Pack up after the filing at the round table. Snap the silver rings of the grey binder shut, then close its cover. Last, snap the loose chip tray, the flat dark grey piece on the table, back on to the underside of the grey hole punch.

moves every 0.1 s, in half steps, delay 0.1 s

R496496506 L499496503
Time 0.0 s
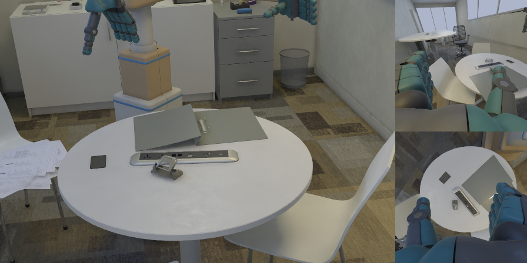C525 R414617682500600500561500579157t500404681i543593684m514593684r486593684l457593684e343544726 L589622788481507402402507519156t500597680i543407683m514407683r486407683l457407683e529611895

R496490506 L499490503
R496474506e503502497 L499476503e505478490
R495458504e503484497 L498460505e505460491
R493448505e503476497 L498448505e505450491
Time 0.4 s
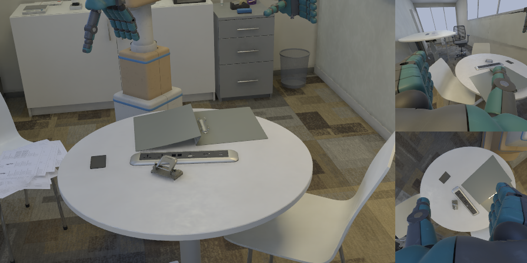C525 R414614682500600500561500579157t500404681i543593684m514593684r486593684l457593684e343543726 L589619788481507402402507519156t500597680i543407683m514407683r486407683l457407683e529610895

R494446507e503476497 L498450505e505452491
R494450507e505480496 L500452504e506452489
R496462506e505494496 L500464504e506454487
R495480504e505512496 L499480503e505466485
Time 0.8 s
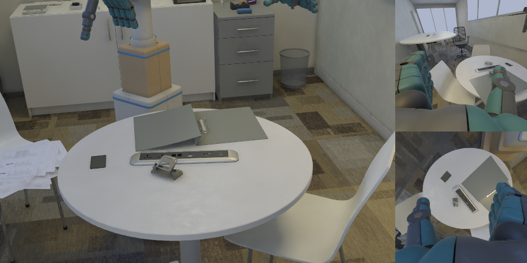C525 R414604682500600500561500579157t500404681i543593684m514593684r486593684l457593684e343532726 L589609789481507402402507519156t500597680i543407683m514407683r486407683l457407683e529600895

R495492504
hold
hold
hold
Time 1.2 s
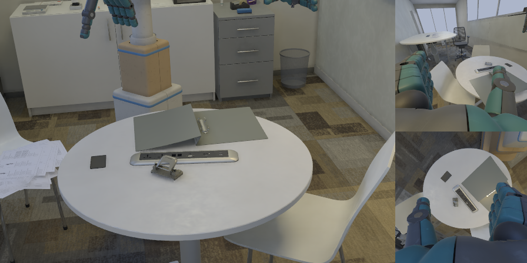C525 R414603682500600501561500579157t500404681i543593684m514593684r486593684l457593684e343531726 L588608788481507402402507519156t500597680i543407683m514407683r486407683l457407683e528597895

hold
R497496508
R503500507500496496500
R513506512503492490500
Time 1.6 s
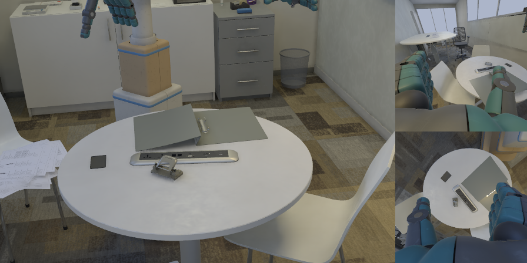C525 R414603683500600500561500579157t500404681i543593684m514593684r486593684l457593684e343531726 L588608788481507402402507519156t500597680i543407683m514407683r486407683l457407683e529597895

R524514516505490485500
R536520520505486481500
R546524523505482474500
R556526527505480468500
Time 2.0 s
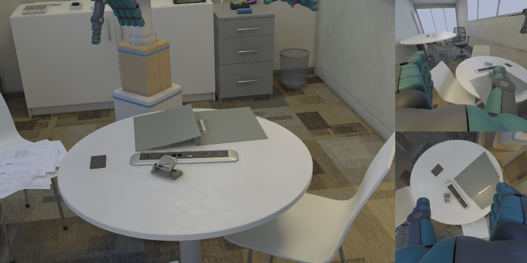C525 R422607685512599505552490585157t500404681i543593684m514593684r486593684l457593684e343535726 L588608788481507402402507519156t500597680i543407683m514407683r486407683l457407683e529597895

R566526530504480462500
R575524533503478458500
R582520534499478453500
R588514532497480448500
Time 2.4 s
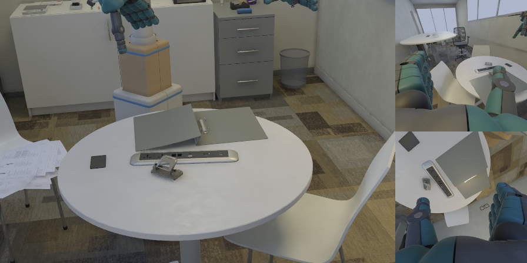C525 R438614691538592511533475591157t500404681i543593684m514593684r486593684l457593684e342545728 L588608788481507402402507519156t500597680i543407683m514407683r486407683l457407683e529597895

R588506527493482445500
R589500523489488440500
R584490516487494439500
R578484508482500438500
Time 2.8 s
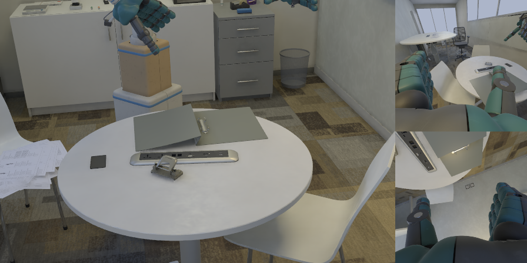C525 R461615696574566512508474596157t500404681i543593684m514593684r486593684l457593684e342564734 L589608788481507402402507519156t500597680i543407683m514407683r486407683l457407683e529597895

R569480494476510440500
R555478481474520444500
R538480470471528449500
R518488458472536455500
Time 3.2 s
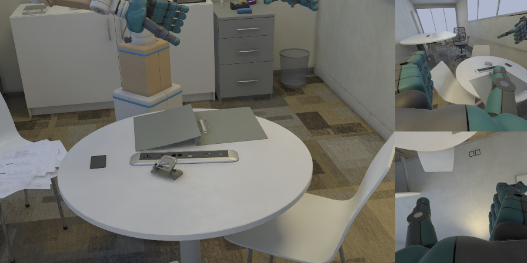C525 R473612692593536495510487599157t500404681i543593684m514593684r486593684l457593684e342577741 L589608788481507402402507519156t500597680i543407683m514407683r486407683l457407683e528597895

R497498449473546463500
R478514444474554474500
R458532443477560485500
R441552448482562498500
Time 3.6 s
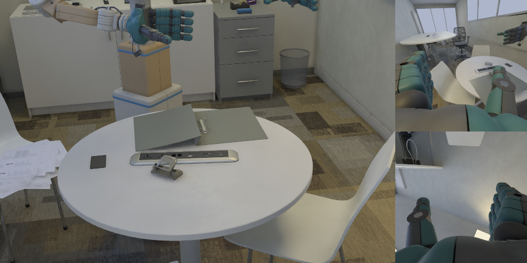C525 R471613680590509458542502591157t500404681i543593684m514593684r486593684l457593684e345594755 L588608788481507402402507519156t500597680i543407683m514407683r486407683l457407683e528597895

R423572457488564509500
R413592470497564519500
R408608485503562529500
R409614504510556535500
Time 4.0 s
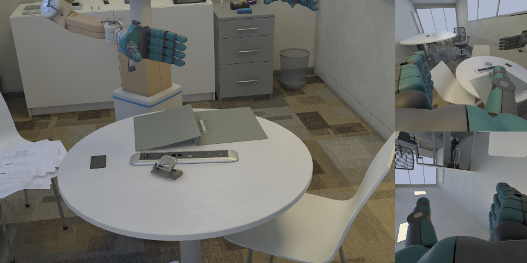C525 R454630671561513422577514562157t500404681i543593684m514593684r486593684l457593684e349606772 L588608788481507402402507519156t500597680i543407683m514407683r486407683l457407683e528597895

R411622524518550540500 L499498503
R445614530529544529500
R508594525537540507500
R559578524539538491500
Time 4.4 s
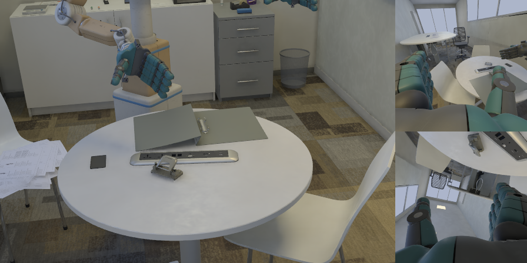C525 R440656675525536410590526536157t500404681i543593684m514593684r486593684l457593684e359615787 L588608789481507402402507519156t500597680i543407683m514407683r486407683l457407683e529597895

R581572537542532488500
R588562553543526489500
R588550564542520492500
R588538571538514493500
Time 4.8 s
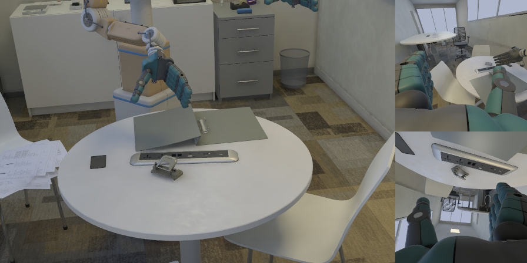C525 R458672685509561421598510519157t500404681i543593684m514593684r486593684l457593684e384621788 L589608788481507402402507519156t500597680i543407683m514407683r486407683l457407683e529597895

R583530573535510495500
R577522571533506496500
R569516565529504497500
R562510559525502499500
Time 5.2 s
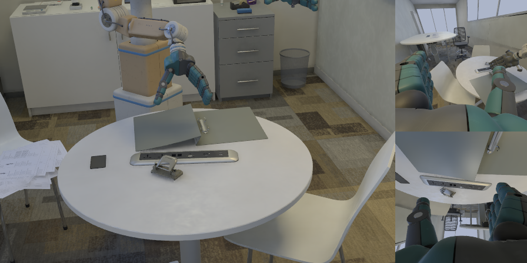C525 R476679700506578438599503513157t500404681i543593684m514593684r486593684l457593684e403621789 L589608789481507402402507519156t500597680i543407683m514407683r486407683l457407683e528597895

R548504550519500499500
R535500540514500499500
R523498530512500497500
R510498515
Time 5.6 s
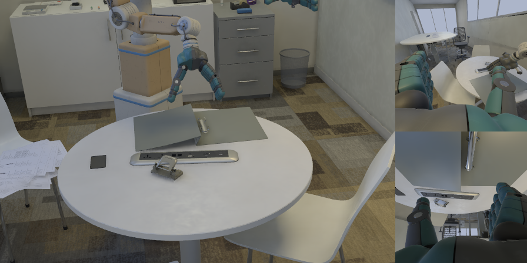C525 R487680711506586449599501513157t500404681i543593684m514593684r486593684l457593684e413620791 L589608789481507402402507519156t500597680i543407683m514407683r486407683l457407683e528597895

R501498504
hold
hold
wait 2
R494496500
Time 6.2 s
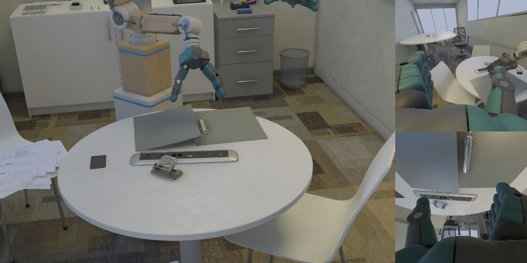C525 R488681712507586450599500513157t500404681i543593684m514593684r486593684l457593684e414619791 L589608789481507402402507519156t500597680i543407683m514407683r486407683l457407683e528597895

hold
R496496500
hold
hold
R495512509t500502500i500498500m500498500r500498500l500498500
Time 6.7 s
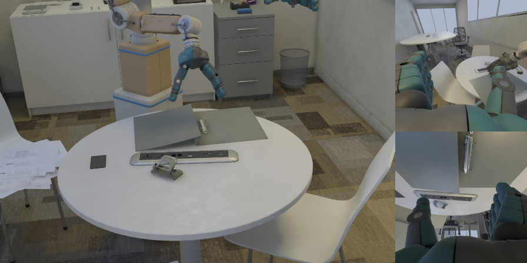C525 R487680712507586450599500513157t500404681i543593684m514593684r486593684l457593684e414619791 L589608789481507402402507519156t500597680i543407683m514407683r486407683l457407683e528597895

R490532519t500507500i500492500m500492500r500492500l500492500
R486554531502500499500t500512500i500488500m500488500r500488500l500488500
R487566537501500497500i500489500m500489500r500489500l500489500
R486566536501500497500t500510499i500489500m500489500r500489500l500489500
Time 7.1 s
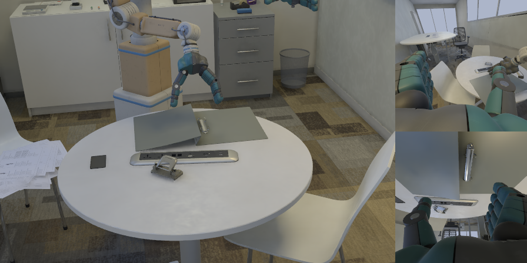C525 R486689717507587451599500513147t500412681i543584684m514584684r486584684l457584684e413620794 L589608789481507402402507519156t500597680i543407683m514407683r486407683l457407683e528597895

R490560530501500497500t500510499i500489500m500489500r500489500l500489500
R493544516t500510499i500489499m500489499r500489499l500489499
R494534507501500497500t500511499i500490499m500490499r500490499l500490499
R496524501t500511500i500489500m500489500r500489500l500489500
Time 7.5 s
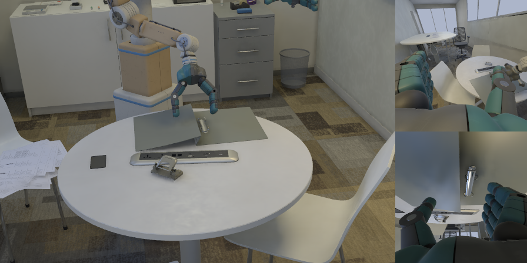C525 R485702722507587451599498512122t500423681i543571684m514571684r486571684l457571684e412620798 L589608789481507402402507519156t500597680i543407683m514407683r486407683l457407683e528597895

R496522501t500511500i500495500m500495500r500495500l500495500
R497518499t500505500i500494500m500494500r500494500l500494500
R497514499t500505500i500496500m500496500r500496500l500496500
R498508501t500505500i500496500m500496500r500496500l500496500
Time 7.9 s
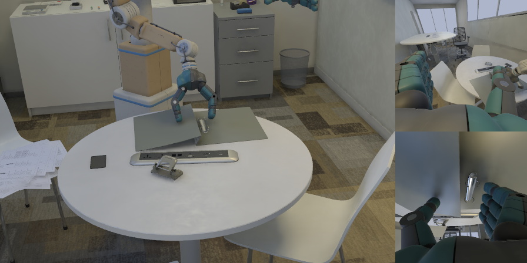C525 R484707722508587451599498512105t500432680i543563683m514563683r486563683l457563683e413620796 L589608789481507402402507519156t500597680i543407683m514407683r486407683l457407683e528597895

R499508503t500501500i500499500m500499500r500499500l500499500
Rt500508500i500497500m500497500r500497500l500497500
Rt500518500i500493500m500493500r500493500l500493500
Rt500527499i500489500m500489500r500489500l500489500
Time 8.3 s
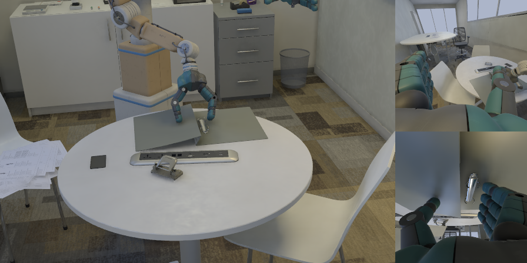C525 R484707722506587450599500512102t500433680i543560683m514560683r486560683l457560683e414620795 L589608789481507402402507519156t500597680i543407683m514407683r486407683l457407683e528597895

hold
Rt500499500i500504500m500504500r500504500l500504500
Rt500494501i500508500
Rt500503501i500499500m500499500r500499500l500499500
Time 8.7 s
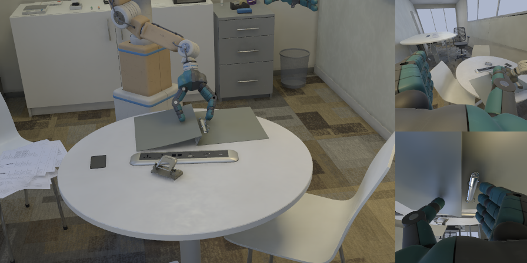C525 R485707722506586450599500512086t500443680i543555684m514555684r486555684l457555684e415620795 L589608789481507402402507519156t500597680i543407683m514407683r486407683l457407683e528597895

R493510503t500512500i500492500m500492500r500492500l500492500
Rt500524498i500487500m500487500r500487500l500487500
Rt500533495i500486499m500486499r500486499l500486499
Rt500530496i500489499m500489499r500489499l500489499
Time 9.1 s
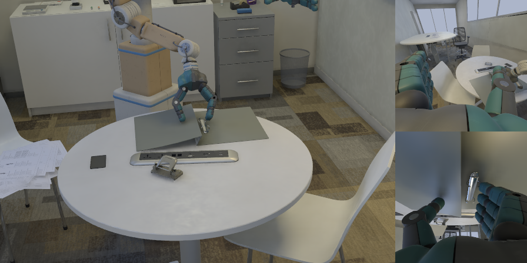C525 R485707722506586450599500512079t500446680i543551684m514551684r486551684l457551684e415620795 L589608789481507402402507519156t500597680i543407683m514407683r486407683l457407683e528597895

Rt500523497i500490499m500490499r500490499l500490499
Rt500514498i500491499m500491499r500491499l500491499
Rt500506501i500493500m500493500r500493500l500493500
Rt500502501i500496500m500496500r500496500l500496500
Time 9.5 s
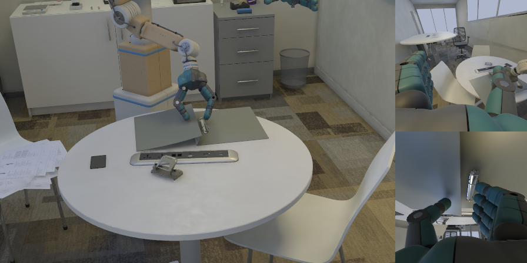C525 R485706721506586450599499511056t500461678i543543683m514543683r486543683l457543683e415620795 L589608789481507402402507519156t500597680i543407683m514407683r486407683l457407683e529597894

Rt500500501i500498500m500498500r500498500l500498500
Rt500499501i500499500m500499500r500499500l500499500
R491508506503498497500i500499500m500499500r500499500l500499500
R493484503502500499500t500497501i500501500m500501500r500501500l500501500
R494460507500500500500t500494501i500503500m500503500r500503500l500503500
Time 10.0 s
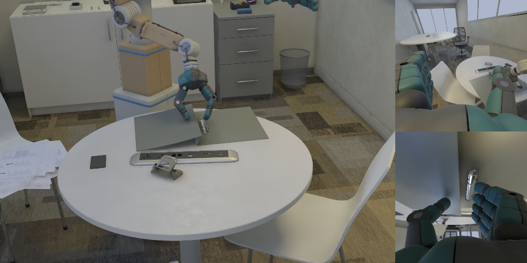C525 R485706721506586450599499511057t500459679i543542683m514542683r486542683l457542683e415620795 L589608789481507402402507519156t500597680i543407683m514407683r486407683l457407683e528597894

R497442514t500493501
R495450519i500503500m500503500r500503500l500503500
R494474513
hold
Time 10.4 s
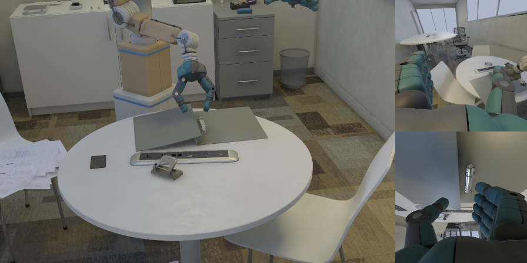C525 R485697724507586450599499511064t500454680i543544683m514544683r486544683l457544683e412620801 L589608789481507402402507519156t500597680i543407683m514407683r486407683l457407683e528597895

hold
hold
hold
R492500512505500496500t500502500i500498500m500498500r500498500l500498500
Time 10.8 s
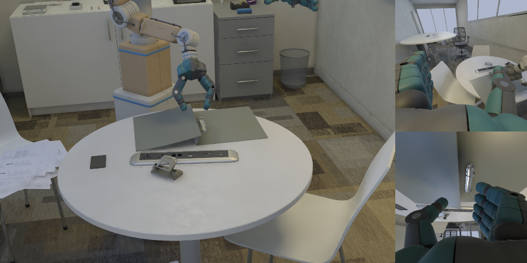C525 R485696724506586450599499511066t500453680i543545683m514545683r486545683l457545683e412620801 L589608789481507402402507519156t500597680i543407683m514407683r486407683l457407683e528597895

R487502522511498489500t500508500i500492500m500492500r500492500l500492500
R481504533517498483500t500512500i500488500m500488500r500488500l500488500
R476504542521498477500t500512500i500488500m500488500r500488500l500488500
R473506547521498472500t500512500i500488500m500488500r500488500l500488500
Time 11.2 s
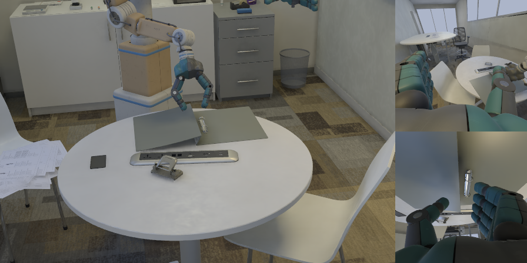C525 R483697729513589456599491512056t500457680i543539683m514539683r486539683l457539683e407621804 L589608789481507402402507519156t500597680i543407683m514407683r486407683l457407683e528597895

R476504548521500472500t500502500i500499500m500499500r500499500l500499500
R478500547519502473500t500511497i500496499m500496499r500496499l500496499
R479496545519504471500t500503500i500497500m500497500r500497500l500497500
R476494542519506471500t500504500
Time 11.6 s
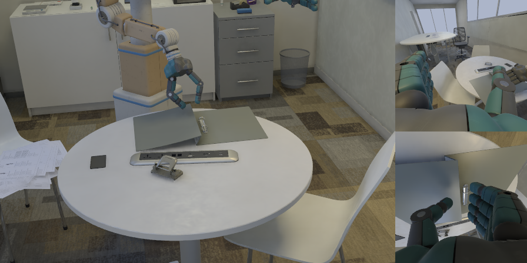C525 R478698740531590470595470508040t500466680i543531683m514531683r486531683l457531683e394622811 L589608789481507402402507519156t500597680i543407683m514407683r486407683l457407683e528597895

R475492540516510470500t500502500i500499500m500499500r500499500l500499500
R473492536514512471500t500513497i500495499m500495499r500495499l500495499
R470492533514514471500t500501500i500499500m500499500r500499500l500499500
R471490529512514471500t500509497i500496499m500496499r500496499l500496499
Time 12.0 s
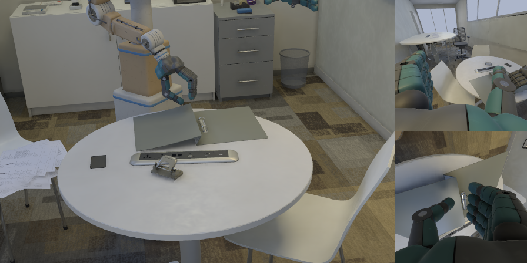C525 R474697749548584477586450497031t500471679i543527683m514527683r486527683l457527683e382621818 L589608789481507402402507519156t500597680i543407683m514407683r486407683l457407683e529597895

R467490526511516472500t500496502i500501501m500501501r500501501l500501501
R465492520509520475500
R461496515508522476500
R458498514508524476500t500497501
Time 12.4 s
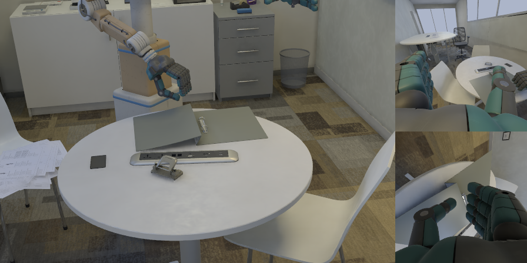C525 R468695755561575476573434482027t500473679i543526683m514526683r486526683l457526683e372617826 L589608789481507402402507519156t500597680i543407683m514407683r486407683l457407683e529597895

R453502512506524478500
R451506511505526481500
R450512509504526483500
R461526511504522488500
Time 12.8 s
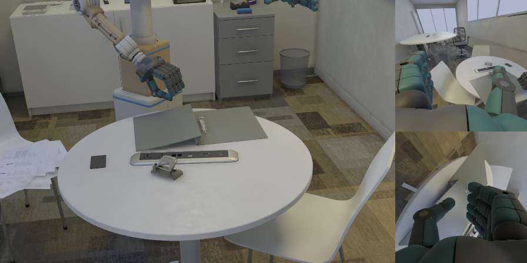C525 R458695757567566466556425466030t500471680i543526684m514526684r486526684l457526684e365613834 L589608789481507402402507519156t500597680i543407683m514407683r486407683l457407683e529597894

R472542511503514490500
R487546510500508496500
R494542507
R498530505
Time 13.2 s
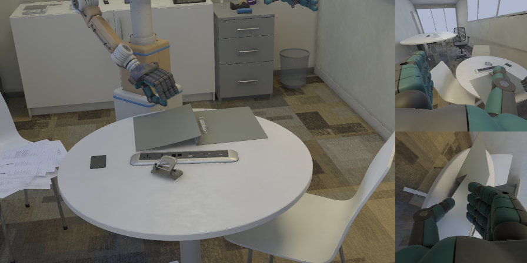C525 R453703759568561459546422459030t500471680i543526684m514526684r486526684l457526684e364612835 L589608789481507402402507519156t500597680i543407683m514407683r486407683l457407683e529597894

R496518501
hold
hold
R496500501
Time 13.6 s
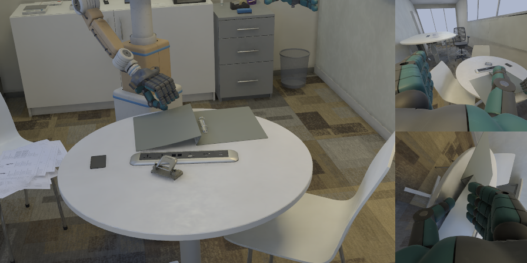C525 R453707760567561459546422458030t500471680i543526684m514526684r486526684l457526684e365613833 L589608789481507402402507519156t500597680i543407683m514407683r486407683l457407683e529597894

hold
hold
R496504501
R496510501
R497512499
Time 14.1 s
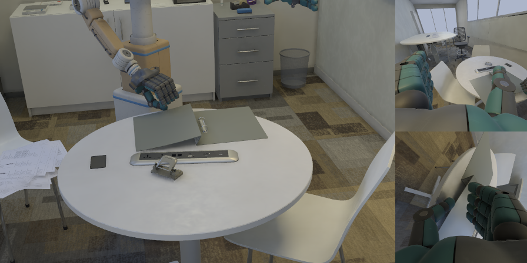C525 R453708760567562459546422458030t500471680i543526684m514526684r486526684l457526684e366613833 L589608789481507402402507519156t500597680i543407683m514407683r486407683l457407683e529597894

R497510499
R497510499
R498498501
R498496501
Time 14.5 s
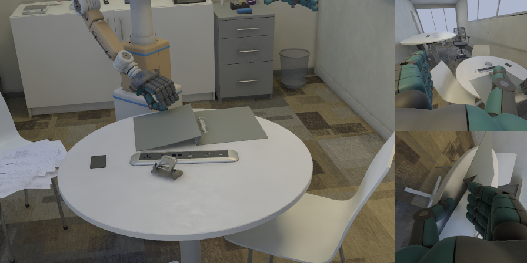C525 R453710760567561459546422458028t500472680i543526684m514526684r486526684l457526684e366614831 L589608789481507402402507519156t500597680i543407683m514407683r486407683l457407683e529597894

hold
hold
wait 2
R497498499t500498501
R503496497t500496501i500503500m500503500r500503500l500503500
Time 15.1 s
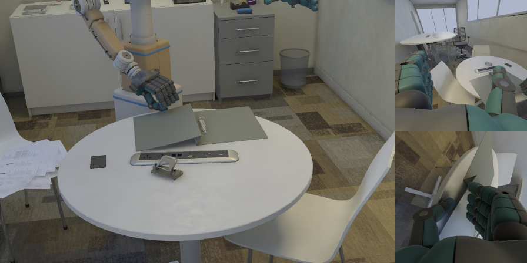C525 R453710760567562459546422458030t500471680i543526684m514526684r486526684l457526684e366614832 L589608789481507402402507519156t500597680i543407683m514407683r486407683l457407683e529597894

R509496494t500496500
R515496494
R517496493
R518498491
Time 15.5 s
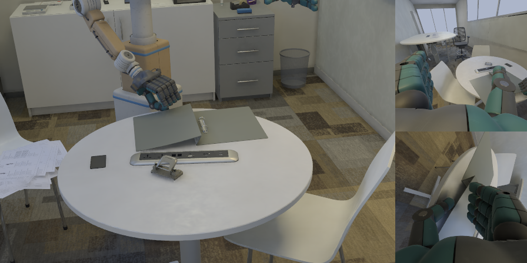C525 R455709759567562459546422458035t500469680i543529684m514529684r486529684l457529684e367614831 L589608789481507402402507519156t500597680i543407683m514407683r486407683l457407683e529597894

R520498490
R520498490
R520498490
R517498489
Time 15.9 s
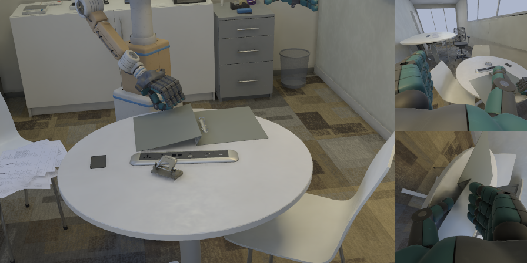C525 R460709757567562459546422458036t500467680i543529684m514529684r486529684l457529684e370616829 L589608789481507402402507519156t500597680i543407683m514407683r486407683l457407683e529597894

R515498488
R513500489
R510498487
R510498487t500501501
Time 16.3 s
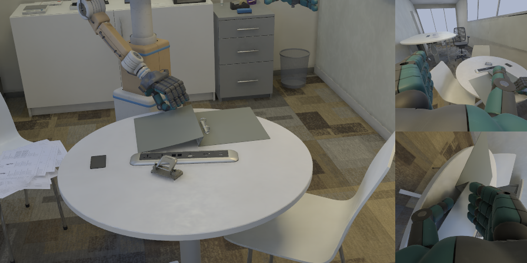C525 R464709754567562459546422458037t500467680i543529684m514529684r486529684l457529684e372617826 L589608789481507402402507519156t500597680i543407683m514407683r486407683l457407683e529597894

R510498487
R507498491
R504498494t500501500
hold
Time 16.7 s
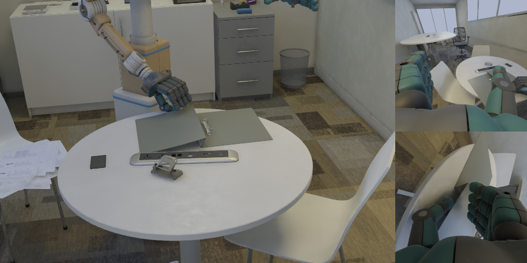C525 R466709752567562459546422458037t500467681i543529684m514529684r486529684l457529684e374618824 L589608789481507402402507519156t500597680i543407683m514407683r486407683l457407683e529597894

hold
hold
Rt500501499
hold
R498500501
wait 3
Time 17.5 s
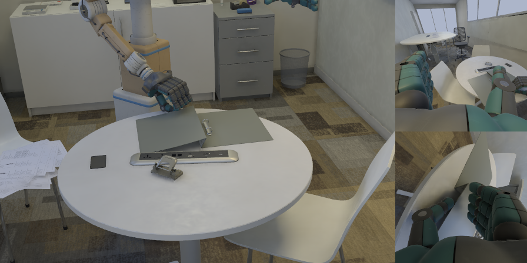C525 R467709751567562459546422458036t500468680i543529684m514529684r486529684l457529684e374618823 L589608789481507402402507519156t500597680i543407683m514407683r486407683l457407683e529597895

R501500504502504499500
R510500509502508499500
R516500507502510499500
R520500501502508499500
R517498493502504499500t500499500
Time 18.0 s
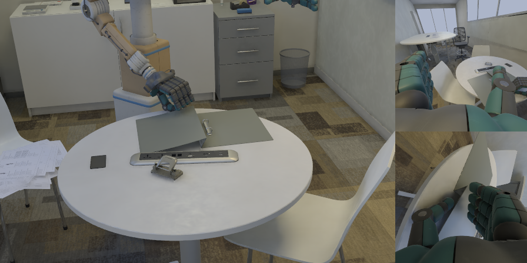C525 R469709752565562456544422455036t500468680i543529684m514529684r486529684l457529684e377618825 L589608789481507402402507519156t500597680i543407683m514407683r486407683l457407683e529597895

R513498489
R507498486
R506498487
R503498486
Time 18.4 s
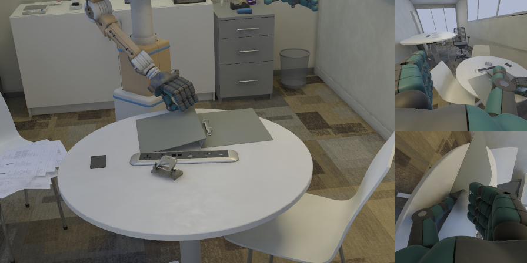C525 R473709750565562456543422454036t500468680i543529684m514529684r486529684l457529684e380619823 L589608789481507402402507519156t500597680i543407683m514407683r486407683l457407683e529597894

R501498487
R500498489
R499498492
hold
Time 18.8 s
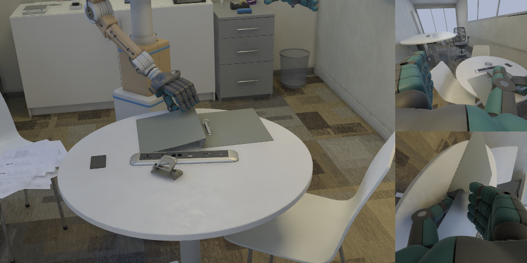C525 R474709748564562456543423454037t500467680i543529684m514529684r486529684l457529684e381620821 L589608789481507402402507519156t500597680i543407683m514407683r486407683l457407683e529597895

Rt500501501
hold
hold
R497498497t500499500i500494500m500494500r500494500l500494500
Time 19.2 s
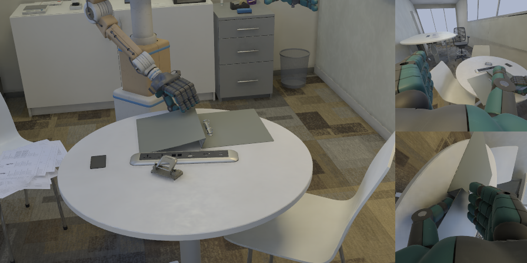C525 R474709747564562456543423453036t500467680i543529684m514529684r486529684l457529684e381620820 L589608789481507402402507519156t500597680i543407683m514407683r486407683l457407683e529597895

R497498497498496501500
R494498496
R494498496499496503500i500494500m500494500r500494500l500494500
R493498498497494503500i500495500m500495500r500495500l500495500
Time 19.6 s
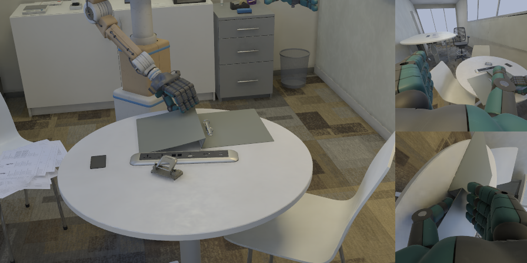C525 R474709747565562456544423454031t500467680i543524684m514524684r486524684l457524684e380620820 L589608789481507402402507519156t500597680i543407683m514407683r486407683l457407683e529597894

R493498498497494503500i500495500m500495500r500495500l500495500
R493498498499494503500i500494500m500494500r500494500l500494500
R493498498499496503500i500495500m500495500r500495500l500495500
R492496501495498504500i500494500m500499500r500494500l500494500
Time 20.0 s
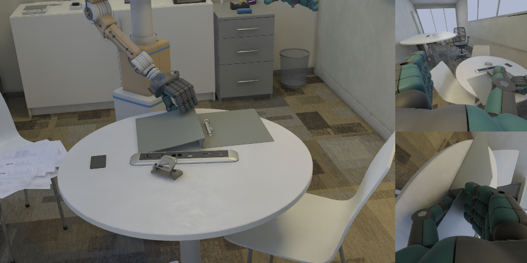C525 R473709747565563458547423457026t500467680i543518684m514518684r486518684l457518684e379620819 L589608789481507402402507519156t500597680i543407683m514407683r486407683l457407683e529597894

R489496504493498505500i500494500m500501500r500494500l500494500
R487496510494498507500i500494500r500494500l500494500
R485496510493498509500i500494500r500494500l500494500
R484494504491494510500i500499499r500493499l500493499
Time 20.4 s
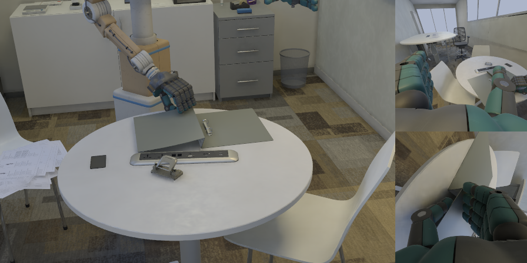C525 R472709747563564456551423461023t500466681i543514684m514515684r486514684l457514684e379619822 L589608789481507402402507519156t500597680i543407683m514407683r486407683l457407683e529597895

R484494498488488509500t500503499i500498499m500498499r500498499l500498499
R483492494487484510500t500507498i500497498m500497498r500497498l500497498
R483492494487484510500t500509497r500496498l500496498
R484490491487484510500t500507498i500498499m500497499r500497499l500497499
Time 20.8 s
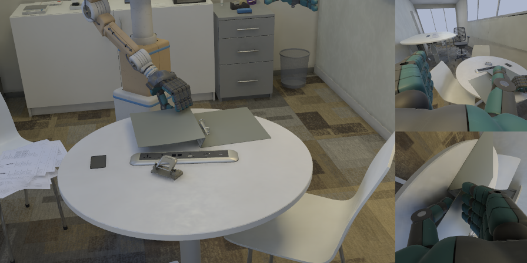C525 R469708748562565456559424471020t500466680i543512684m514512684r486512684l457512684e377619823 L589608789481507402402507519156t500597680i543407683m514407683r486407683l457407683e529597895

R485492489485484510500t500502500m500499500r500499500l500499500
R484492487485484512500
R484490487485486512500t500501500m500499500
R483488485485486512500t500503500i500499500r500499500l500499500
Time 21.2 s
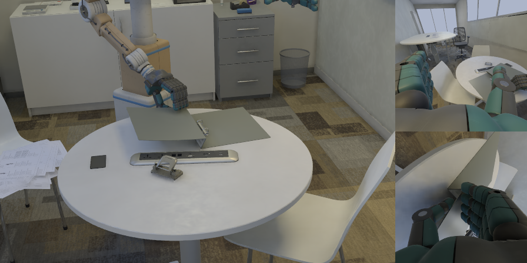C525 R466706746562565456568427487015t500470679i543510683m514510683r486510683l457510683e374618822 L589608789481507402402507519156t500597680i543407683m514407683r486407683l457407683e529597895

R483490485487486511500t500504499
R485492484485486512500t500505499i500498499m500498499r500498499l500498499
R485490484485488512500t500505499m500498499
R486490486485488512500
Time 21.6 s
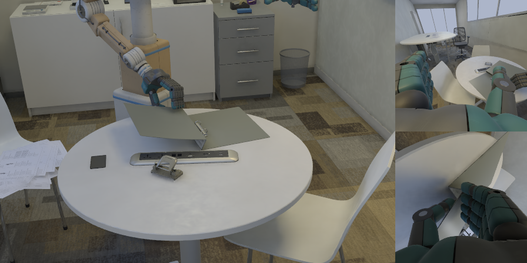C525 R463705742561566456575433502013t500471679i543510683m514510683r486510683l457510683e372618820 L589608789481507402402507519156t500597680i543407683m514407683r486407683l457407683e529597895

R489492487484486513500t500505499i500497500m500497500r500497500l500497500
R490492487484486513500m500497499
R490492487484486513500m500496499
R492492490483486511500t500505499i500497499r500497499l500497499
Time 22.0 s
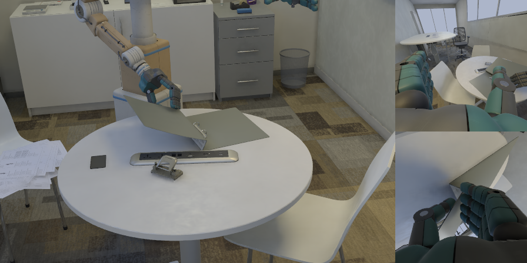C525 R460703739559567454580442518009t500473679i543508683m514508683r486508683l457508683e370618819 L589608789481507402402507519156t500597680i543407683m514407683r486407683l457407683e529597895

R493492494485486510500m500497499
R496492495485486512500m500497499
R498494494485488512500m500497499
R501494497485488512500t500504499i500498500m500497499r500498500l500498500
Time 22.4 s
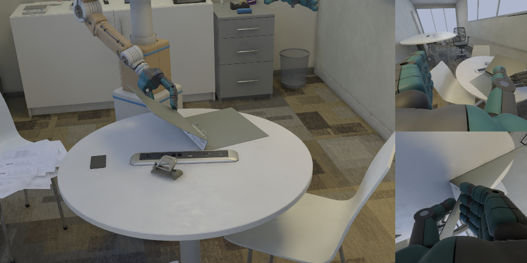C525 R459702737558567453582454535006t500475679i543507682m514507682r486507682l457507682e370618819 L589608789481507402402507519156t500597680i543407683m514407683r486407683l457407683e529597895

R502494499485486510500
R503494501487486510500i500498500m500497499r500498500l500498500
R503496503487488511500t500504499m500496499
R506496504487486511500i500498499r500498499l500498499
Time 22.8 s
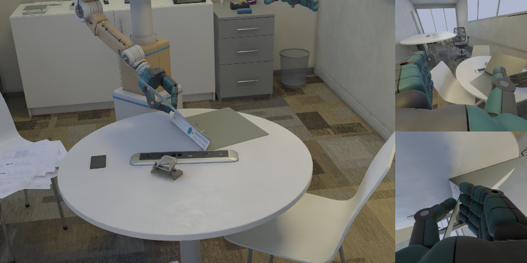C525 R460702737557567452581464546005t500475679i543506683m514506683r486506683l457506683e370618820 L589608789481507402402507519156t500597680i543407683m514407683r486407683l457407683e529597894

R506496504488486509500
R503498503t500504499i500498499r500498499l500498499
R498498501498498501500
Rm500496499
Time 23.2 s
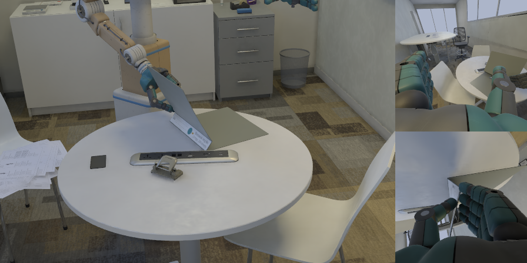C525 R462701738557567452579473555003t500476679i543505682m514505682r486505682l457505682e372618821 L589608789481507402402507519156t500597680i543407683m514407683r486407683l457407683e529597895

Ri500498500r500498500l500498500
R498498501
hold
Rt500504499m500496498
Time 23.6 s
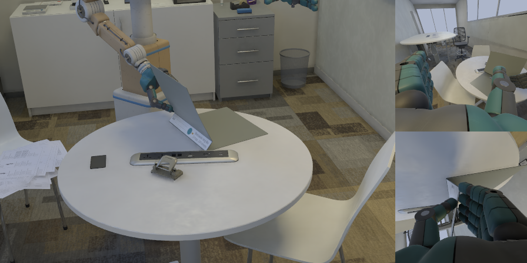C525 R462701738557567452579473555002t500477679i543504682m514504682r486504682l457504682e372618821 L589608789481507402402507519156t500597680i543407683m514407683r486407683l457407683e529597895

Ri500498499r500498499l500498499
hold
R498498501498498501500t500502500i500499500m500498499r500499500l500499500
R500498500498494505500t500501500i500500501m500499500r500500501l500500501
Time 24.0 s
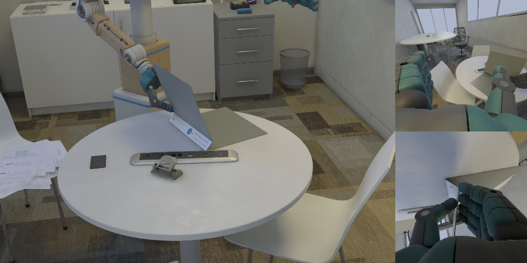C525 R462701738557567452579473555001t500477679i543504682m514504682r486504682l457504682e372618821 L589608789481507402402507519156t500597680i543407683m514407683r486407683l457407683e529597895

R504496500495490509500t500499500i500501500m500501500r500501500l500501500
R509494501491488510500t500498500i500502500m500502500r500502500l500502500
R511490500489488511500
R510488498489488511500
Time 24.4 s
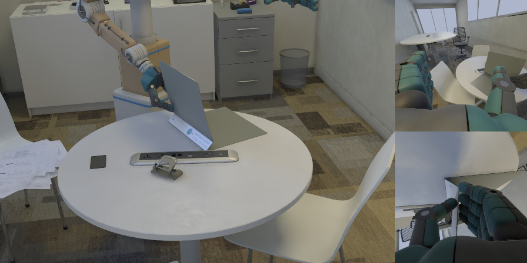C525 R463701738556568453576479561003t500476679i543505683m514505683r486505683l457505683e373619821 L589608789481507402402507519156t500597680i543407683m514407683r486407683l457407683e529597895

R510486498491488510500
R509486496492490507500
R512486497492490507500
R513490499490488508500
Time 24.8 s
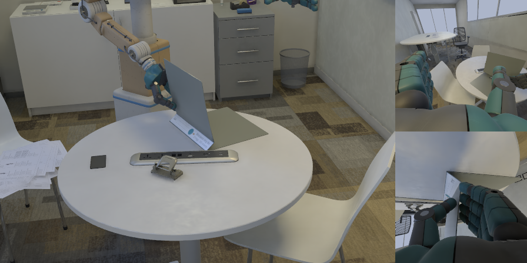C525 R466699738555569453571491570006t500475679i543506683m514506683r486506683l457506683e375619821 L589608789481507402402507519156t500597680i543407683m514407683r486407683l457407683e529597895

R512496504489484511500
R511500506486482514500
R513502506484480515500
R513504506482478516500
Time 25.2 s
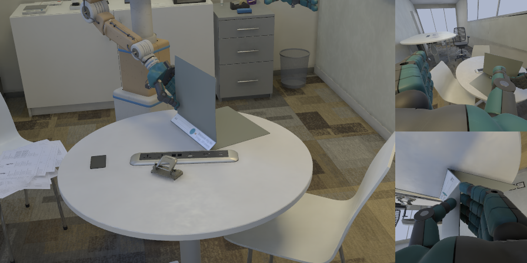C525 R469698739555570454564501577006t500475679i543506683m514506683r486506683l457506683e377619821 L589608789481507402402507519156t500597680i543407683m514407683r486407683l457407683e529597895

R512504504481476516500
R512506502479474519500t500501499i500499499m500499499
R513508501479474519500
R513510499478472520500i500498499m500498499
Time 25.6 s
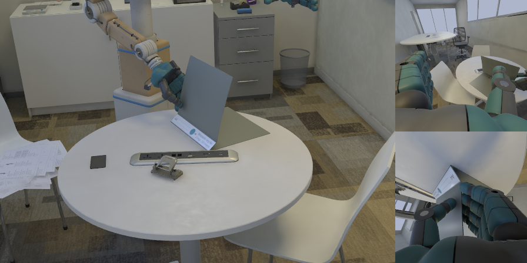C525 R472700741553572455545522587007t500475679i543507683m514507683r486507683l457507683e381620822 L589608789481507402402507519156t500597680i543407683m514407683r486407683l457407683e529597894

R511512500476468520500
R507510506476466520500
R506510509477466522500t500501500i500499500
R505512507475466523500m500499500l500499500
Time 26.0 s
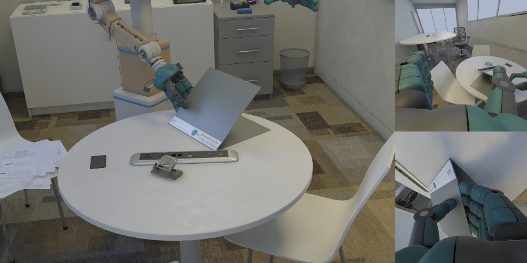C525 R474703741552572455522540589006t500475678i543506683m514506683r486506683l457506683e383620821 L589608788481507402402507519156t500597680i543407683m514407683r486407683l457407683e529597894

R504512505475464523500r500499500
R503510503475464523500
R503510501477466522500
R501510502478468521500t500502500
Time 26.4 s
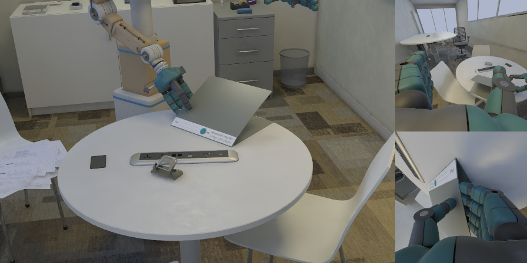C525 R476706742551573455489558581006t500475678i543506683m514506683r486506683l457506683e385620820 L589608789481507402402507519156t500597680i543407683m514407683r486407683l457407683e528597895

R499510503479470519500t500503500
R498508501482476514500i500498499l500498499
R498506501485480512500t500503500
R498504501491484510500
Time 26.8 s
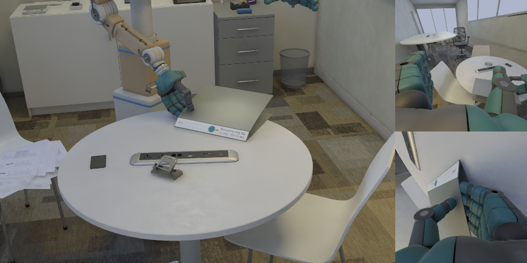C525 R476709743551573454462567564006t500475679i543506683m514506683r486506683l457506683e387621819 L589608789481507402402507519156t500597680i543407683m514407683r486407683l457407683e528597895

R498500501494488507500t500503500
Rr500498499
Rm500498499
Rt500504499i500497498l500497498
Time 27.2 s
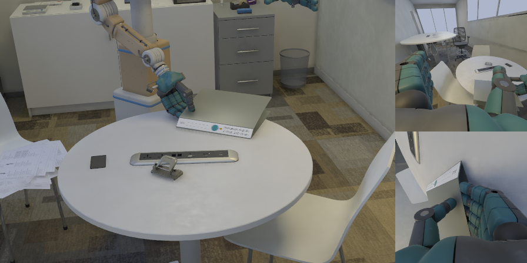C525 R476710743551573455455568558006t500475679i543507683m514507683r486507683l457507683e387621819 L589608789481507402402507519156t500597680i543407683m514407683r486407683l457407683e529597895

hold
R497498499503500503500t500500499i500501498m500502498r500502498l500501498
R499496498508502510500t500491501i500512499m500513499r500513499l500512499
R501494497515502516500t500481501i500522499m500523499r500523499l500522499
R501496502520502522500t500472501i500530499m500532499r500528500l500531499
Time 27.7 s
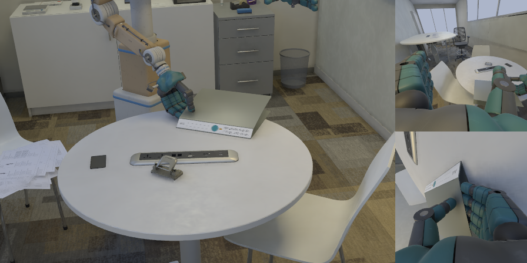C525 R476710743548577457453564561015t500473679i543513682m514513682r486513682l457513682e387621818 L589608789481507402402507519156t500597680i543407683m514407683r486407683l457407683e529597895

R496500506521502526500t500474501i500521501m500522501r500521501l500536498
R494500507521502526500t500480500i500520501m500520501r500520501l500532497
R490504508521504526500t500489500i500514501l500528497
R489504511520504522500t500496500i500511502l500525497
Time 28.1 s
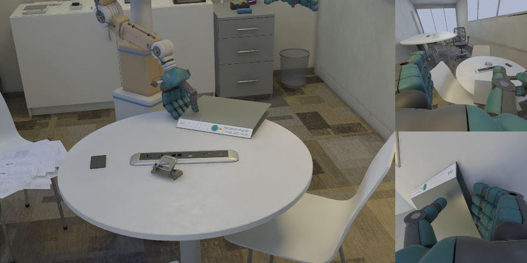C525 R476710744531590469444544570068t500448680i543541682m514541682r486541682l457541682e393622813 L589608789481507402402507519156t500597680i543407683m514407683r486407683l457407683e529597895

R491506510518504519500t500501500i500508502l500522497
R491506510517504515500t500503500l500514498
R490504508513502512500t500504500i500502502l500502500
R490500508512502508500t500504500l500498501
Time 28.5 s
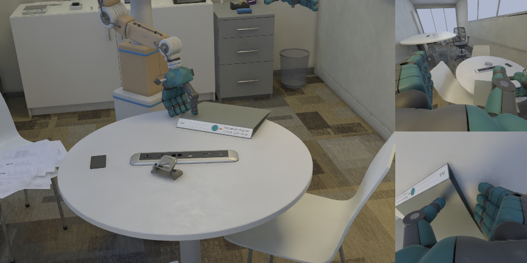C525 R474710746518596480440527576078t500447680i543550683m514550683r486550683l457550683e398622807 L589608789481507402402507519156t500597680i543407683m514407683r486407683l457407683e528597895

R491498506509500505500i500499502m500496501r500496501l500496501
R493498505508500503500t500503500i500498501
R492500507506500504500t500503500i500498500
R494500507506500504500t500504500
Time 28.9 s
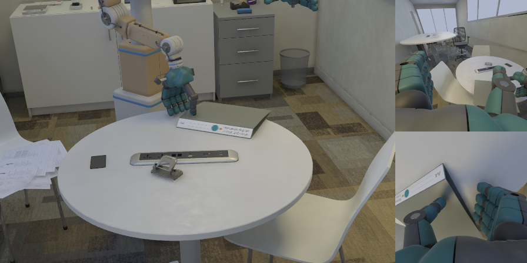C525 R473710747514598485440520577074t500448680i543547684m514547684r486547684l457547684e400622804 L589608789481507402402507519156t500597680i543407683m514407683r486407683l457407683e528597895

R493500505
R494502502t500505500
hold
Rt500505500
Rt500505500
R494498502t500499500i500505500m500505500r500505500l500505500
R496488501503502501500t500492501i500511500m500511500r500511500l500511500
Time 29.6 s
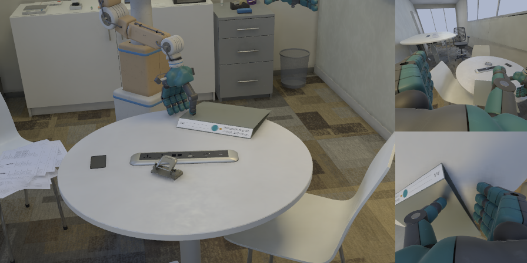C525 R473710747513598486439519577072t500449680i543547684m514547684r486547684l457547684e400622804 L589608789481507402402507519156t500597680i543407683m514407683r486407683l457407683e528597895

R499472498504504499500t500483500i500516500m500516500r500516500l500516500
R507456495505504496500t500479500i500518500m500518500r500518500l500518500
R514452492507506495500t500478500i500519500m500519500r500519500l500519500
R532462489510510494500t500478500i500517500m500517500r500517500l500517500
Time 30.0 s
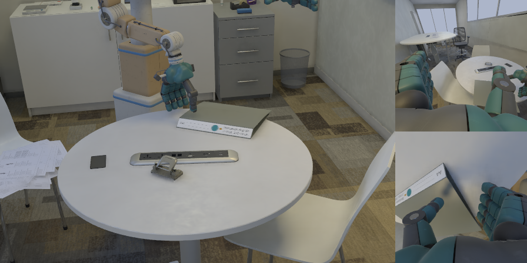C525 R473705747514598488441518579097t500439681i543561684m514561684r486561684l457561684e399622804 L589608789481507402402507519156t500597680i543407683m514407683r486407683l457407683e528597895

R545474489513512490500t500479500i500518500m500518500r500518500l500518500
R553484488513512490500t500482499i500516499m500516499r500516499l500516499
R553488488513512490500t500487499i500510500m500510500r500510500l500510500
R555488487513512489500i500506500m500506500r500506500l500506500
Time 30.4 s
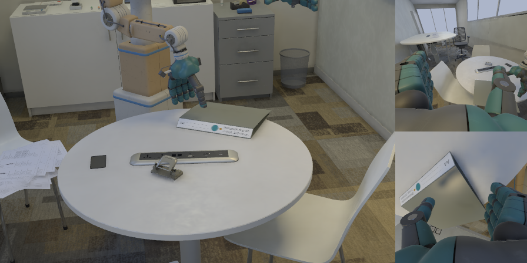C525 R483699745519598495450514585141t500416681i543583684m514583684r486583684l457583684e404622796 L589608789481507402402507519156t500597680i543407683m514407683r486407683l457407683e528597895

R553488488513512489500
R553488488513512489500
R551488488513512489500
R554488489513514489500
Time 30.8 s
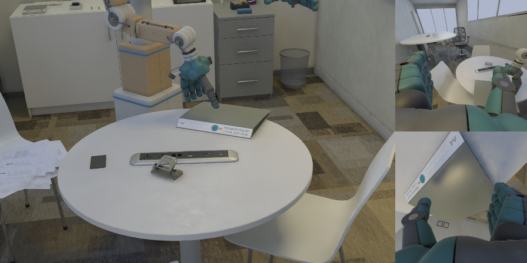C525 R496697742526597502459509591155t500408680i543589684m514589684r486589684l457589684e411620787 L589608789481507402402507519156t500597680i543407683m514407683r486407683l457407683e528597895

R553488488512514491500
R553488488512512491500
R551490488513512489500
R551494488515514488500
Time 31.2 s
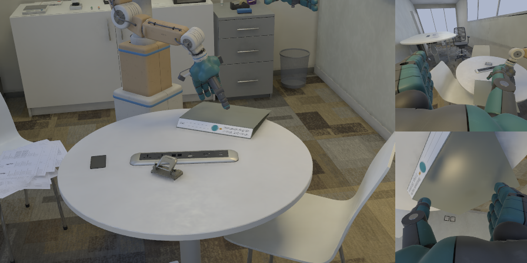C525 R508696739533594508469502595155t500408680i543589684m514589684r486589684l457589684e418616779 L589608789481507402402507519156t500597680i543407683m514407683r486407683l457407683e528597895

R545502489511512489500
R533516491507508491500
R522528496504504494500
R514534497503504497500
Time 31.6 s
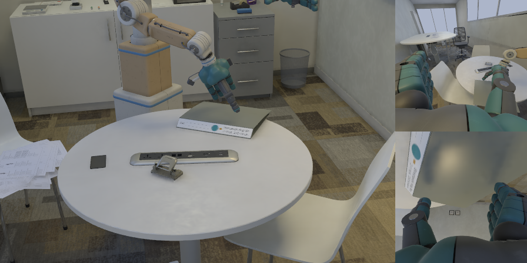C525 R519697737541590513478496598155t500408680i543589684m514589684r486589684l457589684e426611772 L589608789481507402402507519156t500597680i543407683m514407683r486407683l457407683e528597895

R507532497503504497500
R499522498
R496512500
R494508500
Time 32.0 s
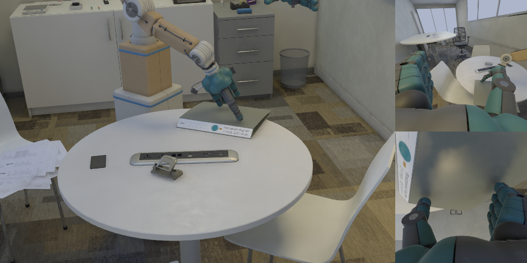C525 R522705736543589514481494598155t500408680i543589684m514589684r486589684l457589684e432607768 L589608789481507402402507519156t500597680i543407683m514407683r486407683l457407683e528597895

R494506502
R496504501
hold
hold
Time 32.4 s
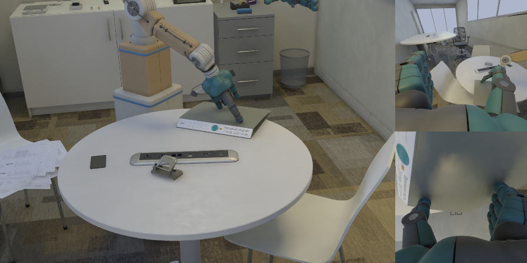C525 R522707736543589513480495598155t500408680i543589684m514589684r486589684l457589684e433606767 L589608789481507402402507519156t500597680i543407683m514407683r486407683l457407683e528597895

R493500503
R493504503
R493506503500500500500
hold
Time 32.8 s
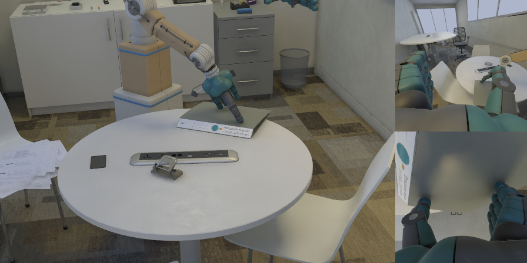C525 R523707736543589513481496598156t500408680i543589684m514589684r486589684l457589684e434605767 L589608789481507402402507519156t500597680i543407683m514407683r486407683l457407683e528597895

R493506503500502500500i500499500
R493506498500508500500t500501501
R491504495502512499500t500501500i500498500m500499500r500499500l500499500
R492504490502518499500
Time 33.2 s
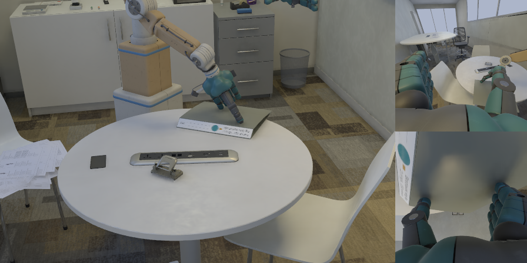C525 R523707735543589511484496599157t500408680i543590683m514590683r486590683l457590683e434605767 L589608789481507402402507519156t500597680i543407683m514407683r486407683l457407683e528597895

R490504487502524499500
R490504485502528499500
R489506483502530499500t500502501i500498500
R489506483502530499500
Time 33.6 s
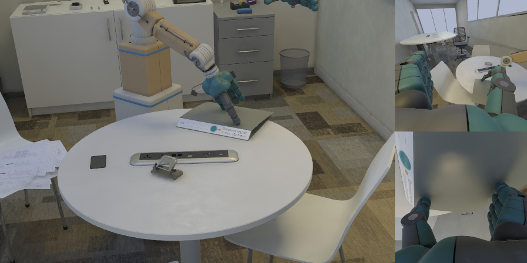C525 R523707731545589503500496600156t500408680i543589683m514589683r486589683l457589683e433607768 L589608789481507402402507519156t500597680i543407683m514407683r486407683l457407683e528597895

R487506484504530499500
R484506482504530499500i500498500
R483508483504530500500i500498500
R483508485504530500500
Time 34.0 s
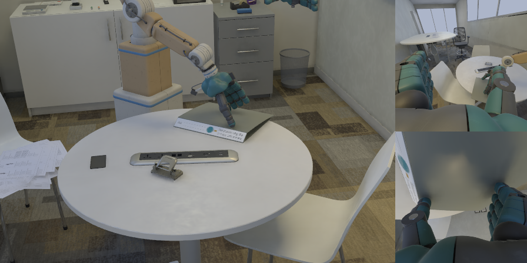C525 R522707726545589493521497598155t500409680i543589683m514589683r486589683l457589683e431608770 L589608789481507402402507519156t500597680i543407683m514407683r486407683l457407683e528597895

R481508484504530500500
R479508485506530500500
R477508485506530500500
R476510488506532500500
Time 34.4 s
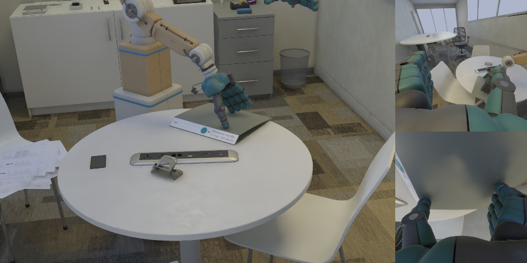C525 R521707721543589483541498591155t500408680i543589683m514589683r486589683l457589683e430609772 L589608789481507402402507519156t500597680i543407683m514407683r486407683l457407683e528597895

R476510488506530500500i500499500
R477510490506528500500i500500501
R478510494508526499500i500500501
R480510497507520497500i500500501
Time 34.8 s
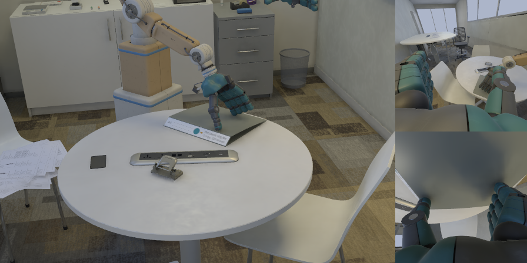C525 R518708717538589474559499581155t500408680i543589683m514589683r486589683l457589683e430610773 L589608789481507402402507519156t500597680i543407683m514407683r486407683l457407683e528597895

R480510499507516497500i500499500
R484510502t500502501i500499500
Ri500499500
Ri500501500
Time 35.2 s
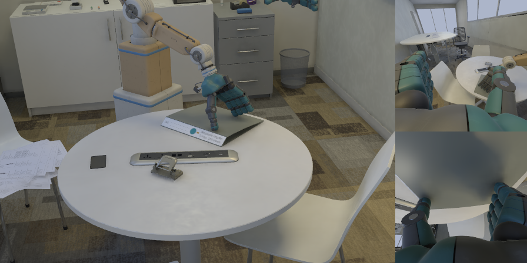C525 R517708716535589471565499576155t500408680i543588684m514588684r486588684l457588684e430610774 L589608789481507402402507519156t500597680i543407683m514407683r486407683l457407683e528597895

Ri500501500
Ri500501500
R487502505510506498500i500501500
R484492504512510497500i500500499
R481478501516516498500t500503501i500499500
R476468499522522500500i500499500
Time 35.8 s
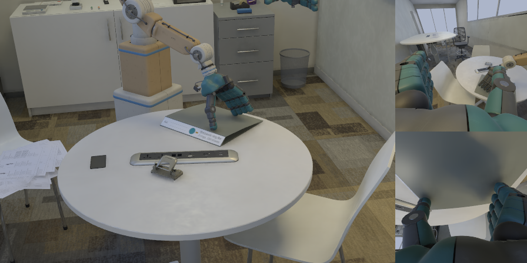C525 R515707716534590473569496572154t500409681i543589683m514589683r486589683l457589683e428611774 L589608789481507402402507519156t500597680i543407683m514407683r486407683l457407683e528597895

R468474495524526501500t500501500i500501500
R461488494525530503500t500499500i500501500
R457496489523530504500i500501500
R459496488523530504500i500499500
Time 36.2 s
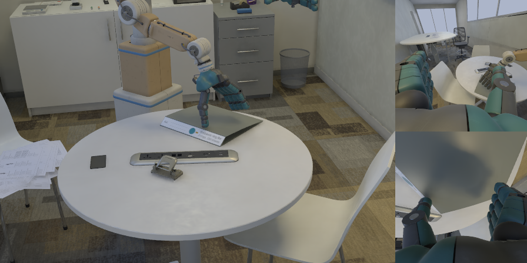C525 R509703715528594481581487558153t500410681i543589683m514589683r486589683l457589683e426611771 L589608789481507402402507519156t500597680i543407683m514407683r486407683l457407683e528597895

R457498489523530504500i500499500
R458496491523528504500
R455496490523528504500
R457496489523530504500
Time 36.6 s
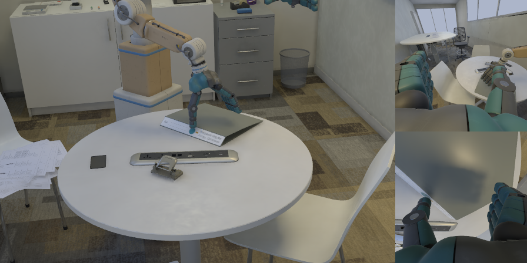C525 R501703713522597491592482535155t500408681i543589683m514589683r486589683l457589683e423610766 L589608789481507402402507519156t500597680i543407683m514407683r486407683l457407683e528597895

R458498491523530504500
R457498489523528504500
R458502491523528504500
R460504490523528504500
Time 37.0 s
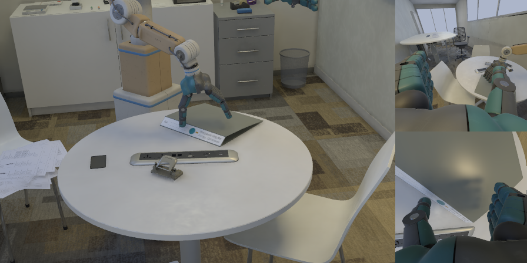C525 R492703711519598503598481509155t500408681i543589683m514589683r486589683l457589683e419608759 L589608789481507402402507519156t500597680i543407683m514407683r486407683l457407683e528597895

R467516494521526505500
R480526497519522503500
R490524502512514502500
R494516502504508500500
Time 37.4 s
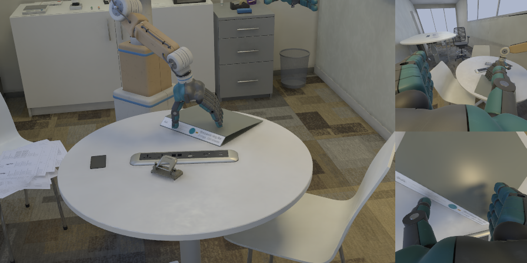C525 R486708710518597515598484487155t500408681i543588683m514589683r486589683l457589683e422603752 L589608789481507402402507519156t500597680i543407683m514407683r486407683l457407683e528597895

R495508504
R493506505t500501500
R492506507
hold
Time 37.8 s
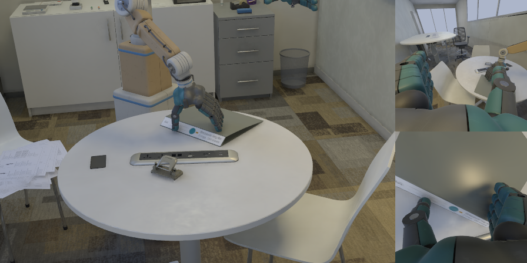C525 R486710709519597516597484483156t500407680i543589683m514589683r486589683l457589683e427599749 L589608789481507402402507519156t500597680i543407683m514407683r486407683l457407683e528597895

hold
hold
hold
R492502512503504501500t500503501
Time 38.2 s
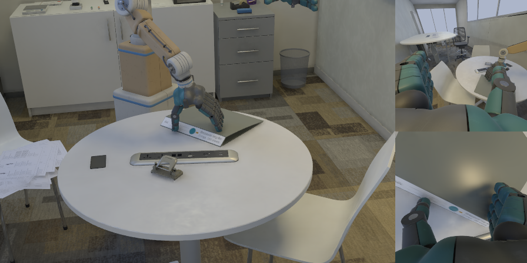C525 R486710709519597515597484484156t500407680i543589683m514589683r486589683l457589683e427599750 L589608789481507402402507519156t500597680i543407683m514407683r486407683l457407683e528597895

R493498514503508501500
R494500517503514501500t500503501
R495500521503520501500t500503501i500499500l500499501
R497502525503524501500
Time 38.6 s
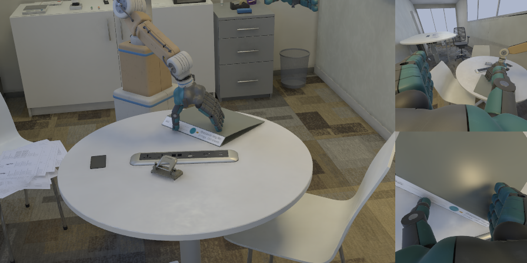C525 R486710710519597515596484479156t500408680i543589683m514589683r486589683l457589683e424602752 L589608788481507402402507519156t500597680i543407683m514407683r486407683l457407683e528597895

R500504526503526501500
R501504525503526501500l500498501
R503504523503528501500
R502506521503528501500l500497501
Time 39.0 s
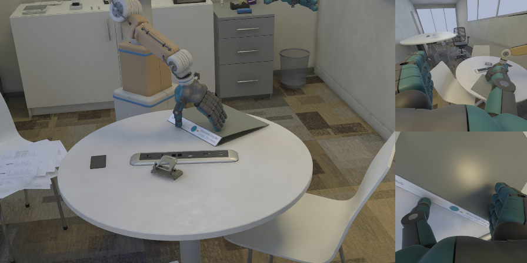C525 R488710714522597510591484461156t500409680i543590683m514590683r486590683l457590683e419608758 L589608789481507402402507519156t500597680i543407683m514407683r486407683l457407683e528597895

R504506520503528501500
R504506520504528500500
R505508519504528499500l500496502
R505508517503526501500
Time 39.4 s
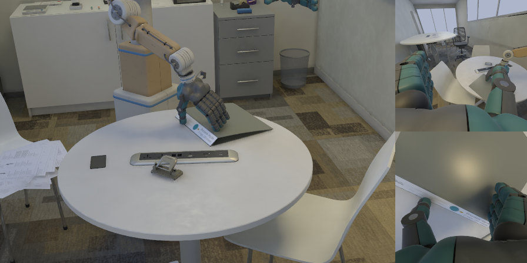C525 R490710717523597507583484446156t500409680i543590683m514590683r486590683l457590683e418610761 L589608789481507402402507519156t500597680i543407683m514407683r486407683l457407683e528597895

R502508516503524501500
R501508513503522501500l500495502
R498508512504518500500
hold
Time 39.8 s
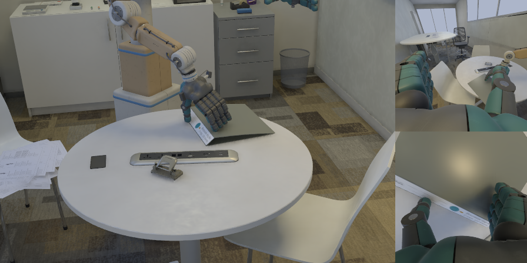C525 R492710718524597503574484434156t500409680i543590683m514590683r486590683l457590683e418611764 L589608789481507402402507519156t500597680i543407683m514407683r486407683l457407683e528597895

hold
Rl500494503
hold
R496494501500500500500t500503501i500497501m500497501r500497501l500493502
R493480503503504501500t500508501i500491501m500491501r500491501l500490501
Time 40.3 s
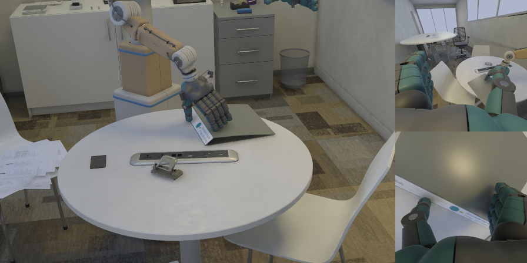C525 R493710719524597502572484432156t500409680i543590683m514590683r486590683l457590683e418611765 L589608789481507402402507519156t500597680i543407683m514407683r486407683l457407683e528597895

R488460503504508500500t500512500i500487500m500487500r500487500l500487500
R484438493503522497500t500511500i500489500m500489500r500489500l500489500
R482424481500540494500t500510499i500490499m500490499r500490499l500490499
R479418469500554494500t500510500i500490500m500490500r500490500l500490500
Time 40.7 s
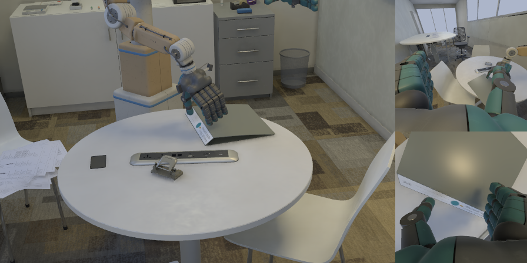C525 R491701717525597500563484424132t500419681i543577684m514577684r486577684l457577684e412614767 L589608789481507402402507519156t500597680i543407683m514407683r486407683l457407683e528597895

R481418462500560494500t500502500i500499500m500499500r500499500l500499500
R481418458502562493500t500515502i500494501m500494501r500494501l500494501
R480418454501564491500t500502500i500497500m500497500r500497500l500497500
R478418451502564488500t500503500
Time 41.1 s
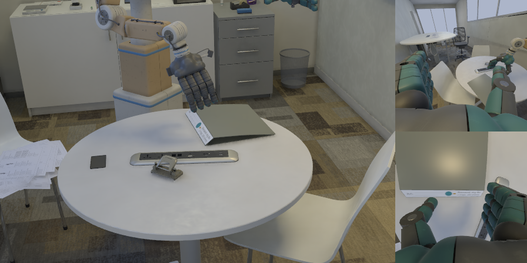C525 R487683709527595487521481404117t500428682i543570684m514570684r486570684l457570684e404616767 L589608789481507402402507519156t500597680i543407683m514407683r486407683l457407683e528597895

R475420448504562488500i500501500m500501500r500501500l500501500
R472420445504560488500t500513500i500496500m500496500r500496500l500496500
R471418443504558488500t500501499i500499500m500499500r500499500l500499500
R471420443506556487500t500506500i500497500m500497500r500497500l500497500
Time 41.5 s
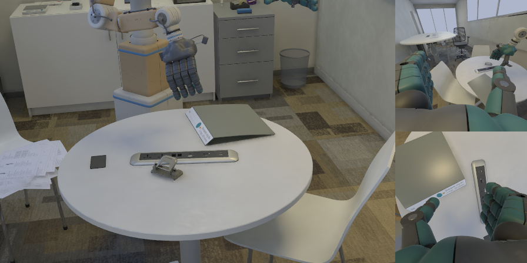C525 R481664695527593475468484407107t500434681i543567684m514567684r486567684l457567684e396613759 L589608789481507402402507519156t500597680i543407683m514407683r486407683l457407683e528597895

R472420440506556487500t500496499i500501500m500501500r500501500l500501500
R472420440506556487500
R472422440507554486500
R471422438508552488500
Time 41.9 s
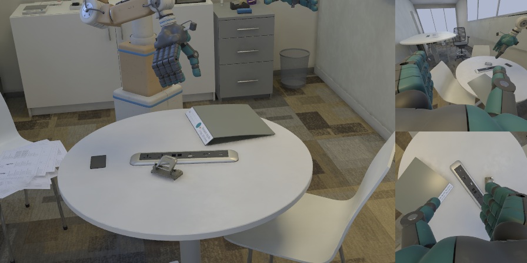C525 R476649684524592469434492425110t500432681i543567684m514567684r486567684l457567684e393607750 L589608789481507402402507519156t500597680i543407683m514407683r486407683l457407683e528597895

R471422436508552488500
R471424438508552488500
R471424438509550490500
R471424436512550491500
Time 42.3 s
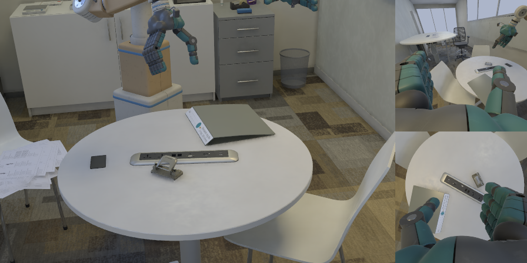C525 R470633669519592466410503457111t500431681i543567684m514567684r486567684l457567684e390596737 L589608788481507402402507519156t500597680i543407683m514407683r486407683l457407683e528597895

R471424436512552491500t500499500
R471424436509554490500
R471424436507554491500
R471426436508554493500
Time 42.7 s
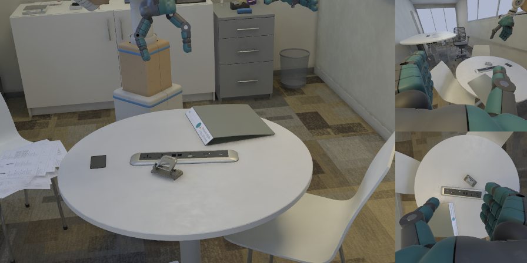C525 R463617654513594467401513498111t500430681i543567684m514567684r486567684l457567684e392582725 L589608788481507402402507519156t500597680i543407683m514407683r486407683l457407683e528597895

R471426436509554494500
R471426436509554494500
R471426436509556494500
R476440449505544496500
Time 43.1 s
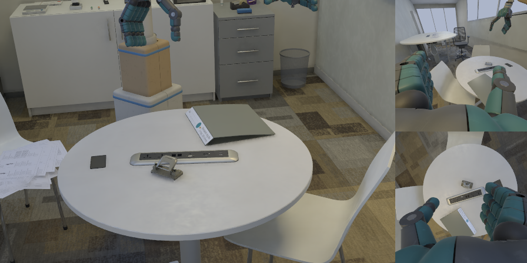C525 R456600637503596472412516545112t500430681i543567684m514567684r486567684l457567684e402563716 L589608788481507402402507519156t500597680i543407683m514407683r486407683l457407683e528597895

R483458468501530497500
R489478487499516498500
hold
R498496505
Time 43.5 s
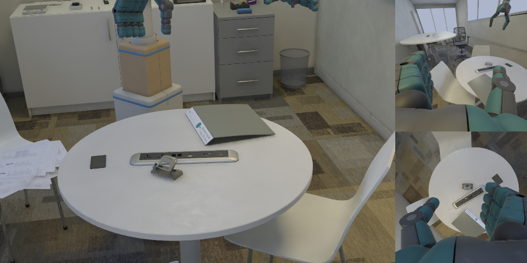C525 R454595632501596474420516557112t500430681i543567684m514567684r486567684l457567684e406557714 L589608788481507402402507519156t500597680i543407683m514407683r486407683l457407683e528597896

hold
hold
R500498504 L499500503
R500504504e520502501 L499504503e507500484
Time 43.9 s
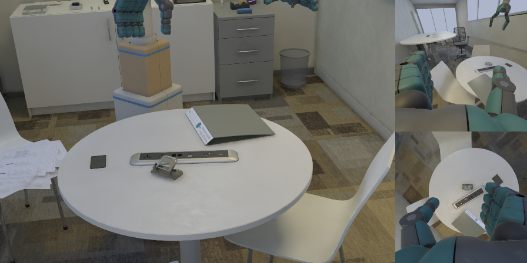C525 R454595632501596473419517557112t500430681i543567684m514567684r486567684l457567684e406557714 L589608788481507402402507519156t500597680i543407683m514407683r486407683l457407683e528597895

R498512505e520510501 L498510505e507508486
R498518505e520518501 L498518505e507516486
R498522505e520522501 L500524504e507520486
R498528505e520528501 L499530503e507528486
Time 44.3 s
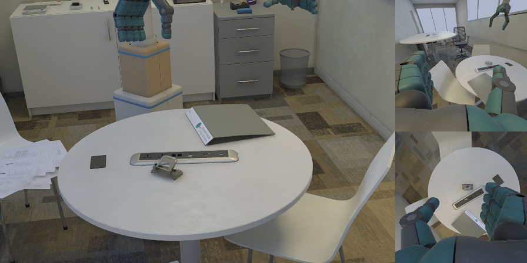C525 R454599632501596473419517557112t500430681i543567684m514567684r486567684l457567684e406560714 L589612788481507402402507519156t500597680i543407683m514407683r486407683l457407683e528600895

R498534505e520534501 L499534503e507532486
R498538505e520538501 L497540503e507534484
R498544505e518540502 L498546505e507534484
R498546505e518540502 L498546505e507534484
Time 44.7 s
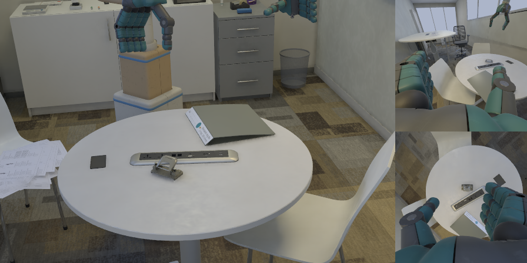C525 R454608632501596473419517557112t500430681i543567684m514567684r486567684l457567684e406569714 L588621788481507402402507519156t500597680i543407683m514407683r486407683l457407683e528608895

R498542505e520538501 L499542503e507534484
R500538504e520536501 L499538503e509534484
R500536504e520536501 L499538503e507534486
R498536505e520536501 L500538504e507534486
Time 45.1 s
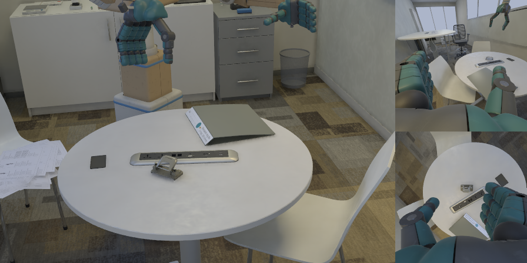C525 R454618632501596473419517557112t500430681i543567684m514567684r486567684l457567684e406579714 L589631788481507402402507519156t500597680i543407683m514407683r486407683l457407683e528618895

R498536505e518536502 L497538503e507534486
R498534505e518536502 L497534503e507534486
R498536505e518536502 L499536503e507534486
R498534505e518536502 L500536504e508534488
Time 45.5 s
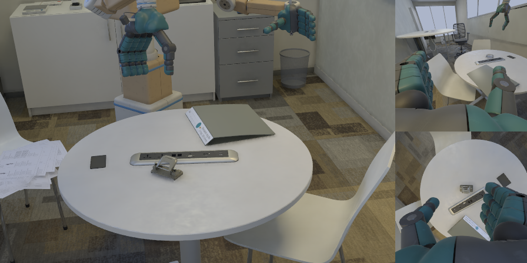C525 R454627632501596473419517557112t500430681i543567684m514567684r486567684l457567684e406588714 L588640788481507402402507519156t500597680i543407683m514407683r486407683l457407683e528627895

R498538505e518536502 L498538505e507534486
R500534504e520534501 L498534505e506534489
R500536504e520536501 L499536503e507534486
R498534505e517536500 L499538503e507534486
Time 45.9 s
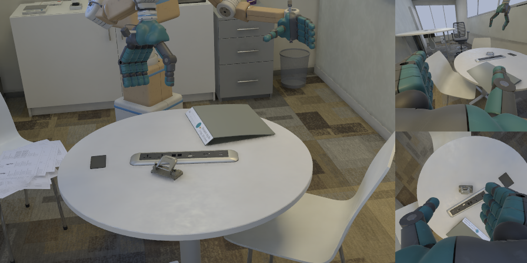C525 R454636632501596473419517557112t500430681i543567684m514567684r486567684l457567684e406597714 L588649788481507402402507519156t500597680i543407683m514407683r486407683l457407683e528636895

R498536505e517536500 L499538503e506536487
R498534505e517536500 L499534503e506536489
R498538505e517538500 L500540504e506536489
R497538503e517538500 L498540505e506536489
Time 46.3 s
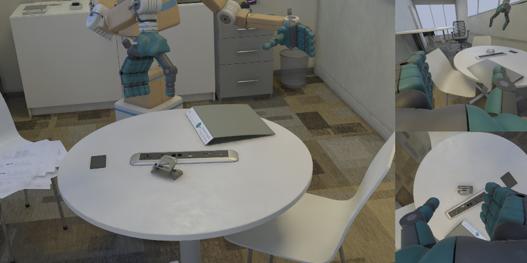C525 R454646633501596473419517557112t500430681i543567684m514567684r486567684l457567684e406608714 L589660788481507402402507519156t500597680i543407683m514407683r486407683l457407683e528647895

R500536504e517538500 L497536503e506536489
R500534504e517538500 L499536503e506536489
R498538505e517538500 L499540503e508536488
R497538503e517538500 L499538503e506536489
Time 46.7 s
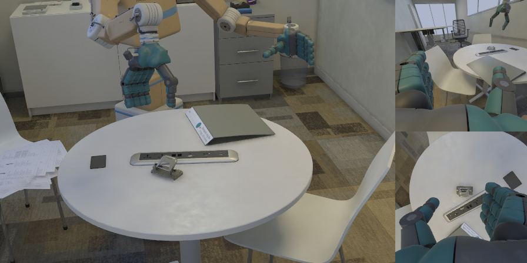C525 R454654633501596473419517557112t500430681i543567684m514567684r486567684l457567684e405615714 L588667788481507402402507519156t500597680i543407683m514407683r486407683l457407683e528654895

R497534503e517536500 L499534503e507536491
R500536504e517538500 L500538504e507536491
R500536504e517538500 L500538504e507536491
R497534503e516538498 L499534503e507538491
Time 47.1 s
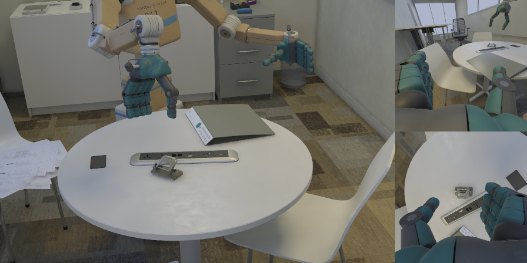C525 R454663633501596473419517557112t500430681i543567684m514567684r486567684l457567684e405624713 L589677789481507402402507519156t500597680i543407683m514407683r486407683l457407683e529663895

R497536503e514540499 L498536501e507540491
R498538505500500500500e514542499 L497540503e507540491
R500538504e516540498 L499540503e507538491
R500534504e516538498 L499536503e507538491
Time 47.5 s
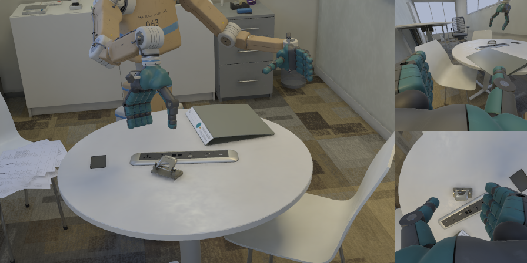C525 R454672633501596473419516557112t500430681i543567684m514567684r486567684l457567684e405634713 L588686789481507402402507519156t500597680i543407683m514407683r486407683l457407683e529673896

R500536504e514540499 L499536503e507538491
R497536503e514540497 L499536503e507538491
R497538503e512542497 L499538503e507540491
R500536504e514542497 L499538503e508540493
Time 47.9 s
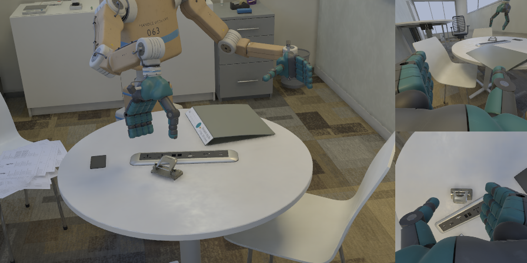C525 R454681633501596473419516557112t500430681i543567684m514567684r486567684l457567684e404643712 L588694788481507402402507519156t500597680i543407683m514407683r486407683l457407683e529682896

R500536504e514542497 L499536503e506540493
R497534503e512540497 L499534503e506540493
R497532503e511540496 L499532503e507540495
R500526504e513538495 L499528503e507540497
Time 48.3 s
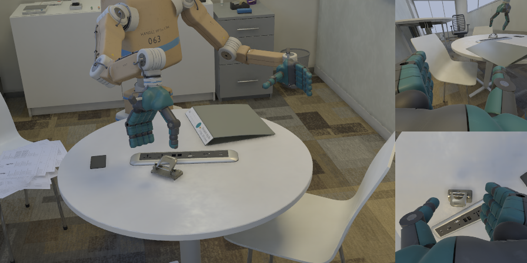C525 R454690633501596473419516557112t500430681i543567684m514567684r486567684l457567684e404652711 L588703788481507402402507519156t500597680i543407683m514407683r486407683l457407683e530692897

R500520504e514530497 L500522504e507532495
R499512503e514520497 L500514504e506520493
R497504503e514510499 L499506503e505508491
hold
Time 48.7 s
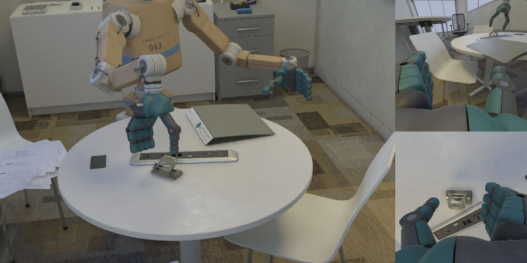C525 R454695633501596473419516557112t500430681i543567684m514567684r486567684l457567684e403659710 L589708789481507402402507519156t500597680i543407683m514407683r486407683l457407683e530700898

hold
hold
hold
L499498503
R499498503t500502500i500499500m500499500r500499500l500499500
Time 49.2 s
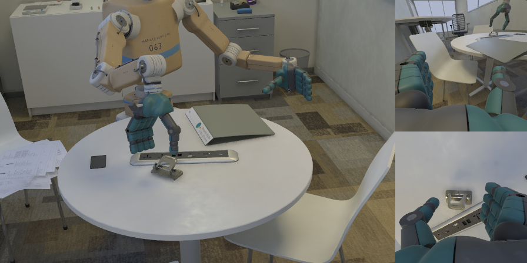C525 R454695633501596473419516557112t500430681i543567684m514567684r486567684l457567684e403659710 L589708788481507402402507519156t500597680i543407683m514407683r486407683l457407683e530700898

R502502499501498502500t500504500i500496500m500496500r500496500l500496500
R507510495507492506500
R513520490511486511500t500504500
R519528488513484512500t500502500i500500499m500500499r500500499l500500499
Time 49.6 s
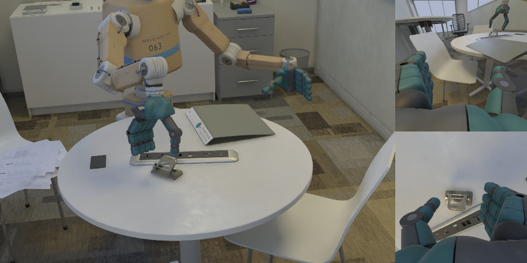C525 R455697631499597477417512554106t500433680i543564684m514564684r486564684l457564684e406658710 L588708789481507402402507519156t500597680i543407683m514407683r486407683l457407683e530700898

R517528489513484512500t500511500i500496500m500496500r500496500l500496500
R513524490511484511500t500501500i500501500m500501500r500501500l500501500
R511522496506488510500t500511500i500495500m500495500r500495500l500495500
R505522502502492506500t500497500i500499500m500499500r500499500l500499500
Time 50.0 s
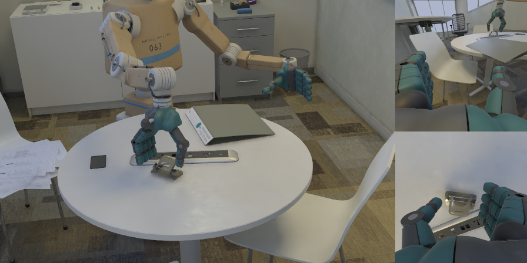C525 R458704628493599487410500544100t500438681i543563684m514563684r486563684l457563684e423650710 L589708788481507402402507519156t500597680i543407683m514407683r486407683l457407683e530700898

R501520508t500497500i500499500m500499500r500499500l500499500
R496520506498500501500
R498518507
R499514509
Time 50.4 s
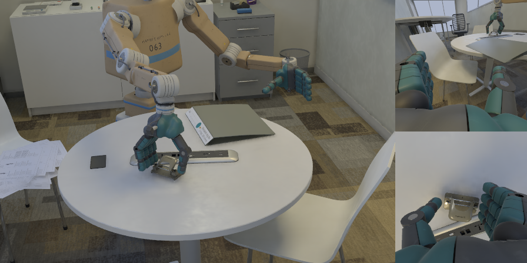C525 R459709628492599488409498542099t500436681i543561684m514561684r486561684l457561684e428646711 L588708789481507402402507519156t500597680i543407683m514407683r486407683l457407683e530700898

R497508510
R495502509
R495500510
hold
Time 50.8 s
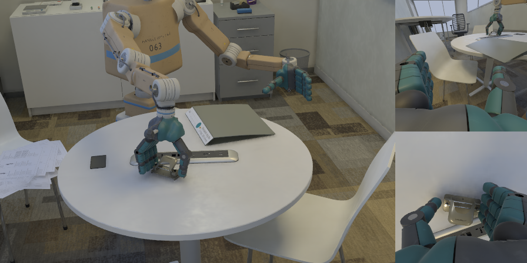C525 R459712627492599488409498542100t500435681i543561684m514561684r486561684l457561684e429646712 L589708789481507402402507519156t500597680i543407683m514407683r486407683l457407683e530700898

hold
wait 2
R498494512t500501500i500499500m500499500r500499500l500499500
R499494513t500507500i500493500m500493500r500493500l500493500
Rt500511500i500489500m500489500r500501500l500489500
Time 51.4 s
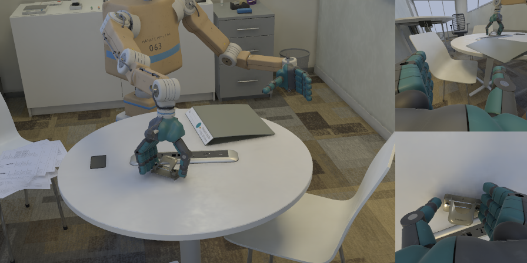C525 R460712628492599487409498542100t500436681i543561684m514561684r486561684l457561684e429646712 L588708789481507402402507519156t500597680i543407683m514407683r486407683l457407683e530700898

R496494512t500511500i500489500m500489500r500501500l500489500
Rt500501500i500501500m500501500r500501500l500501500
Rt500511500i500497500m500497500r500497500l500497500
Rt500523497i500492499m500492499r500492499l500492499
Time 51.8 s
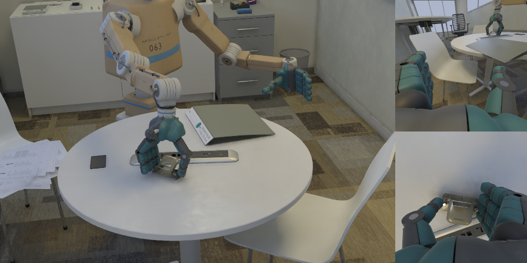C525 R460712628492599487409498542091t500440681i543557684m514557684r486557684l457557684e428648712 L588708788481507402402507519156t500597680i543407683m514407683r486407683l457407683e530700898

Rt500529496i500488499m500488499r500488499l500488499
Rr500487499
Rt500530495i500485499m500485499r500483499l500484499
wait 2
Rr500484499
hold
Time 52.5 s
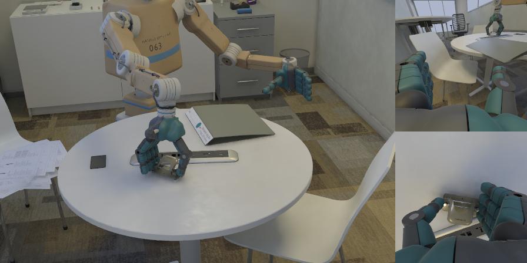C525 R460712628492599488409498542087t500443680i543556684m514556684r486556684l457556684e428648712 L588708789481507402402507519156t500597680i543407683m514407683r486407683l457407683e530700898

R493484509500498500500
R488472509500494500500
R480460508500482500500
R470456512499470498500
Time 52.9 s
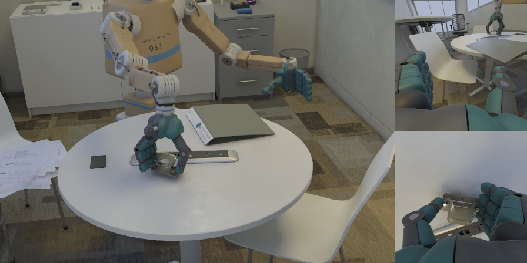C525 R459709628492599487408497538087t500443680i543556684m514556684r486556684l457556684e427648711 L589708789481507402402507519156t500597680i543407683m514407683r486407683l457407683e530700898

R459464516499462498500
R452474521499454498500
R453480523499450498500
R452482521501450497500
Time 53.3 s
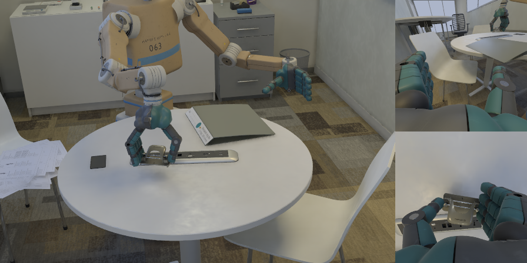C525 R450702631497599484400498507087t500444680i543556684m514556684r486556684l457556684e411656710 L588708789481507402402507519156t500597680i543407683m514407683r486407683l457407683e530700898

R454484520501450497500
R453486518502450499500
R452490519502452499500
R452492519501452497500
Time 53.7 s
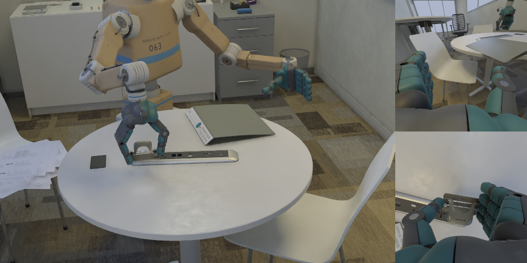C525 R441700634504599485405499469087t500444680i543556684m514556684r486556684l457556684e394657710 L588708789481507402402507519156t500597680i543407683m514407683r486407683l457407683e530700898

R452494519501450497500
R452494519502450499500
R453496518502452499500
R452496521502452499500
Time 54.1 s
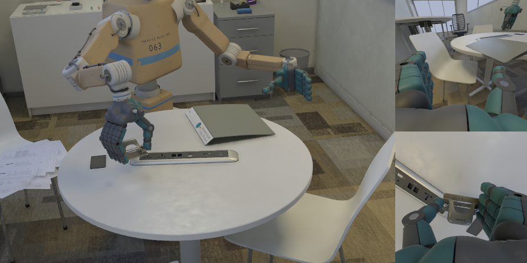C525 R431699638510599488423500436087t500444680i543556684m514556684r486556684l457556684e378654711 L588708789481507402402507519156t500597680i543407683m514407683r486407683l457407683e530700898

R452494521502450499500
R452494521502450499500
R451494522502452499500
R451494522502452499500
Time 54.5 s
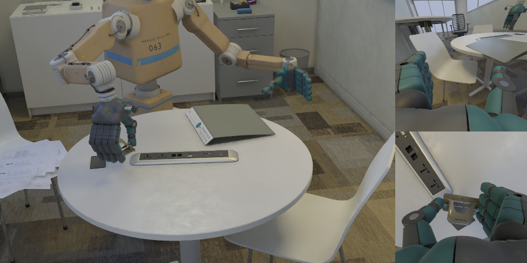C525 R419699643515599495457502410087t500444680i543556684m514556684r486556684l457556684e364646715 L588708789481507402402507519156t500597680i543407683m514407683r486407683l457407683e530700898

R451494522502452499500
R451496522502452499500
R449494524503452501500
R449494524501452502500
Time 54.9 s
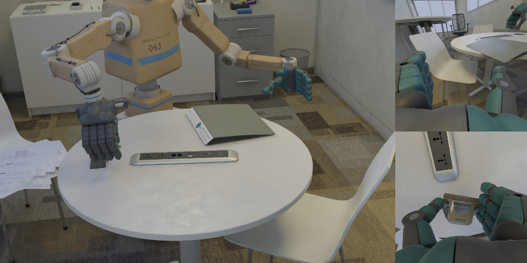C525 R410699646517599502489504401087t500444680i543556684m514556684r486556684l457556684e358641717 L588708789481507402402507519156t500597680i543407683m514407683r486407683l457407683e530700898

R451494524500450500500
R451496524503452501500
R461494520503464501500
R474494515501478502500
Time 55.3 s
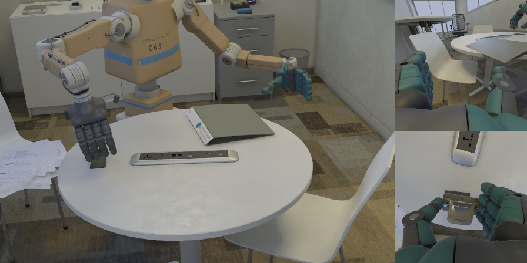C525 R400699651515599509525505403087t500444680i543556684m514556684r486556684l457556684e353635719 L588708789481507402402507519156t500597680i543407683m514407683r486407683l457407683e530700898

R487494511500488500500
R495496509500496500500
hold
hold
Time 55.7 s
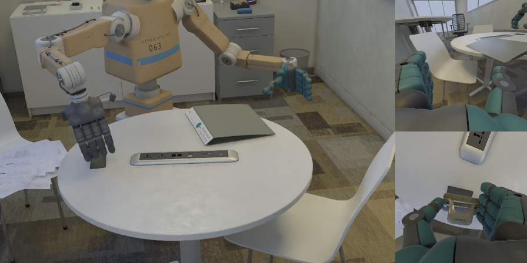C525 R398699652514598510533505406087t500444680i543556684m514556684r486556684l457556684e352633720 L588708789481507402402507519156t500597680i543407683m514407683r486407683l457407683e530700898

L499496503
L499494503
L499490503
Re509516494 L499488503e503488490
R498496505e509518496 L499484503e502482488
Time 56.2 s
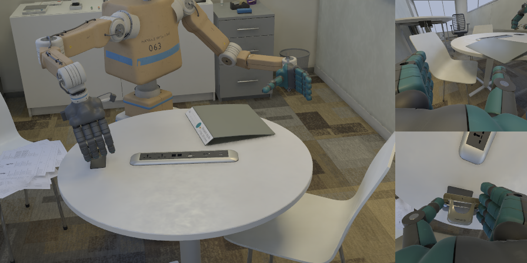C525 R398699652514598510533505406087t500444680i543556684m514556684r486556684l457556684e352633720 L588707788481507402402507519156t500597680i543407683m514407683r486407683l457407683e530700898

Re509516496 L499480503e502478488
R498498505e509516496 L499478503e502476488
Re511514496 L499474503e502472488
Re512512497 L499472503e502470488
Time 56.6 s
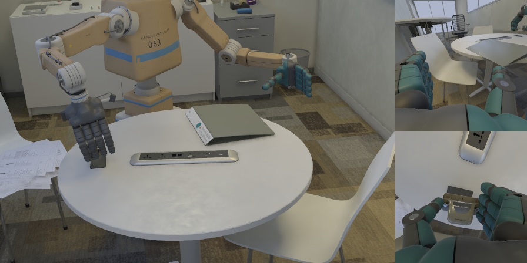C525 R398699652514598511533505406087t500444680i543556684m514556684r486556684l457556684e352634720 L588702788481507402402507519156t500597680i543407683m514407683r486407683l457407683e530694898

Re512510497 L499470503e502468488
Re514510497 L499466503e502464488
Re514508499 L500462504e502460488
R500496504498500501500e514506499 L500460504e504458488
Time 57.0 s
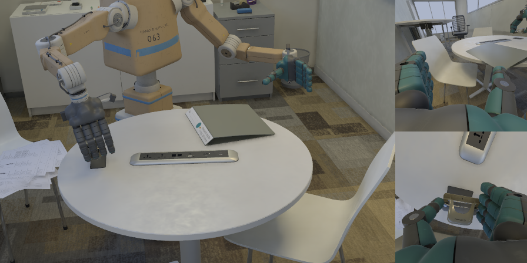C525 R398699652514598511533506406087t500444680i543556684m514556684r486556684l457556684e353633720 L588696788481507402402507519156t500597680i543407683m514407683r486407683l457407683e530689897

R500496504e517504500 L499460503e504456488
R499494503e519502499 L501458502e503454486
Re520500501 L501456502e504454488
Re520498501 L499454503e502456488
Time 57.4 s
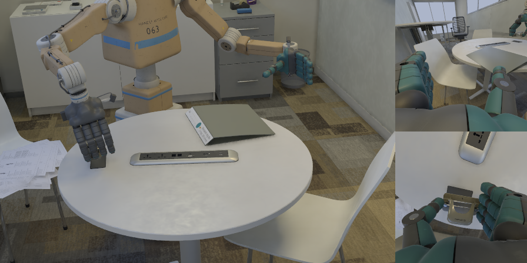C525 R398699652514598511533506406087t500444680i543556684m514556684r486556684l457556684e355631721 L589687789481507402402507519156t500597680i543407683m514407683r486407683l457407683e530678897

Re520496501 L499452503e503454490
Re522496500 L499452503e503454490
Re522494500 L499454503e503454490
Re524492501 L499452503e503454490
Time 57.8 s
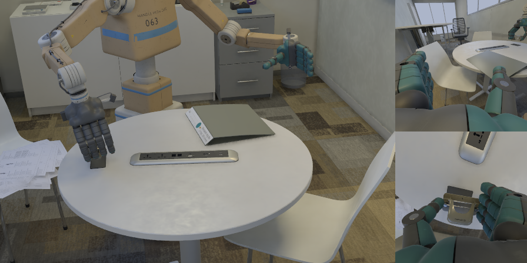C525 R398700652514598511533506406087t500444680i543556684m514556684r486556684l457556684e357629722 L588677788481507402402507519156t500597680i543407683m514407683r486407683l457407683e529668896

R499494503e524492501 L499454503e503454490
Re524490501 L499458503e504456488
Re526488500 L499460503e504456488
R501494504e526488500 L499458503e504456488
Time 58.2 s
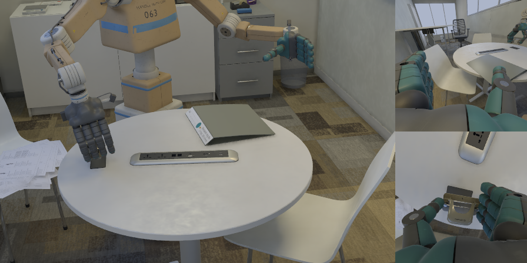C525 R398700652514598511533506406087t500444680i543556684m514556684r486556684l457556684e359627722 L588669788481507402402507519156t500597680i543407683m514407683r486407683l457407683e529661896

Re526486500 L499458503e504454488
Re528484500 L500458504e504454488
R499494503e528482500 L500458504e504454488
Re530482499 L499460503e504456488
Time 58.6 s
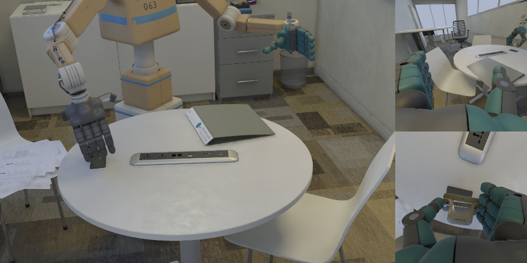C525 R398700652514598511533506406087t500444680i543556684m514556684r486556684l457556684e363623723 L589660788481507402402507519156t500597680i543407683m514407683r486407683l457407683e529652896

Re530480499 L499462503e501458487
R499492503e530480499 L499464503e504456488
Re532478498 L499466503e503456486
Re532480498 L497468503e501462487
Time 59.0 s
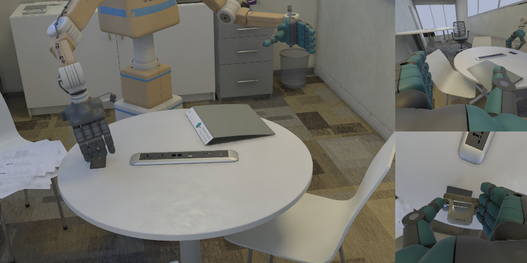C525 R398699652514598511533506406087t500444680i543556684m514556684r486556684l457556684e367618724 L589653788481507402402507519156t500597680i543407683m514407683r486407683l457407683e529644896

Re530484499 L498472505e505468490
Re525486497 L500476504e505474490
Re525488497 L500480504e506478489
Re522490496 L499482503e505480490
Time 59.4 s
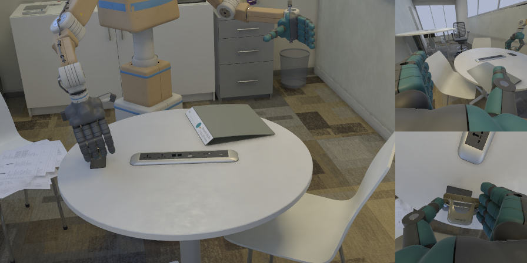C525 R398699652514598511533506406087t500444680i543556684m514556684r486556684l457556684e370614724 L588648788481507402402507519156t500597680i543407683m514407683r486407683l457407683e529637895

L499484503e505484490
L499488503e505488490
R500492504 Le505492490
hold
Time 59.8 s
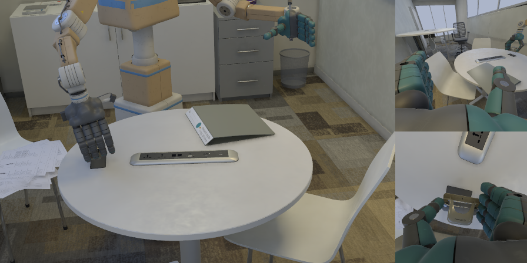C525 R398699652514598511533506406087t500444680i543556684m514556684r486556684l457556684e372613724 L588646788481507402402507519156t500597680i543407683m514407683r486407683l457407683e529635895

hold
hold
R500500506
R502508510498502501500
R505520513
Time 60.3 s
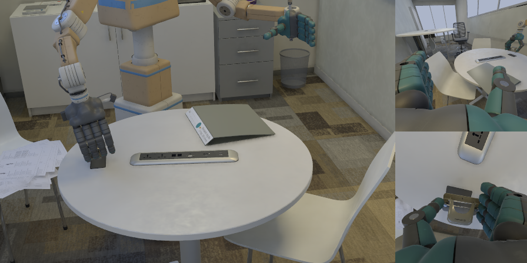C525 R398700652514599510533506406087t500444680i543556684m514556684r486556684l457556684e372613724 L588646788481507402402507519156t500597680i543407683m514407683r486407683l457407683e529635895

R505526513499502498500
R504522511
R504514509
R503510507
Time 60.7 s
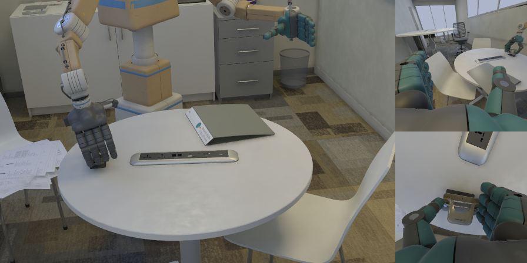C525 R399706654514598510531505405087t500444680i543556684m514556684r486556684l457556684e374616725 L588646788481507402402507519156t500597680i543407683m514407683r486407683l457407683e529635895

R500508504
R499504503
R500500504
hold
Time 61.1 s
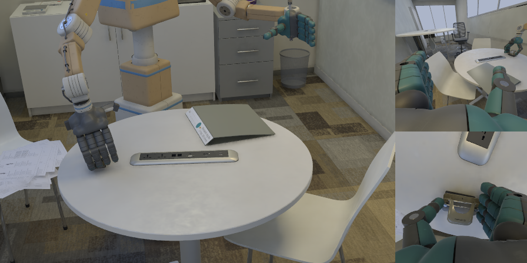C525 R400709654515598510531505405087t500444680i543556684m514556684r486556684l457556684e377616725 L588646788481507402402507519156t500597680i543407683m514407683r486407683l457407683e529635895

R498494505
hold
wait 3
R500492506
R502490510
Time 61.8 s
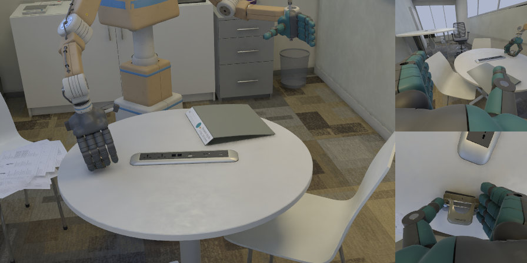C525 R399710654514598510531505405087t500444680i543556684m514556684r486556684l457556684e377616725 L588646788481507402402507519156t500597680i543407683m514407683r486407683l457407683e529635895

hold
hold
hold
hold
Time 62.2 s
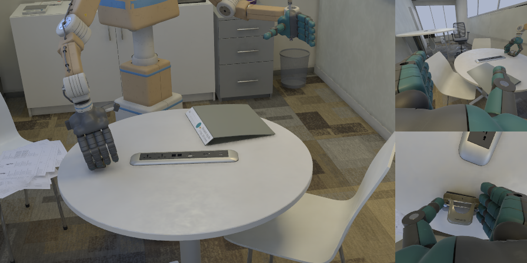C525 R400709654514598510531505405087t500444680i543556684m514556684r486556684l457556684e375617725 L588646788481507402402507519156t500597680i543407683m514407683r486407683l457407683e529635895

R500498504
R500502504
R500504504
R500506504
R500504506
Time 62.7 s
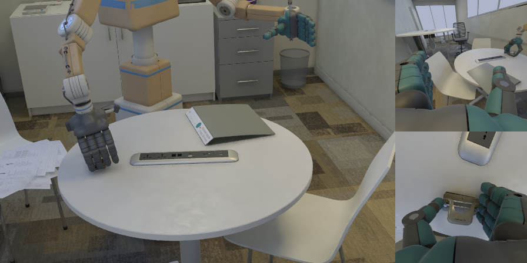C525 R400711654514598510531505405087t500444680i543556684m514556684r486556684l457556684e377617725 L588646788481507402402507519156t500597680i543407683m514407683r486407683l457407683e529635895

R498492507
R498492507
hold
hold
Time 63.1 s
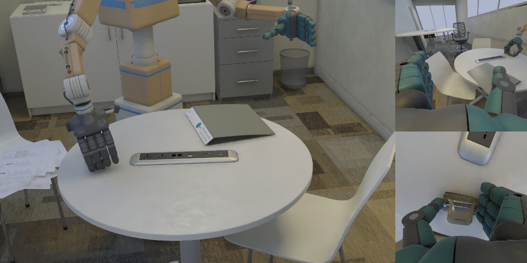C525 R400711654514599510531505405087t500443680i543556684m514556684r486556684l457556684e377617725 L588646788481507402402507519156t500597680i543407683m514407683r486407683l457407683e529635895

hold
hold
R497494510
R495496510501502502500
R496496512
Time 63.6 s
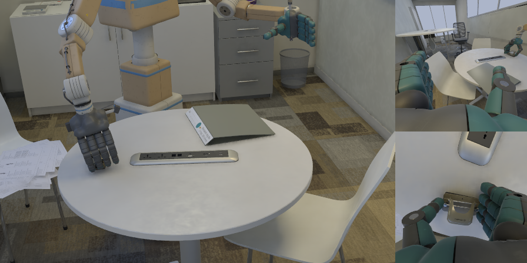C525 R400711654514598510531505405087t500443680i543556684m514556684r486556684l457556684e376617725 L589646788481507402402507519156t500597680i543407683m514407683r486407683l457407683e529635895

R500494515500500500500
R499496513
R497496510497500499500
R497496510
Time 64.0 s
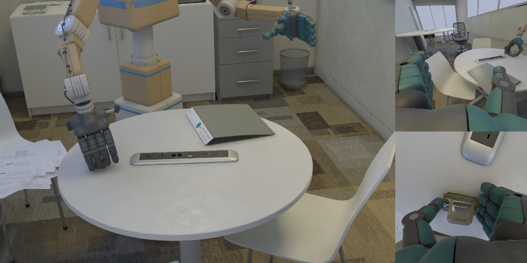C525 R399711656513599509531505405087t500443680i543556684m514556684r486556684l457556684e373618727 L588646788481507402402507519156t500597680i543407683m514407683r486407683l457407683e529635895

R497496510497500499500
R500496506496500500500
R500498506496500500500
R498498507495500498500
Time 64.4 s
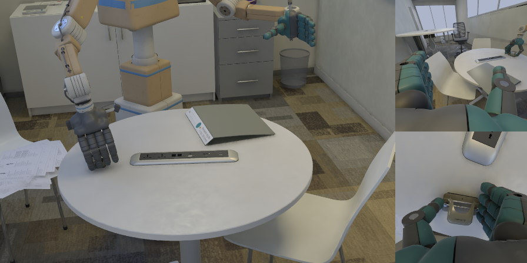C525 R399711657514599507531502405087t500443680i543556684m514556684r486556684l457556684e369620729 L588646788481507402402507519156t500597680i543407683m514407683r486407683l457407683e529635895

R498496507495500498500
R498496507496500500500
hold
hold
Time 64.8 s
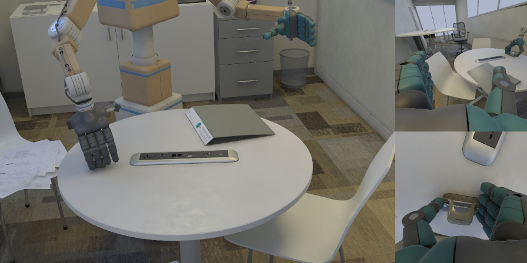C525 R399712657514599503531498405087t500443680i543556684m514556684r486556684l457556684e365620731 L588646788481507402402507519156t500597680i543407683m514407683r486407683l457407683e529635895

R500496504499500498500
R498498512497500497500
R497498520
R493498537
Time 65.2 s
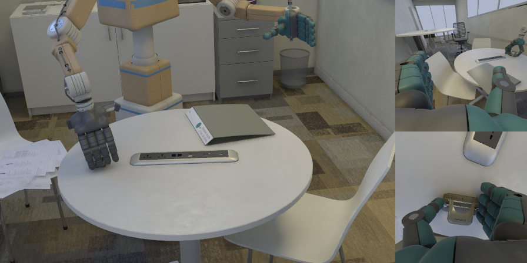C525 R399712658515599502531497405087t500443680i543556684m514556684r486556684l457556684e363620732 L589646788481507402402507519156t500597680i543407683m514407683r486407683l457407683e529635895

R493498548
R493498554
R493498554
R492498555
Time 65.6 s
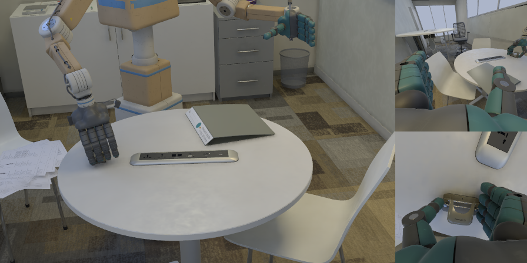C525 R398712666515599501531496405087t500443680i543556684m514556684r486556684l457556684e354621737 L588646788481507402402507519156t500597680i543407683m514407683r486407683l457407683e529635895

R491498553
R493498552
R493498554
R493498554
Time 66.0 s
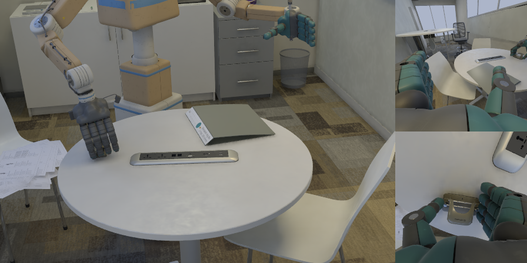C525 R397711677515599501531496405087t500443680i543556684m514556684r486556684l457556684e344619743 L588646788481507402402507519156t500597680i543407683m514407683r486407683l457407683e529635895

R493498554
R493498552
R491498553
R491498553
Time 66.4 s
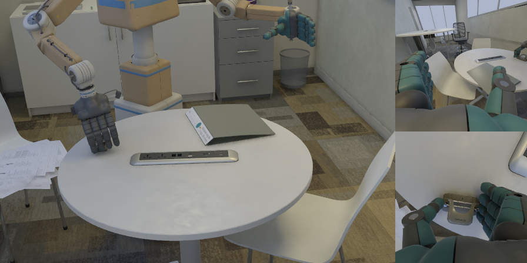C525 R396711688515599501531496405087t500443680i543556684m514556684r486556684l457556684e336617748 L588646788481507402402507519156t500597680i543407683m514407683r486407683l457407683e529634895

R493498552
R495498552501496497500
R494498550501490497500
R493498543500482500500
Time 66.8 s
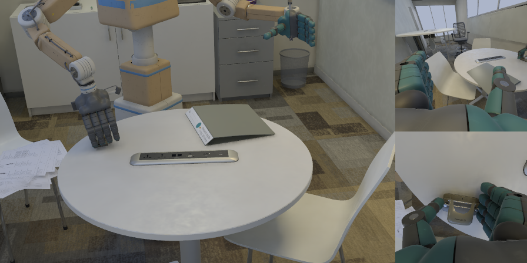C525 R394711699515599501532496405087t500443680i543556684m514556684r486556684l457556684e330614752 L588646788481507402402507519156t500597680i543407683m514407683r486407683l457407683e529634895

R491498538500476500500
R490498534500472500500
R489498532500472500500
R489498532499472498500
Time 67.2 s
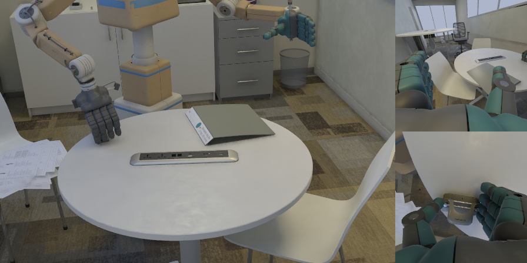C525 R393711707514599504548497412087t500443680i543556684m514556684r486556684l457556684e327612755 L588646788481507402402507519156t500597680i543407683m514407683r486407683l457407683e529634895

R485498532499472498500
R484498530498472501500
R484498530498472501500
R483496528499472498500
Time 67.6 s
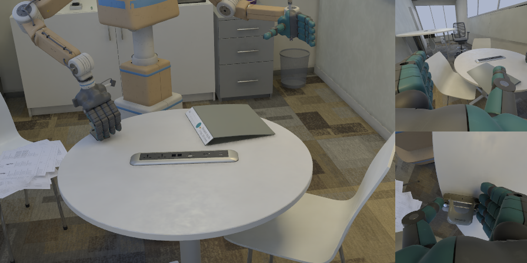C525 R390711713513599507566496425087t500443680i543556684m514556684r486556684l457556684e324610757 L588645788481507402402507519156t500597680i543407683m514407683r486407683l457407683e529634895

R481498527500472500500
R485496521500478500500
R489496515500486500500
R493496509
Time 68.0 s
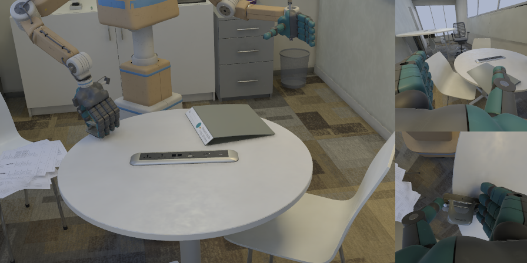C525 R387712719512599509579496439087t500443680i543556684m514556684r486556684l457556684e322608759 L588646788481507402402507519156t500597680i543407683m514407683r486407683l457407683e529634895

hold
hold
Rt500522498i500489499m500489499r500489499l500489499
Rt500508500i500496500m500496500r500496500l500496500
Rt500499500i500501500m500501500r500501500l500501500
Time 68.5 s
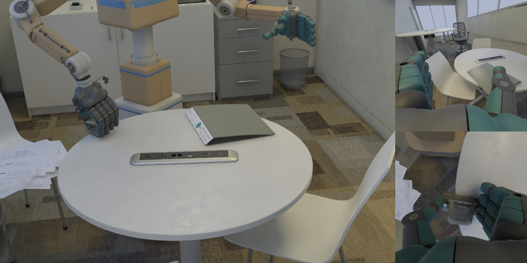C525 R386712720512599510581496441088t500443680i543556684m514556684r486556684l457556684e321607759 L588646788481507402402507519156t500597680i543407683m514407683r486407683l457407683e529634895

Rt500499500i500501500m500501500l500501500
Rt500499500i500502500m500502500r500502500l500502500
Rt500499500i500503500m500502500r500503500l500502500
Rt500494500i500505500m500505500r500506500l500505500
Rt500487500i500510500m500510500r500513500l500510500
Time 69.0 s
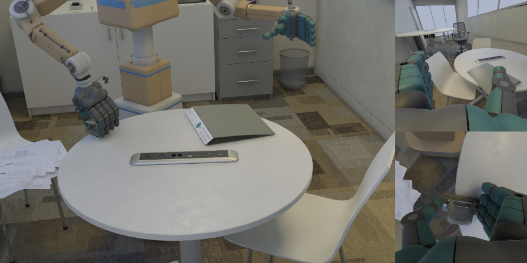C525 R386712720512599510581496441093t500440680i543558684m514558684r486558684l457558684e321607759 L588646788481507402402507519156t500597680i543407683m514407683r486407683l457407683e529634895

R501498502t500483500i500513500m500513500r500515500l500513500
Rt500488500i500509500m500509500r500509500l500509500
hold
R499496503t500498500
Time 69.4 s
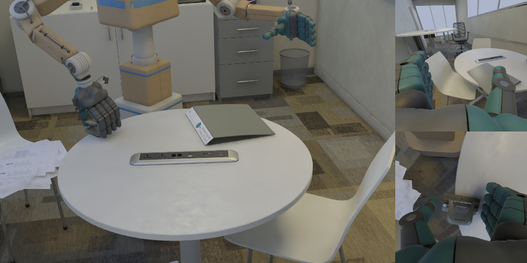C525 R386712719512599510581496441117t500428680i543570684m514570684r486570684l457570684e321608759 L588646788481507402402507519156t500597680i543407683m514407683r486407683l457407683e529634895

hold
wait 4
R500498500
hold
hold
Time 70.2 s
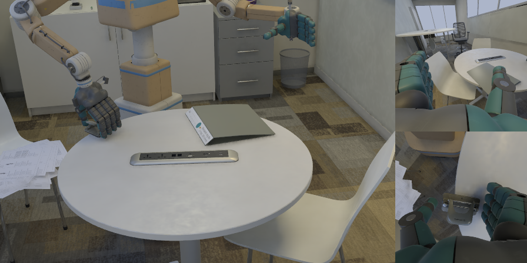C525 R386712719512599510581496441120t500426680i543571684m514571684r486571684l457571684e321608759 L588646788481507402402507519156t500597680i543407683m514407683r486407683l457407683e529634895

hold
R497492508489500500500
R492488512478502498500
R487482516468506491500
R483480517466508484500
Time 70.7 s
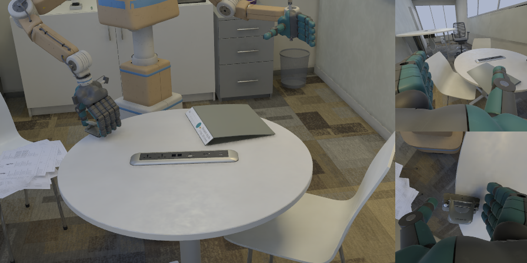C525 R385711720512599502580491441120t500426680i543571684m514571684r486571684l457571684e319605761 L588646788481507402402507519156t500597680i543407683m514407683r486407683l457407683e529634895

R481480516468512474500
R479484513470516469500
R478488509472520468500
R477494507473524470500
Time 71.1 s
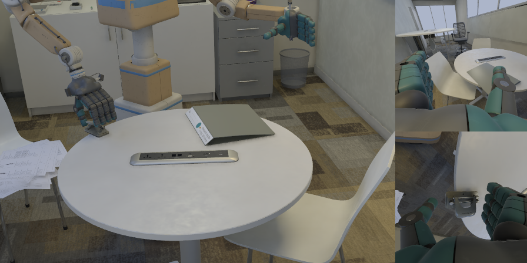C525 R382707722527593476571464440120t500426680i543571684m514571684r486571684l457571684e309593772 L588645789481507402402507519156t500597680i543407683m514407683r486407683l457407683e529634895

R479498506473526474500
R481500505474524478500
R483502505476522482500
R489504504479518485500
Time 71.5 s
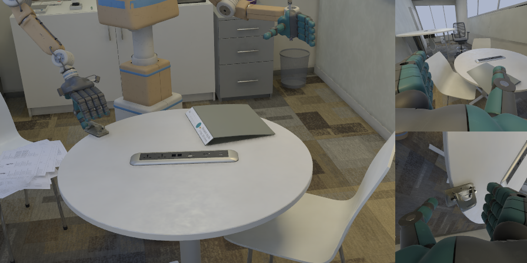C525 R377707723538580453551440438120t500426680i543571684m514571684r486571684l457571684e305597791 L588645789481507402402507519156t500597680i543407683m514407683r486407683l457407683e529634894

R491506504482516488500
R491506504482516488500
R491506504480516488500
R493504505481514490500
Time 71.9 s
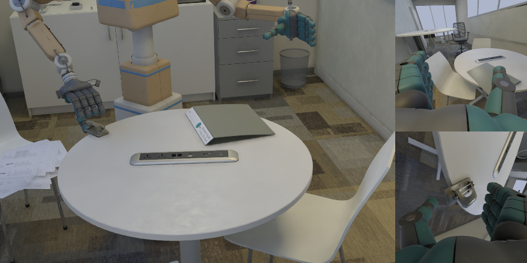C525 R375708723539568438536427443120t500426680i543571684m514571684r486571684l457571684e308606807 L588646788481507402402507519156t500597680i543407683m514407683r486407683l457407683e529634894

R495502504482514492500
R496502501481514490500
R496502501479514489500
R499502503476516488500
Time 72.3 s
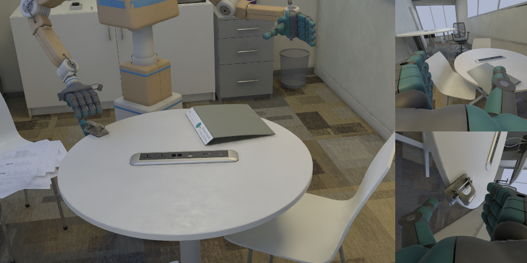C525 R375709723536555425525417451120t500426680i543571684m514571684r486571684l457571684e314615819 L589646789481507402402507519156t500597680i543407683m514407683r486407683l457407683e529634894

R504500500473516487500
R511496496469516486500
R516492492470516488500
R511492496483510494500
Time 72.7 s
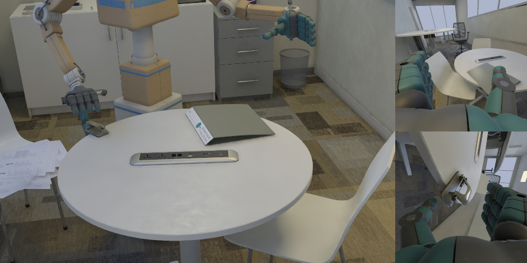C525 R376709723531535412512406467120t500426680i543571684m514571684r486571684l457571684e324626828 L589646789481507402402507519156t500597680i543407683m514407683r486407683l457407683e529634894

R504492499
hold
hold
hold
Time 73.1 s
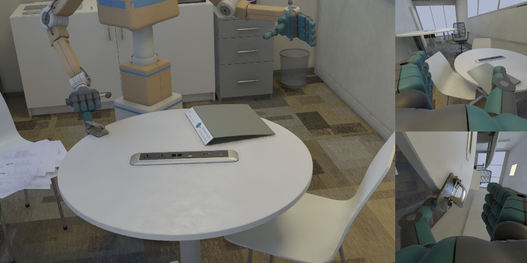C525 R378708722528527408508404474120t500426680i543571684m514571684r486571684l457571684e329629829 L589646789481507402402507519156t500597680i543407683m514407683r486407683l457407683e529634894

hold
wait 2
R498500501
hold
hold
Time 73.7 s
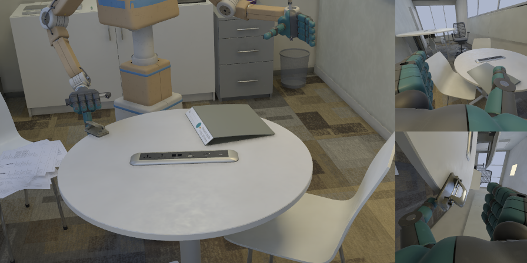C525 R377708722528527408508404474120t500426680i543571684m514571684r486571684l457571684e329629829 L589646789481507402402507519156t500597680i543407683m514407683r486407683l457407683e529634894

hold
R498494501
R498490501
R498488501
R498490501
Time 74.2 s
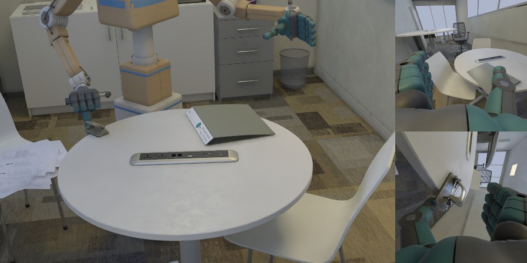C525 R377707722528527408508404474120t500426680i543571684m514571684r486571684l457571684e328629829 L589646789481507402402507519156t500597680i543407683m514407683r486407683l457407683e529634894

hold
R499496503
hold
R498498501
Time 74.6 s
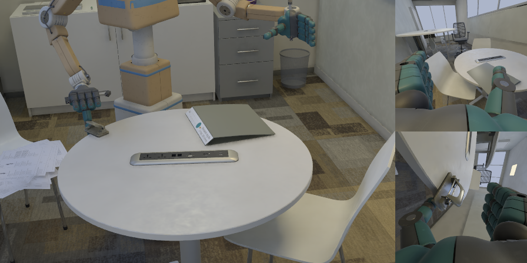C525 R377706722528527408508404474120t500426680i543571684m514571684r486571684l457571684e328628830 L589646789481507402402507519156t500597680i543407683m514407683r486407683l457407683e529634894

hold
R498496501
hold
R498494501
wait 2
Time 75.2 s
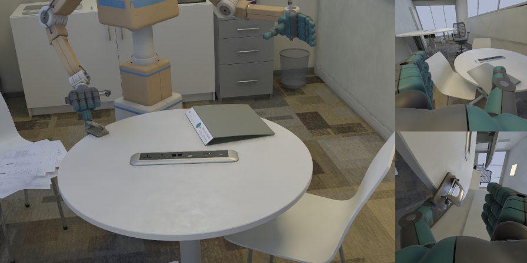C525 R377706722528527408508404474120t500426680i543571684m514571684r486571684l457571684e327628830 L589646789481507402402507519156t500597680i543407683m514407683r486407683l457407683e529634894

hold
R499496503
hold
R498496501
R498494501
hold
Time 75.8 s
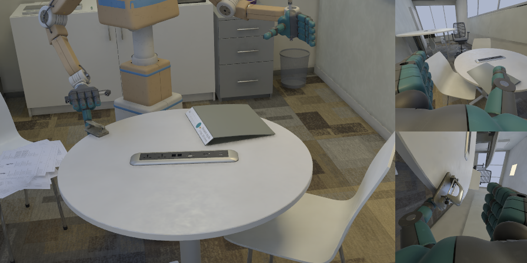C525 R377705722528527408508404474120t500426680i543571684m514571684r486571684l457571684e327628830 L589646789481507402402507519156t500597680i543407683m514407683r486407683l457407683e529634894

hold
R500496500
Rt500499501
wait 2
Rt500501500
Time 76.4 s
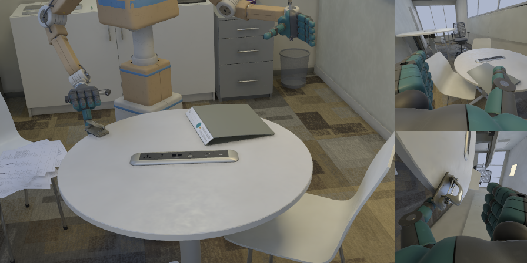C525 R377705722528527408508404474121t500424681i543571684m514571684r486571684l457571684e327627830 L589646789481507402402507519156t500597680i543407683m514407683r486407683l457407683e529634894

hold
Rt500502500
hold
R499500503
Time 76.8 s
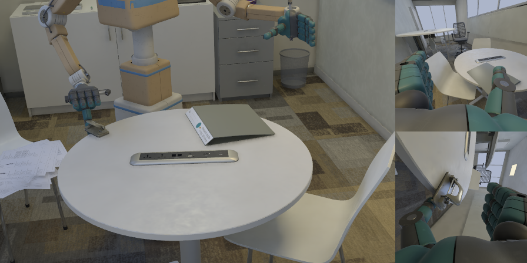C525 R377705722528527408508404474121t500425681i543571684m514571684r486571684l457571684e327627830 L589646789481507402402507519156t500597680i543407683m514407683r486407683l457407683e529634894

R499504503
R498504501
R498506501t500502500
R499512503
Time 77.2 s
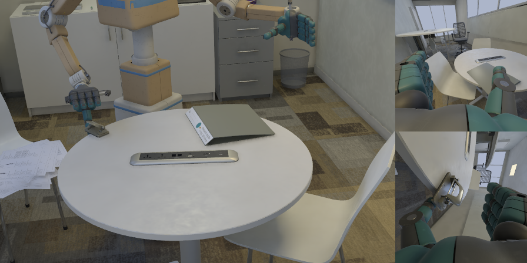C525 R377705722528527408508404474121t500425681i543571684m514571684r486571684l457571684e327628830 L589646789481507402402507519156t500597680i543407683m514407683r486407683l457407683e529634894

R495516504507496502500t500501500
R486512508523488508500
R480506508533482513500t500499500
R486500508530482512500
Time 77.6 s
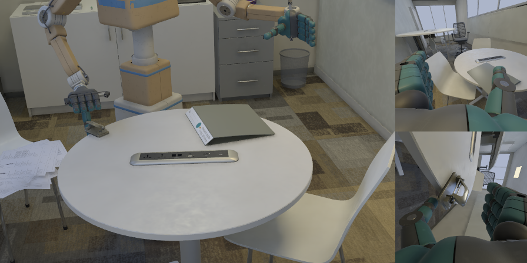C525 R376709723530535411512406467120t500426681i543571684m514571684r486571684l457571684e325626828 L589646789481507402402507519156t500597680i543407683m514407683r486407683l457407683e529634894

R495496504526484511500
R498494501521486511500
R502494499519486510500
R503492501517486510500
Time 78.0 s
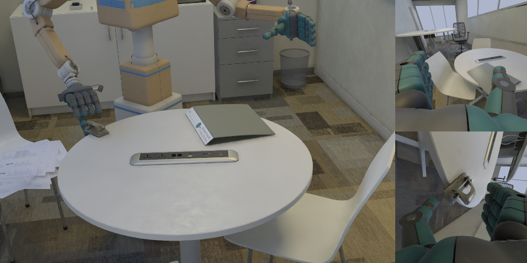C525 R375709723537557426526418449120t500425681i543571684m514571684r486571684l457571684e312613816 L589646789481507402402507519156t500597680i543407683m514407683r486407683l457407683e529634894

R503492501517486510500
R502492499517486510500
R506490498517486510500
R506490500518486512500
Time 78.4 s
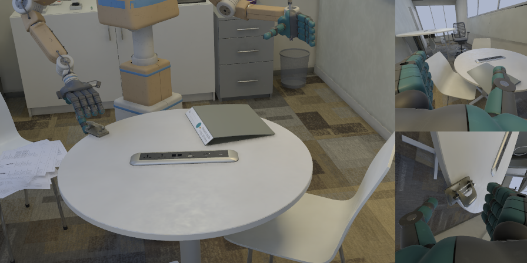C525 R376708723539568437536426443120t500425681i543571684m514571684r486571684l457571684e308607807 L588646788481507402402507519156t500597680i543407683m514407683r486407683l457407683e529634894

R508490499518484512500
R510492498519482516500
R512492497523478519500
R517494500527474524500
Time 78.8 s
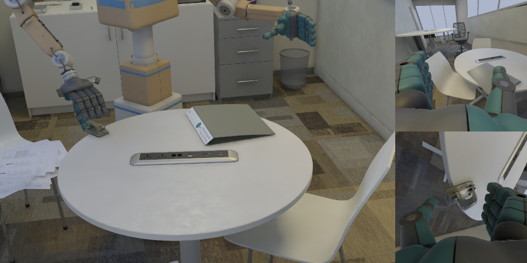C525 R377707723538579452550439439120t500425681i543571684m514571684r486571684l457571684e306599792 L588646788481507402402507519156t500597680i543407683m514407683r486407683l457407683e529634894

R521498498527474526500
R523502497527474530500
R522506496528480532500
R519508493531486531500
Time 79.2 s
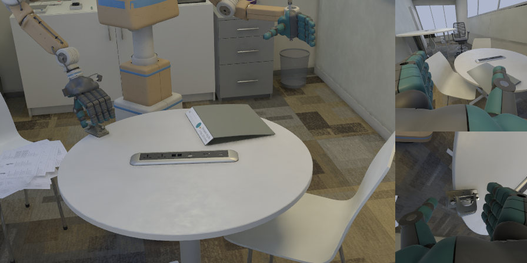C525 R382708722525594479574467441120t500425681i543571684m514571684r486571684l457571684e311596769 L588646788481507402402507519156t500597680i543407683m514407683r486407683l457407683e529634894

R515510490536490525500
R513510489536492516500
R509506490528496506500
R504502494518500502500
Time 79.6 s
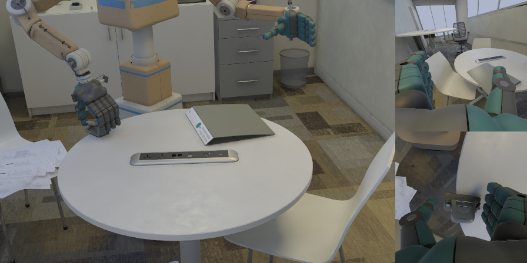C525 R385711720511599505581494442120t500425681i543571684m514571684r486571684l457571684e320606760 L589646788481507402402507519156t500597680i543407683m514407683r486407683l457407683e529634895

hold
hold
R501496502500500500500
hold
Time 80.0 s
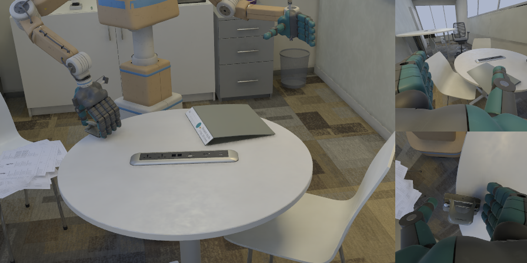C525 R386712720511599510581497441120t500425681i543571684m514571684r486571684l457571684e321607759 L588645788481507402402507519156t500597680i543407683m514407683r486407683l457407683e529634895

hold
R501498502t500504500i500495500m500495500r500495500l500495500
R501498502t500510500i500490500m500490500r500490500l500490500
Rt500511500i500488500m500488500r500488500l500488500
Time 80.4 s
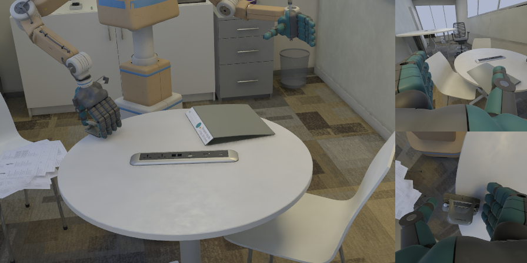C525 R386712719511599511581497442119t500426681i543571684m514571684r486571684l457571684e322608759 L588646788481507402402507519156t500597680i543407683m514407683r486407683l457407683e529634895

Rt500511500i500489500m500489500r500489500l500489500
Rt500511500i500488500m500488500r500488500l500488500
Rt500511500i500488500m500488500r500488500l500488500
Rt500511500i500495500m500495500r500501500l500495500
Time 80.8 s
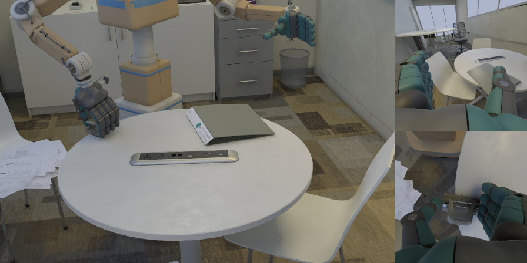C525 R386712719511599511581497442095t500437681i543557684m514557684r486557684l457557684e322608759 L588646788481507402402507519156t500597680i543407683m514407683r486407683l457407683e529634895

Rt500499500i500495500m500495500l500495500
Rl500500499
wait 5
Rt500510500r500496500l500496500
Rt500522498i500491499m500491499r500491499l500491499
Rt500532497i500487499m500487499r500487499l500487499
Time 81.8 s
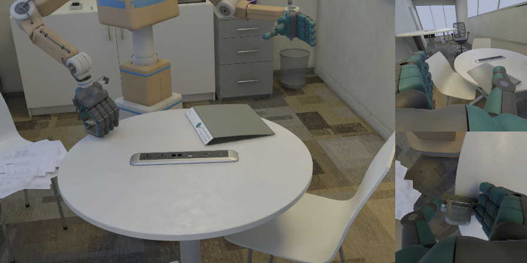C525 R386712719511599511581497442091t500437680i543553684m514553684r486553684l457553684e322608759 L588646788481507402402507519156t500597680i543407683m514407683r486407683l457407683e529634895

Rr500487499
Rt500531496i500485498m500485498r500485498l500485498
R501486502
R504474500
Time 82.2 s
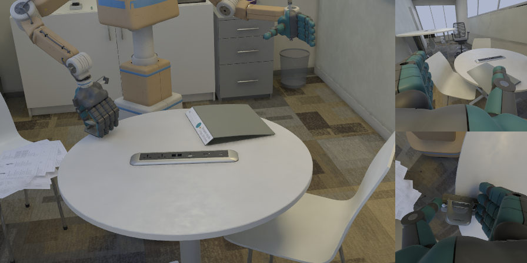C525 R386712719511599511581497442087t500440680i543552684m514552684r486553684l457552684e322608759 L588646788481507402402507519156t500597680i543407683m514407683r486407683l457407683e529634895

R506464498
R505460496
R505468496
R502484499
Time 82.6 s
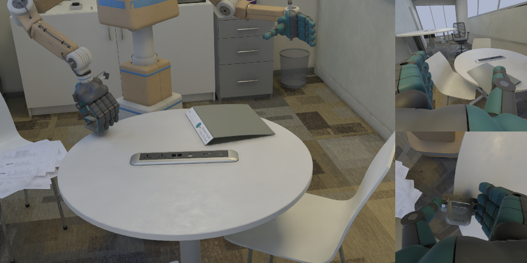C525 R387706718511599510581497441087t500439680i543552683m514552683r486552683l457552683e321601755 L588646788481507402402507519156t500597680i543407683m514407683r486407683l457407683e529634895

R499494503
hold
hold
R509492490500510500500
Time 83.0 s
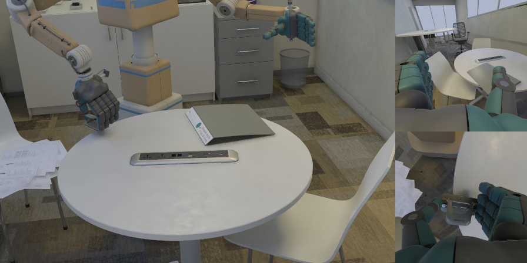C525 R387704718511599511581497441087t500439680i543552683m514552683r486552683l457552683e321599754 L588645788481507402402507519156t500597680i543407683m514407683r486407683l457407683e529634895

R520490475500524500500
R530490460500538500500
R537488451500548500500
R541486447500552500500
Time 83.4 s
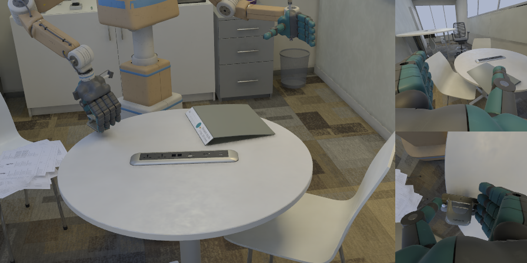C525 R391703713513599509570497429087t500439680i543552683m514552683r486552683l457552683e324602752 L589646788481507402402507519156t500597680i543407683m514407683r486407683l457407683e529634895

R543488446500552500500
R541490447498550501500
R540490448497550499500
R540492448497552499500
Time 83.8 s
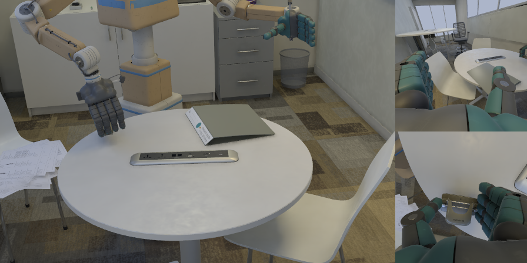C525 R401702700514599504536498407087t500439680i543552683m514552683r486552683l457552683e331609748 L588646788481507402402507519156t500597680i543407683m514407683r486407683l457407683e529635895

R540494448500552500500
R540494448500552500500
R538494449497552499500
R538494449497552499500
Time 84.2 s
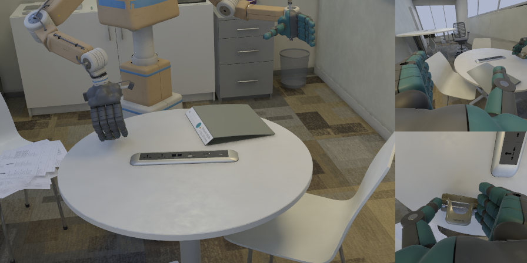C525 R409702688515599498497499400087t500439680i543552683m514552683r486552683l457552683e340617744 L588646788481507402402507519156t500597680i543407683m514407683r486407683l457407683e529635895

R537494447498552501500
R536494449498550501500
R537494451498550501500
R537494451497552499500
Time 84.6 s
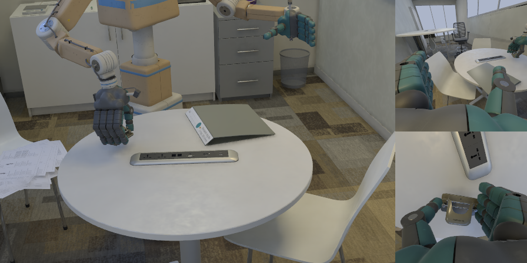C525 R417702675512599492458498409087t500439680i543552683m514552683r486552683l457552683e352623740 L589646788481507402402507519156t500597680i543407683m514407683r486407683l457407683e529635895

R535494452497552499500
R535492452498552501500
R537492451498550501500
R537494453498552501500
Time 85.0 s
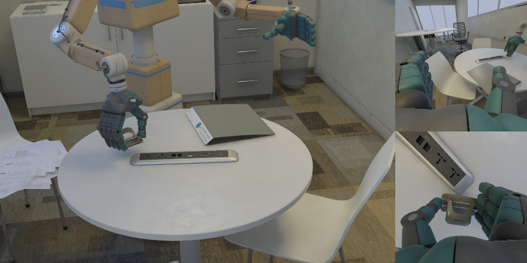C525 R425702664508599488426498433087t500439680i543552683m514552683r486552683l457552683e367627735 L588646788481507402402507519156t500597680i543407683m514407683r486407683l457407683e529635895

R534494454498550501500
R525492466498538501500
R517492478497524499500
R505494491497512499500
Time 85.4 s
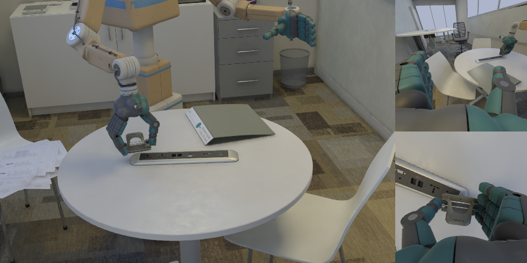C525 R433702654503599486407498464087t500439680i543552683m514552683r486552683l457552683e383627731 L589646788481507402402507519156t500597680i543407683m514407683r486407683l457407683e529635895

hold
hold
hold
R501494502498500501500
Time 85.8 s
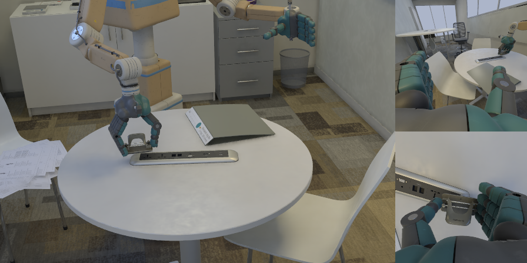C525 R433702652502599485405498469087t500439680i543552683m514552683r486552683l457552683e384626730 L588646788481507402402507519156t500597680i543407683m514407683r486407683l457407683e528635895

L499498503
L499502503
R500492504e511506496 L497506503e506504489
Re508510493 L497508503e505512490
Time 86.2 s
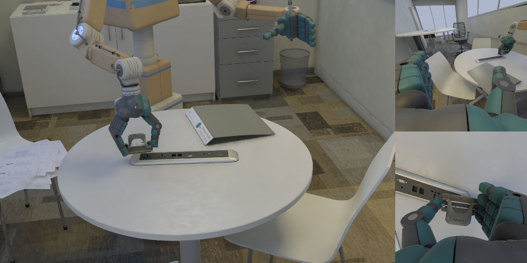C525 R434702652502599484405497469087t500439680i543552683m514552683r486552683l457552683e385626730 L589646788481507402402507519156t500597680i543407683m514407683r486407683l457407683e529635895

Re508512493 L500514504e507514491
Re508512493 L500514504e506514489
Re507514491 L499518503e506518489
R497494503e505516491 L499522503e506522489
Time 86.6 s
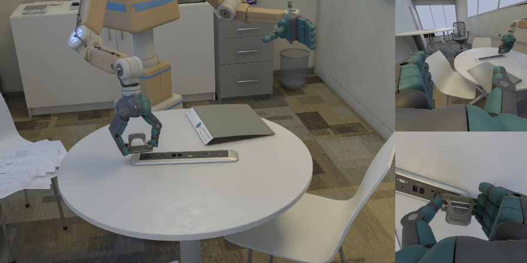C525 R434701652502599484405497469087t500439680i543552683m514552683r486552683l457552683e383630729 L588650788481507402402507519156t500597680i543407683m514407683r486407683l457407683e529640895

Re505518490 L499524503e506524489
Re506520489 L499526503e506526489
Re506522489 L499530503e505530490
Re504522488 L500532504e505534491
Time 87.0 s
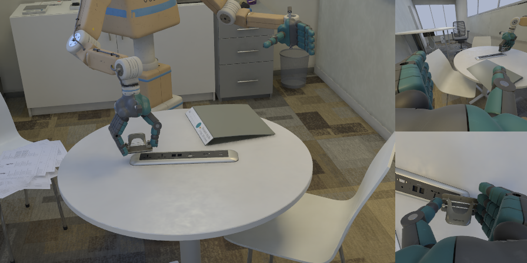C525 R433701652502599484405497469087t500439680i543552683m514552683r486552683l457552683e381633728 L588656788481507402402507519156t500597680i543407683m514407683r486407683l457407683e529645895

Re504524488 L498534505e505536491
Re504524488 L497538503e505538491
R500494504e506524487 L499540503e506538489
Re506524487 L499540503e506538489
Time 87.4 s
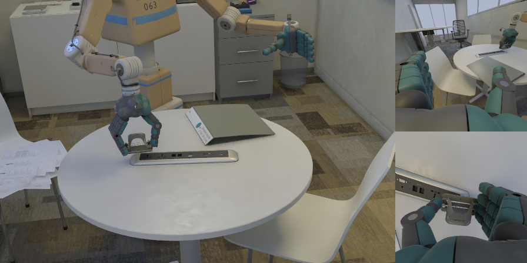C525 R434701652502599484405497469087t500439680i543552683m514552683r486552683l457552683e378639726 L588664788481507402402507519156t500597680i543407683m514407683r486407683l457407683e529654896

Re506522487 L499540503e506538489
Re506522487 L499542503e505538490
Re507522486 L500542504e506538489
Re507522486 L500542504e507538491
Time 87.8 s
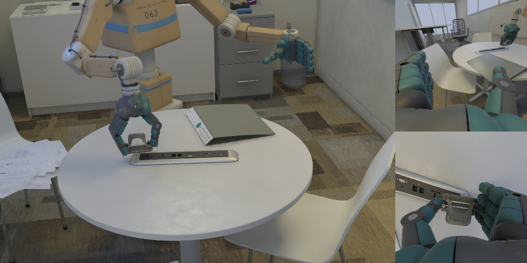C525 R434701652502599484405497469087t500439680i543552683m514552683r486552683l457552683e376643724 L588674788481507402402507519156t500597680i543407683m514407683r486407683l457407683e529663895

Re507522486 L499540503e505538491
R497494503e507522486 L499536503e505538491
Re507522486 L499536503e505538491
Re507522486 L499536503e506538493
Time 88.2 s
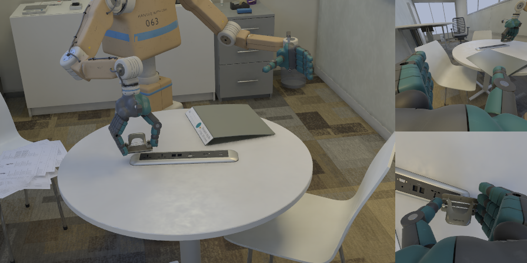C525 R434701652502599484405497469087t500439680i543552683m514552683r486552683l457552683e374647721 L588684788481507402402507519156t500597680i543407683m514407683r486407683l457407683e529673896

Re509522486 L499536503e506538493
Re510522487 L499536503e506540493
Re510522487 L499536503e506540493
Re510522487 L499534503e506540493
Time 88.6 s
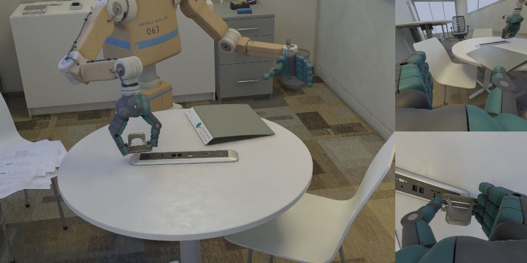C525 R434701652502599484405497469087t500439680i543552683m514552683r486552683l457552683e373651719 L588693788481507402402507519156t500597680i543407683m514407683r486407683l457407683e529682896

R497496503e510522487 L499532503e507540495
Re510520487 L499528503e507540497
Re511520489 L499524503e507536495
Re511520489 L500524504e506528493
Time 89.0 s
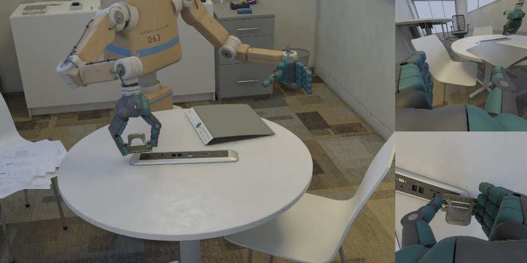C525 R434701652502599484405497469087t500439680i543552683m514552683r486552683l457552683e371654716 L588701788481507402402507519156t500597680i543407683m514407683r486407683l457407683e530692897

R500496504e514518492 L500520504e506522493
Re514516492 L499516503e505520491
L499514503e505516491
L499512503e505512491
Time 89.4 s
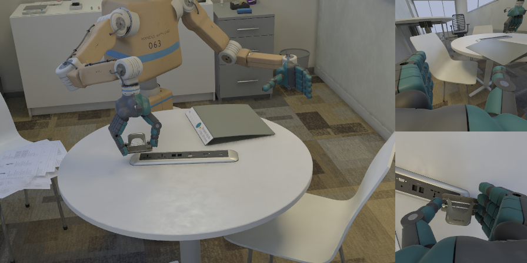C525 R434701652502599484405497469087t500439680i543552683m514552683r486552683l457552683e370656715 L588706788481507402402507519156t500597680i543407683m514407683r486407683l457407683e530699898

L499508503e505508490
R497498503 Le505506490
hold
hold
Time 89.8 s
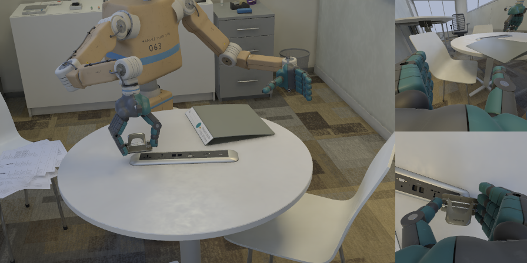C525 R434701652502599484405497469087t500439680i543552683m514552683r486552683l457552683e370656714 L588708788481507402402507519156t500597680i543407683m514407683r486407683l457407683e530700898

hold
hold
R506496493503508501500
R515496483503518501500
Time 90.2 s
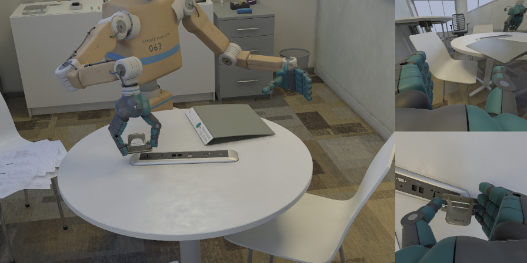C525 R434702652502599484405497470087t500439680i543552683m514552683r486552683l457552683e370656714 L588708789481507402402507519156t500597680i543407683m514407683r486407683l457407683e530700898

R526496473500528500500
R529496465497536499500
R532496462498540501500
R534498461500540500500
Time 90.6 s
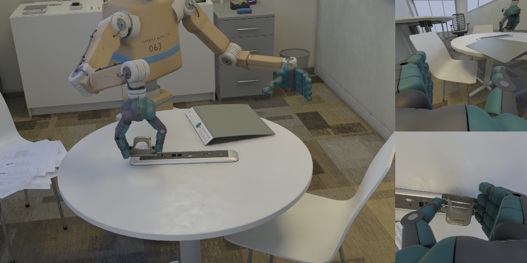C525 R439702645499599485400497492087t500439680i543552683m514552683r486552683l457552683e383660712 L588708788481507402402507519156t500597680i543407683m514407683r486407683l457407683e530700898

R537500457498538501500 L499498503
R538504455498534501500
R539510457498526501500
R538514459496518501500
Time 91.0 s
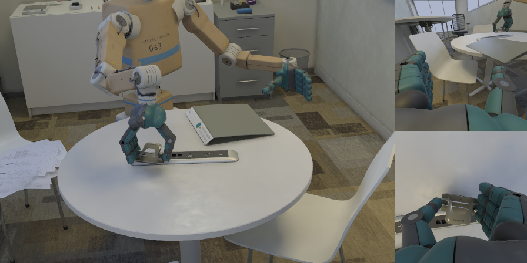C525 R447704635495599488402497519087t500439680i543552683m514552683r486552683l457552683e404659710 L588708788481507402402507519156t500597680i543407683m514407683r486407683l457407683e530700898

R531516469496512500500
R523518478496508500500
R511518489496506500500
R502516499
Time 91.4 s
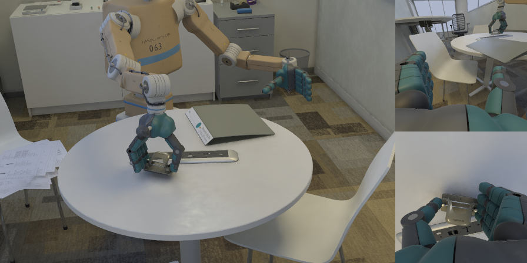C525 R453710628493599488404497528087t500439680i543552683m514552683r486552683l457552683e421651710 L588708788481507402402507519156t500597680i543407683m514407683r486407683l457407683e530700898

R497510503
R498504505
R498500507498500501500
hold
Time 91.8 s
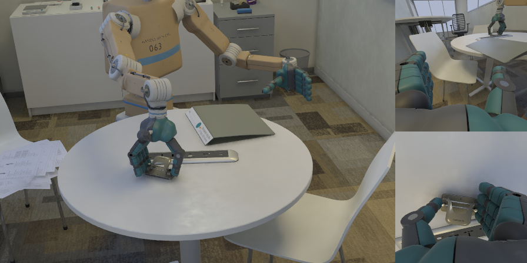C525 R453712627493599487404497528087t500439680i543552683m514552683r486552683l457552683e421652710 L588708788481507402402507519156t500597680i543407683m514407683r486407683l457407683e530700898

hold
R497496508
hold
hold
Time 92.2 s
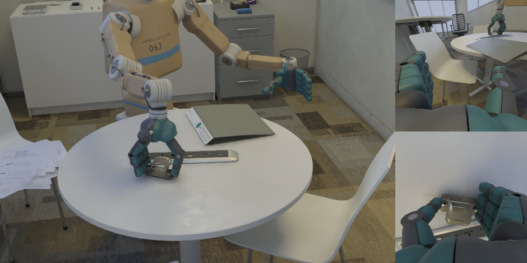C525 R453712627492599487404496528087t500439680i543552683m514552683r486552683l457552683e421653711 L588708788481507402402507519156t500597680i543407683m514407683r486407683l457407683e530700898

Rt500524498i500490499m500490499r500489499l500489499
Rt500508500i500497500m500497500r500496500l500496500
Rt500499500i500501500m500501500r500501500l500501500
Rt500499500i500501500m500501500r500502500l500501500
Rt500499500i500502500m500502500r500502500l500502500
Rt500498500i500502500m500502500r500502500l500502500
Rt500495500i500507500m500507500r500508500l500507500
Rt500489500i500513500m500513500r500515500l500513500
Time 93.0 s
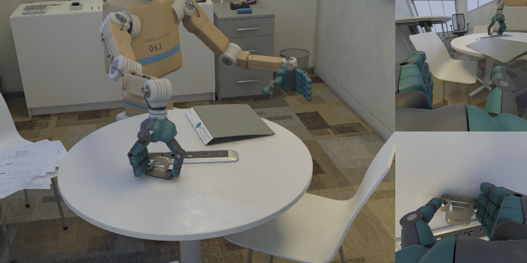C525 R453712627493599487404496528093t500436680i543555683m514555683r486555683l457555683e421653711 L588708788481507402402507519156t500597680i543407683m514407683r486407683l457407683e530700898

Rt500488500i500514500m500514500r500516500l500514500
Rt500493500r500510500
Rt500498500i500504500m500504500l500504500
Rr500501500
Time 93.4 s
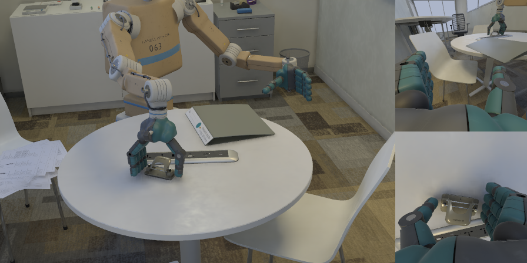C525 R453712627493599487404497528116t500427680i543569684m514569684r486569684l457569684e421653711 L588708788481507402402507519156t500597680i543407683m514407683r486407683l457407683e530700898

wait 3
R498486507
R497474508
R497460508
R497452508
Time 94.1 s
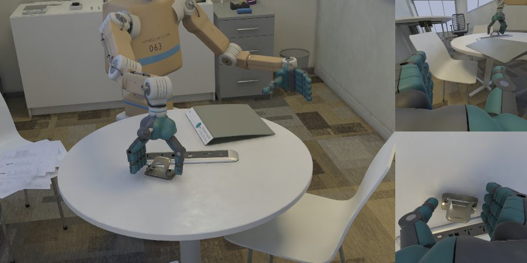C525 R453709627492599487404496528116t500427680i543569684m514569684r486569684l457569684e421652710 L588708788481507402402507519156t500597680i543407683m514407683r486407683l457407683e530700898

R495448509
R494448511
R492450518492500497500
R489454526487500494500
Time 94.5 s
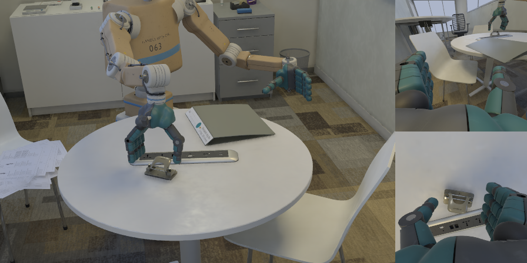C525 R453698629493599484404498528116t500427680i543569684m514569684r486569684l457569684e416651709 L588708788481507402402507519156t500597680i543407683m514407683r486407683l457407683e530700898

R483454533484500493500
R481448540482500492500
R479446545479500491500
R479444545479500491500
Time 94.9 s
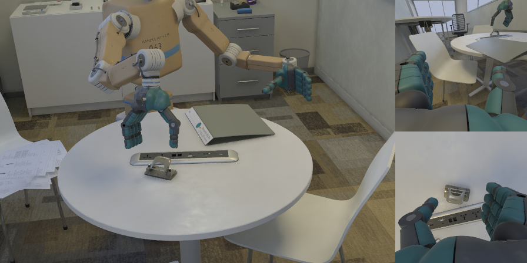C525 R450689635497596471404506528116t500427680i543569684m514569684r486569684l457569684e402657709 L588708788481507402402507519156t500597680i543407683m514407683r486407683l457407683e530700898

R480448542481500490500
R485462532488500492500
R488476520494498496500
R495488509
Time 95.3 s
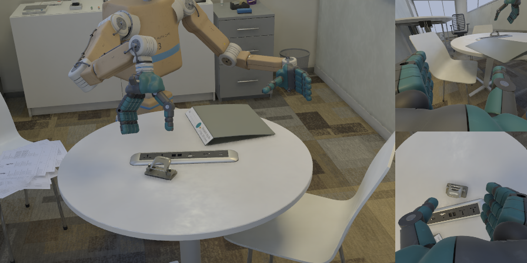C525 R447679642503591459405515527116t500427680i543569684m514569684r486569684l457569684e384655710 L588708789481507402402507519156t500597680i543407683m514407683r486407683l457407683e530700898

R500494504
hold
hold
hold
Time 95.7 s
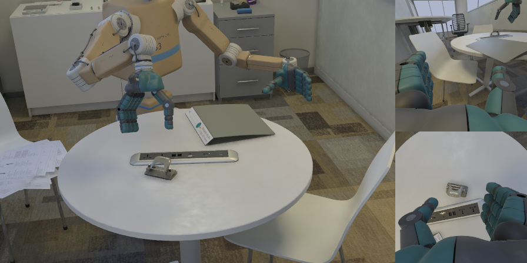C525 R447679642503591459405515526116t500427680i543569684m514569684r486569684l457569684e382654710 L588708788481507402402507519156t500597680i543407683m514407683r486407683l457407683e530700898

hold
R497494503
hold
hold
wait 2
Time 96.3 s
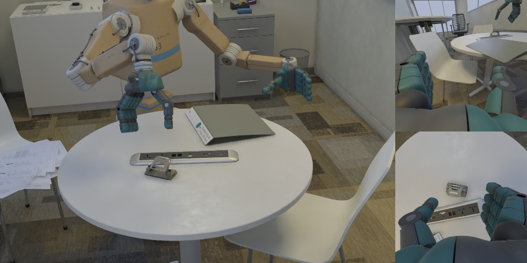C525 R446679643503591459405515526116t500427680i543569684m514569684r486569684l457569684e382654710 L588708788481507402402507519156t500597680i543407683m514407683r486407683l457407683e530700898

hold
hold
hold
hold
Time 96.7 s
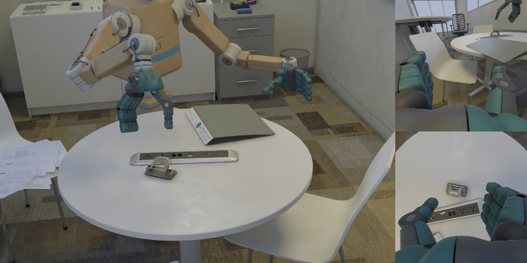C525 R446679643503591459405515526116t500427680i543569684m514569684r486569684l457569684e382654710 L588708788481507402402507519156t500597680i543407683m514407683r486407683l457407683e530700898

hold
hold
hold
hold
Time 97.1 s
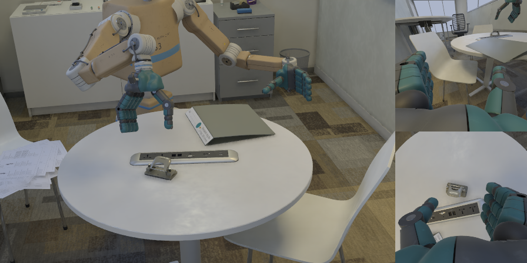C525 R446679643503591459405515526116t500427680i543569684m514569684r486569684l457569684e382654710 L588708788481507402402507519156t500597680i543407683m514407683r486407683l457407683e530700898

done
